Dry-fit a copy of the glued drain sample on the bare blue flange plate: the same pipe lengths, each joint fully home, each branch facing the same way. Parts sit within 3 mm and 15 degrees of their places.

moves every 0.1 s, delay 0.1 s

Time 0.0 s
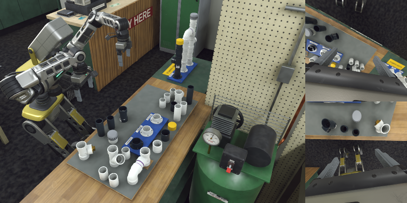C539 R414683491500600500473500404110e359641447 L458676561500600500526500596110e413634615

hold
R500498500 L500498500
R500493500e500493500 L500493500e500493500
R500486500e500485500 L500486500e500485500
R500480500e500480500 L500480500e500480500
R500475500e500479501 L500475500e500479499
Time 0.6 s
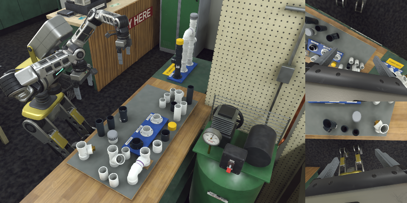C539 R414678491500600500473500404110e359636447 L458670561500600500526500596110e413629615

R500475500e500478501 L500475500e500479499
R500477500e500478501 L500477500e500479499
R500479500e500479500 L500479500e500479500
R500480500e500479500 L500480500e500479500
R500480500e500480500 L500480500e500479500
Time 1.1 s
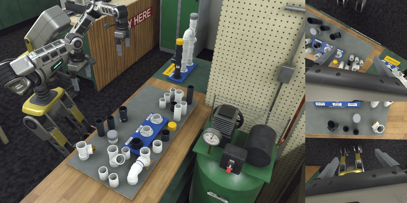C539 R414666491500600500473500404110e358626448 L458659561500600500526500596110e413620615

R500480500e500480500 L500480500e500480500
R500481500e500480500 L500480500e500480500
R500481500e500480500 L500481500e500480500
R500480500e500480500 L500480500e500480500
R500480500e500480500 L500480500e500480500
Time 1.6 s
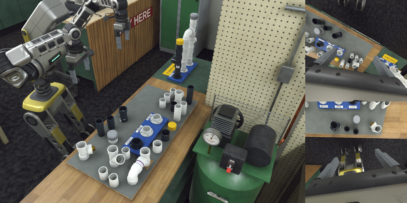C539 R414655491500600500473500404110e358615448 L458648561500600500526500596110e413609615

R500482500e500481499 L500482500e500480501
R500487500e500482498 L500487500e501481502
R500494500 Le501489502
L500499500
hold
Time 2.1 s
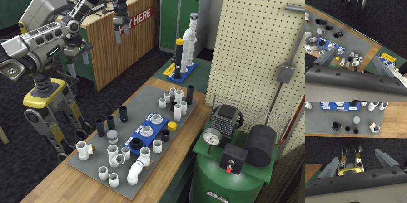C539 R414649491500600500473500404110e359606447 L458641561500600500526500596110e413599615

hold
hold
hold
B501500493
B502500477
L500500499 B503500459
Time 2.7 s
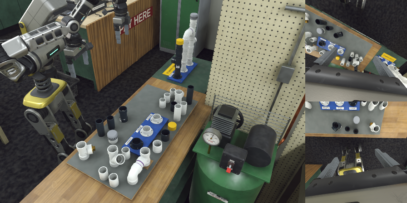C539 R414649491500600500472500404110e358606447 L458641560500600500527500596110e414600615

R499500498 L500500498 B504500445
L500500498 B505500438
L500500499 B505500437
B505499442
B504499452
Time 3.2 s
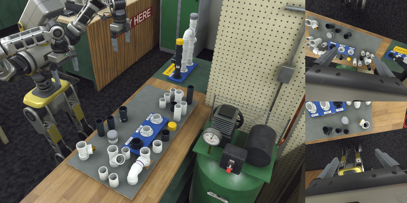C539 R402649476500600500454500411110e338606444 L459641535500600500545500589110e426600597

B502500468
B501500485
R501499502 B507500487
B517500474
B527499456
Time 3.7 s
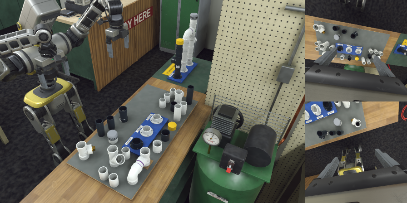C539 R394648468500600500444500417110e327606444 L457641521500600500555500583110e432600586

B533498446
B533498446
R499500500 B527499456
B516500473
hold
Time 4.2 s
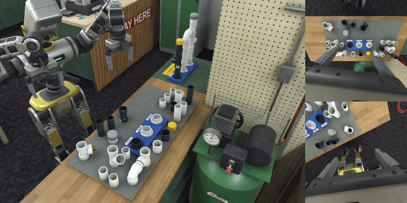C539 R391649450500600500431500428110e321606438 L462641490500600500569500572110e448600560

R500498503 L499499504
R500499502
hold
L501500498
hold
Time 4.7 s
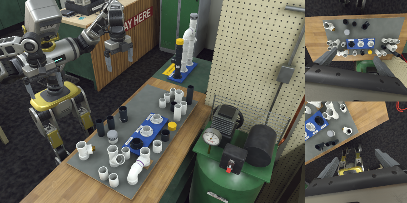C539 R390649449500600500430500429110e320606438 L462641488500600500570500571110e450600558

hold
hold
hold
R507495499 L506509507500499500460
R514489498 L512519515500497500460
R519487499 L519527522500493500463e519513523
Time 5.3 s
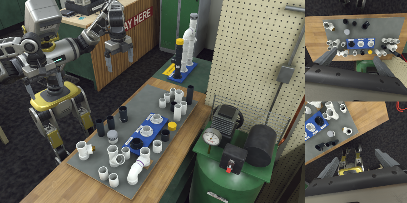C539 R392647448500600500429500429110e323605438 L464644490500600500569500572083e452601561

R519487499 L522532526500490500500e522518527
R515490498 L523536527500488500500e523523529
R510493499 L523536528500487500500e520524528
R505496499 L523536528500487500500e519527528
L524537529500487500500e516527527
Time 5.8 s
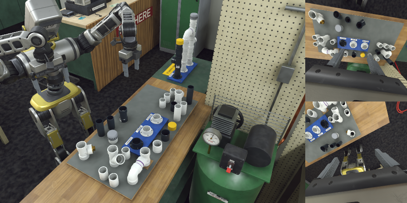C539 R399642447500600500430500429110e330604440 L475660502500600500555500583064e461610573

L524537529500488500500e515529527
L524537529500488500500e512529526
L523536529500487500500e510531525
L523537529501487500500
L524537528500487500500e505528521
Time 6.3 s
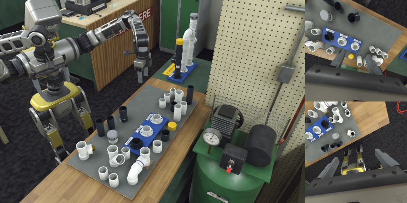C539 R400642447500600500430500429110e330603440 L488680518500600500534501594061e469626588

L524536528500487500500e503527521
L524536529500487500500
L524537529500487499500
L524537528500487499500e499522515
L524537528500488500500
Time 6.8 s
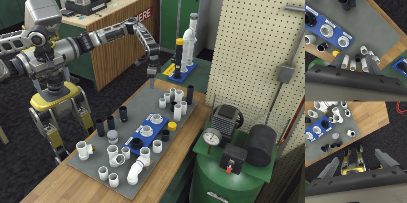C539 R400642447500600500430500429110e330603440 L501700533500600500510500600061e470639598

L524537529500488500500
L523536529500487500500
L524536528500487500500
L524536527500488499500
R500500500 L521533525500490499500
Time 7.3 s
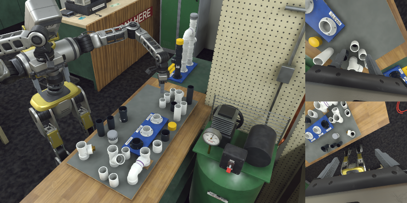C539 R400642447500600500430500429110e330603440 L513720549499600500486500599061e470648603

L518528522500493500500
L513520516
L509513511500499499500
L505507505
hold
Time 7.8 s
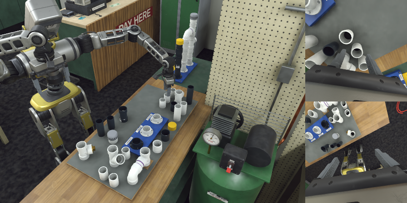C539 R400642447500600500430500429110e330603440 L522733559500600500475500597061e470652602

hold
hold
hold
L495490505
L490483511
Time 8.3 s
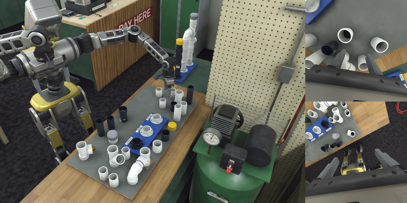C539 R400642447500600500430500429110e330603440 L523734559500600500475500597061e470652602

L483491519
L479505523
L482511520501500501500
L488510514
L494506507
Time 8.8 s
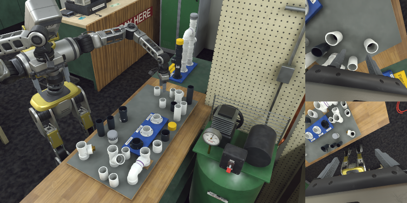C539 R400642447500600500430500429110e330603440 L514732569500600500475500597061e464653614

hold
hold
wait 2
Le498505503
Re500501500 Le498508503
hold
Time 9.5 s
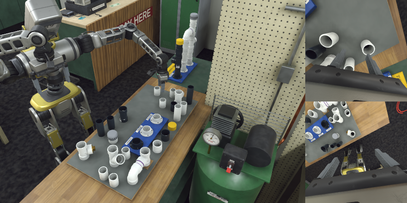C539 R400642447500600500430500429110e330603440 L513733570500600500475500597061e463655616

hold
Re500499500 Le498506502
hold
hold
Re501500500 Le498506502
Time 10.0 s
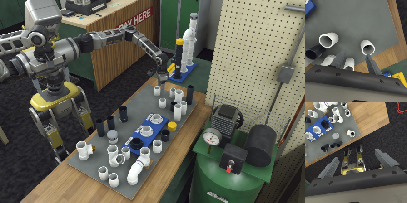C539 R400642447500600500430500429110e330603440 L513734571500600501475499597061e462657616

L500500499
L499501500500500500500
Re501500500 Le498506502
L500500500
Le498506501
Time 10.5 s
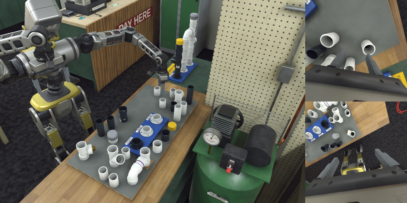C539 R400642447500600500430500429110e330603440 L513733570500600500475500597061e462660617

hold
Le498508500
hold
Le498509501
Le497512501
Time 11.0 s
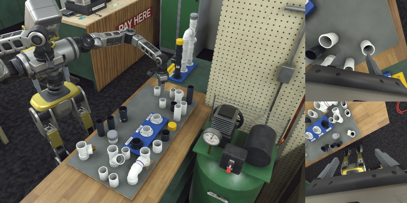C539 R400642447500600500430500429110e330603440 L513734570500600501475499597061e461663617

Le497512501
Le497512500
Le497515499
Le496517499
Le496519498
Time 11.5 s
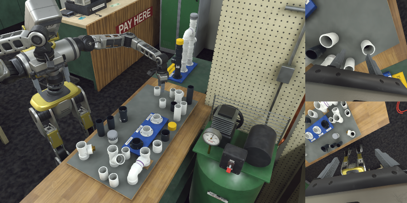C539 R400642447500600500430500429110e330603440 L513733570500600500475500597061e459670618

Le495523496
Le494524495
hold
hold
hold
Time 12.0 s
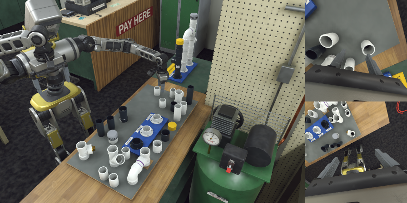C539 R400642447500600500430500429110e330603440 L513733570500600500475500597061e457680616

L492500510e493494512
L485501519e487486522
L484500519e487486521
L488500514
L493500508
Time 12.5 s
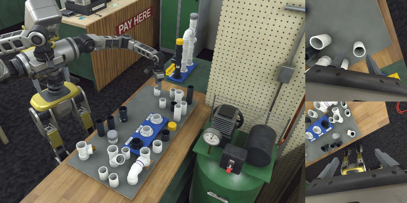C539 R400642447500600500430500429110e330603440 L507734578501600500475500597061e452675624

hold
hold
hold
L500511500500499500500
L500522500
L500525500
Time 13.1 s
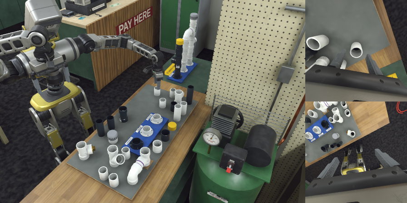C539 R400642447500600500430500429110e330603440 L506735578500600500475500597061e451676624

L500521500499500500500
L499512500
hold
L500500499
hold
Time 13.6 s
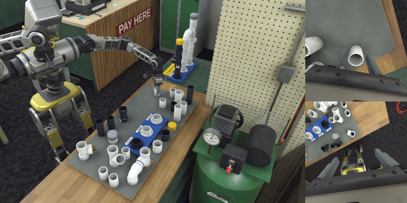C539 R400642447500600500430500429110e330603440 L506744578500600500475500597061e451679624

hold
L500500500500500500460
L500500500500500500460
L500500500500500500460
L500500500500500500490
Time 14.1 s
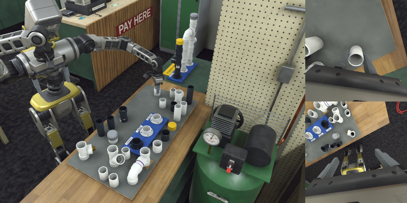C539 R400642447500600500430500429110e330603440 L506744578500600500475500597041e451679623

L499499499500500500490
L495496489500500500490
L490492477
L485489466
L482486458500500501500e509512484
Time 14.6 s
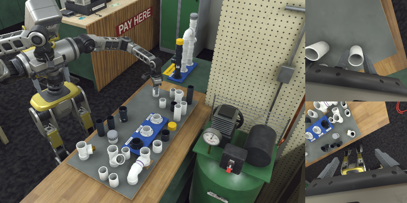C539 R400642447500600500430500429110e330603440 L503742572500600500475500597040e452679623

L482485453e511519476
L485484451e512521470
L490484450e514521464
L494484449500501500500e517514460
L500484449e521502458
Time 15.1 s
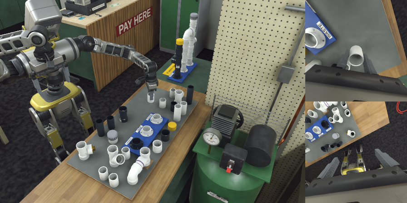C539 R400642447500600500430500429110e330603440 L495733546499600500475500597040e458688609

L507484450e522493457
L513485451e520492454
L518487452
L518495457
L515504464
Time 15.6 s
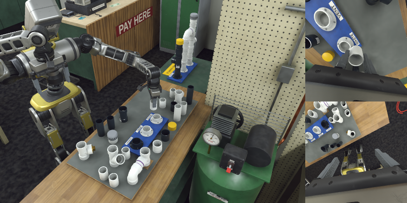C539 R400642447500600500430500429110e330603440 L501726520499600500475499597040e468687584

L510512477
L505514489
L502510497
hold
hold
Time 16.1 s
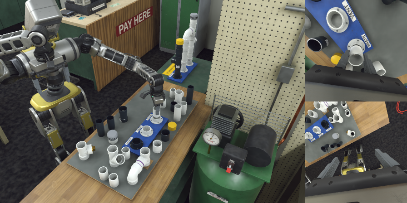C539 R400642447500600500430500429110e330603440 L504731511499600500475500597040e468688572

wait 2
L500502501500500499500
L500504501
L500506501
L500506500
L500506500
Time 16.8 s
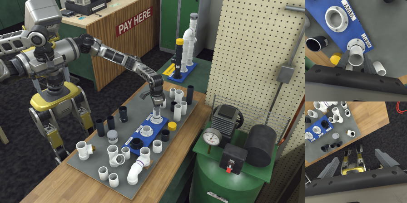C539 R400642447500600500430500429110e330604440 L505732511500600500475500597040e468688573

L500506500
L500506500
L499506499
L499505499
L500505500
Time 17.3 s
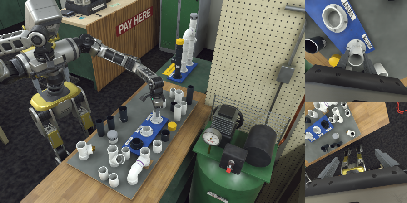C539 R400642447500600500430500429110e330604440 L504736511500600500475500597040e468689573

L500506500
L500506500
L500506500
L500506500
L500506500
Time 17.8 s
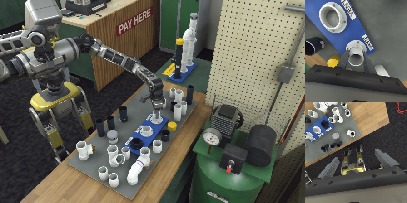C539 R400642447500600500430500429110e330604440 L504739511500600500475500597040e467690573

L500506500
L500500500
hold
hold
hold
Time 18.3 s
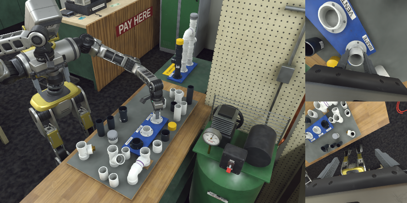C539 R400642447500600500430500429110e330604440 L504739511500600500475500597040e467690573

hold
hold
L500500500500500500521
hold
hold
hold
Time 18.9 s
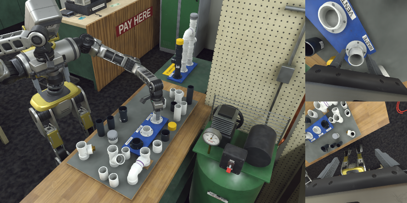C539 R400642447500600500430500429110e330604440 L504739511500600500475500597061e467690573

hold
L500492500
L502480501
L510470504501499498500
L521466509501497495500
L532469514502494492500
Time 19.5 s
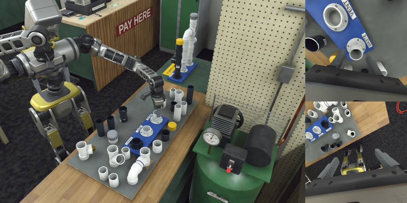C539 R400642447500600500430500429110e330603440 L507730512502600501474500597061e469685573

L540474519504492489500
L545481520505492488500
L547485521505492487500
L548491522505492487500
L548497523505492488500
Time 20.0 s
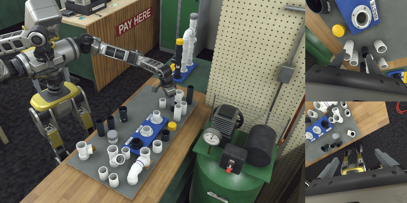C539 R400642447500600500430500429110e330603440 L527719521520598508462500593061e472678572

L541506519505493489500
L532516515505494491500
L520520509503496494500
L509518503
L503512500501500498500
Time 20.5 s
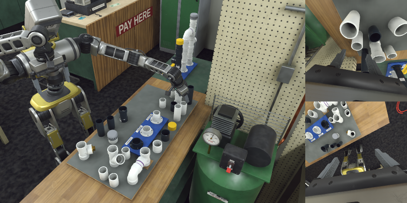C539 R400642447500600500430500429110e330603440 L547723531534592519451500587061e473675567

L501505500
hold
hold
L499511500499500500500
L499522500e496511497
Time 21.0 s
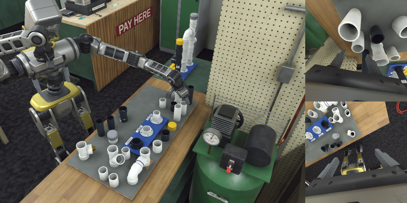C539 R400642447500600500430500429110e330603440 L547726531536591520451500587061e472676566

L499525500
L500520500
L500511500
hold
L500501500
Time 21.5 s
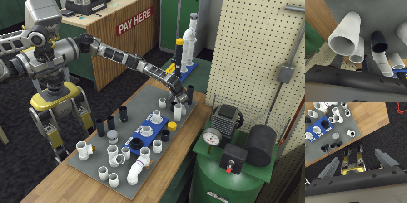C539 R400642447500600500430500429110e330603440 L547736531536591520451500587061e471680564

hold
L500500500500500501460
L500500500500500501460
L500500500500500500460
L500500500500500500490
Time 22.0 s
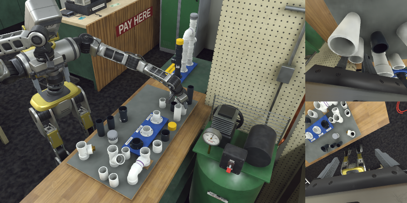C539 R400642447500600500430500429110e330603440 L547736531535592520451500587040e471680564

L500498500500500500490
L500487500500500500490
L500474500
L500461500
L500453501
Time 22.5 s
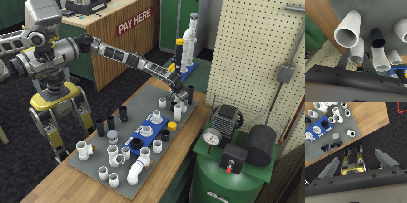C539 R400642447500600500430500429110e330603440 L547729531535592519451500587040e472679565

L500449500
L498449498
L488457489
L476468480
L466484473e502494500
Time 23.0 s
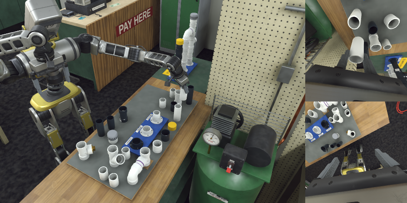C539 R400642447500600500430500429110e330603440 L544704528535592519451501587040e474669567

L461497469e501497499
L459507468e500500496
L459511467e499502491
L459513468e498503489
L459514468e498503483
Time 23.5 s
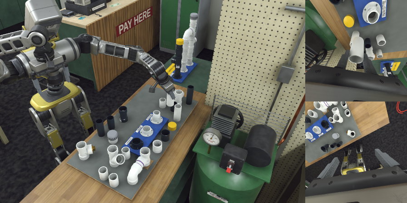C539 R400642447500600500430500429110e330604441 L523704511536591520451500587040e474668566

L460515468e498499482
L460515468e497499479
L461517469e495502478
L463519470e493506476
L469522474e492509478
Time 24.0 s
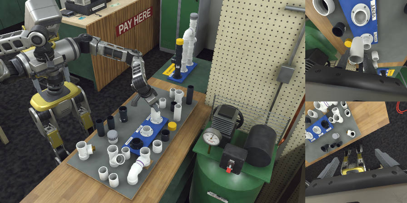C539 R400642447500600500430500429110e330603440 L499714493535591520451500587040e472670553

L475523480
L484521488
L492517494
L498509498
L499503499
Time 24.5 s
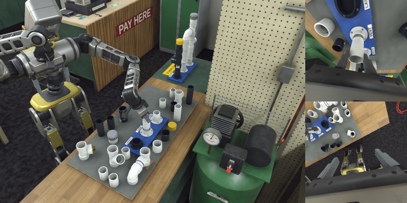C539 R400642447500600500430500429110e330603440 L492723487535592520451500587040e469674548

hold
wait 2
L500502500501500500500
L500504500
L500506500
L501506500
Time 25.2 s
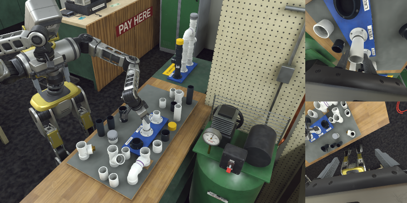C539 R400642447500600500430500429110e330603440 L491724487535591520451500587040e468675547

L501506500
L500505500
L500505500
L500505500
L499506500
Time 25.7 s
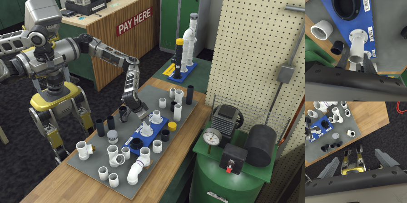C539 R400642447500600500430500429110e330603440 L492728487535591520451500587040e468676547

L499506500
L499506500
L500506500
L500506500
L500505500
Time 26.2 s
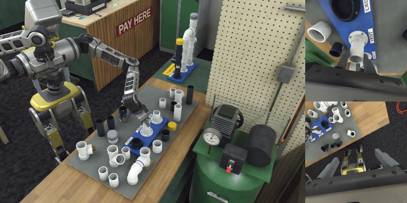C539 R400642447500600500430500429110e330603440 L492731487535591520451500587040e468677547

L499505500
L499505500
L500507500
L500500500
hold
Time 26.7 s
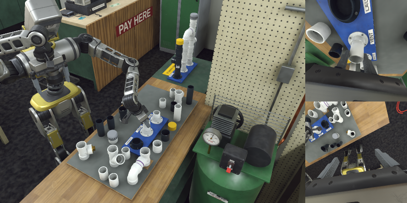C539 R399641448500600500430500429110e330603440 L492732487536591520451500587040e467678547

hold
hold
hold
hold
L500501500500500500521
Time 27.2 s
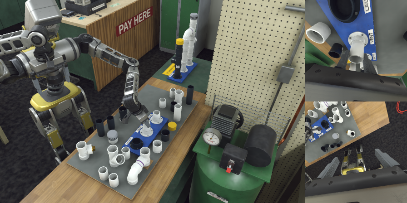C539 R400642447500600500430500429110e330603440 L492732487535591520451500587040e468678547

hold
L500500500
L500490500
L500478500
L493468500499500501500
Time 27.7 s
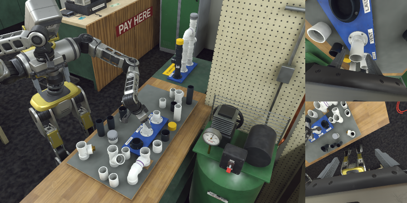C539 R400642447500600500430500429110e330603440 L491729487535591520451500587061e468677547

L482464499498501503500e506482503
L467470498497500506500e507476504
L454483499496500508500e506477502
L447495499495500510500e504483502
L445502498495500510500e502490501
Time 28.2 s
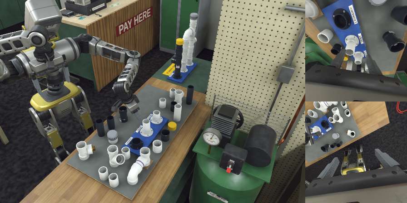C539 R400642447500600500430500429110e330603440 L473716486525596513452500588061e471665549

L444506498495499510500e499502498
L444507498495500511500
L444508498495500511500
L445508498495500510500
L449507498495500509500
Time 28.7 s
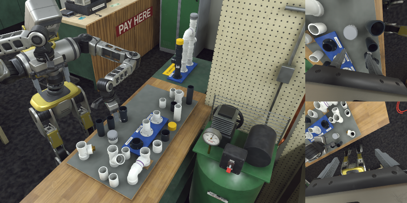C539 R400642447500600500430500429110e330603440 L446719485509599505451500587061e470668548

L456506499496500508500
L466505499498500505500
L476503499499500502500
L487502500
L496501500
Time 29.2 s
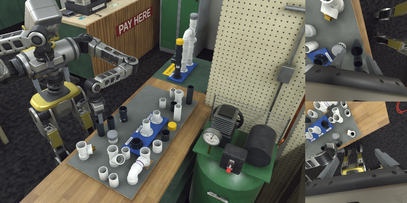C539 R400642447500600500430500429110e330603440 L427721485500600500452500588061e467673544

hold
L500500500
hold
L500508500
L501518499500499500500
L501523499
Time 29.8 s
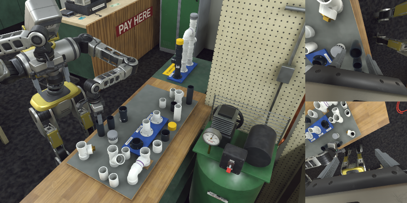C539 R400642447500600500430500429110e330603440 L426724485500600500451500587061e467674544

L500522499
L500514500
L500506500
hold
hold
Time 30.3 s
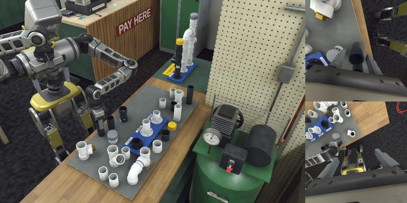C539 R400642447500600500430500429110e330603440 L427731485500600500451500587061e466678545

L500499500499500500460
L500499500499500500460
L500500500500500500460
L500500500500500500490
L500500500500500500490
L500491500500500500490
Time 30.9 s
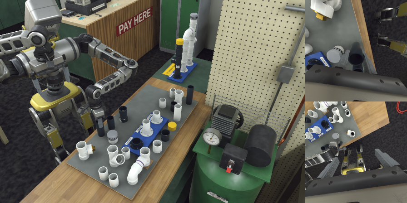C539 R400642447500600500430500429110e330603440 L427731485500600500451500587040e466678545

L500478500
L502464499
L505456498
L518458493
L533468487
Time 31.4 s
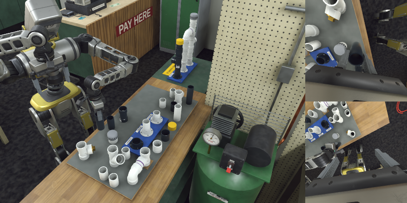C539 R400642447500600500430500429110e330603440 L430713483500600499451501587040e468669543

L543481483
L548491481
L550498479
L550502479
L550506479
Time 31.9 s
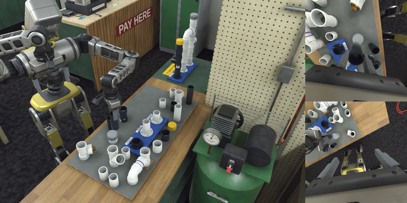C539 R400642447500600500430500429110e330603440 L452708474499600500451500587040e469664543

L549509479
L544513481
L537517484
L525519489
L513518494
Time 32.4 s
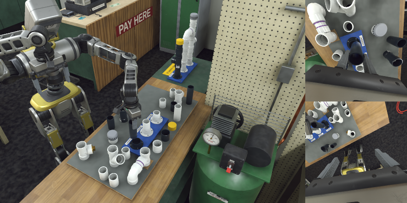C539 R400642447500600500430500429110e330603440 L475714464499600500451500587040e466663536

L505512498
L501506499
L500501500
hold
hold
L499501500
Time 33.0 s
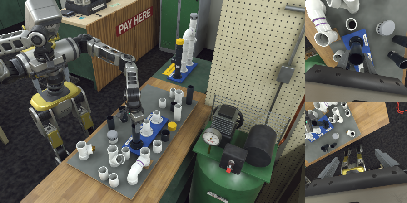C539 R400642447500600500430500429110e330603440 L477718463500600500451500587040e464665534

L499503499
L499505500
L499506500
L500506500
L500506500
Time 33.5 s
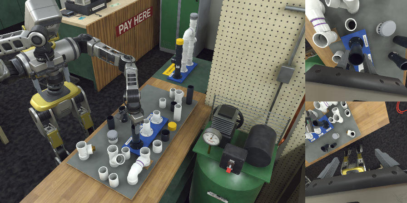C539 R400642447500600500430500429110e330603440 L477720463500600500451500587040e464666534

L500506500
L499506500
L499506500
L499505500
L500505500
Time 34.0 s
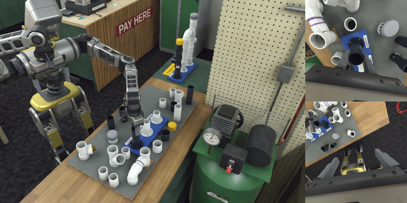C539 R400642447500600500430500429110e330603440 L477724463500600500451500587040e464668534

L500505500
L500506500
L500506500
L500506500
L500506500
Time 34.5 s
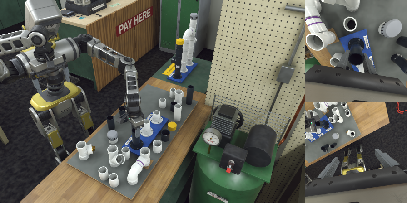C539 R400642447500600500430500429110e330603440 L477727463500600500451500587040e463669534

L500506500
L500500500
hold
hold
hold
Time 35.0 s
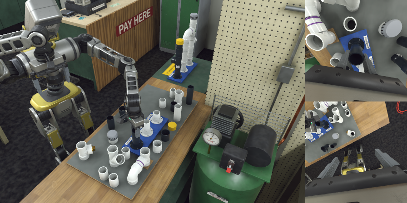C539 R400642447500600500430500429110e330603440 L477727463500600500451500587040e463669534

hold
hold
L500500500500500500530
hold
hold
hold
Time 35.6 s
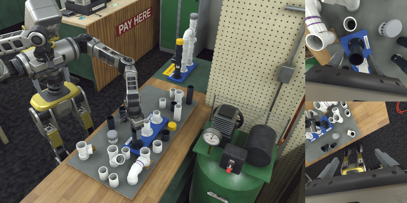C539 R400642447500600500430500429110e330603440 L477727463500600500451500587070e463669534

L500498500
L500488500501500500500
L498476499
L491468497
L481467495
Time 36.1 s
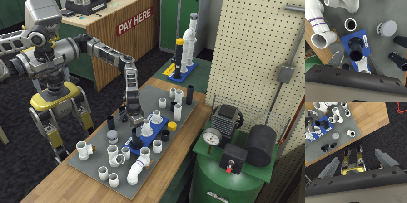C539 R400642447500600500430500429110e330603440 L476720463500600500451500587070e464666534

L468477491
L457490488
L452501487
L451508487
L452511488500499501500
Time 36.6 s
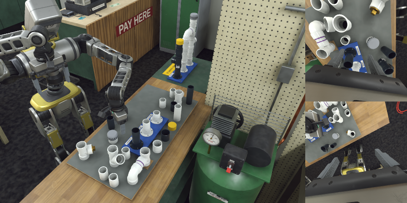C539 R400642447500600500430500429110e330603440 L456713458500600500451500587070e462663530

L452512488
L453513488
L453513487500500500500
L453513487
L454513488
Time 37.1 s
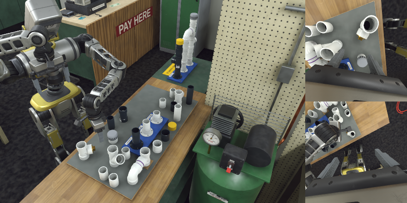C539 R400642447500600500430500429110e330603440 L430719451500600501450499587070e453667521

L459511489
L465509490500499500500
L474507493
L482504495
L491502498
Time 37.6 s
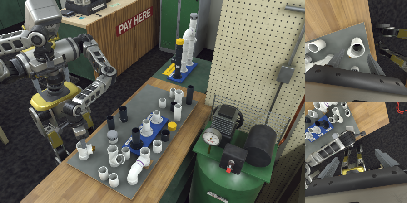C539 R400642447500600500430500429110e330603440 L412724446500600501449499586070e441670512

hold
hold
hold
L501510500499500500500
L502521499
L502524500
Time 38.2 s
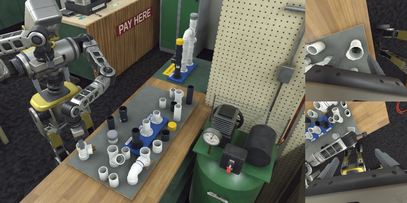C539 R400642447500600500430500429110e330603440 L410726446500600500449500586070e440671511

L500519500
L500511500
L500504500
hold
hold
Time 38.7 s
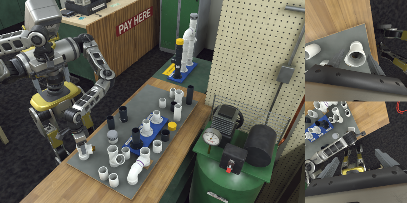C539 R400642447500600500430500429110e330603440 L411734446500600500449500586070e439675512

L500500500500500500460
L500500500500500500460
L500500500500500500460
L500500500500500500490
L500493500500500500490
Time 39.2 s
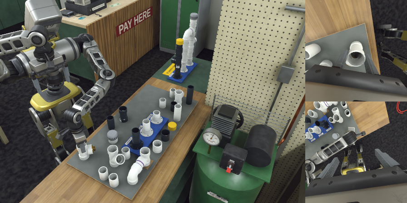C539 R400642447500600500430500429110e330603440 L411734446500600500449500586048e439675512

L500479500500500500490
L504467504500498500500e509489503
L509460512500493500500
L515464518500488500500
L518474521500484500500
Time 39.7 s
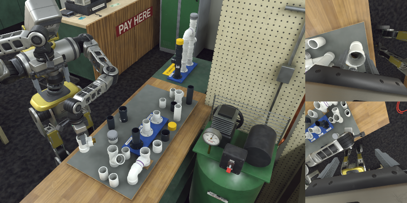C539 R400642447500600500430500429110e330603440 L415718450500600499441501581048e446669515

L520484523500482500500
L520489524501481500500
L520492525501481500500
L520493524500481500500
L521494524500481500500
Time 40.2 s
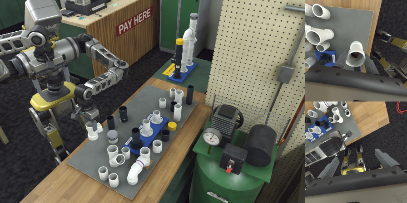C539 R400642447500600500430500429110e330603440 L425712463500600499417501556048e458668527

L521496525501481501500e519497525
L521497525501481501500e519492526
L522496524500481500500
L522496523500481500500
L523496522501481500500
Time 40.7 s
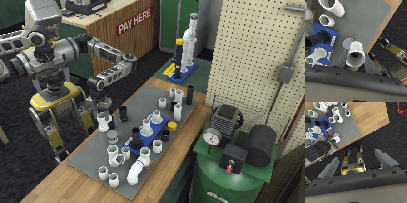C539 R400642447500600500430500429110e330603440 L437710476500600499403500523048e467667541

L524496522501481500500
L524496521500481500500
L525496520500481500500
L525496519501482500500
L526496519501481500500
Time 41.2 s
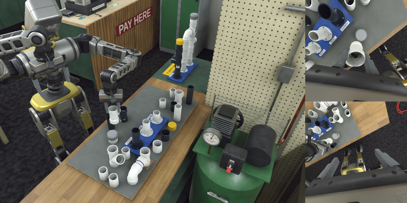C539 R400642447500600500430500429110e330603440 L449708486500600499400500490048e472666552

L527496518500481500500
L527496517500481500500
L528496516500481500500
L528496515501481500500
L529497514501482500500
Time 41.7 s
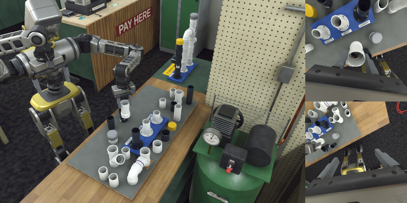C539 R400642447500600500430500429110e330603440 L464706495500600499410499456048e475665564

L529496513500482499500
L530496513500481499500
L530496512500481500500
L530497512500481500500
L530498511500481500500
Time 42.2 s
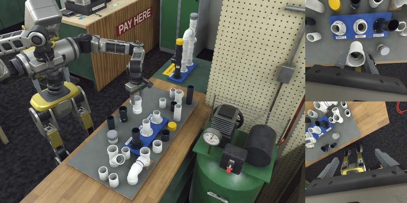C539 R400642447500600500430500429110e330603440 L480705502500600500431500428048e475664572

L531499511500481500500
L531500511500481500500
L530503511500481499500
L530508511500482499500
L529516511500484500500
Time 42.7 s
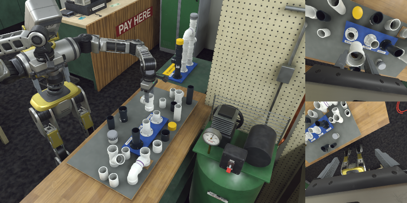C539 R400642447500600500430500429110e330603440 L496705508500600500461500408048e475663576

L523520509500488500500
L513519505500494500500
L505513502
L501506500
hold
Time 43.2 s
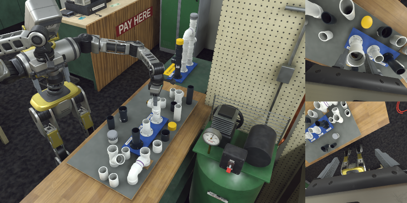C539 R400642447500600500430500429110e330603440 L505714511500600500474499403048e475666577

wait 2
L500500501
L501501502501499500500
L501503502
L500504501
L500505500
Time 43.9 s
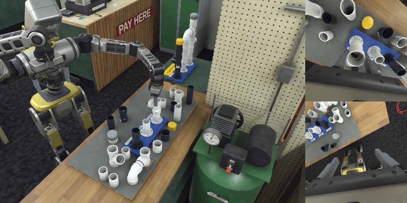C539 R400642447500600500430500429110e330603440 L505715512500600500475500403048e475666577

L500506500
L500506500
L500505500
L499505499
L499505499
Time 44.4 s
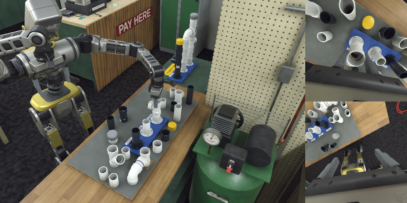C539 R400642447500600500430500429110e330603440 L505718512500600500475500403048e475667577

L500505499
L500505500
L499506500
L499506500
L500505500
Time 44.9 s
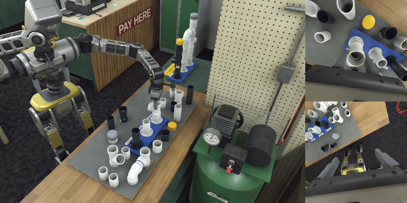C539 R400642447500600500430500429110e330603440 L505721511500600500475500403048e475668576

L500505500
L500506500
L500500500
hold
hold
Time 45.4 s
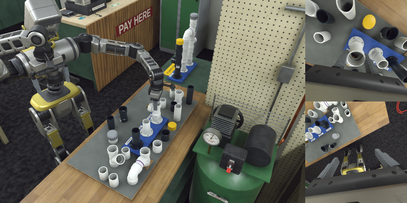C539 R399642447500600500430500429110e330603440 L505722511500600501475501403048e475669576

hold
hold
hold
L500500500500500500522
hold
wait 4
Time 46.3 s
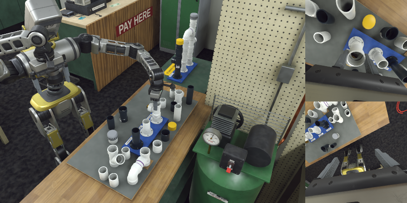C539 R400642447500600500430500429110e330603440 L505722511500600501475501403053e475669576

hold
hold
L500499500
L500489500499500500500
L499477500
L492469501500504500500
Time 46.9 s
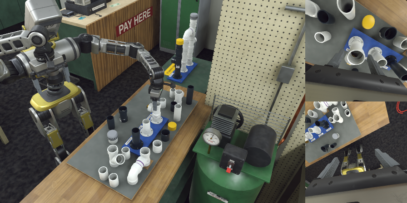C539 R400642447500600500430500429110e330603440 L505719511500600500475500403070e475668577

L482469501500509500500
L474481501500513500500
L469495502500516500500
L467505502500517500500
L467509502500518500500
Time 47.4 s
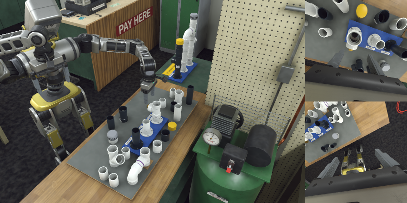C539 R400642447500600500430500429110e330603440 L493709512501600499455500411070e475665581

L467512502501518501500
L468513502501518501500
L468513501500518500500
L468514502500517500500
L469515502500517500500
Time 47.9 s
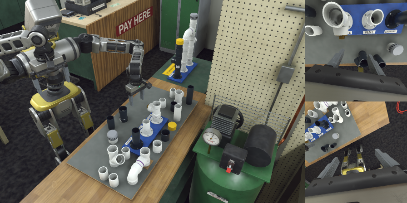C539 R400642447500600500430500429110e330603440 L475715513501600500428500431070e474667585

L469515502500518501500
L469514502500517501500
L470514501500515500500
L475511501500509500500
L482508501500504500500
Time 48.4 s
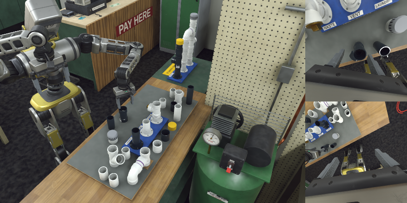C539 R400642447500600500430500429110e330603440 L458724514501600500410500455070e473672585

L491504501
L497502500
hold
L500500500
L500501500
L500509501500500501500
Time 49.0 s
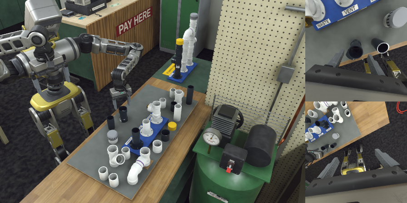C539 R400642447500600500430500429110e330603440 L455725514501600500410500456070e473672584

L500519501
L500523500
L500520499500499500500
L500512500
hold
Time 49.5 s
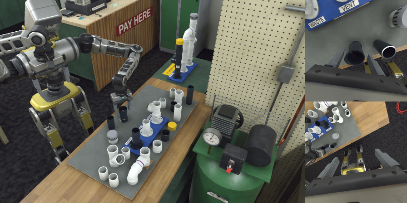C539 R400642447500600500430500429110e330603440 L455734515500600500410500456070e472676585

hold
hold
L500500500500500500460
L500500500500500500460
L500500500500500500460
L500500500500500500490
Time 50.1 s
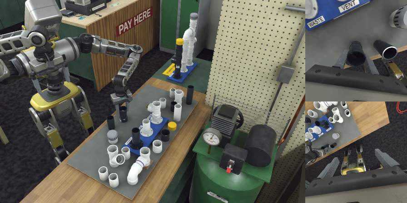C539 R400642447500600500430500429110e330603440 L455734515500600500410500456047e472676585

L500494499500500500490
L501482498500500500490
L503471493500498500500
L506465486500494500500e506485486
L510463477500489500500e506486476
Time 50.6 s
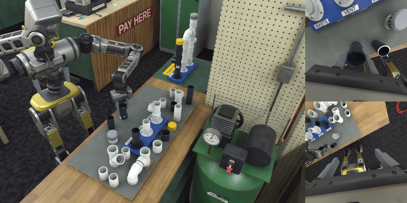C539 R400642447500600500430500429110e330603440 L456726513500600500411500454047e473674584

L512466472501485500500
L513471469501483500500
L514474467500482500500
L515475466500482500500
L516477465500482500500
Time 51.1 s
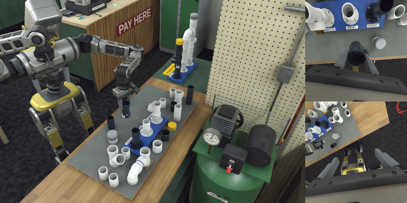C539 R400642447500600500430500429110e330603440 L463709497499600500429500430047e475668568

L516478464499483499500e497481467
L516479464499483499500e495478467
L516481464500482499500e492481465
L516484463500482500500
L516490463500483500500
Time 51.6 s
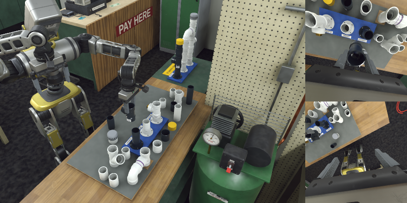C539 R400642447500600500429500429110e330603440 L472698477499600501456500410047e472659549

L515499465499485499500
L512509473499489499500
L507514485500494499500
L503513494
L501508498
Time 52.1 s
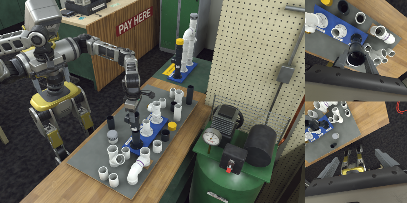C539 R400642447500600500430500429110e330603440 L477701463500600501475501403047e464657533

hold
hold
L500500501
hold
hold
L500501500
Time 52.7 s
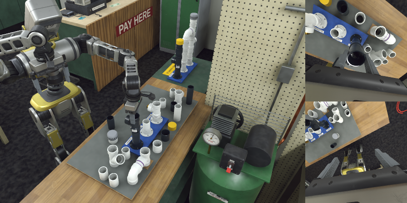C539 R400642447500600500430500429110e330603440 L477701463500600500475500403047e464657533

L500503500499500500500
L500505501
L500505501
L500505500
L500505500
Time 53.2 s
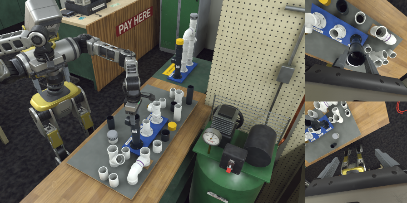C539 R400642447500600500430500429110e330603440 L478703464500600500475499403047e465658534

L500506500
L500506500
L500505500
L500505500
L500506500
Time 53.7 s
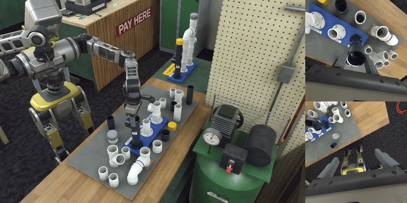C539 R400642447500600500430500429110e330603440 L478706463500600500475499403047e465660534

L500506500
L500505500
L500505500
L500505500
L500506500
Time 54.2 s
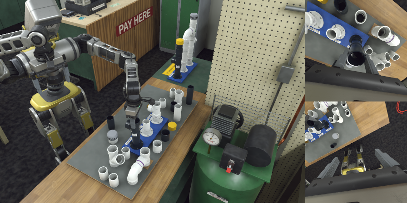C539 R400642447500600500430500429110e330603440 L477710463500600500475499403047e465661534

L500507501
L500500500500500500500
hold
hold
hold
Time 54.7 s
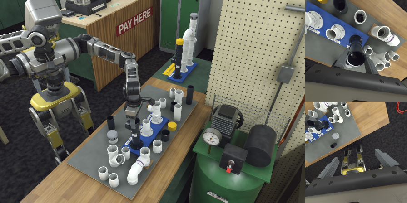C539 R400642447500600500430500429110e330603440 L478710463500600499475499403047e465661535

hold
hold
L500500500501500500522
hold
hold
hold
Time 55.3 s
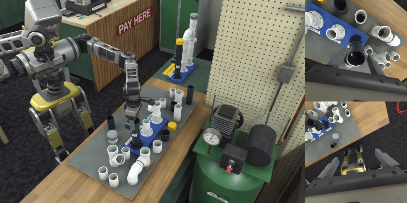C539 R400642447500600500430500429110e330603440 L477710463500600500475500403069e465661534

hold
L500491500
L500479500
L496469496500502499500
L490465489500504498500
L480475478499506496500
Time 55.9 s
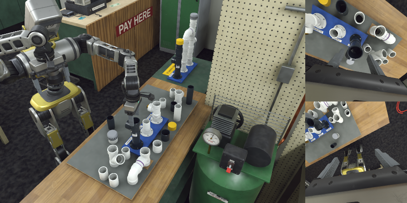C539 R400642447500600500430500429110e330603440 L476700462501600500473500404069e464657533

L472494468499508494500
L469510464498510494500
L469518464497511494500
L471525467497510494500
L472529469497510494500
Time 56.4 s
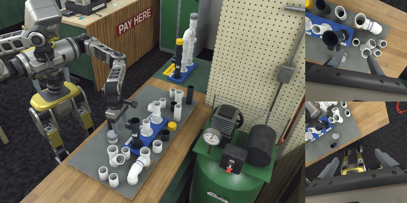C539 R400642447500600500430500429110e330603440 L461701445511599495457500410069e454654521

L478532475497509495500
L485532482497508496500
L492528489498505497500
L496521495
L498512498
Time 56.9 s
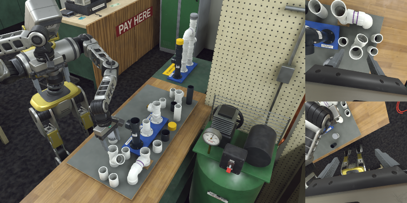C539 R400642447500600500430500429110e330603440 L452717435517598490446501416069e445661513

hold
hold
hold
L500510500499499500500
L500520500499498500500
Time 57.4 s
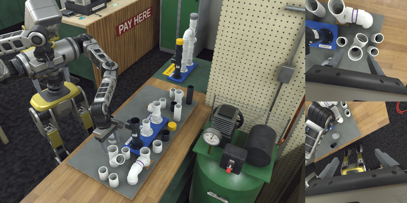C539 R400642447500600500430500429110e330603440 L452719435517598489446500416069e444663513

L501524500
L500520500
L499511500
hold
hold
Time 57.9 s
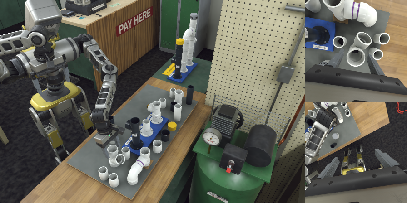C539 R400642447500600500430500429110e330603440 L452728435517598489447500415069e443668513

L500500500499500500460
L500500500499500500460
L501500500500500500460
L500500500500500500490
L500498500500500499490
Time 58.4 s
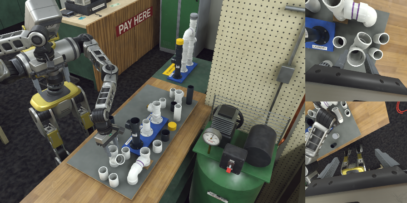C539 R400642447500600500430500429110e330603440 L452728435517598488447499415048e443668513

L500487500500500499490
L500472500
L500459500
L500451500
L500446500
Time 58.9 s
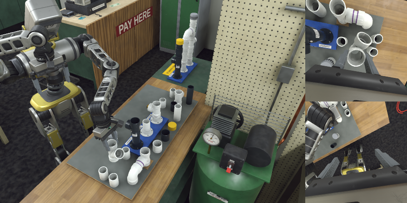C539 R400642447500600500430500429110e330603440 L452712435518598488447500415048e446660513

L499445500
L500446501501501500500
L502450503501503500500
L504462506500509500500
L507476508500515500500
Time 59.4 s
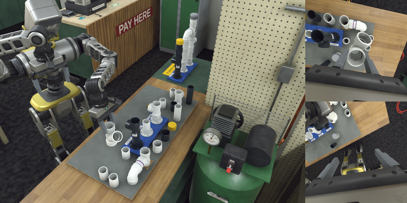C539 R400642447500600500430500429110e330603440 L453687436518598488444500417048e445648513

L508486509500518500500
L507489509500519500500
L507491509500519500500
L507492510500518500500
L508493510500518500500
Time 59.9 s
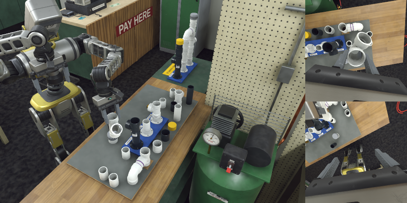C539 R400642447500600500430500429110e330603440 L457680441513598483420500441048e452644519

L508494510500519500500
L508494511500519500500
L507495511500518500500
L508495511501518500500
L508496511501518500500
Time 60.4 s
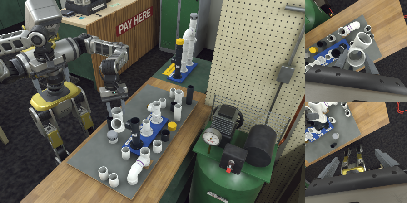C539 R400642447500600500430500429110e330603440 L461677446506598479404500471048e458644526

L508495511500519500500
L508496512500519500500
L508496512500518500500
L508497511500518500500
L508497512500518500500
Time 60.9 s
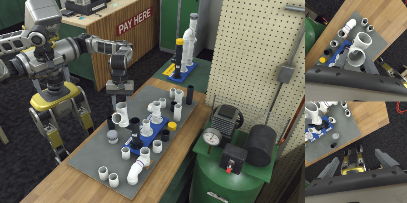C539 R400642447500600500430500429110e330603440 L466675453499598479400501509048e463645533

L508497512500519500500
L509497512500519500500
L508498512500518500500
L508498512500518500500
L508498512500519500500
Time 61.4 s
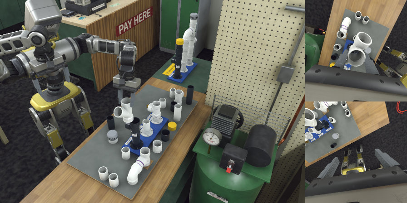C539 R400642447500600500430500429110e330603440 L470674459492598480408501540048e466645536

L509497512500519500500
L509497512501518500500
L508497512501518500500
L508498513500519500500
L509498513500519500500
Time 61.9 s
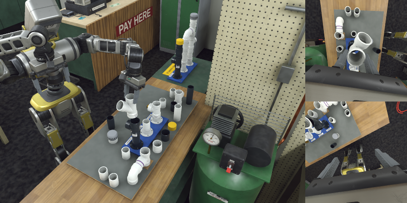C539 R400642447500600500430500429110e330603440 L474673465486598485428500569048e467645539

L509499513500518500500
L509499512500518500500e501495506
L509499513500519500500
L509499513500519500500
L509500513500518500500e501493506
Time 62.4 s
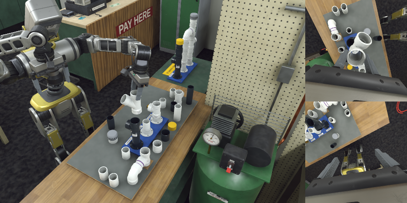C539 R400642447500600500430500429110e330604440 L479672472481598490456500590048e468643542

L509500512500518499500e501492505
L509500512500519499500e501493503
L509502513501519500500e500494503
L509503513500518500500e501495505
L509504513500518500500e501498504
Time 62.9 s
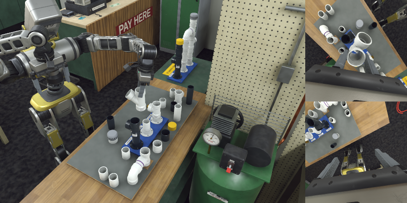C539 R400642447500600500429500429110e330603440 L485673480480598498492500600048e469640545

L509505512500519500500e501498502
L509508512500519500500e501498505
L509514512500517500500e503504506
L507529509500512500500e505514509
L505543505500506500500
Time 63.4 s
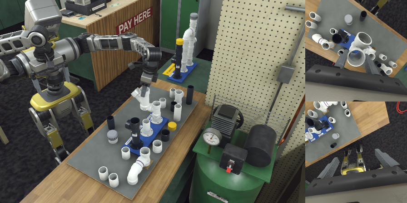C539 R400642447500600500430500429110e330603440 L489681486480598504523501597048e470642548

L502547503501503500500
L500542501
L500531500500500500500
L500521500
L500510500
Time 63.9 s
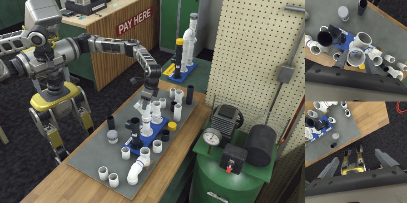C539 R400642447500600500430500429110e330603440 L490700486480598505526500597048e472650550

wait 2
L500500500
L500501500
L501503501
L501504501500500501500
L500505500
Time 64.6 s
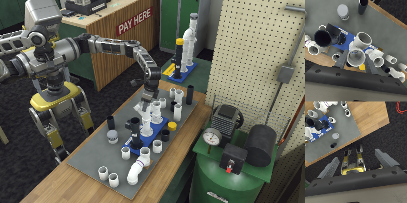C539 R400642447500600500430500429110e330603440 L490702487480598505526500597048e472652550

L499505500
L499505500
L500506500
L500508500
L501500500
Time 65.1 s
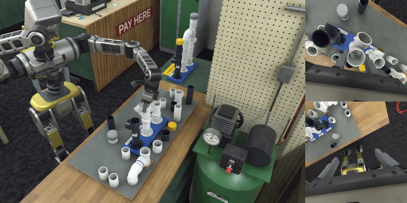C539 R399642447500600500430500429110e330603440 L490704487479598505526500597048e472653550

L501497500
hold
hold
hold
hold
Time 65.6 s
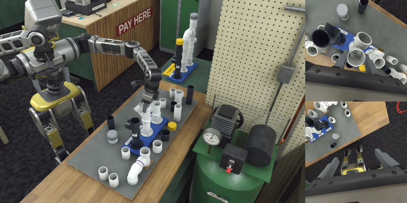C539 R400642447500600500430500429110e330603440 L490704487479598505526500597048e472653550

L500499500
L500497501
L500496501501500500500
L500498500
L500501500
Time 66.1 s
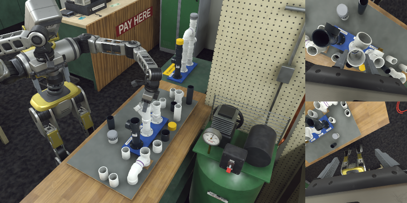C539 R400642447500600500430500429110e330603440 L490703487479598506526500597048e472652550

L500502500
L500502500
L500501500
L500501500
L500501500
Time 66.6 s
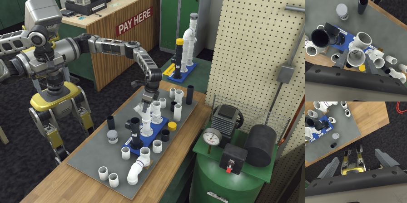C539 R400642447500600500430500429110e330603440 L490704487479598506526500597048e472653549

L500501500
L500501500
L500502500
L500504500
L500505500
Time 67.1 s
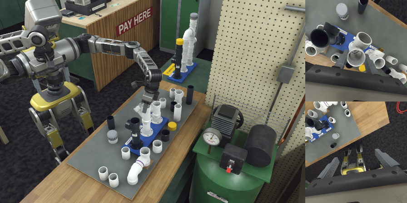C539 R400642447500600500430500429110e330603440 L490705487479598506526500597048e472653549

L500506500
L499506500
L499505500
L500505500
L500505500
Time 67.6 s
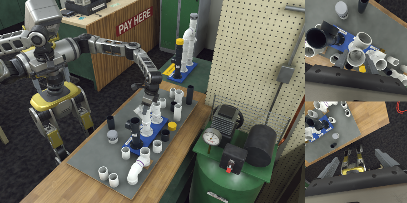C539 R400642447500600500430500429110e330603440 L490708487479598506526500597048e472655550

L500505500
L500505500
L500506500
L500507500
L501500500
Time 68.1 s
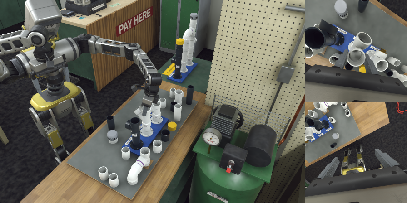C539 R399642447500600500430500429110e330603440 L490710487480598506526499597048e472655549

hold
L500500500
hold
hold
hold
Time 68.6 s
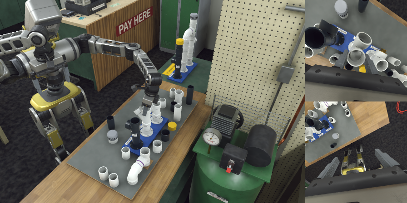C539 R400642447500600500430500429110e330603440 L490710487479598506526500597048e472655549

L500501500500500500519
hold
hold
hold
L500498500
L500487500
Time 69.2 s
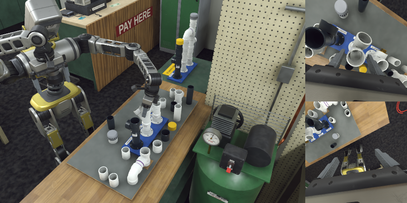C539 R400642447500600500430500429110e330603440 L490710487479598506526499597067e472655549

L501475501499500500500
L506468508499499499500
L513469517500497499500
L522482527500493498500
L529498535499491496500
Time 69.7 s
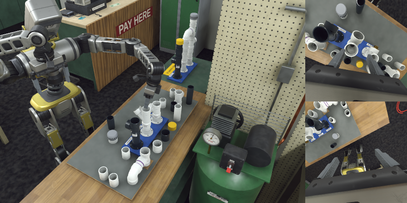C539 R400642447500600500430500429110e330603440 L494696492481598504523500597067e473650553

L532510538499490496500
L531516538500489496500
L531519537500489495500
L530519537500490495500
L530520537500490496500
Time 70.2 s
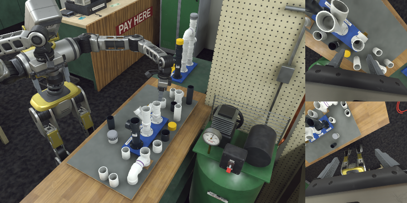C539 R400642447500600500430500429110e330603440 L511703512488599500503500600067e476652569

L530521537500490496500
L530523536500489495500
L528526534501489495500
L526530531501490496500
L522534527501491496500
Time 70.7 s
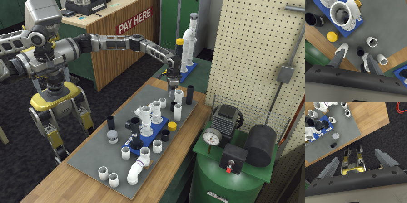C539 R400642447500600500430500429110e330603440 L526716531496600499483500599067e476657580

L515536519501494497500
L508534510500497498500
L503527503
L501518500
L500509500
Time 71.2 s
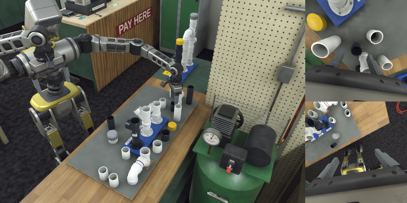C539 R400642447500600500430500429110e330603440 L532733538500600500476500597067e475663580

hold
hold
hold
L500510500500499500500
L500521500
L500524500501499500500
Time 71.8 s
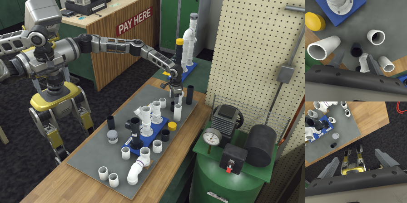C539 R400642447500600500430500429110e330603440 L532735538500600500475500597067e475665579

L500519500
L500511500
L500504500
hold
hold
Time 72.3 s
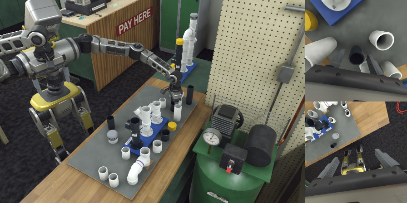C539 R400642447500600500430500429110e330603440 L532744538500600500475500597067e475669576

L500500500500500500460
L500500500500500500460
L500500500500500500460
L500500499500500500460
L500500500
hold
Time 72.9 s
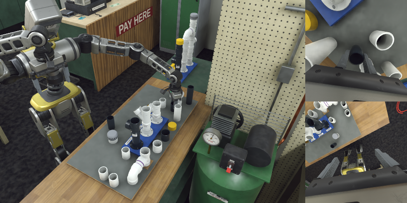C539 R400642447500600500430500429110e330603440 L532744538500600500475500597039e475669576

L500493500
L500481500
L500467500
L500456500e501477511
L500450500
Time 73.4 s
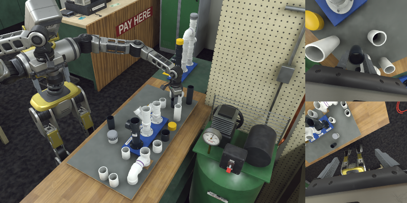C539 R400642447500600500430500429110e330603440 L532734538500600500475500597039e475665579

L499448500500500500500
L495450494
L489453485
L481461474
L475469466
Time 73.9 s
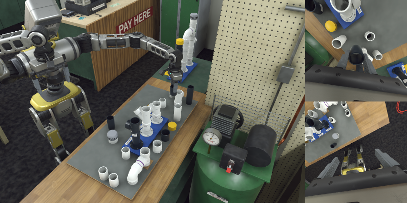C539 R400642447500600500430500429110e330603440 L529707534501600500475500597039e475654583

L472477462
L471482460
L470484458
L470486458
L470487458
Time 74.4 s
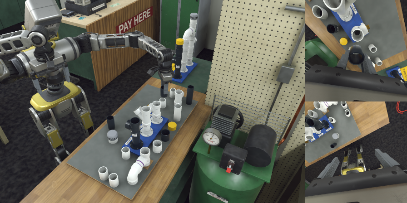C539 R400642447500600500430500429110e330603440 L513696513501600500475500597039e476649575

L469487458
L469487458e496491470
L470488458e494489468
L470488458
L470488458499501500500
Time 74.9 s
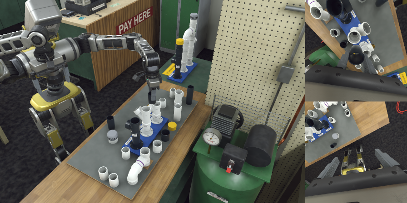C539 R400642447500600500430500429110e330603440 L495688488500600501475500597039e473644555

L469491458
L469495458
L472502461
L477511467
L484517477
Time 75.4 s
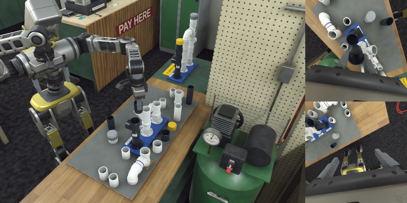C539 R400642447500600500430500429110e330603440 L480688467500600500475500597039e466643537

L492518488
L497513496
L499506499
L500501500
hold
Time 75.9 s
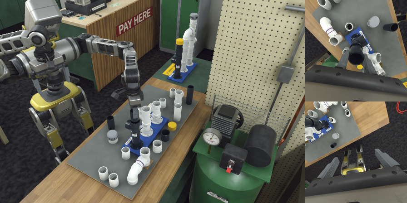C539 R400642447500600500430500429110e330603440 L477693464500600500475501597039e465646534

hold
L500501500
L500503500501500501500
L501505500
L500506500
L500506500
L500505500
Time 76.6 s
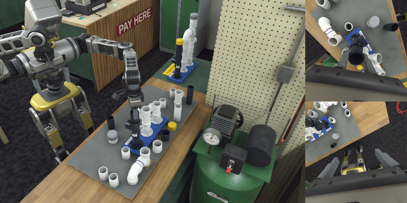C539 R400642447500600500430500429110e330603440 L477695464499600500475499597039e464647534

L500505500
L500506500
L501506500
L501505500
L500505501
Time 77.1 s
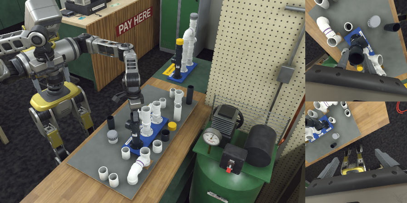C539 R400642447500600500430500429110e330603440 L478699464500600500475499597039e465649534

L500506501
L500506500
L500506500
L500506500
L500506500
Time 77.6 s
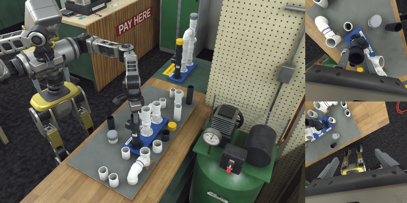C539 R400642447500600500430500429110e330603440 L478702464500600500475500597039e465650534

L500507500
L500500500
hold
hold
hold
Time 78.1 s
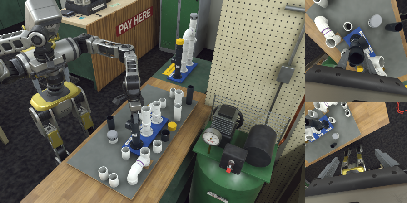C539 R400642447500600500430500429110e330603440 L478702464500600500475500597039e465650534

hold
hold
L500500500500500500522
hold
hold
hold
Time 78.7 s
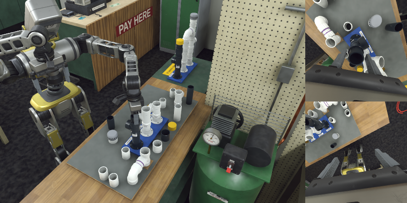C539 R400642447500600500430500429110e330603440 L478702464500600500475500597061e465650534

L500497500
L500486500
L499473498500500499500
L495463493500503497500
L490463485501506495500
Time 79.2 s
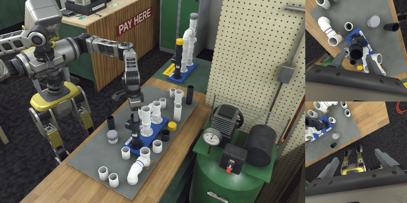C539 R400642447500600500430500429110e330603440 L477694463501600500476500597061e464647534

L482482473502509493500
L477506465502511491500
L478527466501512490500
L484540474500511491500
L492548485500508493500
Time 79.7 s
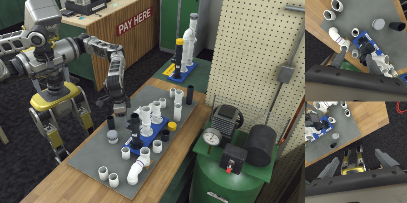C539 R400642447500600500430500429110e330603440 L467694448516599501494500600061e453644520

L497552493500505496500
L499554498500503498500
L500553500
L500547500
L500540500
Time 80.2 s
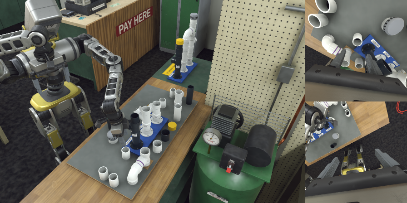C539 R400642447500600500430500429110e330603440 L466722446521598501501499600061e450657517

L500530500
L500520500
L500509500
hold
hold
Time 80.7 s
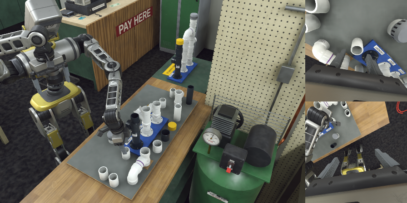C539 R400642447500600500430500429110e330603440 L466733446521598500501499600061e448665516

hold
L500501500
L500510500499500500500
L500520500
L500524500
L500520500
L500511500
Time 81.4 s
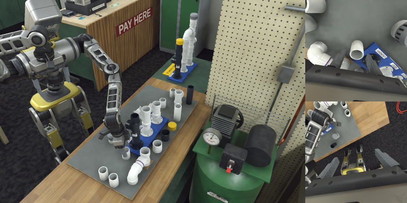C539 R400642447500600500430500429110e330603440 L466740446521598499501500600061e446669515

L500504500
hold
L500500500
L500500500500500501460
L500500500500500501460
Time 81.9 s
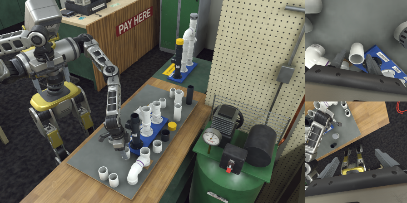C539 R400642447500600500430500429110e330603440 L466743446521598499501500600061e445670515

L500500500500500500460
L500500500500500500490
L500498500500500500490
L500487500500500500490
L500473500
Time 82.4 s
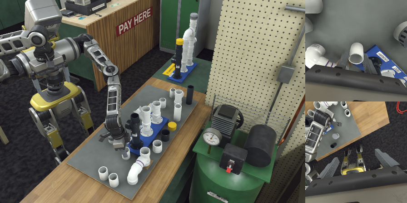C539 R400642447500600500430500429110e330603440 L466742446520598499501500600040e445670515

L501460500
L500453500501500500500
L500449500
L500447500
L500447501
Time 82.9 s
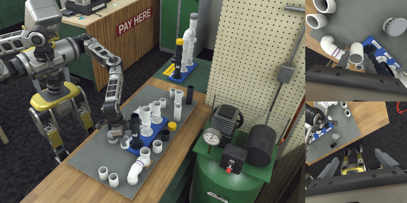C539 R400642447500600500430500429110e330603440 L466719445521598500501500600040e450659517

L500447501
L500447500
L501447499
L500447500
L501449503
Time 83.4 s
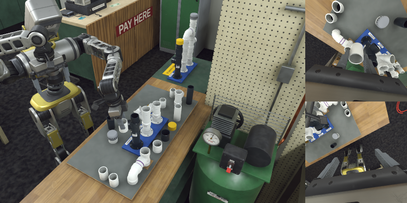C539 R400642447500600500430500429110e330603440 L466690446521598500501500600040e450644517

L509457514
L517469526
L524487537
L527503543
L528513544
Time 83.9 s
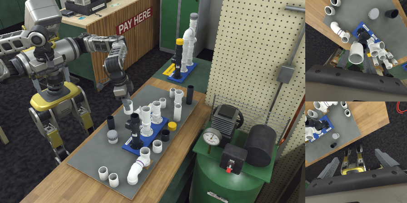C539 R400642447500600500430500429110e330603440 L474674458521598499501500600040e456634526

L527517543
L526521542
L524523540
L520525533
L516526526
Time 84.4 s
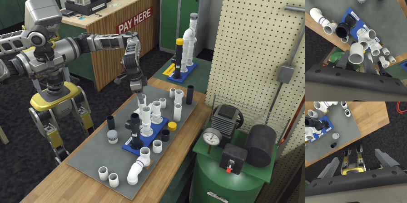C539 R400642447500600500430500429110e330603440 L488684480521598499501500600040e471639550

L510523516
L505518508
L502509502
L500503500
hold
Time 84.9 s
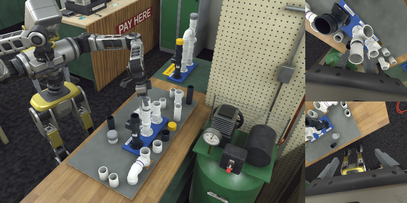C539 R400642447500600500430500429110e330603440 L492694486521598500501500600040e474645558

hold
L499501500
L498502500
L498504500
L499505500
L500506500
L500506500
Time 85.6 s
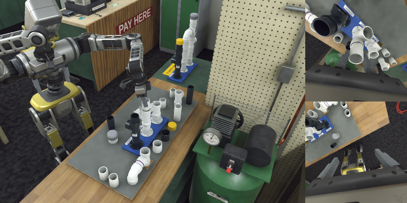C539 R400642447500600500430500429110e330603440 L491695486521598500501500600040e474645558

L500505500
L500505500
L500506500
L500506501
L500506501
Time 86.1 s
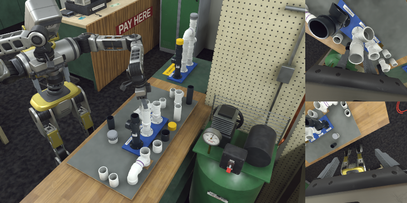C539 R400642447500600500430500429110e330603440 L491698486521598500501500600040e474647558

L500506500
L500506500
L500505500
L500505500
L500506500
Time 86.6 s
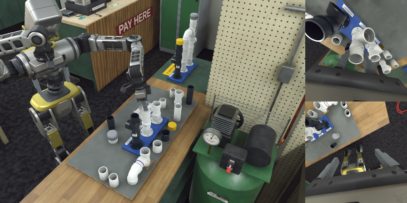C539 R400642447500600500430500429110e330603440 L491701486521598500501500600040e474648558

L500507500
hold
L501500500500500500500
hold
hold
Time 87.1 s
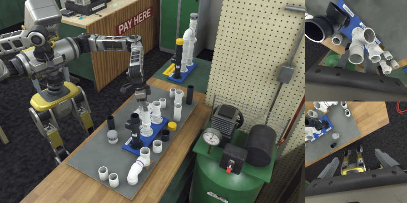C539 R400642447500600500430500429110e330603440 L491702486521598499501501600040e474648558

hold
hold
hold
L500501501501500500529
hold
hold
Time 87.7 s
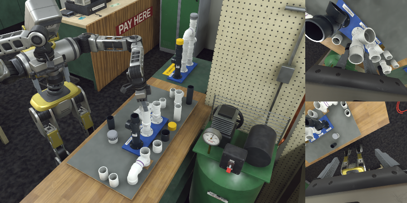C539 R400642447500600500430500429110e330603440 L491702486521598500501500600069e474648558

hold
L500496500
L501484499
L503474499500498501500
L507474498500493503500
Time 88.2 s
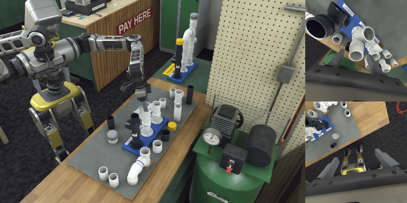C539 R400642447500600500430500429110e330603440 L492698486521598500501500600069e474647558

L510480497500488505500
L510487497500485506500
L510493497499484506500
L510496497498483506500
L510498496498483506500
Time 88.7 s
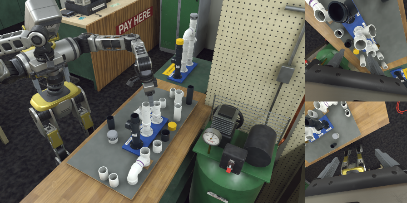C539 R400642447500600500430500429110e330603440 L497689485510599503477500597069e472644553

L511500496498483506500
L511501496497483506500
L511501496497483506500
L510501496497483505500
L511502495496483505500
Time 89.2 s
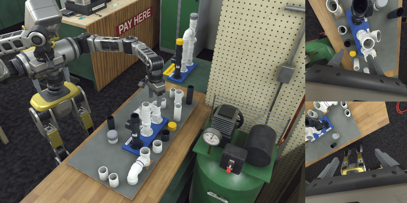C539 R400642447500600500430500429110e330603440 L503689482497600499444499583069e470645545

L511504495495483505500
L511504495495483505500
L511504495495483504500
L511505495495483504500
L510506495495483504500
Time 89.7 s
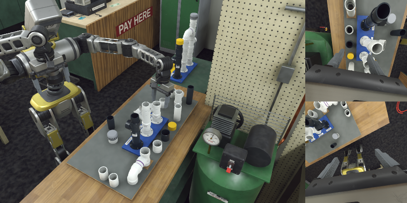C539 R400642447500600500430500429110e330603440 L508691480491599489423500564069e469646542

L510507495494483503500
L510508496494483503500
L509508497494483503500
L508509496494483502500
L508510496493484502500
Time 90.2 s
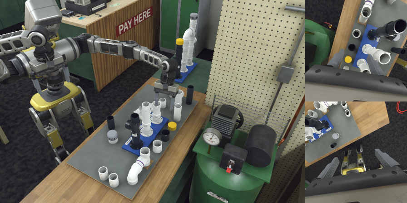C539 R400642447500600500430500429110e330603440 L513696478490596476407499536069e469650543

L506511496493484501500
L505512497493483501500
L504515498493484501500
L503526499495487501500
L502538499497491500500
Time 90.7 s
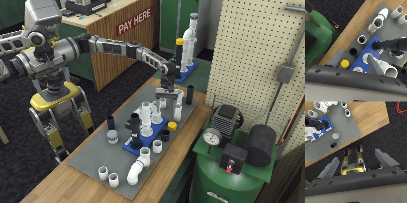C539 R400642447500600500430500429110e330603440 L516703476497592462400500507069e473655553

L501547499498496500500
L500550500
L500547500
L500539500
L500528500
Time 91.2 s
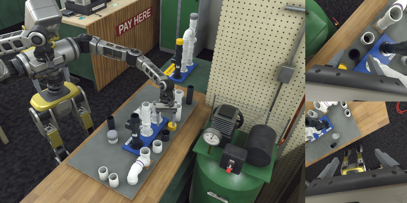C539 R400642447500600500430500429110e330603440 L516729476499592460400500501069e472669553

L500518500
L500509500
hold
hold
L500510500
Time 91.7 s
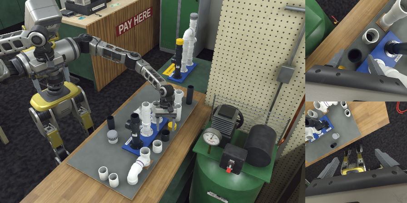C539 R400642447500600500430500429110e330603440 L516734476499592460400500501069e471671552

L501521499
L500524499
L500519500
L500511500500500499500
L500504500
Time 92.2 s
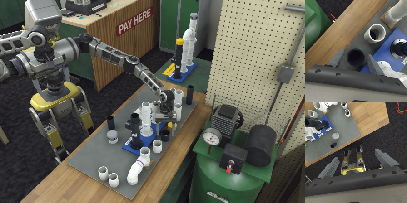C539 R400642447500600500430500429110e330603440 L517744476500592460400500501069e469675548

hold
hold
L501500500500500500460
L501500500500500500460
L500500500500500500460
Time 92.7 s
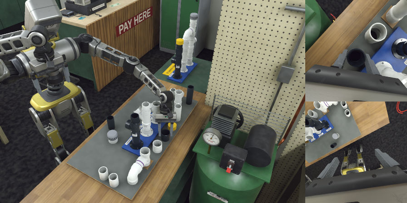C539 R400642447500600500430500429110e330603440 L517744476500592460400500501048e468676548

L500500500500500500490
L500498500500500500490
L499486500500500500490
L500472500
L500459501
L500452500500500501500
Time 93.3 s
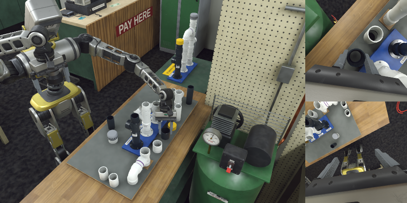C539 R400642447500600500430500429110e330603440 L517736476500592460400501501048e471670553

L500447500
L500445500
L500445500
L500446500
L499446500
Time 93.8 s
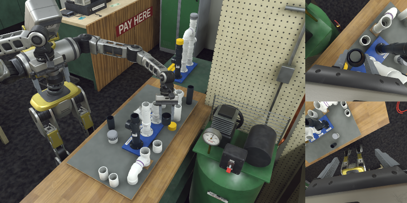C539 R400642447500600500430500429110e330603440 L517707476500591460400500501048e474657556

L496447499
L484452494
L470460489e500479503
L459472485
L453483483
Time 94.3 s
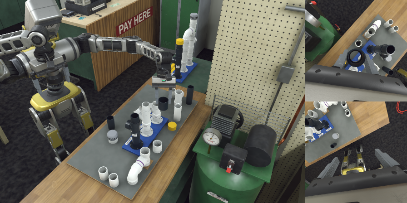C539 R400642447500600500430500429110e330603440 L510683473500591460400500501048e474648556

L450492482
L450497482
L455505484
L463512486
L477516491
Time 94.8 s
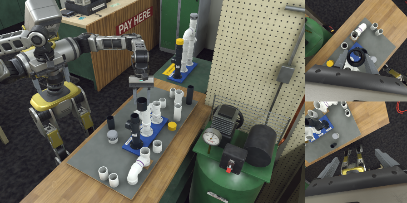C539 R400642447500600500430500429110e330603440 L484679464500591460400500501048e473645556

L489516496
L496510499
hold
hold
hold
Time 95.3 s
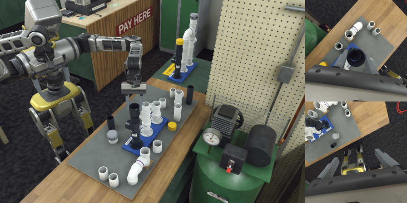C539 R400642447500600500430500429110e330603440 L478685462499592460400500501048e473648555

L500502500499500500500
L499504500498500500500
L499505500
L500505500
L500506500
L500506500
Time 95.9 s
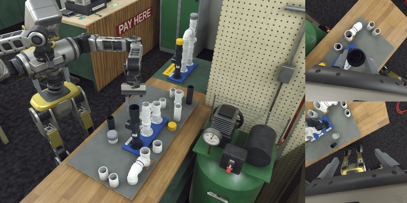C539 R400642447500600500430500429110e330603440 L478688462499591458400500501048e474649556

L500506500
L500506500
L500506500
L500505501
L500505501
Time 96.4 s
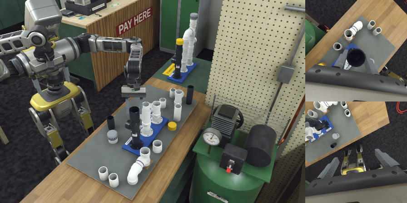C539 R400642447500600500430500429110e330603440 L477691462499591458400500501048e474650556

L500506500
L500506500
L500506500
L500506500
L500506500
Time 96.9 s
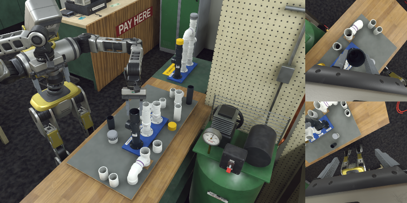C539 R400642447500600500430500429110e330603440 L477694462499591458400500501048e474652556

L500507500500500500500
L501501500
hold
L500501499
hold
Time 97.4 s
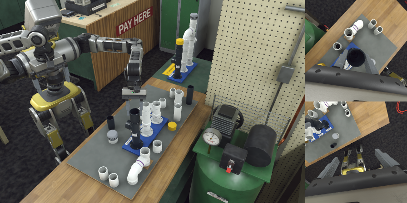C539 R400642447500600500430500429110e330603440 L478694462500591458400500501048e474652557

hold
hold
L500501500500500500518
hold
hold
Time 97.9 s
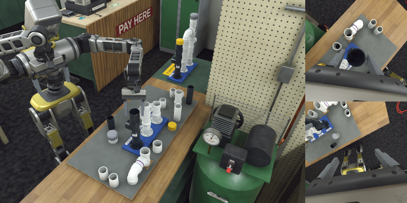C539 R400642447500600500430500429110e330603440 L477694462500591458400500501066e474652556

L500491500
L500478500
L494470505501500500500
L484470514504500500500
L474482524507500500500
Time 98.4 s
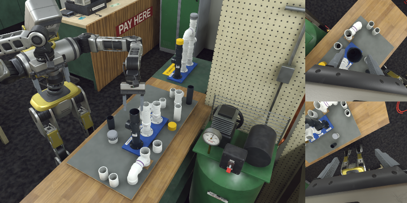C539 R400642447500600500430500429110e330603440 L476685464500591459400500501066e474649557

L466501531509500500500
L463517534511500500500
L463525535512500500500
L464528534512500500500
L464530533512500501500
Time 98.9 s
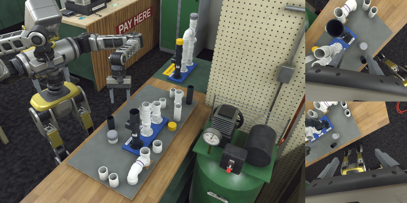C539 R400642447500600500430500429110e330603440 L458689480500597476400501501066e475646562

L466533532512500501500e500505499
L469536530512500500500
L474540525511500500500
L480545519509500501500
L487546512506500501500
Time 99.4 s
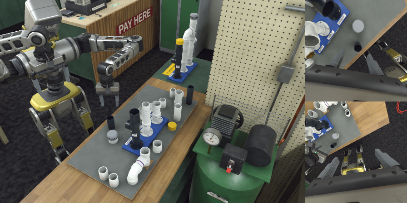C539 R400642447500600500430500429110e330603440 L441711497500600498400500501066e475652561

L494543505
L499535501
L500525500
L500514500
L500505499
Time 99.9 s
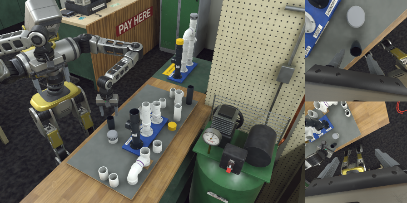C539 R400642447500600500430500429110e330603440 L439727498500600500400500501066e475660560

hold
hold
L500510501500501500500
L500521501
L501524500e498509497
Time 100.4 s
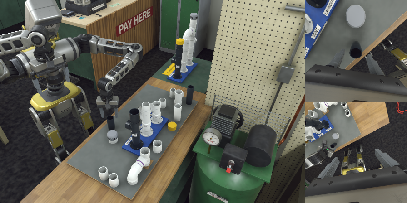C539 R400642447500600500430500429110e330603440 L439731498500600500400500501066e474662560

L501519500e498507497
L500511500e499503498
hold
hold
hold
L500500500500500500460
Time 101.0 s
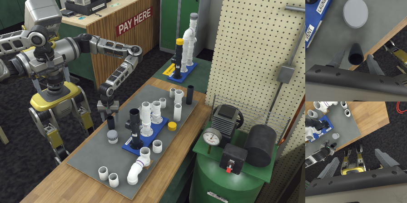C539 R400642447500600500430500429110e330603440 L439737498500600500400500502066e474665559

L500500500500500500460
L500500500500500500460
L500500500500500500490
L500498500500500500490
L500488500500500500490
L500475500
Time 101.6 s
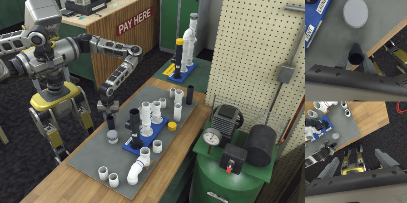C539 R400642447500600500430500429110e330603440 L439737498500600500400500502040e474664559

L500462500
L500454500
L500450500
L500449500
L500449500
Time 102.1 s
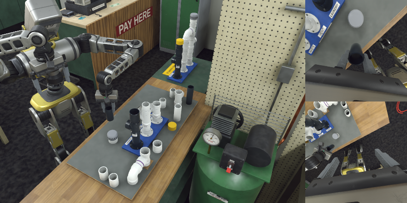C539 R400642447500600500430500429110e330603440 L439717498500600500400500501040e475655560

L502450499
L508452493e497475497
L514454487
L522459480
L527465475500500499500
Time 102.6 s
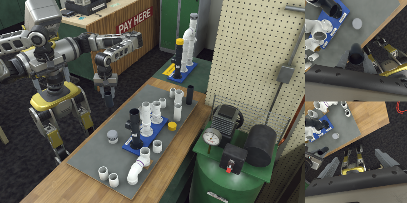C539 R400642447500600500430500429110e330603440 L442690495500600500400500501040e474642560

L530469472
L532472471
L534474470
L535476469
L535480468
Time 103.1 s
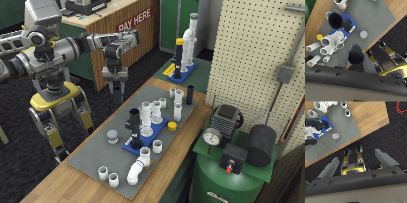C539 R400642447500600500430500429110e330603440 L459673481500600500400500502040e470636549

L536485468
L532496472
L527506477
L517514485
L508515493
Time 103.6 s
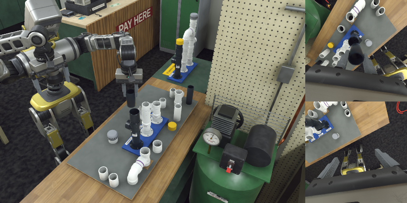C539 R400642447500600500430500429110e330603440 L475668465500600500400500502040e460633533

L503510498
L501504500
hold
hold
hold
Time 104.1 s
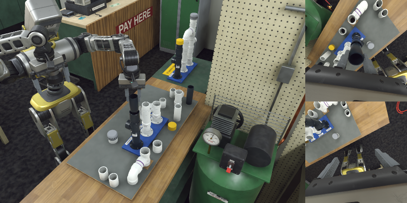C539 R400642447500600500430500429110e330603440 L477672464501600500400501502040e460635531

L500502500
L500505499500499501500
L500506499
L500506499
L500505500
L500505500
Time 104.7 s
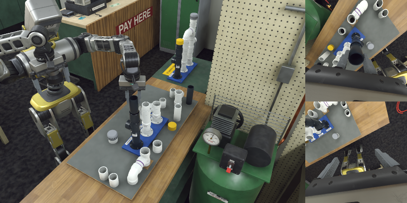C539 R400642447500600500430500429110e330603440 L477674463500600500400500501040e460636531

L500506500
L500506500
L501506501
L501506501
L500506500
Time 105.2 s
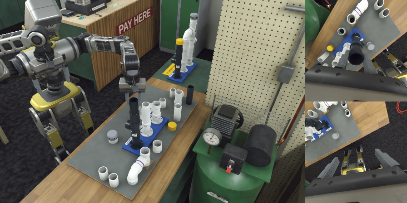C539 R400642447500600500430500429110e330603440 L477677463500600500400500501040e461638532

L500505500
L500505500
L500505500
L500506500
L500506500
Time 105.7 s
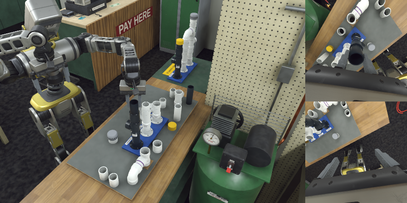C539 R400642447500600500430500429110e330603440 L478680463500600500400500501040e462639532

L500507500
hold
L501500499
hold
L500500500
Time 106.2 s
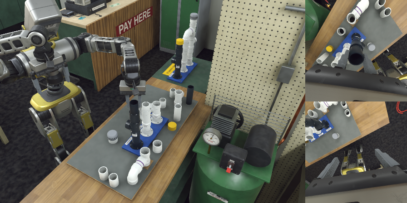C539 R400642447500600500430500429110e330603440 L478680463500600500400500501040e462639532

hold
hold
hold
L500501500500500500529
hold
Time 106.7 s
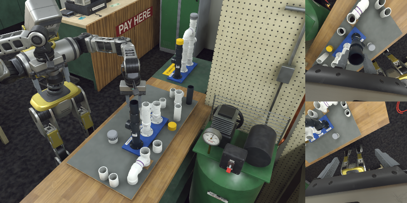C539 R400642447500600500430500429110e330603440 L478680463500600500400500501041e462639532

L500500500
hold
L500492500
L500479500
L502466501
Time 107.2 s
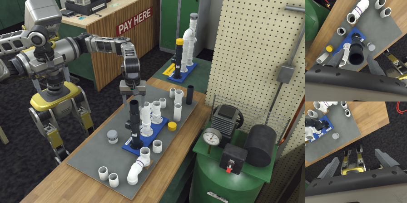C539 R400642447500600500430500429110e330603440 L478680463500600500400500501069e462639532

L506457504500498500500
L516466511499493499500
L527488519497487499500
L535509524497483500500
L536519524497482500500
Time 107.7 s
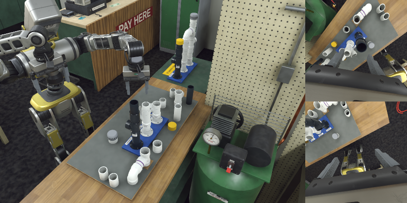C539 R399642447500600500430500429110e330603440 L486665469501600497401500487069e462632536

L533523522496481499500
L531525521496481498500
L532526522497481498500
L532526522497482498500
L531526521497482498500
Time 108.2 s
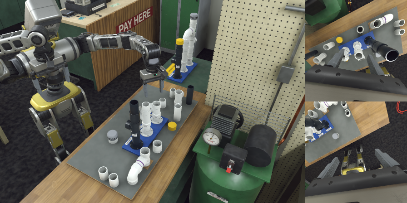C539 R400642447500600500430500429110e330603440 L502676480504600492410500457069e470638547

L531527521497482498500
L530528520497481498500
L529529520497481497500
L527532519497481497500
L525535517497482497500
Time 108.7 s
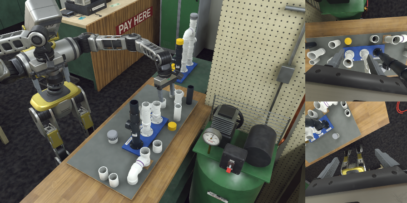C539 R400642447500600500430500429110e330603440 L520693492512599489433500426069e474648559

L520540513498485497500
L514548509499490498500
L507553505499495499500
L503555502
L501553501
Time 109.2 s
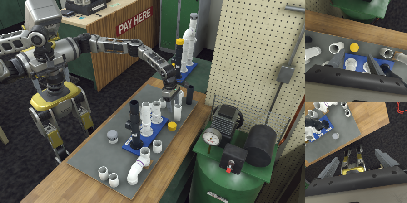C539 R400642447500600500430500429110e330603440 L528715497517598489449500414069e475657560

L499548500
L499538499
L500527500
L500516500
hold
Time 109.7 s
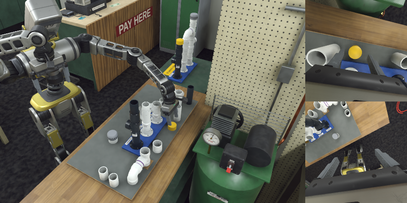C539 R400642447500600500430500429110e330603440 L528738498518598489449500414069e473667557

L500501500
hold
L500500500
L500506500
L500516500500499500500
L499522500
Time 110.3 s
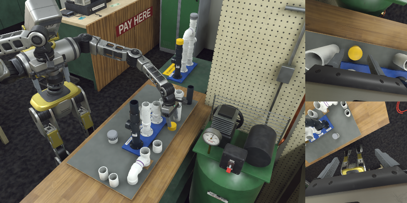C539 R400642447500600500430500429110e330603440 L528740498518598489449500414069e473669556

L499522499
L500516500
L500508500
hold
hold
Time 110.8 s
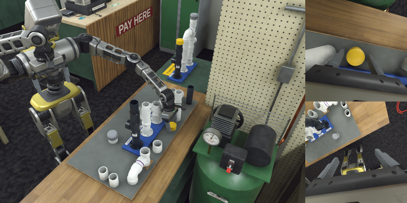C539 R400642447500600500430500429110e330603440 L528749498518598489449500414069e471673553

L500500500501500500460
L500500500501500500460
L500499499500500500460
L500500500500500500490
L500497500500500500490
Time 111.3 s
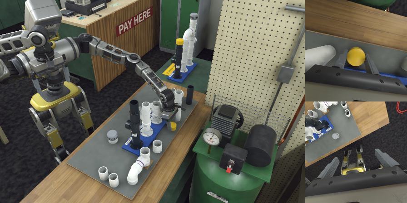C539 R400642447500600500430500429110e330603440 L528749498518598490449500414049e470673552

L500486500500500500490
L500472500
L501459500
L500450500
L500446500
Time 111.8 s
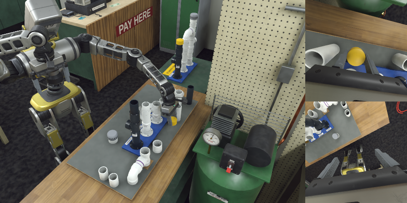C539 R400642447500600500430500429110e330603440 L528736497518598490449500414049e473668557

L500445500
L500445500
L499444499
L498444499e500472499
L495446497
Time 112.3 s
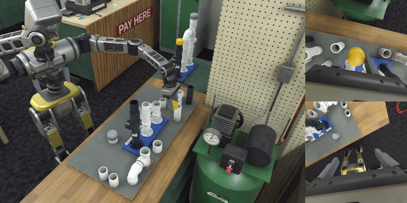C539 R400642447500600500430500429110e330603440 L528703497518598490449500414049e475651561

L486450490
L476456483
L469462477
L464467474
L461471473
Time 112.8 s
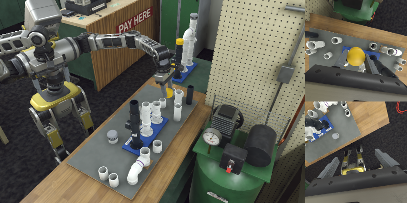C539 R400642447500600500430500429110e330603440 L517681489518598490449500414049e474642558

L460473472
L459475471
L459477470
L458480470
L458484471
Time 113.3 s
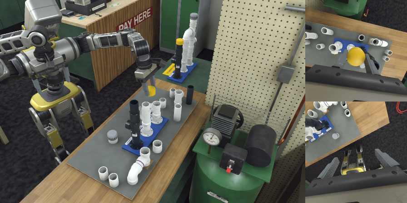C539 R400642447500600500430500429110e330603440 L495667474518598490449500414049e469634548

L461494473
L467505477
L480513485
L492515494
L498510499
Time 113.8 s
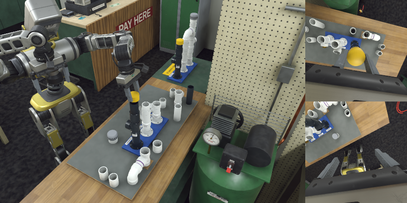C539 R400642447500600500430500429110e330603440 L478668463518598490449501414049e463632538

L500504500
hold
L500500500
hold
L500502501
L500505501500501499500
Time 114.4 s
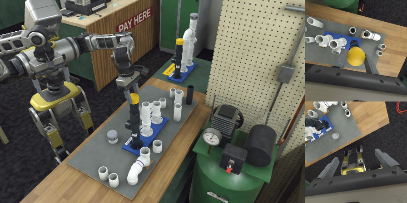C539 R400642447500600500430500429110e330603440 L478670463518598490449500414049e464634538

L500506501
L500505501500500500500
L500505500
L500506500
L500506500
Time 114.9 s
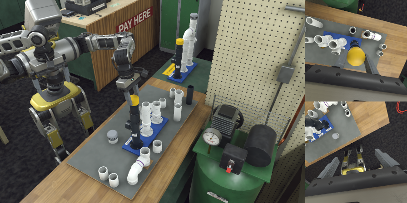C539 R400642447500600500430500429110e330603440 L478673463518598490449500414049e465635539

L500506500
L500506500
L501506501
L501506501
L500506500
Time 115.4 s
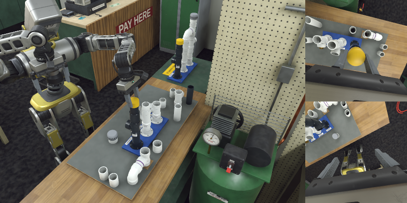C539 R400642447500600500430500429110e330603440 L478676463518598490449500414049e466637539

L500505500
L500505500
L500506500
L500506500
L500508500
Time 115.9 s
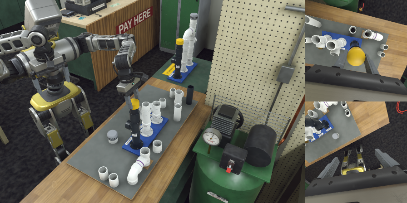C539 R400642447500600500430500429110e330603440 L478678463518598489449500414049e466638540

L501500500
hold
hold
hold
hold
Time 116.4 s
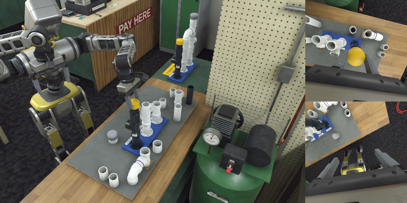C539 R400642447500600500430500429110e330603440 L478678463518598490449500414049e466638540

hold
L500500500500500500518
hold
hold
hold
L500496500
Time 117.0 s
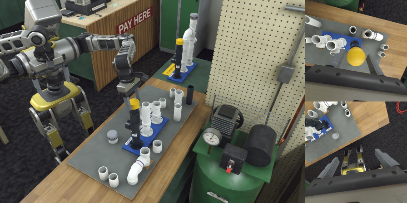C539 R400642447500600500430500429110e330603440 L478678463518598490449500414067e466638540

L500485500
L500471500
L501460504
L505462512
L512483528500500501500
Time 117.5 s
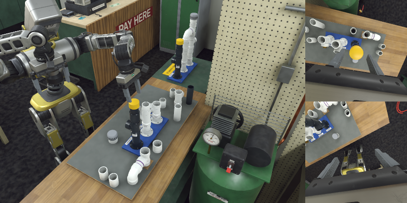C539 R400642447500600500430500429110e330603440 L479665464518598489449500414067e464633539

L519506541501500502500
L521522545502500503500
L519529542502500503500
L517531540502500503500
L517532540502500503500
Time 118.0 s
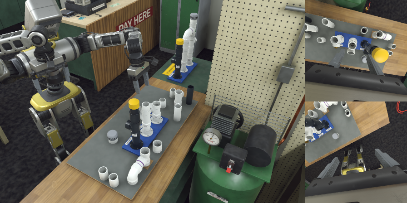C539 R400642447500600500430500429110e330603440 L488672485514599492449500414067e472636557

L517533540501500503500
L517533540501500503500
L517532540502500503500
L517532540
L517533539502500502500
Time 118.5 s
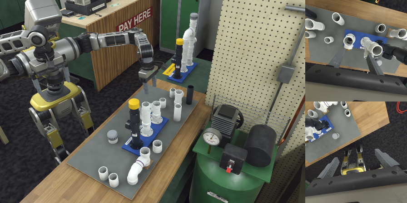C539 R400642447500600500430500429110e330603440 L498689507509599494449500414067e476646577

L518533540502500503500
L518532540502500503500
L517532539501499503500
L517534538501499502500
L516536537502500502500
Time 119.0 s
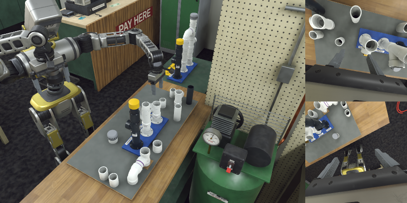C539 R400642447500600500430500429110e330603440 L507707528504600497449499414067e473653593

L515538535502500503500e495505515
L514539532
L511537524501500501500
L507534517501500501500
L504527509
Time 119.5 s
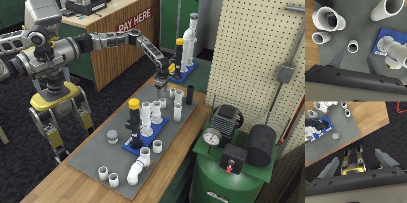C539 R400642447500600500430500429110e330603440 L514727545500600500449500414067e471657601

L502518504
L500508501
hold
L500500500
hold
L500503500
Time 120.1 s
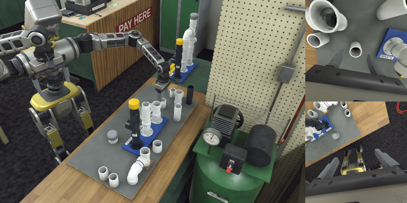C539 R400642447500600500430500429110e330603440 L515734546500600500449500414067e471660600

L500512500
L501521500501500501500
L501523500
L500518500
L499510500
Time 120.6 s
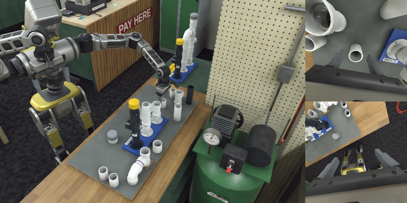C539 R400642447500600500430500429110e330603440 L515741546499600501449500414067e472662598

hold
L500500500
hold
L500500500500500500460
L500500500500500500460
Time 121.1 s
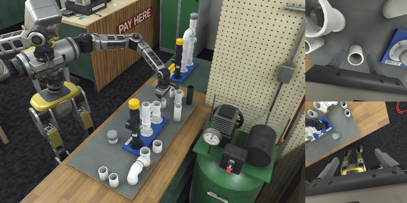C539 R400642447500600500430500429110e330603440 L515744546499600500449500414064e472663597

L500500500500500500460
L500500500500500500490
L500496500500500500490
L500483500500500500490
L500469499
L499456498
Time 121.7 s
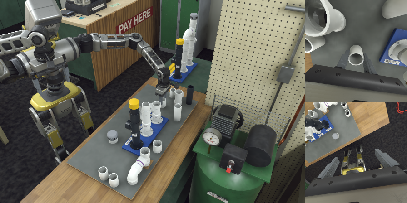C539 R400642447500600500430500429110e330603440 L515741546499600501449500414040e471662598

L498450493
L495450483
L492454473
L490458465
Re500499500 L489463460e508486474
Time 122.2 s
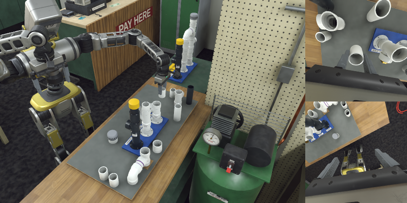C539 R400642447500600500430500429110e330603440 L513716539500600500449500414040e472656598

L487467456
L487474455
L488489458
L490502466
L494512480
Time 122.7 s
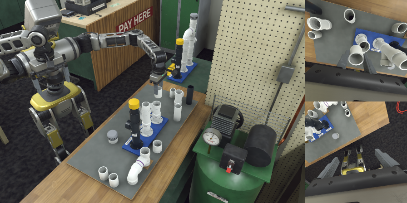C539 R400642447500600500430500429110e330603440 L506701515499600501449500414040e476651579

L498515492
hold
L500503500
hold
hold
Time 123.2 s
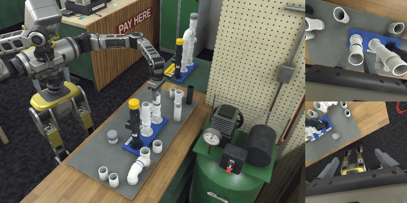C539 R400642447500600500430500429110e330603440 L505706511499600500449500414040e476652577

hold
L501502500
L501505500
L500506499500501500500
L500506499
L500505500
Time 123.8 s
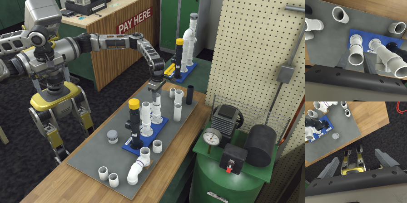C539 R400642447500600500430500429110e330603440 L505708511499600500448500414040e476653577

L500505501
L500506501
L501506500
L501506500
L500506500
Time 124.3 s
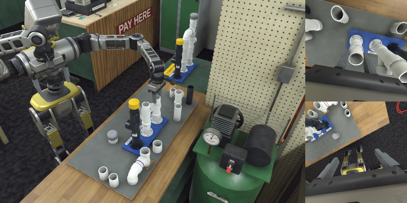C539 R400642447500600500430500429110e330603440 L505711511499600500448500414040e476654577

L500505500
L500505500
L500506500
L500506500
L500506500
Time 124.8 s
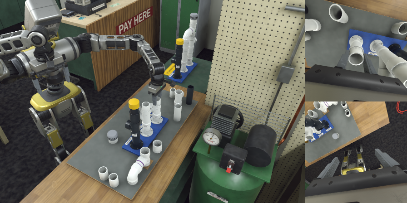C539 R400642447500600500430500429110e330603440 L505714511499600500448500414040e476655577

L500506500
L500507500
L501500500
hold
L500501500
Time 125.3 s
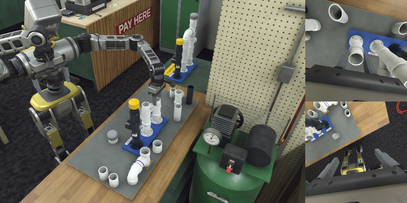C539 R400642447500600500430500429110e330603440 L505714511499600500448500414040e476655577

hold
hold
hold
L500501500500500500529
hold
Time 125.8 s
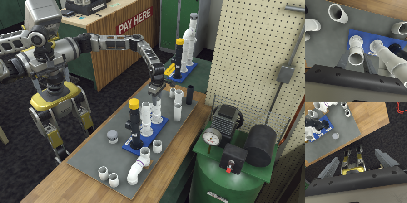C539 R400642447500600500430500429110e330603440 L505714511499600500448500414041e476655577

hold
hold
L500494500
L500482500
L503472504499498499500
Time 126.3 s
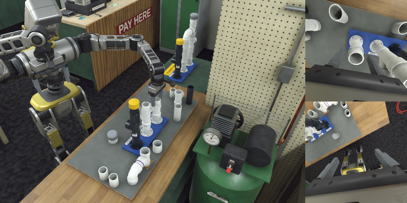C539 R400642447500600500430500429110e330603440 L505713511500600500448500414069e476655577

L510467512499494498500
L518473521499490498500
L525489529499486497500
L530504534498484496500
L531512535498483495500
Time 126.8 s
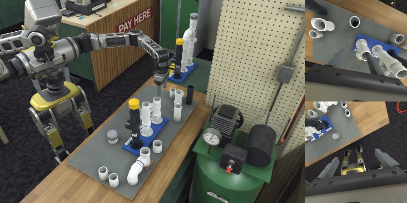C539 R400642447500600500430500429110e330603440 L514701521504600498464500407069e475651583

L530516534499482494500
L529518534499482494500
L528519534499482495500
L528520534500482495500
L527521532501483495500
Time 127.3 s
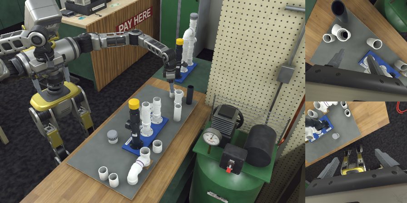C539 R400642447500600500430500429110e330603440 L531711542515599500500500400069e473655594

L525522529501485495500
L521521524500489496500
L513518516500494497500
L506513508
L503506503
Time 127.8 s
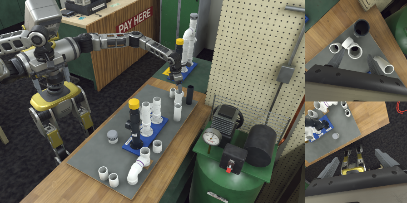C539 R400642447500600500430500429110e330603440 L540721552521598503517500401069e473658595

L501502500500500500500
hold
hold
hold
L500510500
L500520500e502503495
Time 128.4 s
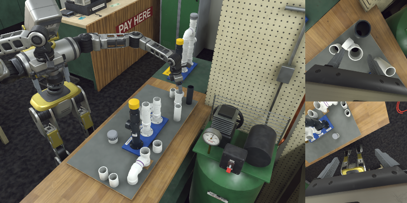C539 R400642447500600500430500429110e330603440 L541722553521598503517500401069e473658594

L500524500
L500520500
L500512500
hold
hold
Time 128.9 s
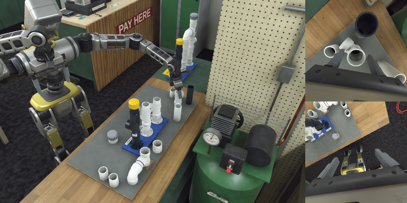C539 R400642447500600500430500429110e330602440 L541732553521598503517500401069e473661592

hold
L500499500500500500460
L500500500500500500460
L500500500500500500460
L500500500501500500490
L500493500501500500490
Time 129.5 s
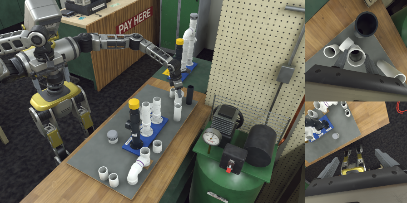C539 R400642447500600500430500429110e330602440 L541732553521598503517500401049e473661592

L500481500500500500490
L500466500
L499455500
L498450497
L494450492501501500500
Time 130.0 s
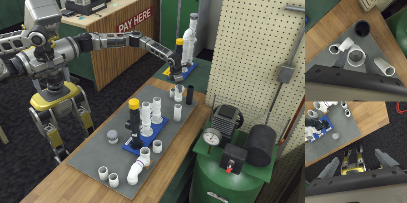C539 R400642447500600500430500429110e330602440 L541716552521598503517500401049e473655595

L487454485501502500500
L480459477500503500500
L474466469500504501500
L471472465500505501500
L469476463500505500500e503490488
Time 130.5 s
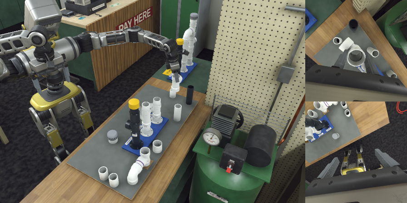C539 R400642447500600500430500429110e330602440 L532695543521598503513500401049e473650594

L468478462500504500500e503489485
L468480462500504500500e503491483
L468483461500504501500e503490479
L469488463500504501500e503494478
L471495467500504500500e502495481
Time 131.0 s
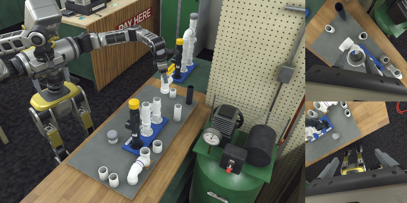C539 R400642447500600500430500429110e330603440 L515684522521598501504500400049e474645586

L478503475e502498484
L488509485
L495510493
L499506498
hold
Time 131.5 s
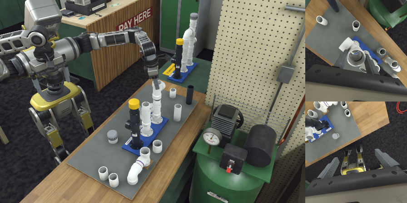C539 R400642447500600500430500429110e330603440 L505685511521598501501501400049e475645579

hold
L500500501
L500502501
L500504501499501500500
L500505501
L500505501
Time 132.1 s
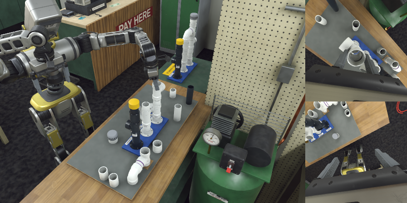C539 R400642447500600500430500429110e330603440 L505687511521598500500500400049e475645580

L500505501
L500506500
L500506500
L500505500
L499505500
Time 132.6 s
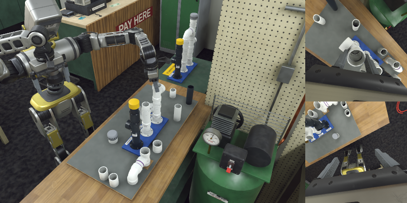C539 R400642447500600500430500429110e330603440 L506690511521598500500500400049e475647580

L499505500
L500505500
L500505500
L500506500
L500506500
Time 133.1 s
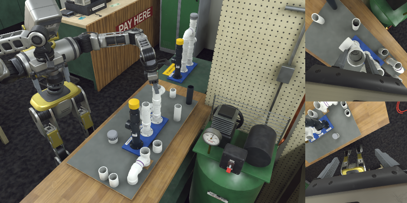C539 R400642447500600500430500429110e330603440 L505693511521598500500500400049e475648581

L500505500
L500506500
L500500500
hold
hold
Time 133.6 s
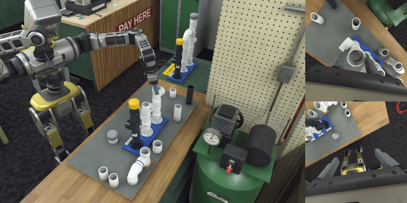C539 R399642447500600500430500429110e330603440 L505694511521598499500499400049e475648581

hold
hold
hold
L500500500500500500518
hold
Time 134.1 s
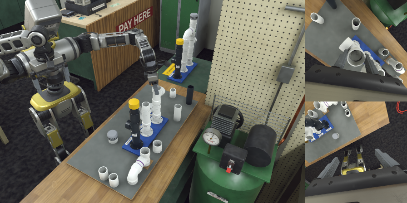C539 R400642447500600500430500429110e330603440 L505694511521598500500500400050e475648581

hold
L500492500501500500500
L500480500
L501466502
L503458506
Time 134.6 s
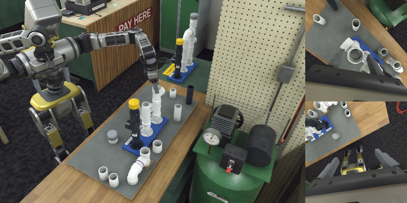C539 R400642447500600500430500429110e330603440 L506686512521598500500500400067e475645580

L508468517500500502500
L515490532500500503500
L519510543500500504500
L519522544500500504500
L518527542500500504500
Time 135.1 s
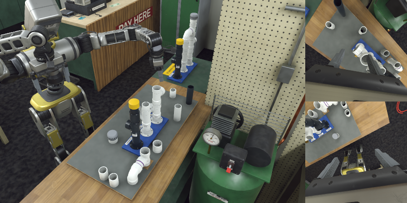C539 R400642447500600500430500429110e330603440 L512681526516599500500500400067e474645587

L518530540501500504500
L518530540500500504500
L518531540500500503500
L517531540500500503500
L517531539500500504500
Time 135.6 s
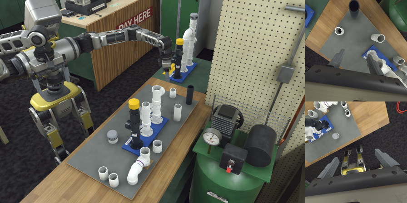C539 R400642447500600500430500429110e330603440 L522697548509600500500500400067e471651601

L516532538500500504500
L516534537500500504500
L515537534500500503500
L513540531500500503500
L510541523501500503500e501505495
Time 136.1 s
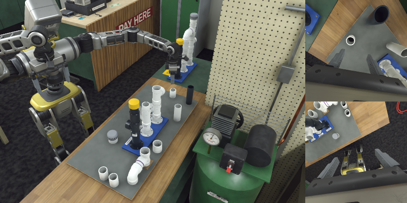C539 R400642447500600500430500429110e330603440 L530716567502600500499500400067e469655606

L506539514e502507493
L503532506500500500500e501508495
L501524503
L500513500
L500505499
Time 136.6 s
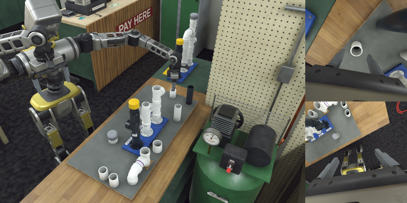C539 R400642447500600500430500429110e330603440 L533733573500600500499500400067e470659603

hold
L500500500
hold
L500507500
L500517499499501500500
L501523499
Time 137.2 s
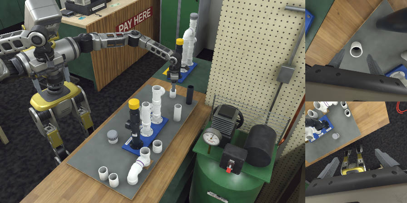C539 R400642447500600500430500429110e330603440 L533736573500600500499500400067e470661601

L501523500
L500516500
hold
hold
L500500500500500499460
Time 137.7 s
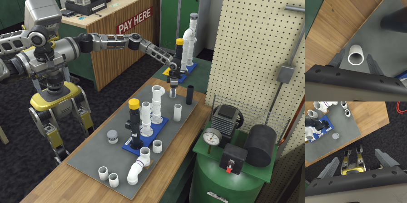C539 R400642447500600500430500429110e330603440 L533744573500600500498500400067e471664599

L500500500500500500460
L500500500500500500460
L500500499500500500460
hold
L500491500
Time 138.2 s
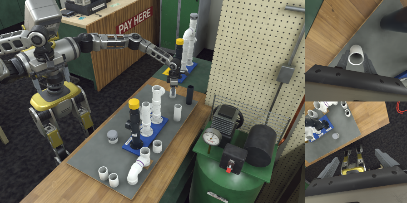C539 R400642447500600500430500429110e330603440 L533744573500600500499500400040e471664599

L500478500
L498465497501500500500
L496455492
L493452484
L489453477
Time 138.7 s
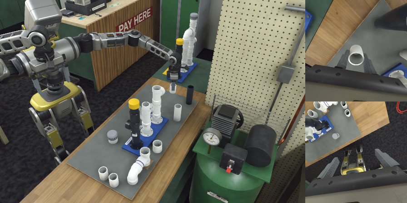C539 R400642447500600500430500429110e330603440 L532730571500600500498500400040e470659603

L487456471
L485458468
L484460465
L484462464
L484463463e506486483
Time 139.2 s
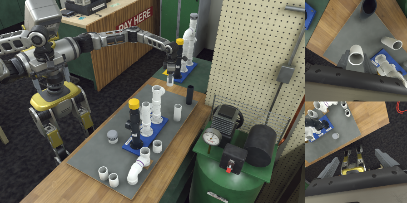C539 R400642447500600500430500429110e330603440 L525706556500600501499501400040e470653602

L483463463e506487482
L483462463e506487479
L483463463
L483464463
L483464462
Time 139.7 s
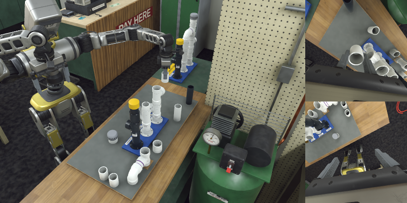C539 R400642447500600500430500429110e330603440 L516686536500600500499500400040e473646592

L483466461
L482469459
L483485463e498484475
L487508472e499492485
L494521485
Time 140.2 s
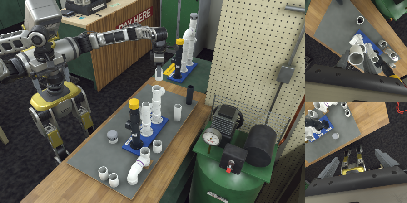C539 R400642447500600500430500429110e330603440 L506670515500600501498501400040e474638575

L498522494
L500515499
hold
hold
hold
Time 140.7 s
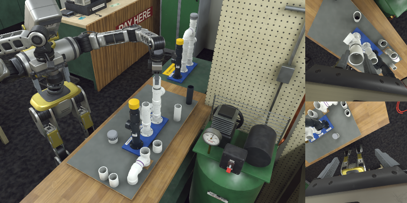C539 R400642447500600500430500429110e330603440 L505679511500600500499500400040e475640574

L500501501
L501503501
L501504501499499500500
L500505501
L500505500500500500500
L500506500
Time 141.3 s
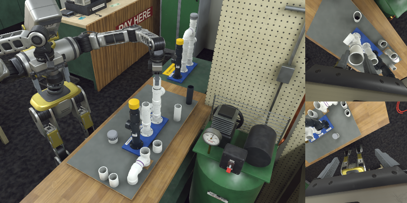C539 R400642447500600500430500429110e330603440 L505680511500600500499500400040e475641575

L500506500
L500506500
L500505500
L500506500
L500506500
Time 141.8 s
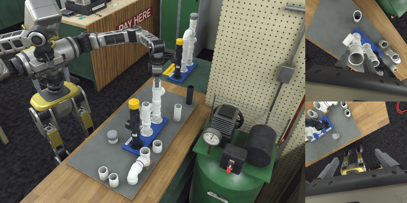C539 R400642447500600500430500429110e330603440 L505683511500600500499500400040e475642576

L500506500
L500505500
L500505500
L500505500
L500506500
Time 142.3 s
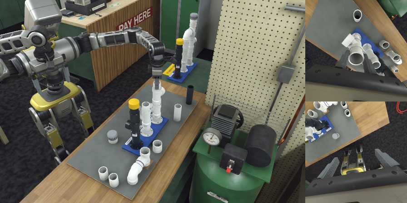C539 R400642447500600500430500429110e330603440 L505686511500600500499500400040e475643576

L500506500
hold
hold
L501501500
hold
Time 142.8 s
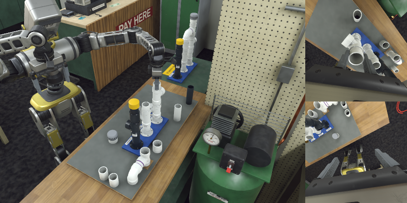C539 R399642447500600500430500429110e330603440 L505687511500600500499500400040e475644576

hold
hold
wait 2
L500501500500500500519
hold
hold
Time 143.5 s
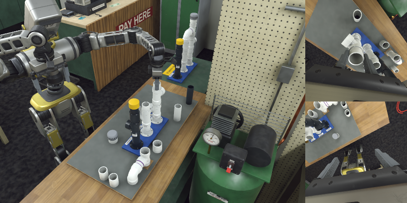C539 R400642447500600500430500429110e330603440 L505687511500600500499500400057e475644576

hold
L500493500
L500483500
L497473502
L491466505
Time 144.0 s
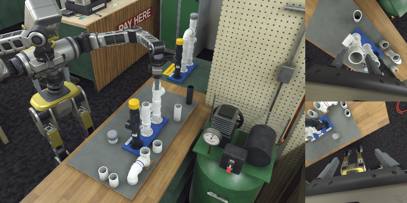C539 R400642447500600500430500429110e330603440 L505684511500600500499500400059e475642576

L481468510
L470477516
L462488520
L459497522
L461501521
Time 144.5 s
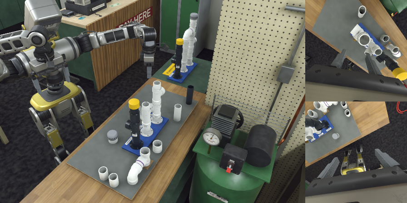C539 R400642447500600500430500429110e330603440 L493670518501600499499499400059e474639584

L466504518501500501500
L474504514
L481503510
L489502506
hold
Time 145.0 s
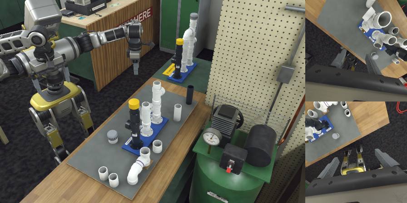C539 R400642447500600500430500429110e330603440 L477671527501600500499500400059e472641594

L499501500
hold
hold
B500500502
B500500508
B500500518
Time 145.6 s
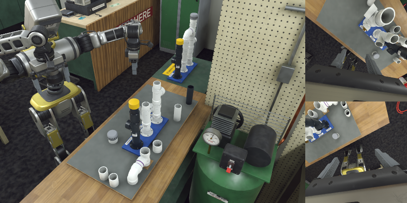C539 R400642447500600500430500429110e330603440 L475672527500600500499500400059e472641595

B500500528
R501500501 L501500501 B500500537
B500500545
L500500501 B500500553
B500500560
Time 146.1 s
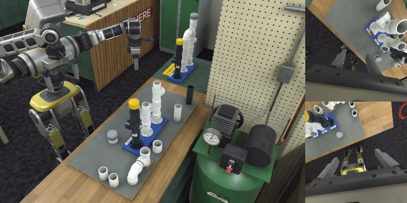C539 R412642454500600500440500420110e346603438 L476672544500600500512500401059e462641613

L500500501 B500500567
B500500572
R501500501 B500500576
B500500578
B500500581
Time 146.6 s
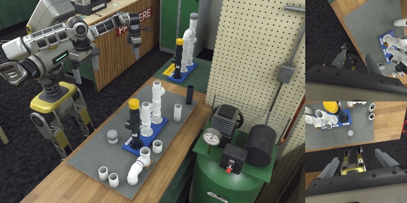C539 R431642471500600500460500408110e369603439 L473672573500600500535500406059e445641634

B500500582
B500500582
B500500580
B500500577
B500500574
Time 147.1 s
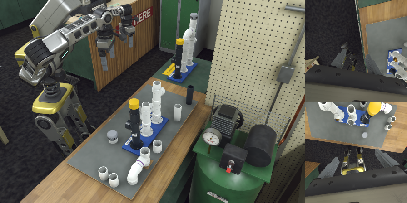C539 R451642501500600500492500400110e405603451 L456672610500600500564500423059e406641661

B500500569
B500500563
R500500499 B500500557
B500500550
B500500541
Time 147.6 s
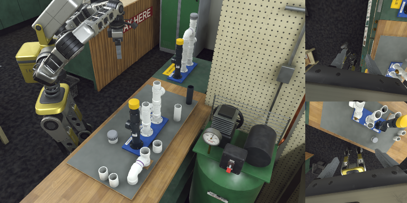C539 R458642523500600500515500401110e421603463 L439672631500600500579500439059e382641669

B500500532
R500500499 L500500499 B500500523
L501500499 B500500514
R500500499
R500500499 L501500499
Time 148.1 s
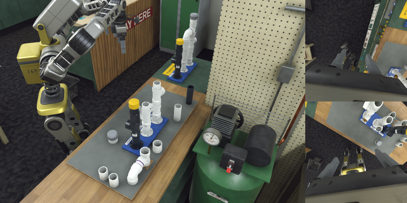C539 R459642534500600500525500403110e430603471 L428672640500600500586500448059e368641671

hold
hold
hold
R511506495500504501460
R522512489500509502500
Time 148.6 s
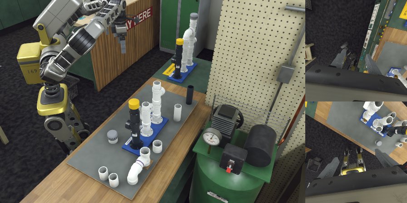C539 R459642534500600500525500403110e430603470 L429672640500600500586500448059e369641671

R528515486500514502500
R527514487499517503500
R525513488499518503500
R524513488500518503500
R524513488501519503500e505506501
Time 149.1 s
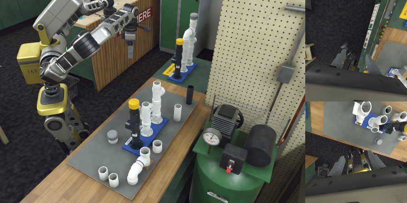C539 R472649528495600500500500400070e434607470 L429672640500600500586500448059e369641671

R525513488500519503500
R524512489500518503500
R524513488501518503500
R524514487501519502500
R523514485501519502500
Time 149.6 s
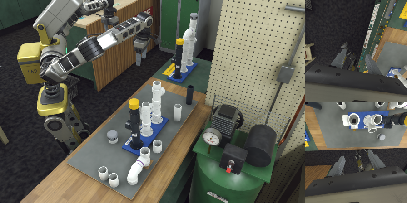C539 R485655521489599504466500406070e438612472 L429672640500600500586500449059e369641671

R521514484502519502500
R520514483502518503500
R519514482502518503500
R517515481502519502500
R515515480502519502500
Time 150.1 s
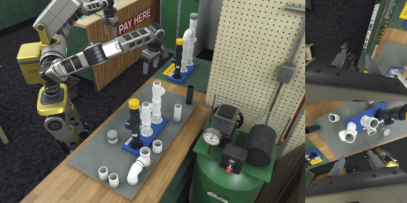C539 R496663512486598511436500424070e442618471 L429672640500600500586500448059e369641671

R514514479502518502500
R512514477502518502500
R511515476503519501500
R509515475503519501500
R506514475503518501500
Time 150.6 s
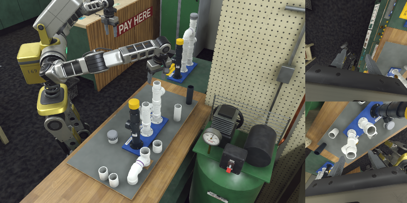C539 R504672499489597521411500454070e442625463 L429672640500600500586500448059e369641671

R504514475503518501500e495514477
R503513474503519501500e493515475
R502513473503519501500
R501513473503518500500
R500514473503518500500
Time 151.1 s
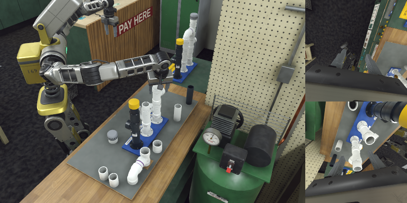C539 R506678487495596529401500484070e439630453 L429672640500600500586500448059e369641671

R500514474503519500500
R500515474503519500500
R501515474503518499500e486516479
R501516475503518499500e484516480
R500519476504519499500e486512482
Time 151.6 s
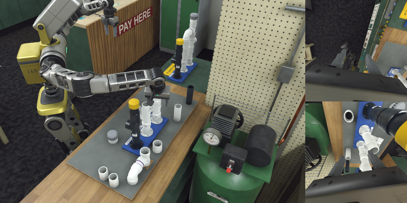C539 R506687471508594534402500522070e430638439 L429672640500600500586500449059e369641671

R501522476504519499500
R501527477503518499500
R500538482502513499500
R500549488501508499500
R500554494
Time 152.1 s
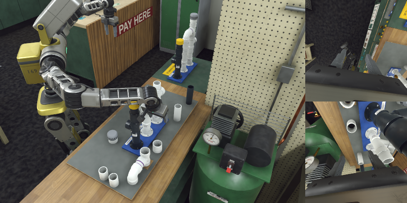C539 R506701460519592535412500548070e424644433 L429672640500600500586500448059e369641671

R500554498
R500550500
R500543500
R500532499
R500522499
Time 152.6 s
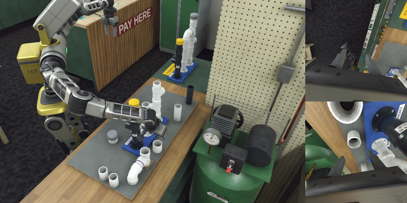C539 R506728459521591535414500551070e427652435 L429672640500600500586500448059e369641671

R500511500
hold
hold
hold
R500511500
R500521500
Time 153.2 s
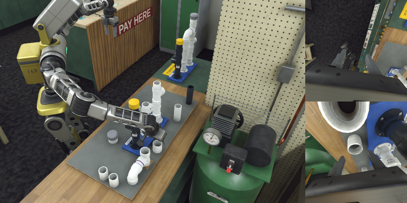C539 R506734459521591535414500551070e429654436 L429672640500600500586500449059e369641671

R500524501
R500520500
R500512500
hold
hold
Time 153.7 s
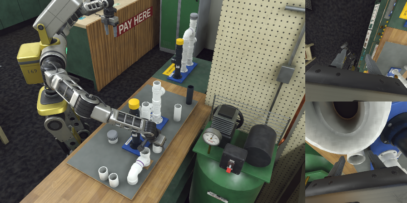C539 R506744459521591535414500551070e431659439 L429672640500600500586500449059e369641671

R500500499
hold
R500500500500500500460
R500500500500500500460
R500500500500500500460
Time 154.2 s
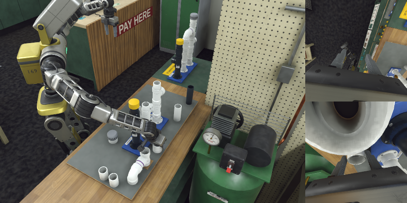C539 R506744459521591535414500551049e431659439 L429672640500600500586500448059e369641671

R500500500500500500490
R500498500500500500490
R500487500500500501490
R500473500
R500459500
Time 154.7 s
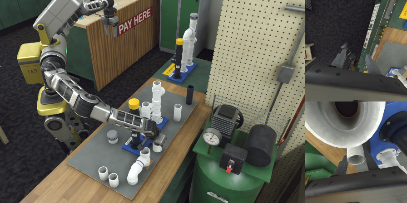C539 R506740459520591535414500551049e431658438 L429672640500600500586500449059e369641671

R500450500
R500446500
R500445501
R500445500e491484495
R500445501500499500500e495483498
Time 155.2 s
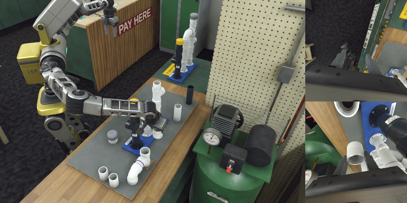C539 R506713459520591535414500551049e425649433 L429672640500600500586500448059e369641671

R499445501500494500500e501484502
R498446504500488500500e505484506
R493450514500484500500
R488455525500483500500
R482463535500484500500
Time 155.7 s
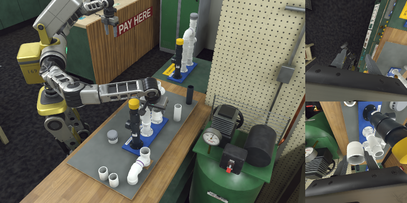C539 R504684463514591538406500534049e424641434 L429672640500600500586500448059e369641671

R478472542500484501500
R476484546500484501500
R477496545501484500500
R483515533501488500500e501500501
R490529519501493500500
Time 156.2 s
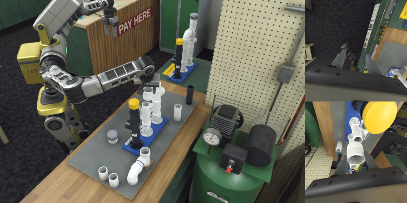C539 R493675485503592540400500506049e425637436 L429672640500600500586500449059e369641671

R496529507
R499522501500499500500
R500511500
R500504500
hold
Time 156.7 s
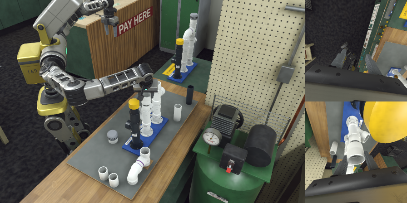C539 R491686488501591541400500501049e425639435 L429672640500600500586500449059e369641671

hold
hold
R499502499
R499504498
R499505499501500501500
R499505500
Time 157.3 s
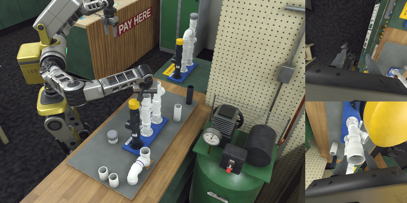C539 R491687488501591541400500502049e425640435 L429672640500600500586500448059e369641671

R500506500500500500500
R500506500
R500505500
R500505500
R500506501
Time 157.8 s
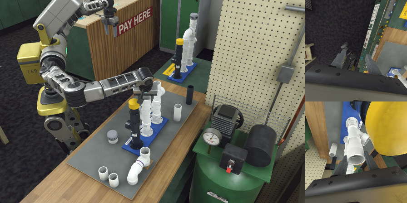C539 R490691488500591541400499502049e425641434 L429672640500600500586500448059e369641671

R500506501
R500505500
R500505500
R500506500
R500506500
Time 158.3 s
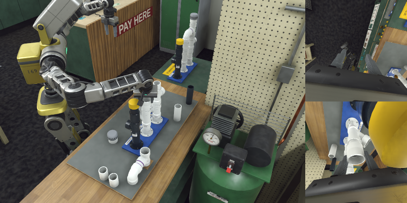C539 R490693488500591541400499502049e425642434 L429672640500600500586500448059e369641671

R500506500
R500506500
R500507500
R500500500
hold
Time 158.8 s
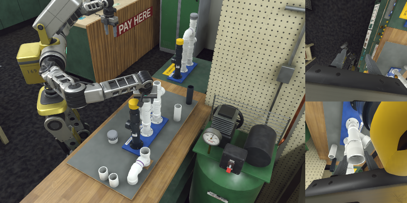C539 R490694488500591541400500501049e425642434 L428672640500600500586500449059e369641671

hold
hold
hold
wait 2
Re501509499
Re502514499
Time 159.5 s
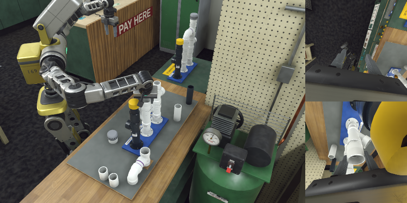C539 R490694488500591541400500502049e425642434 L429672640500600500586500449059e369641671

R500501499e501513499
Re501513499
Re501515499
Re502514500
Re502512500
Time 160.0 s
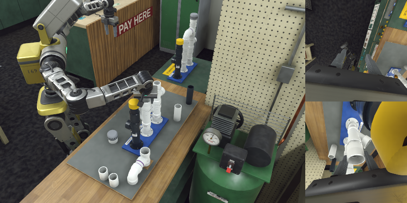C539 R491694488500591541400500501049e426650434 L429672640500600500586500448059e369641671

Re502513501 Le500500500
Re502514502 Le500500500
Re501515502
Re501514502
Re502514503
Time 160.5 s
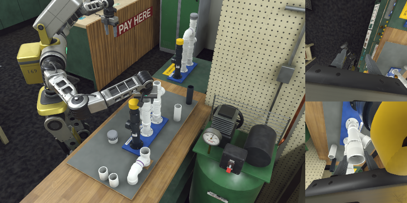C539 R490694488500591541400500502049e427658434 L429672640500600500586500449059e369641671

Re503514504
Re503516505
Re503518506
Re503516506
Re504518508
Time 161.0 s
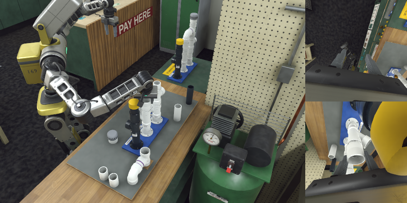C539 R491694488500591541400500502049e428665436 L429672640500600500586500448059e369641671

Re505519510
Re505519511
Re505519512
hold
hold
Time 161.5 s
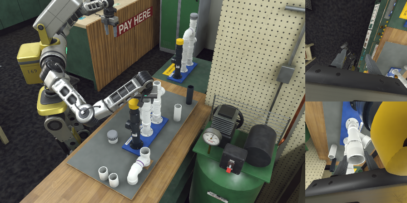C539 R491694488500591541400500502049e430675441 L429672640500600500586500448059e369641671

hold
R500501500500500500518
hold
hold
hold
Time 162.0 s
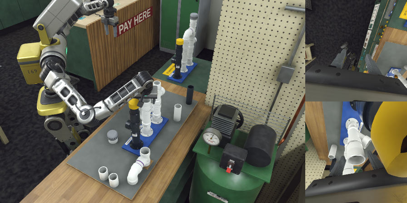C539 R490695488500591541400500502067e430676442 L429672640500600500586500449059e369641671

R500492500
R500479500e505486499
R500465501e507475498
R500453500e509467499
R500447499e509464501
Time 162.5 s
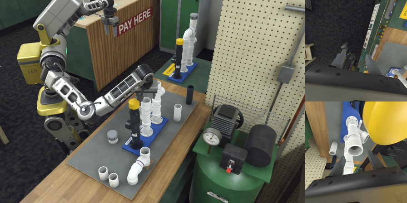C539 R491684488500591541400500501067e432670441 L429672640500600500586500448059e369641671

R500445498e509464504
R497453488499499500500e503465499
R491469470496497500500e491470489 Le500501500
R487488454495496499500e480480480
R486505448494496499500e475490477
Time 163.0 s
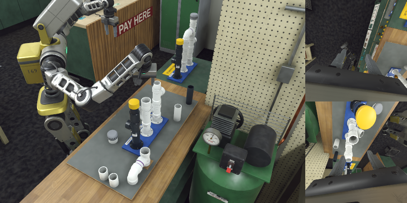C539 R488661479499593537400500499067e433652440 L429672640500600500586500449059e369641671

R485516447493496500500e472496477
R484520449493495500500e472500479
R481521451493495500500
R477522452492496499500
R473522454492496499500
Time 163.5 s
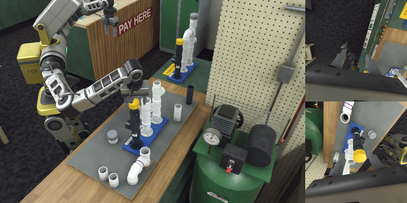C539 R479670452498597526400500491067e419650429 L429672640500600500586500449059e369641671

R470522457493495499500
R466522460493495499500
R462521463493496499500
R461522466493496499500
R461523468493496499500
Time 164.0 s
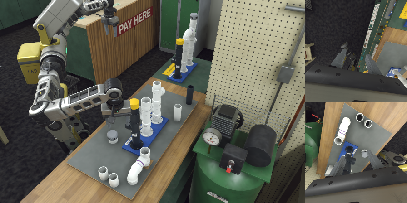C539 R460682430498599512402501483067e396651419 L429672640500600500586500449059e369641671

R462528470493496499500
R465533473493496499500e455497500
R473540479494496499500e466502501
R484548487
R493553494
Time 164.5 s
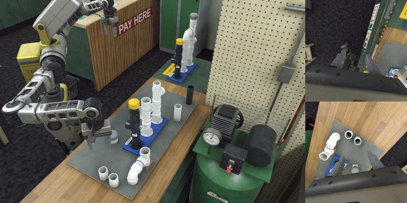C539 R443700416500600500403500475067e372650418 L429671640500600500586500448059e369641671

R497556498499500500500
R500552500
R500547500e509504499
R500538500e509506499
R500527500
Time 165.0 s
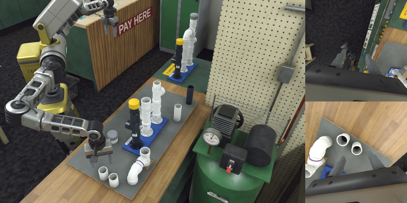C539 R441728415500600500403500475067e373650418 L429672640500600500586500448059e369641671

R500515500
hold
R500501500
hold
hold
R500510500
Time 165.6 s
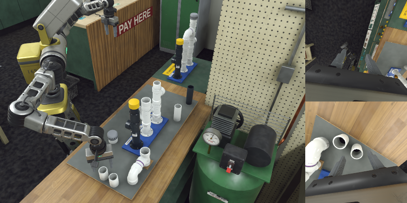C539 R442734415500600500403500475067e375651418 L429672640500600500586500448059e369641671

R499521500
R499524500
R500520500
R500512500
hold
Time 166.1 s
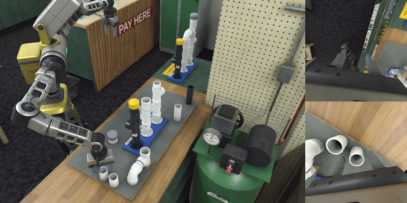C539 R441743415500600500403500475067e379651418 L429672640500600500586500449059e369641671

hold
hold
R500500500501500500460
R500500500501500500460
R500500500500500500460
R500500500500500500490
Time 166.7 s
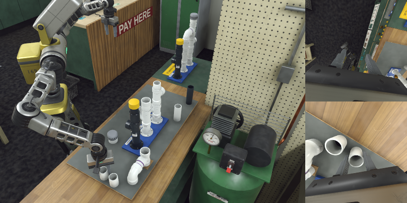C539 R441744415500600500403500475040e379652418 L429672640500600500586500449059e369641671

R499496507500500500490
R496489518500500500490
R493481529e485499500
R491476538
R490473544
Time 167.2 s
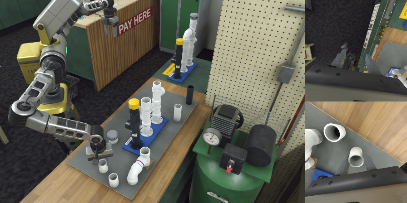C539 R439738425500600500403500475040e376651418 L429672640500600500586500449059e369641671

R489472546
R489471547e493500501
R489471547e496501500
R490470547e504504500
R492470547
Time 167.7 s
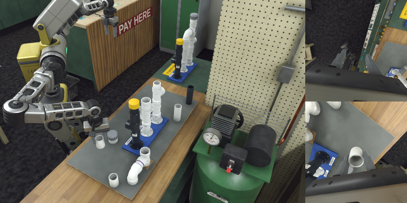C539 R434722449501600500403501475040e371650418 L429672640500600500586500448059e369641671

R497469546
R503467544
R512465540
R522464535
R531464528
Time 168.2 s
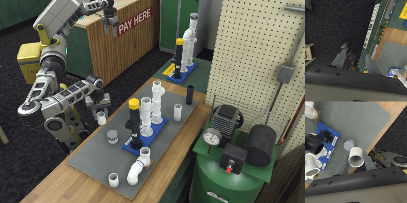C539 R436704472500600500403500475040e385652418 L429672640500600500586500448059e369641671

R538465522
R543468516
R546470510
R548471507e539492521
R548472506e536489523
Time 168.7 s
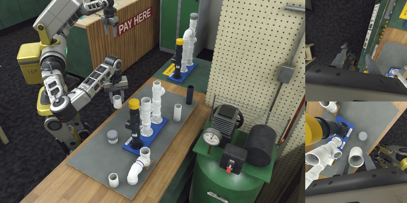C539 R460685482499600501403500475040e417651428 L429672640500600500586500448059e369641671

R549473506
R550476507
R548483507e528485527
R545495505e522487524
R534505503
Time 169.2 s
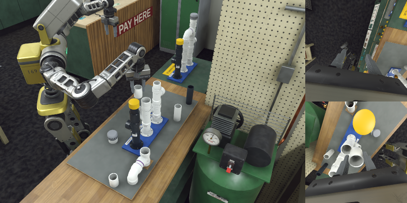C539 R483674485499600500403499475040e432646439 L429672640500600500586500448059e369642671

R519514502
R507514500
R502508499
hold
hold
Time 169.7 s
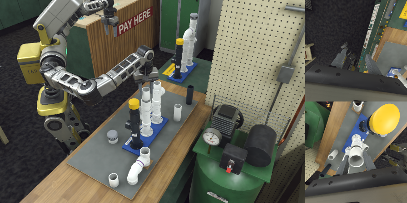C539 R491679486500600500403500475040e436646444 L429672640500600500586500448059e369642671

hold
R500501500
R499503500
R499505500499501500500
R500506500
R500506500
R500506500
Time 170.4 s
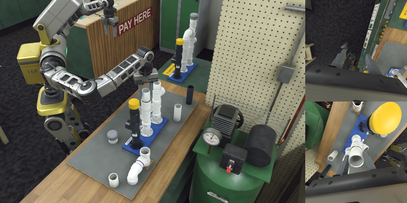C539 R491681486500600499403500476040e436646444 L429672640500600500586500449059e369642671

R500506500
R500506500
R500505500
R500505500
R499506500
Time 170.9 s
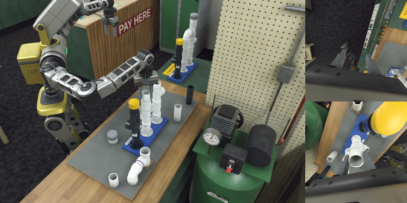C539 R491684486500600499403500476040e435648443 L429672640500600500586500449059e369642671

R499506500
R500505500
R500505500
R500506500
R500506500
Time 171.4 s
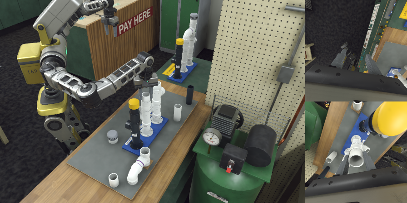C539 R490687486500600499403500476040e435648443 L429672640500600500586500449059e369642671

R500506500
hold
R501500500
hold
hold
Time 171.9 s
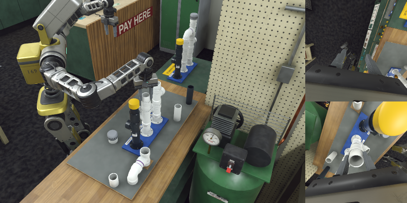C539 R490688486500600500403500476040e435649443 L428672640500600500586500448059e369642671

hold
hold
hold
R500501499500500500529
hold
hold
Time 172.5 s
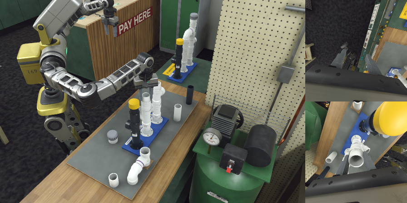C539 R491688486500600499403500476055e435649443 L429672640500600500586500449059e369642671

R500500500
R500495500
R500483500
R500469499
R499458495500501501500
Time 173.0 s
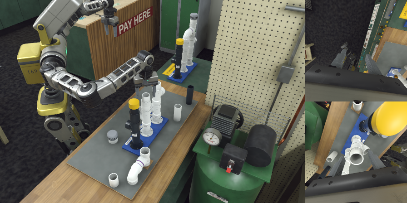C539 R491683486500600499403500476069e435648443 L429672640500600500586500448059e369642671

R498456486500504501500e496475501
R497466469500511500500e487476491
R495480453500516500500e480486482
R494493446500519500500e478496479
R495501445500519500500
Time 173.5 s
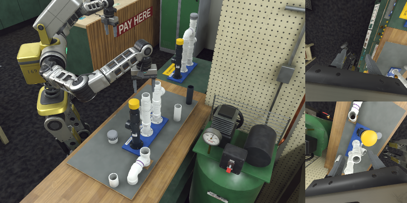C539 R489666470499600500400499493069e431638440 L429672640500600500586500448059e369641671

R495506445500519500500
R494508445500519500500
R494510446500519500500
R494514447500519500500
R495521450499519500500
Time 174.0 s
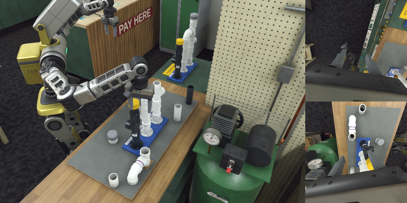C539 R485670441500600501404499529069e421642431 L429672640500600500586500449059e369642671

R495530456499517500500
R497541470499512500500
R498550484500506500500
R499554495500502500500
R500555499
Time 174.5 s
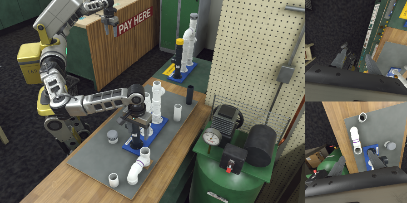C539 R483691424499600501413499550069e414649426 L429672640500600500586500449059e369641671

R500556500
R500554501
R500549501
R500542501
R500531500
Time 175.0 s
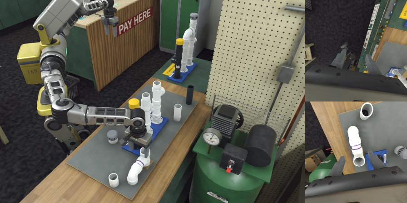C539 R483721424499600500413499550069e413654425 L429672640500600500586500449059e369641671

R500520500
R499509500
hold
hold
hold
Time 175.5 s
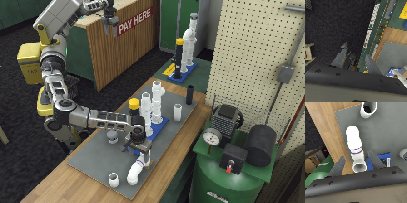C539 R483727424499600500413499550069e413655425 L429672640500600500586500448059e369641671

R501510500
R501521500
R501529500
R500532500499500499500e510503504
R500528500
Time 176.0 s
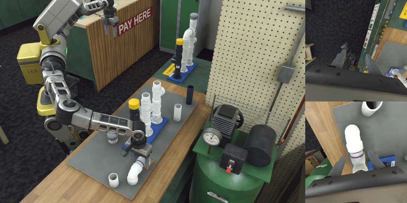C539 R483738424499600500413500550069e416657427 L429672640500600500586500448059e369641671

R501520500
R499511500
R500503500
R500500500
hold
R500500500500500500460
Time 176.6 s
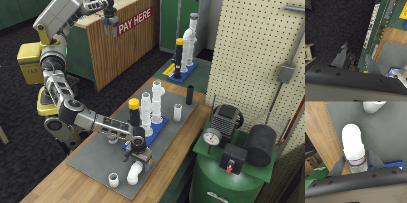C539 R483743424500600500413500550069e418658428 L429672640500600500586500448059e369641671

R500500500500500500460
R500500500500500500460
R500500500500500500490
R501498500501500500490
R503487502501500501490
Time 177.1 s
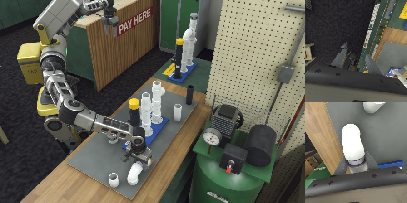C539 R483743424500600500413501550049e418658428 L429672640500600500586500449059e369641671

R506475506
R513465512
R520459517
R526458522
R528461524
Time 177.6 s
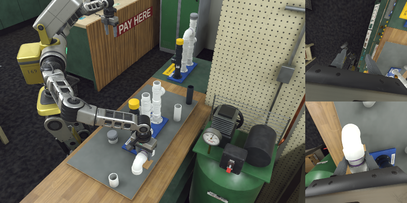C539 R490728430500600500413499550049e419655429 L429672640500600500586500449059e369641671

R529463526
R530464527
R530464528
R528464529
R523463531
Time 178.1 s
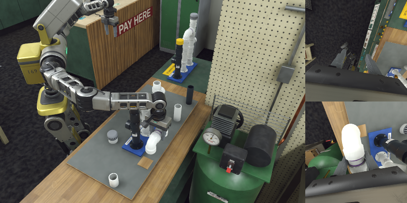C539 R506708444499600501413499550049e433651440 L429672640500600500586500448059e369641671

R519462533
R513461535
R507461536
R500461537e505479514
R495462537
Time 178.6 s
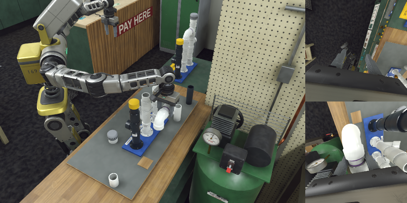C539 R514688462500600500413500550049e442643453 L429672640500600500586500448059e369641671

R490463538
R486464538
R482465538
R480467538
R479471539
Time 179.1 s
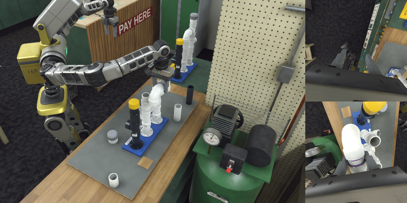C539 R507669483500600500413500550049e442633457 L429672640500600500586500448059e369641671

R480478540
R484498532
R489517521
R495524509
R499518502
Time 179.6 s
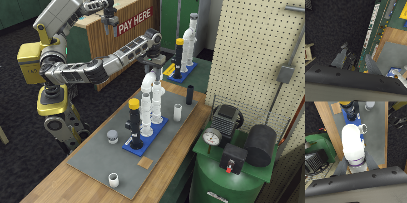C539 R499668499500600500413500550049e442632458 L429672640500600500586500448059e369641671

R500509500
hold
hold
R499500500
R498501501
R498502502499499500500
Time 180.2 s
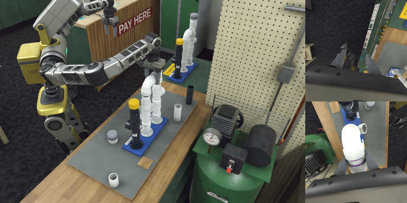C539 R499671499500600500413499550049e442633457 L429672640500600500586500448059e369641671

R499503501
R499504501
R499505500
R500505500
R500505500
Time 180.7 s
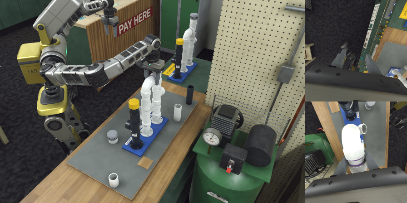C539 R498673500500600500413500549049e442634457 L429672640500600500586500449059e369641671

R500504500
R500504500e498500498
R500505500e498499498
R499504500
R499504500
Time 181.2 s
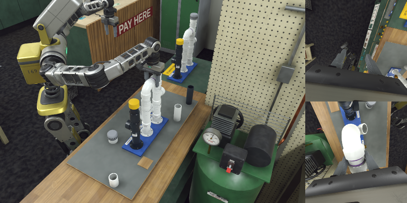C539 R498676500500600500413500549049e442634456 L429672640500600500586500449059e369641671

R500505500
R500505500
R500505500
R500505500
R500505500
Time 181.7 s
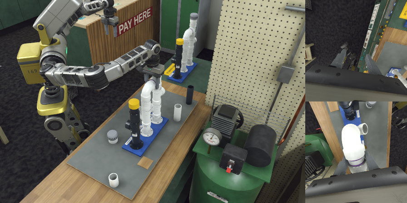C539 R498679500500600500413500549049e442635456 L429672640500600500586500448059e369641671

R500506500
hold
R500500500
hold
R500500500500500500500
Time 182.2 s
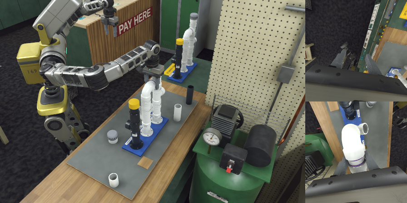C539 R498679500500600500413500549049e442636456 L428672640500600500586500449059e369641671

hold
hold
hold
R500500500500500500517
hold
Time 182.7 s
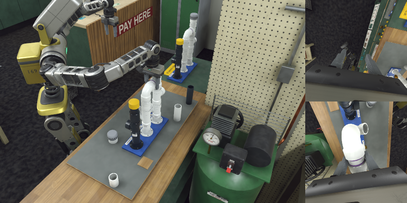C539 R498679500500600499413501549049e442636456 L429672640500600500586500449059e369641671

hold
hold
R500493500
R499480500500500501500
R500465498500499501500
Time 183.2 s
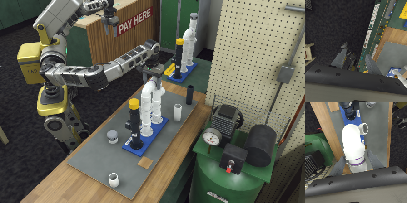C539 R498676500500600499413500549066e442634456 L429672640500600500586500448059e369641671

R501456493
R502462479500496500500
R503480461499492501500
R505499447498489501500
R505511444497487501500
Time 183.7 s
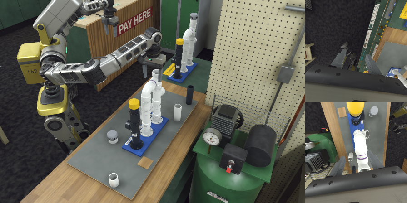C539 R499661488499600499409499541066e441629456 L429672640500600500586500448059e369641671

R504517446497486501500
R504519447497486501500
R502521447497486501500
R498522447497486500500e486509479
R492522449497486500500
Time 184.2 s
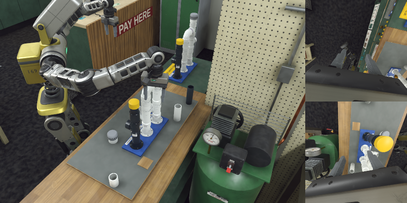C539 R500671459498600493401499517066e435635446 L429672640500600500586500449059e369641671

R486522451497486500500
R480523453497486500500
R475523455497487500500
R469522459497487500500
R464521463497486499500
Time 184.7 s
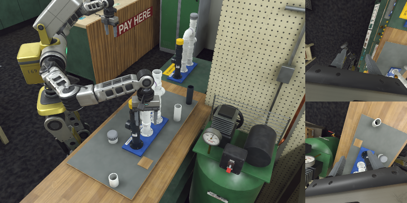C539 R488684431501599488401499489066e418645429 L429672640500600500586500449059e369641671

R461520466497486499500
R459521468497486500500
R459523470497487500500
R460525471497487499500
R462529473498487499500e455526494
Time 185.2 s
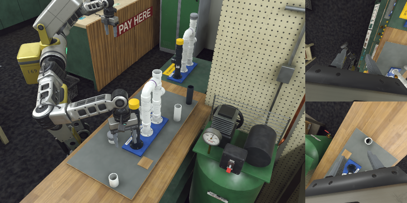C539 R467696414507598483407500463066e392657419 L429672640500600500586500449059e369641671

R466535476498488499500e459524498
R475543482498491500500
R485550489499495500500
R494551496500498500500e491503500
R498548499e500502500
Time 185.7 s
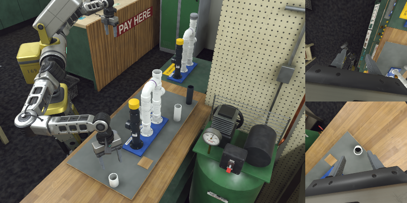C539 R455717406510598482413500451066e378664418 L429672640500600500586500449059e369641671

R499538500e503501500
R500527500e504500500
R500516500e502500500
R500506500e501500500
R500501500e500500500
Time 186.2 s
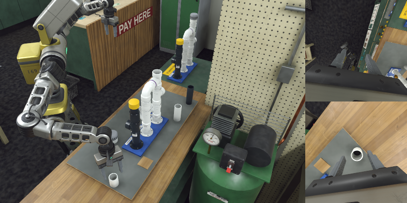C539 R455733406510598482413500451066e379665418 L429672640500600500586500448059e369641671

Re500501500
hold
R500505500
R500516501
R500523501
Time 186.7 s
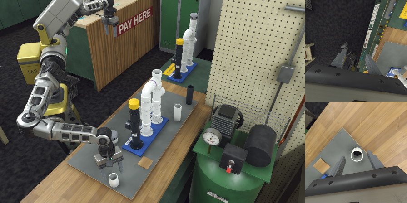C539 R455735406510598482413500451066e379665418 L429672640500600500586500449059e369642671

R500523500
R500516500e506495500
R499507500e502496500
Re500498500
hold
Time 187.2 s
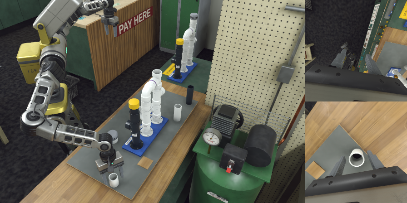C539 R455743406510598482413500451066e382663418 L429672640500600500586500449059e369641671

hold
R500500500500500500460
R500500500500500500460
R500500500500500500460
R500500500500500500490
R500493500500500500490
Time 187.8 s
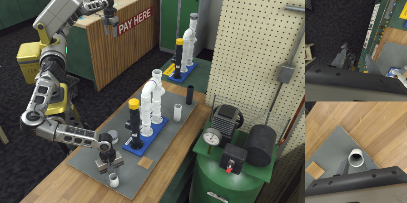C539 R455743406510598482413500451039e382663418 L429672640500600500586500449059e369641671

R500480500500500499490
R500465500
R500454500
R500449505e493501500
R499448511e496502500
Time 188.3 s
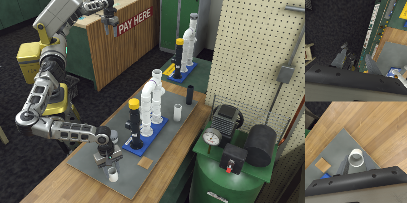C539 R455729406511598482413501451039e378663418 L429672640500600500586500449059e369641671

R499451521500499501500e500501500
R499457532500498501500e505500500
R500463540500497500500
R499467545500497500500
R499470548500497501500
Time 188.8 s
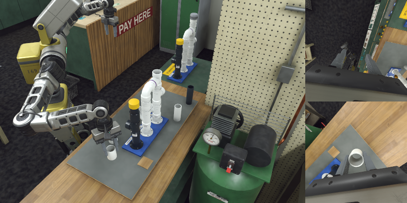C539 R454705419512598482414501448039e378663418 L429672640500600500586500448059e369641671

R499472549500497501500
R499473550501497501500
R499474550501497500500
R501474550501497500500
R504473549500497500500
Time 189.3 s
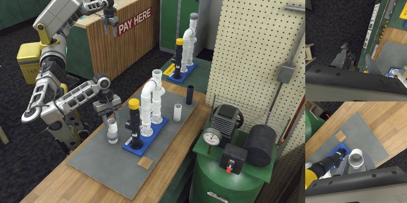C539 R454690445512598482417500444039e389658418 L429672640500600500586500449059e369641671

R509472548500497500500
R513472547501497500500
R518472545501497501500
R523471542500497500500e543470525
R527472539500497500500
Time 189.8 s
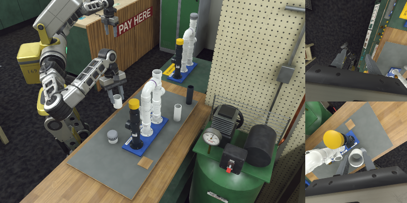C539 R461673472512598483421500439039e417643428 L429672640500600500586500449059e369641671

R530472537500497500500e534469531
R534473534501497500500e528466533
R537473531500497499500e521462535
R539474530500497499500e516460538
R539474530500497499500e515465541
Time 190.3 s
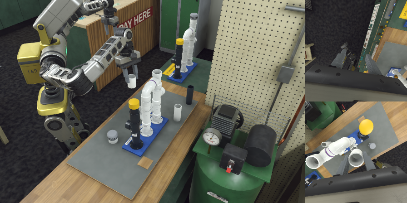C539 R476660489513598484424499435039e429628442 L429672640500600500586500448059e369641671

R540475530500497499500e518475545
R541478530500496499500e520484548
R540487529e519492548
R536498526500498499500
R527509519500498499500
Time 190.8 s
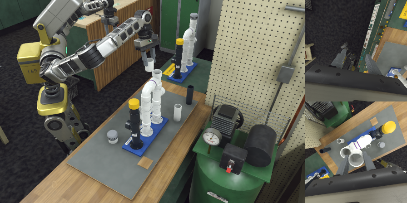C539 R498647505514598485427499431039e439616467 L429672640500600500586500448059e369641671

R515515510
R506514502
R502507500
hold
hold
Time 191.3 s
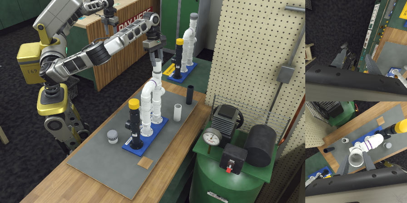C539 R505652511515598485428500430039e443618475 L429672640500600500586500448059e369641671

hold
R500502499
R500504499501500501500
R500505499
R500506500
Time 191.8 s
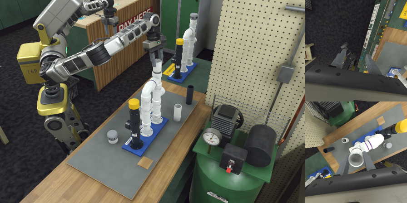C539 R505653511514598485428500430039e443619475 L429672640500600500586500448059e369641671

R499506500
R499506500
R500505500
R500505500
R500505500
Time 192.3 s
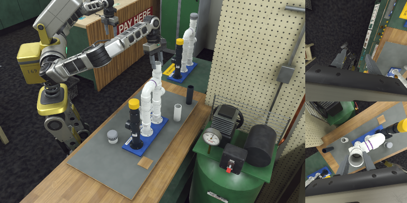C539 R505656511514598486428500430039e444620474 L429672640500600500586500448059e369641671

R500506499
R500506499
R500506499
R500506500
R500506500
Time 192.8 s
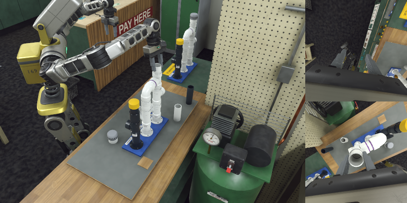C539 R505659510514598486428500430039e444621472 L429672640500600500586500449059e369641671

R500505500
R500505500
R500507500
R501500500500500500500
hold
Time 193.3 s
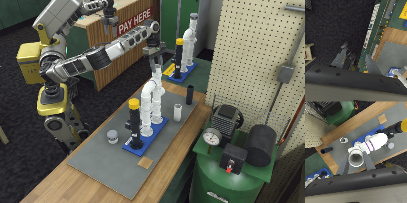C539 R505661510515598485428500430039e444622472 L428672640500600500586500448059e369641671

hold
hold
hold
hold
R500500500500500500537
hold
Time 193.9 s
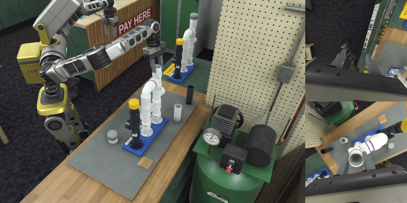C539 R505661510514598486428500430042e444622472 L429672640500600500586500449059e369641671

hold
hold
hold
R500492500500500501500
R500478500
R496465501
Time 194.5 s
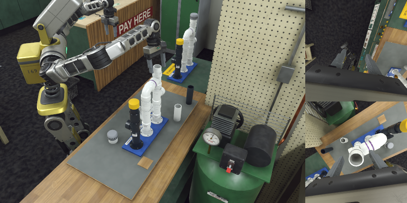C539 R505657510514598486428500430076e444620474 L429672640500600500586500448059e369641671

R490458501500501500500
R476472503501503501500e488482496
R461501505502507503500e486488478
R453524505503510504500
R453534505504511504500
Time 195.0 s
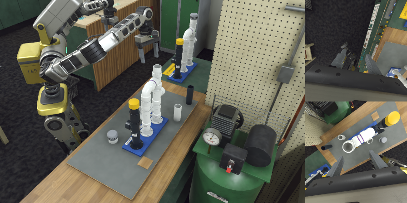C539 R493648512511599487424499435076e439614472 L428672640500600500586500448059e369641671

R455538505505511504500
R456540504506511504500
R458541500506511504500e491515471
R460542494505511504500e489516470
R463543489505511503500e489523468
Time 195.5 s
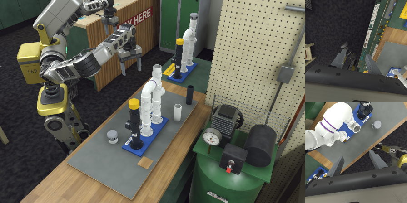C539 R470668513503600494412500452076e435620455 L429672640500600500586500449059e369641671

R467544483506511503500
R471543477506511503500
R475542472506511503500
R480540468505511503500
R484539465505511502500
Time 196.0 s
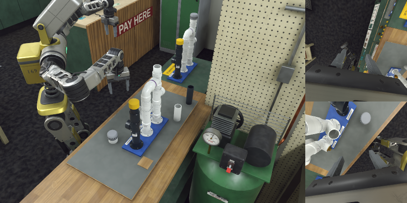C539 R454691502498600505404500471076e425635436 L429672640500600500586500448059e369641671

R486539464506511501500
R487539463506511501500
R489540464505511501500
R490543467505511501500
R492543472504509501500
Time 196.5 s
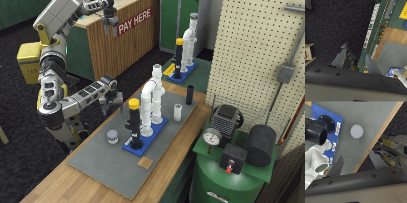C539 R447713483498599516400500491076e402654421 L429672640500600500586500449059e369641671

R493541478504507500500
R496534485502505500500
R498525492
R499515498
R500506500
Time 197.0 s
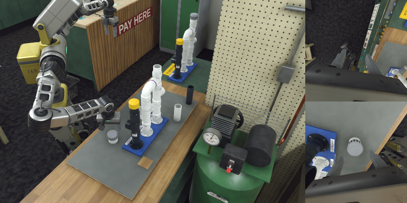C539 R444731474499598520400499501076e390659419 L429672640500600500586500449059e369641671

hold
hold
R501510500501501500500e505495500
R502521500501501499500e510492501
R501524500e512495502
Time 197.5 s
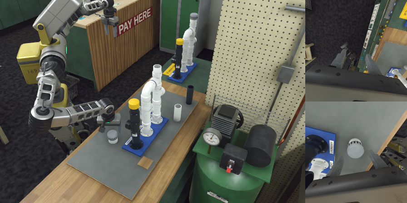C539 R444736474500598521400500502076e393657419 L429672640500600500586500448059e369641671

R500520500e511497502
R500512500
R500504500
hold
hold
R500500500500500500460
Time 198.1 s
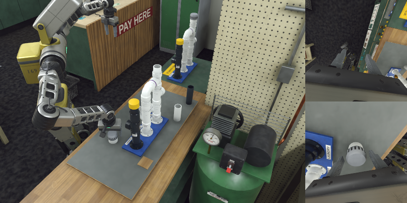C539 R444742474500598521400500502076e396656419 L429672640500600500586500448059e369641671

R500500500500500500460
R500500500500500500460
R500500500500500500490
R500492500500500500490
R500479500500500500490
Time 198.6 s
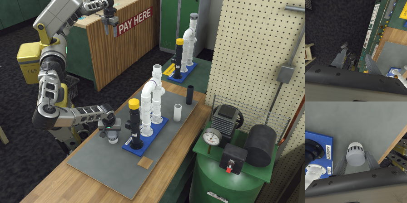C539 R444742474501598521400500502054e396656419 L429672640500600500586500449059e369641671

R501465500
R500454500
R500448500
R500445500
R500445500
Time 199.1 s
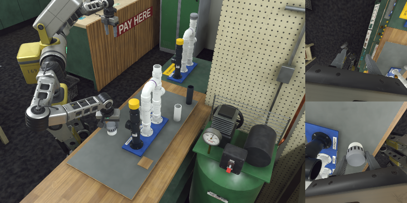C539 R445722474501598521400501502054e389656418 L429672640500600500586500449059e369641671

R500445501
R500444501
R500444500e514500503
R501444501500501501500
R503444502500502501500
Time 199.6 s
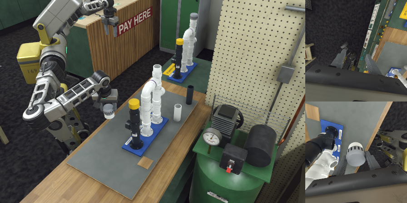C539 R444693474501598521400501502054e390656418 L429672640500600500586500449059e369641671

R509447506500506501500
R520451512500511500500
R529457519500514500500
R535463523500515500500
R539467525500515500500e540473523
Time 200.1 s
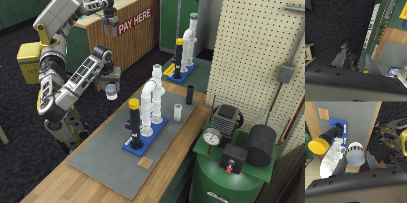C539 R452665479503598521401500516054e407648423 L429672640500600500586500448059e369641671

R541470526500515500500e537474526
R542473526500515499500e534475529
R543475527500515499500e531475532
R543475527500515499500
R543475527500515499500
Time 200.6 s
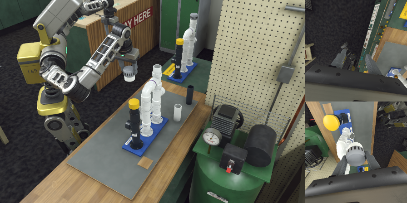C539 R474649492508598519410499543054e427634438 L429672640500600500586500449059e369641671

R544477527500515499500e520472541
R545480527500515499500e517472545
R543487526500514499500
R539499524500512499500
R529509517500508499500
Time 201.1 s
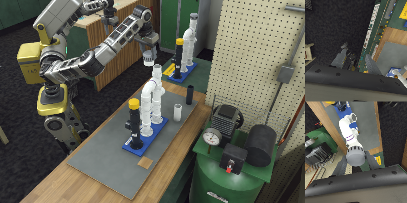C539 R497638507513598516425499566054e439621462 L429672640500600500586500449059e369641671

R516515508500504499500
R507514502
hold
hold
hold
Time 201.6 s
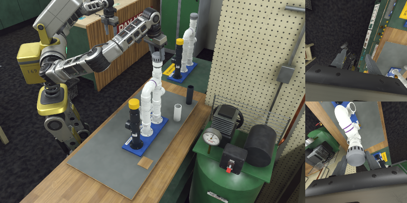C539 R505643512515598515430500571054e443622469 L429672640500600500586500448059e369641671

hold
R500501499
R499504499
R499506500
R499506501
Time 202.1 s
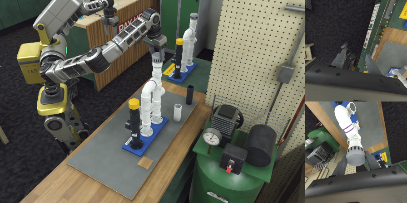C539 R505644512515598515430500571054e443622468 L429672640500600500586500448059e369641671

R500505500
R500505500
R500506500
R500506500
R500506500
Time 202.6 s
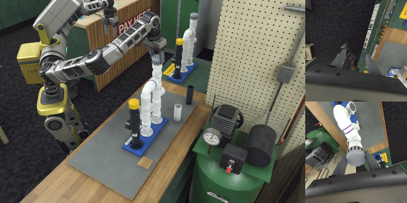C539 R505648512515598515430500571054e443624466 L429672640500600500586500449059e369641671

R500505500
R500505501
R500505500
R500506500
R500506500
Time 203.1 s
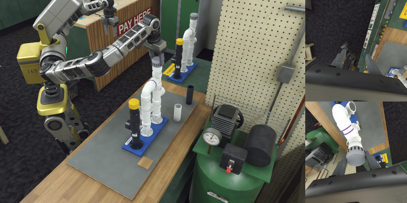C539 R505650512515598515430500571054e443625465 L429672640500600500586500449059e369641671

R500506500
R500505500
R500507500500500500500
hold
R501500500
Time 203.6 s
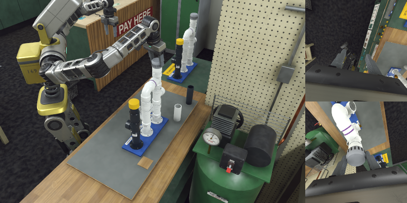C539 R505652512516598515430500571054e443626464 L428672640500600500586500448059e369641671

hold
hold
hold
hold
hold
R500501500500500500526
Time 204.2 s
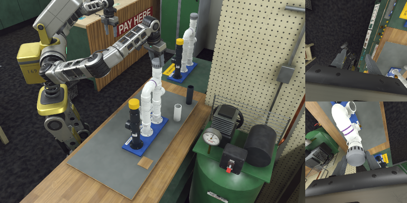C539 R505652512515598515430500571054e443626464 L429672640500600500586500449059e369641671

hold
hold
hold
R500497500
R498486499
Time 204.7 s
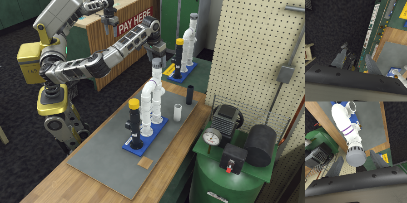C539 R505652512515598515430500571080e443626464 L429672640500600500586500448059e369641671

R494475497
R482471489
R469472481
R460479474
R456488472e474497461
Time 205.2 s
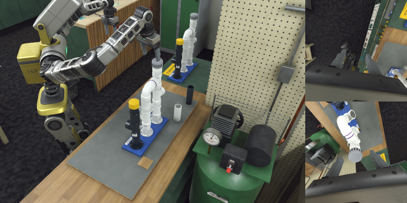C539 R496639506516598515430500571080e440622461 L429672640500600500586500448059e369641671

R458495474e473499463
R463498478
R472500483
R481500489
R490500495
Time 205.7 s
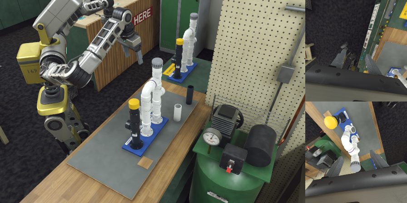C539 R476637494516598515430500571080e427624442 L429672640500600500586500449059e369641671

hold
hold
hold
hold
hold
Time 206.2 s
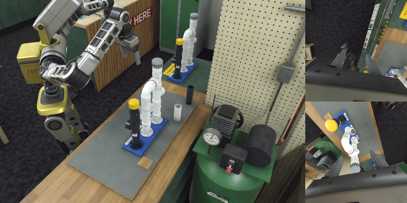C539 R475637494515598515430500571080e427624442 L429672640500600500586500449059e369641671

hold
hold
hold
hold
hold
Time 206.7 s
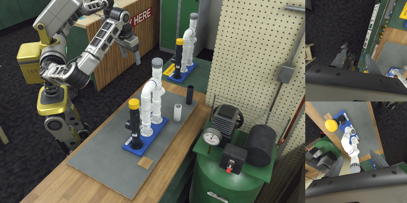C539 R475637494515598515430500571080e427624442 L429672640500600500586500449059e369641671

done
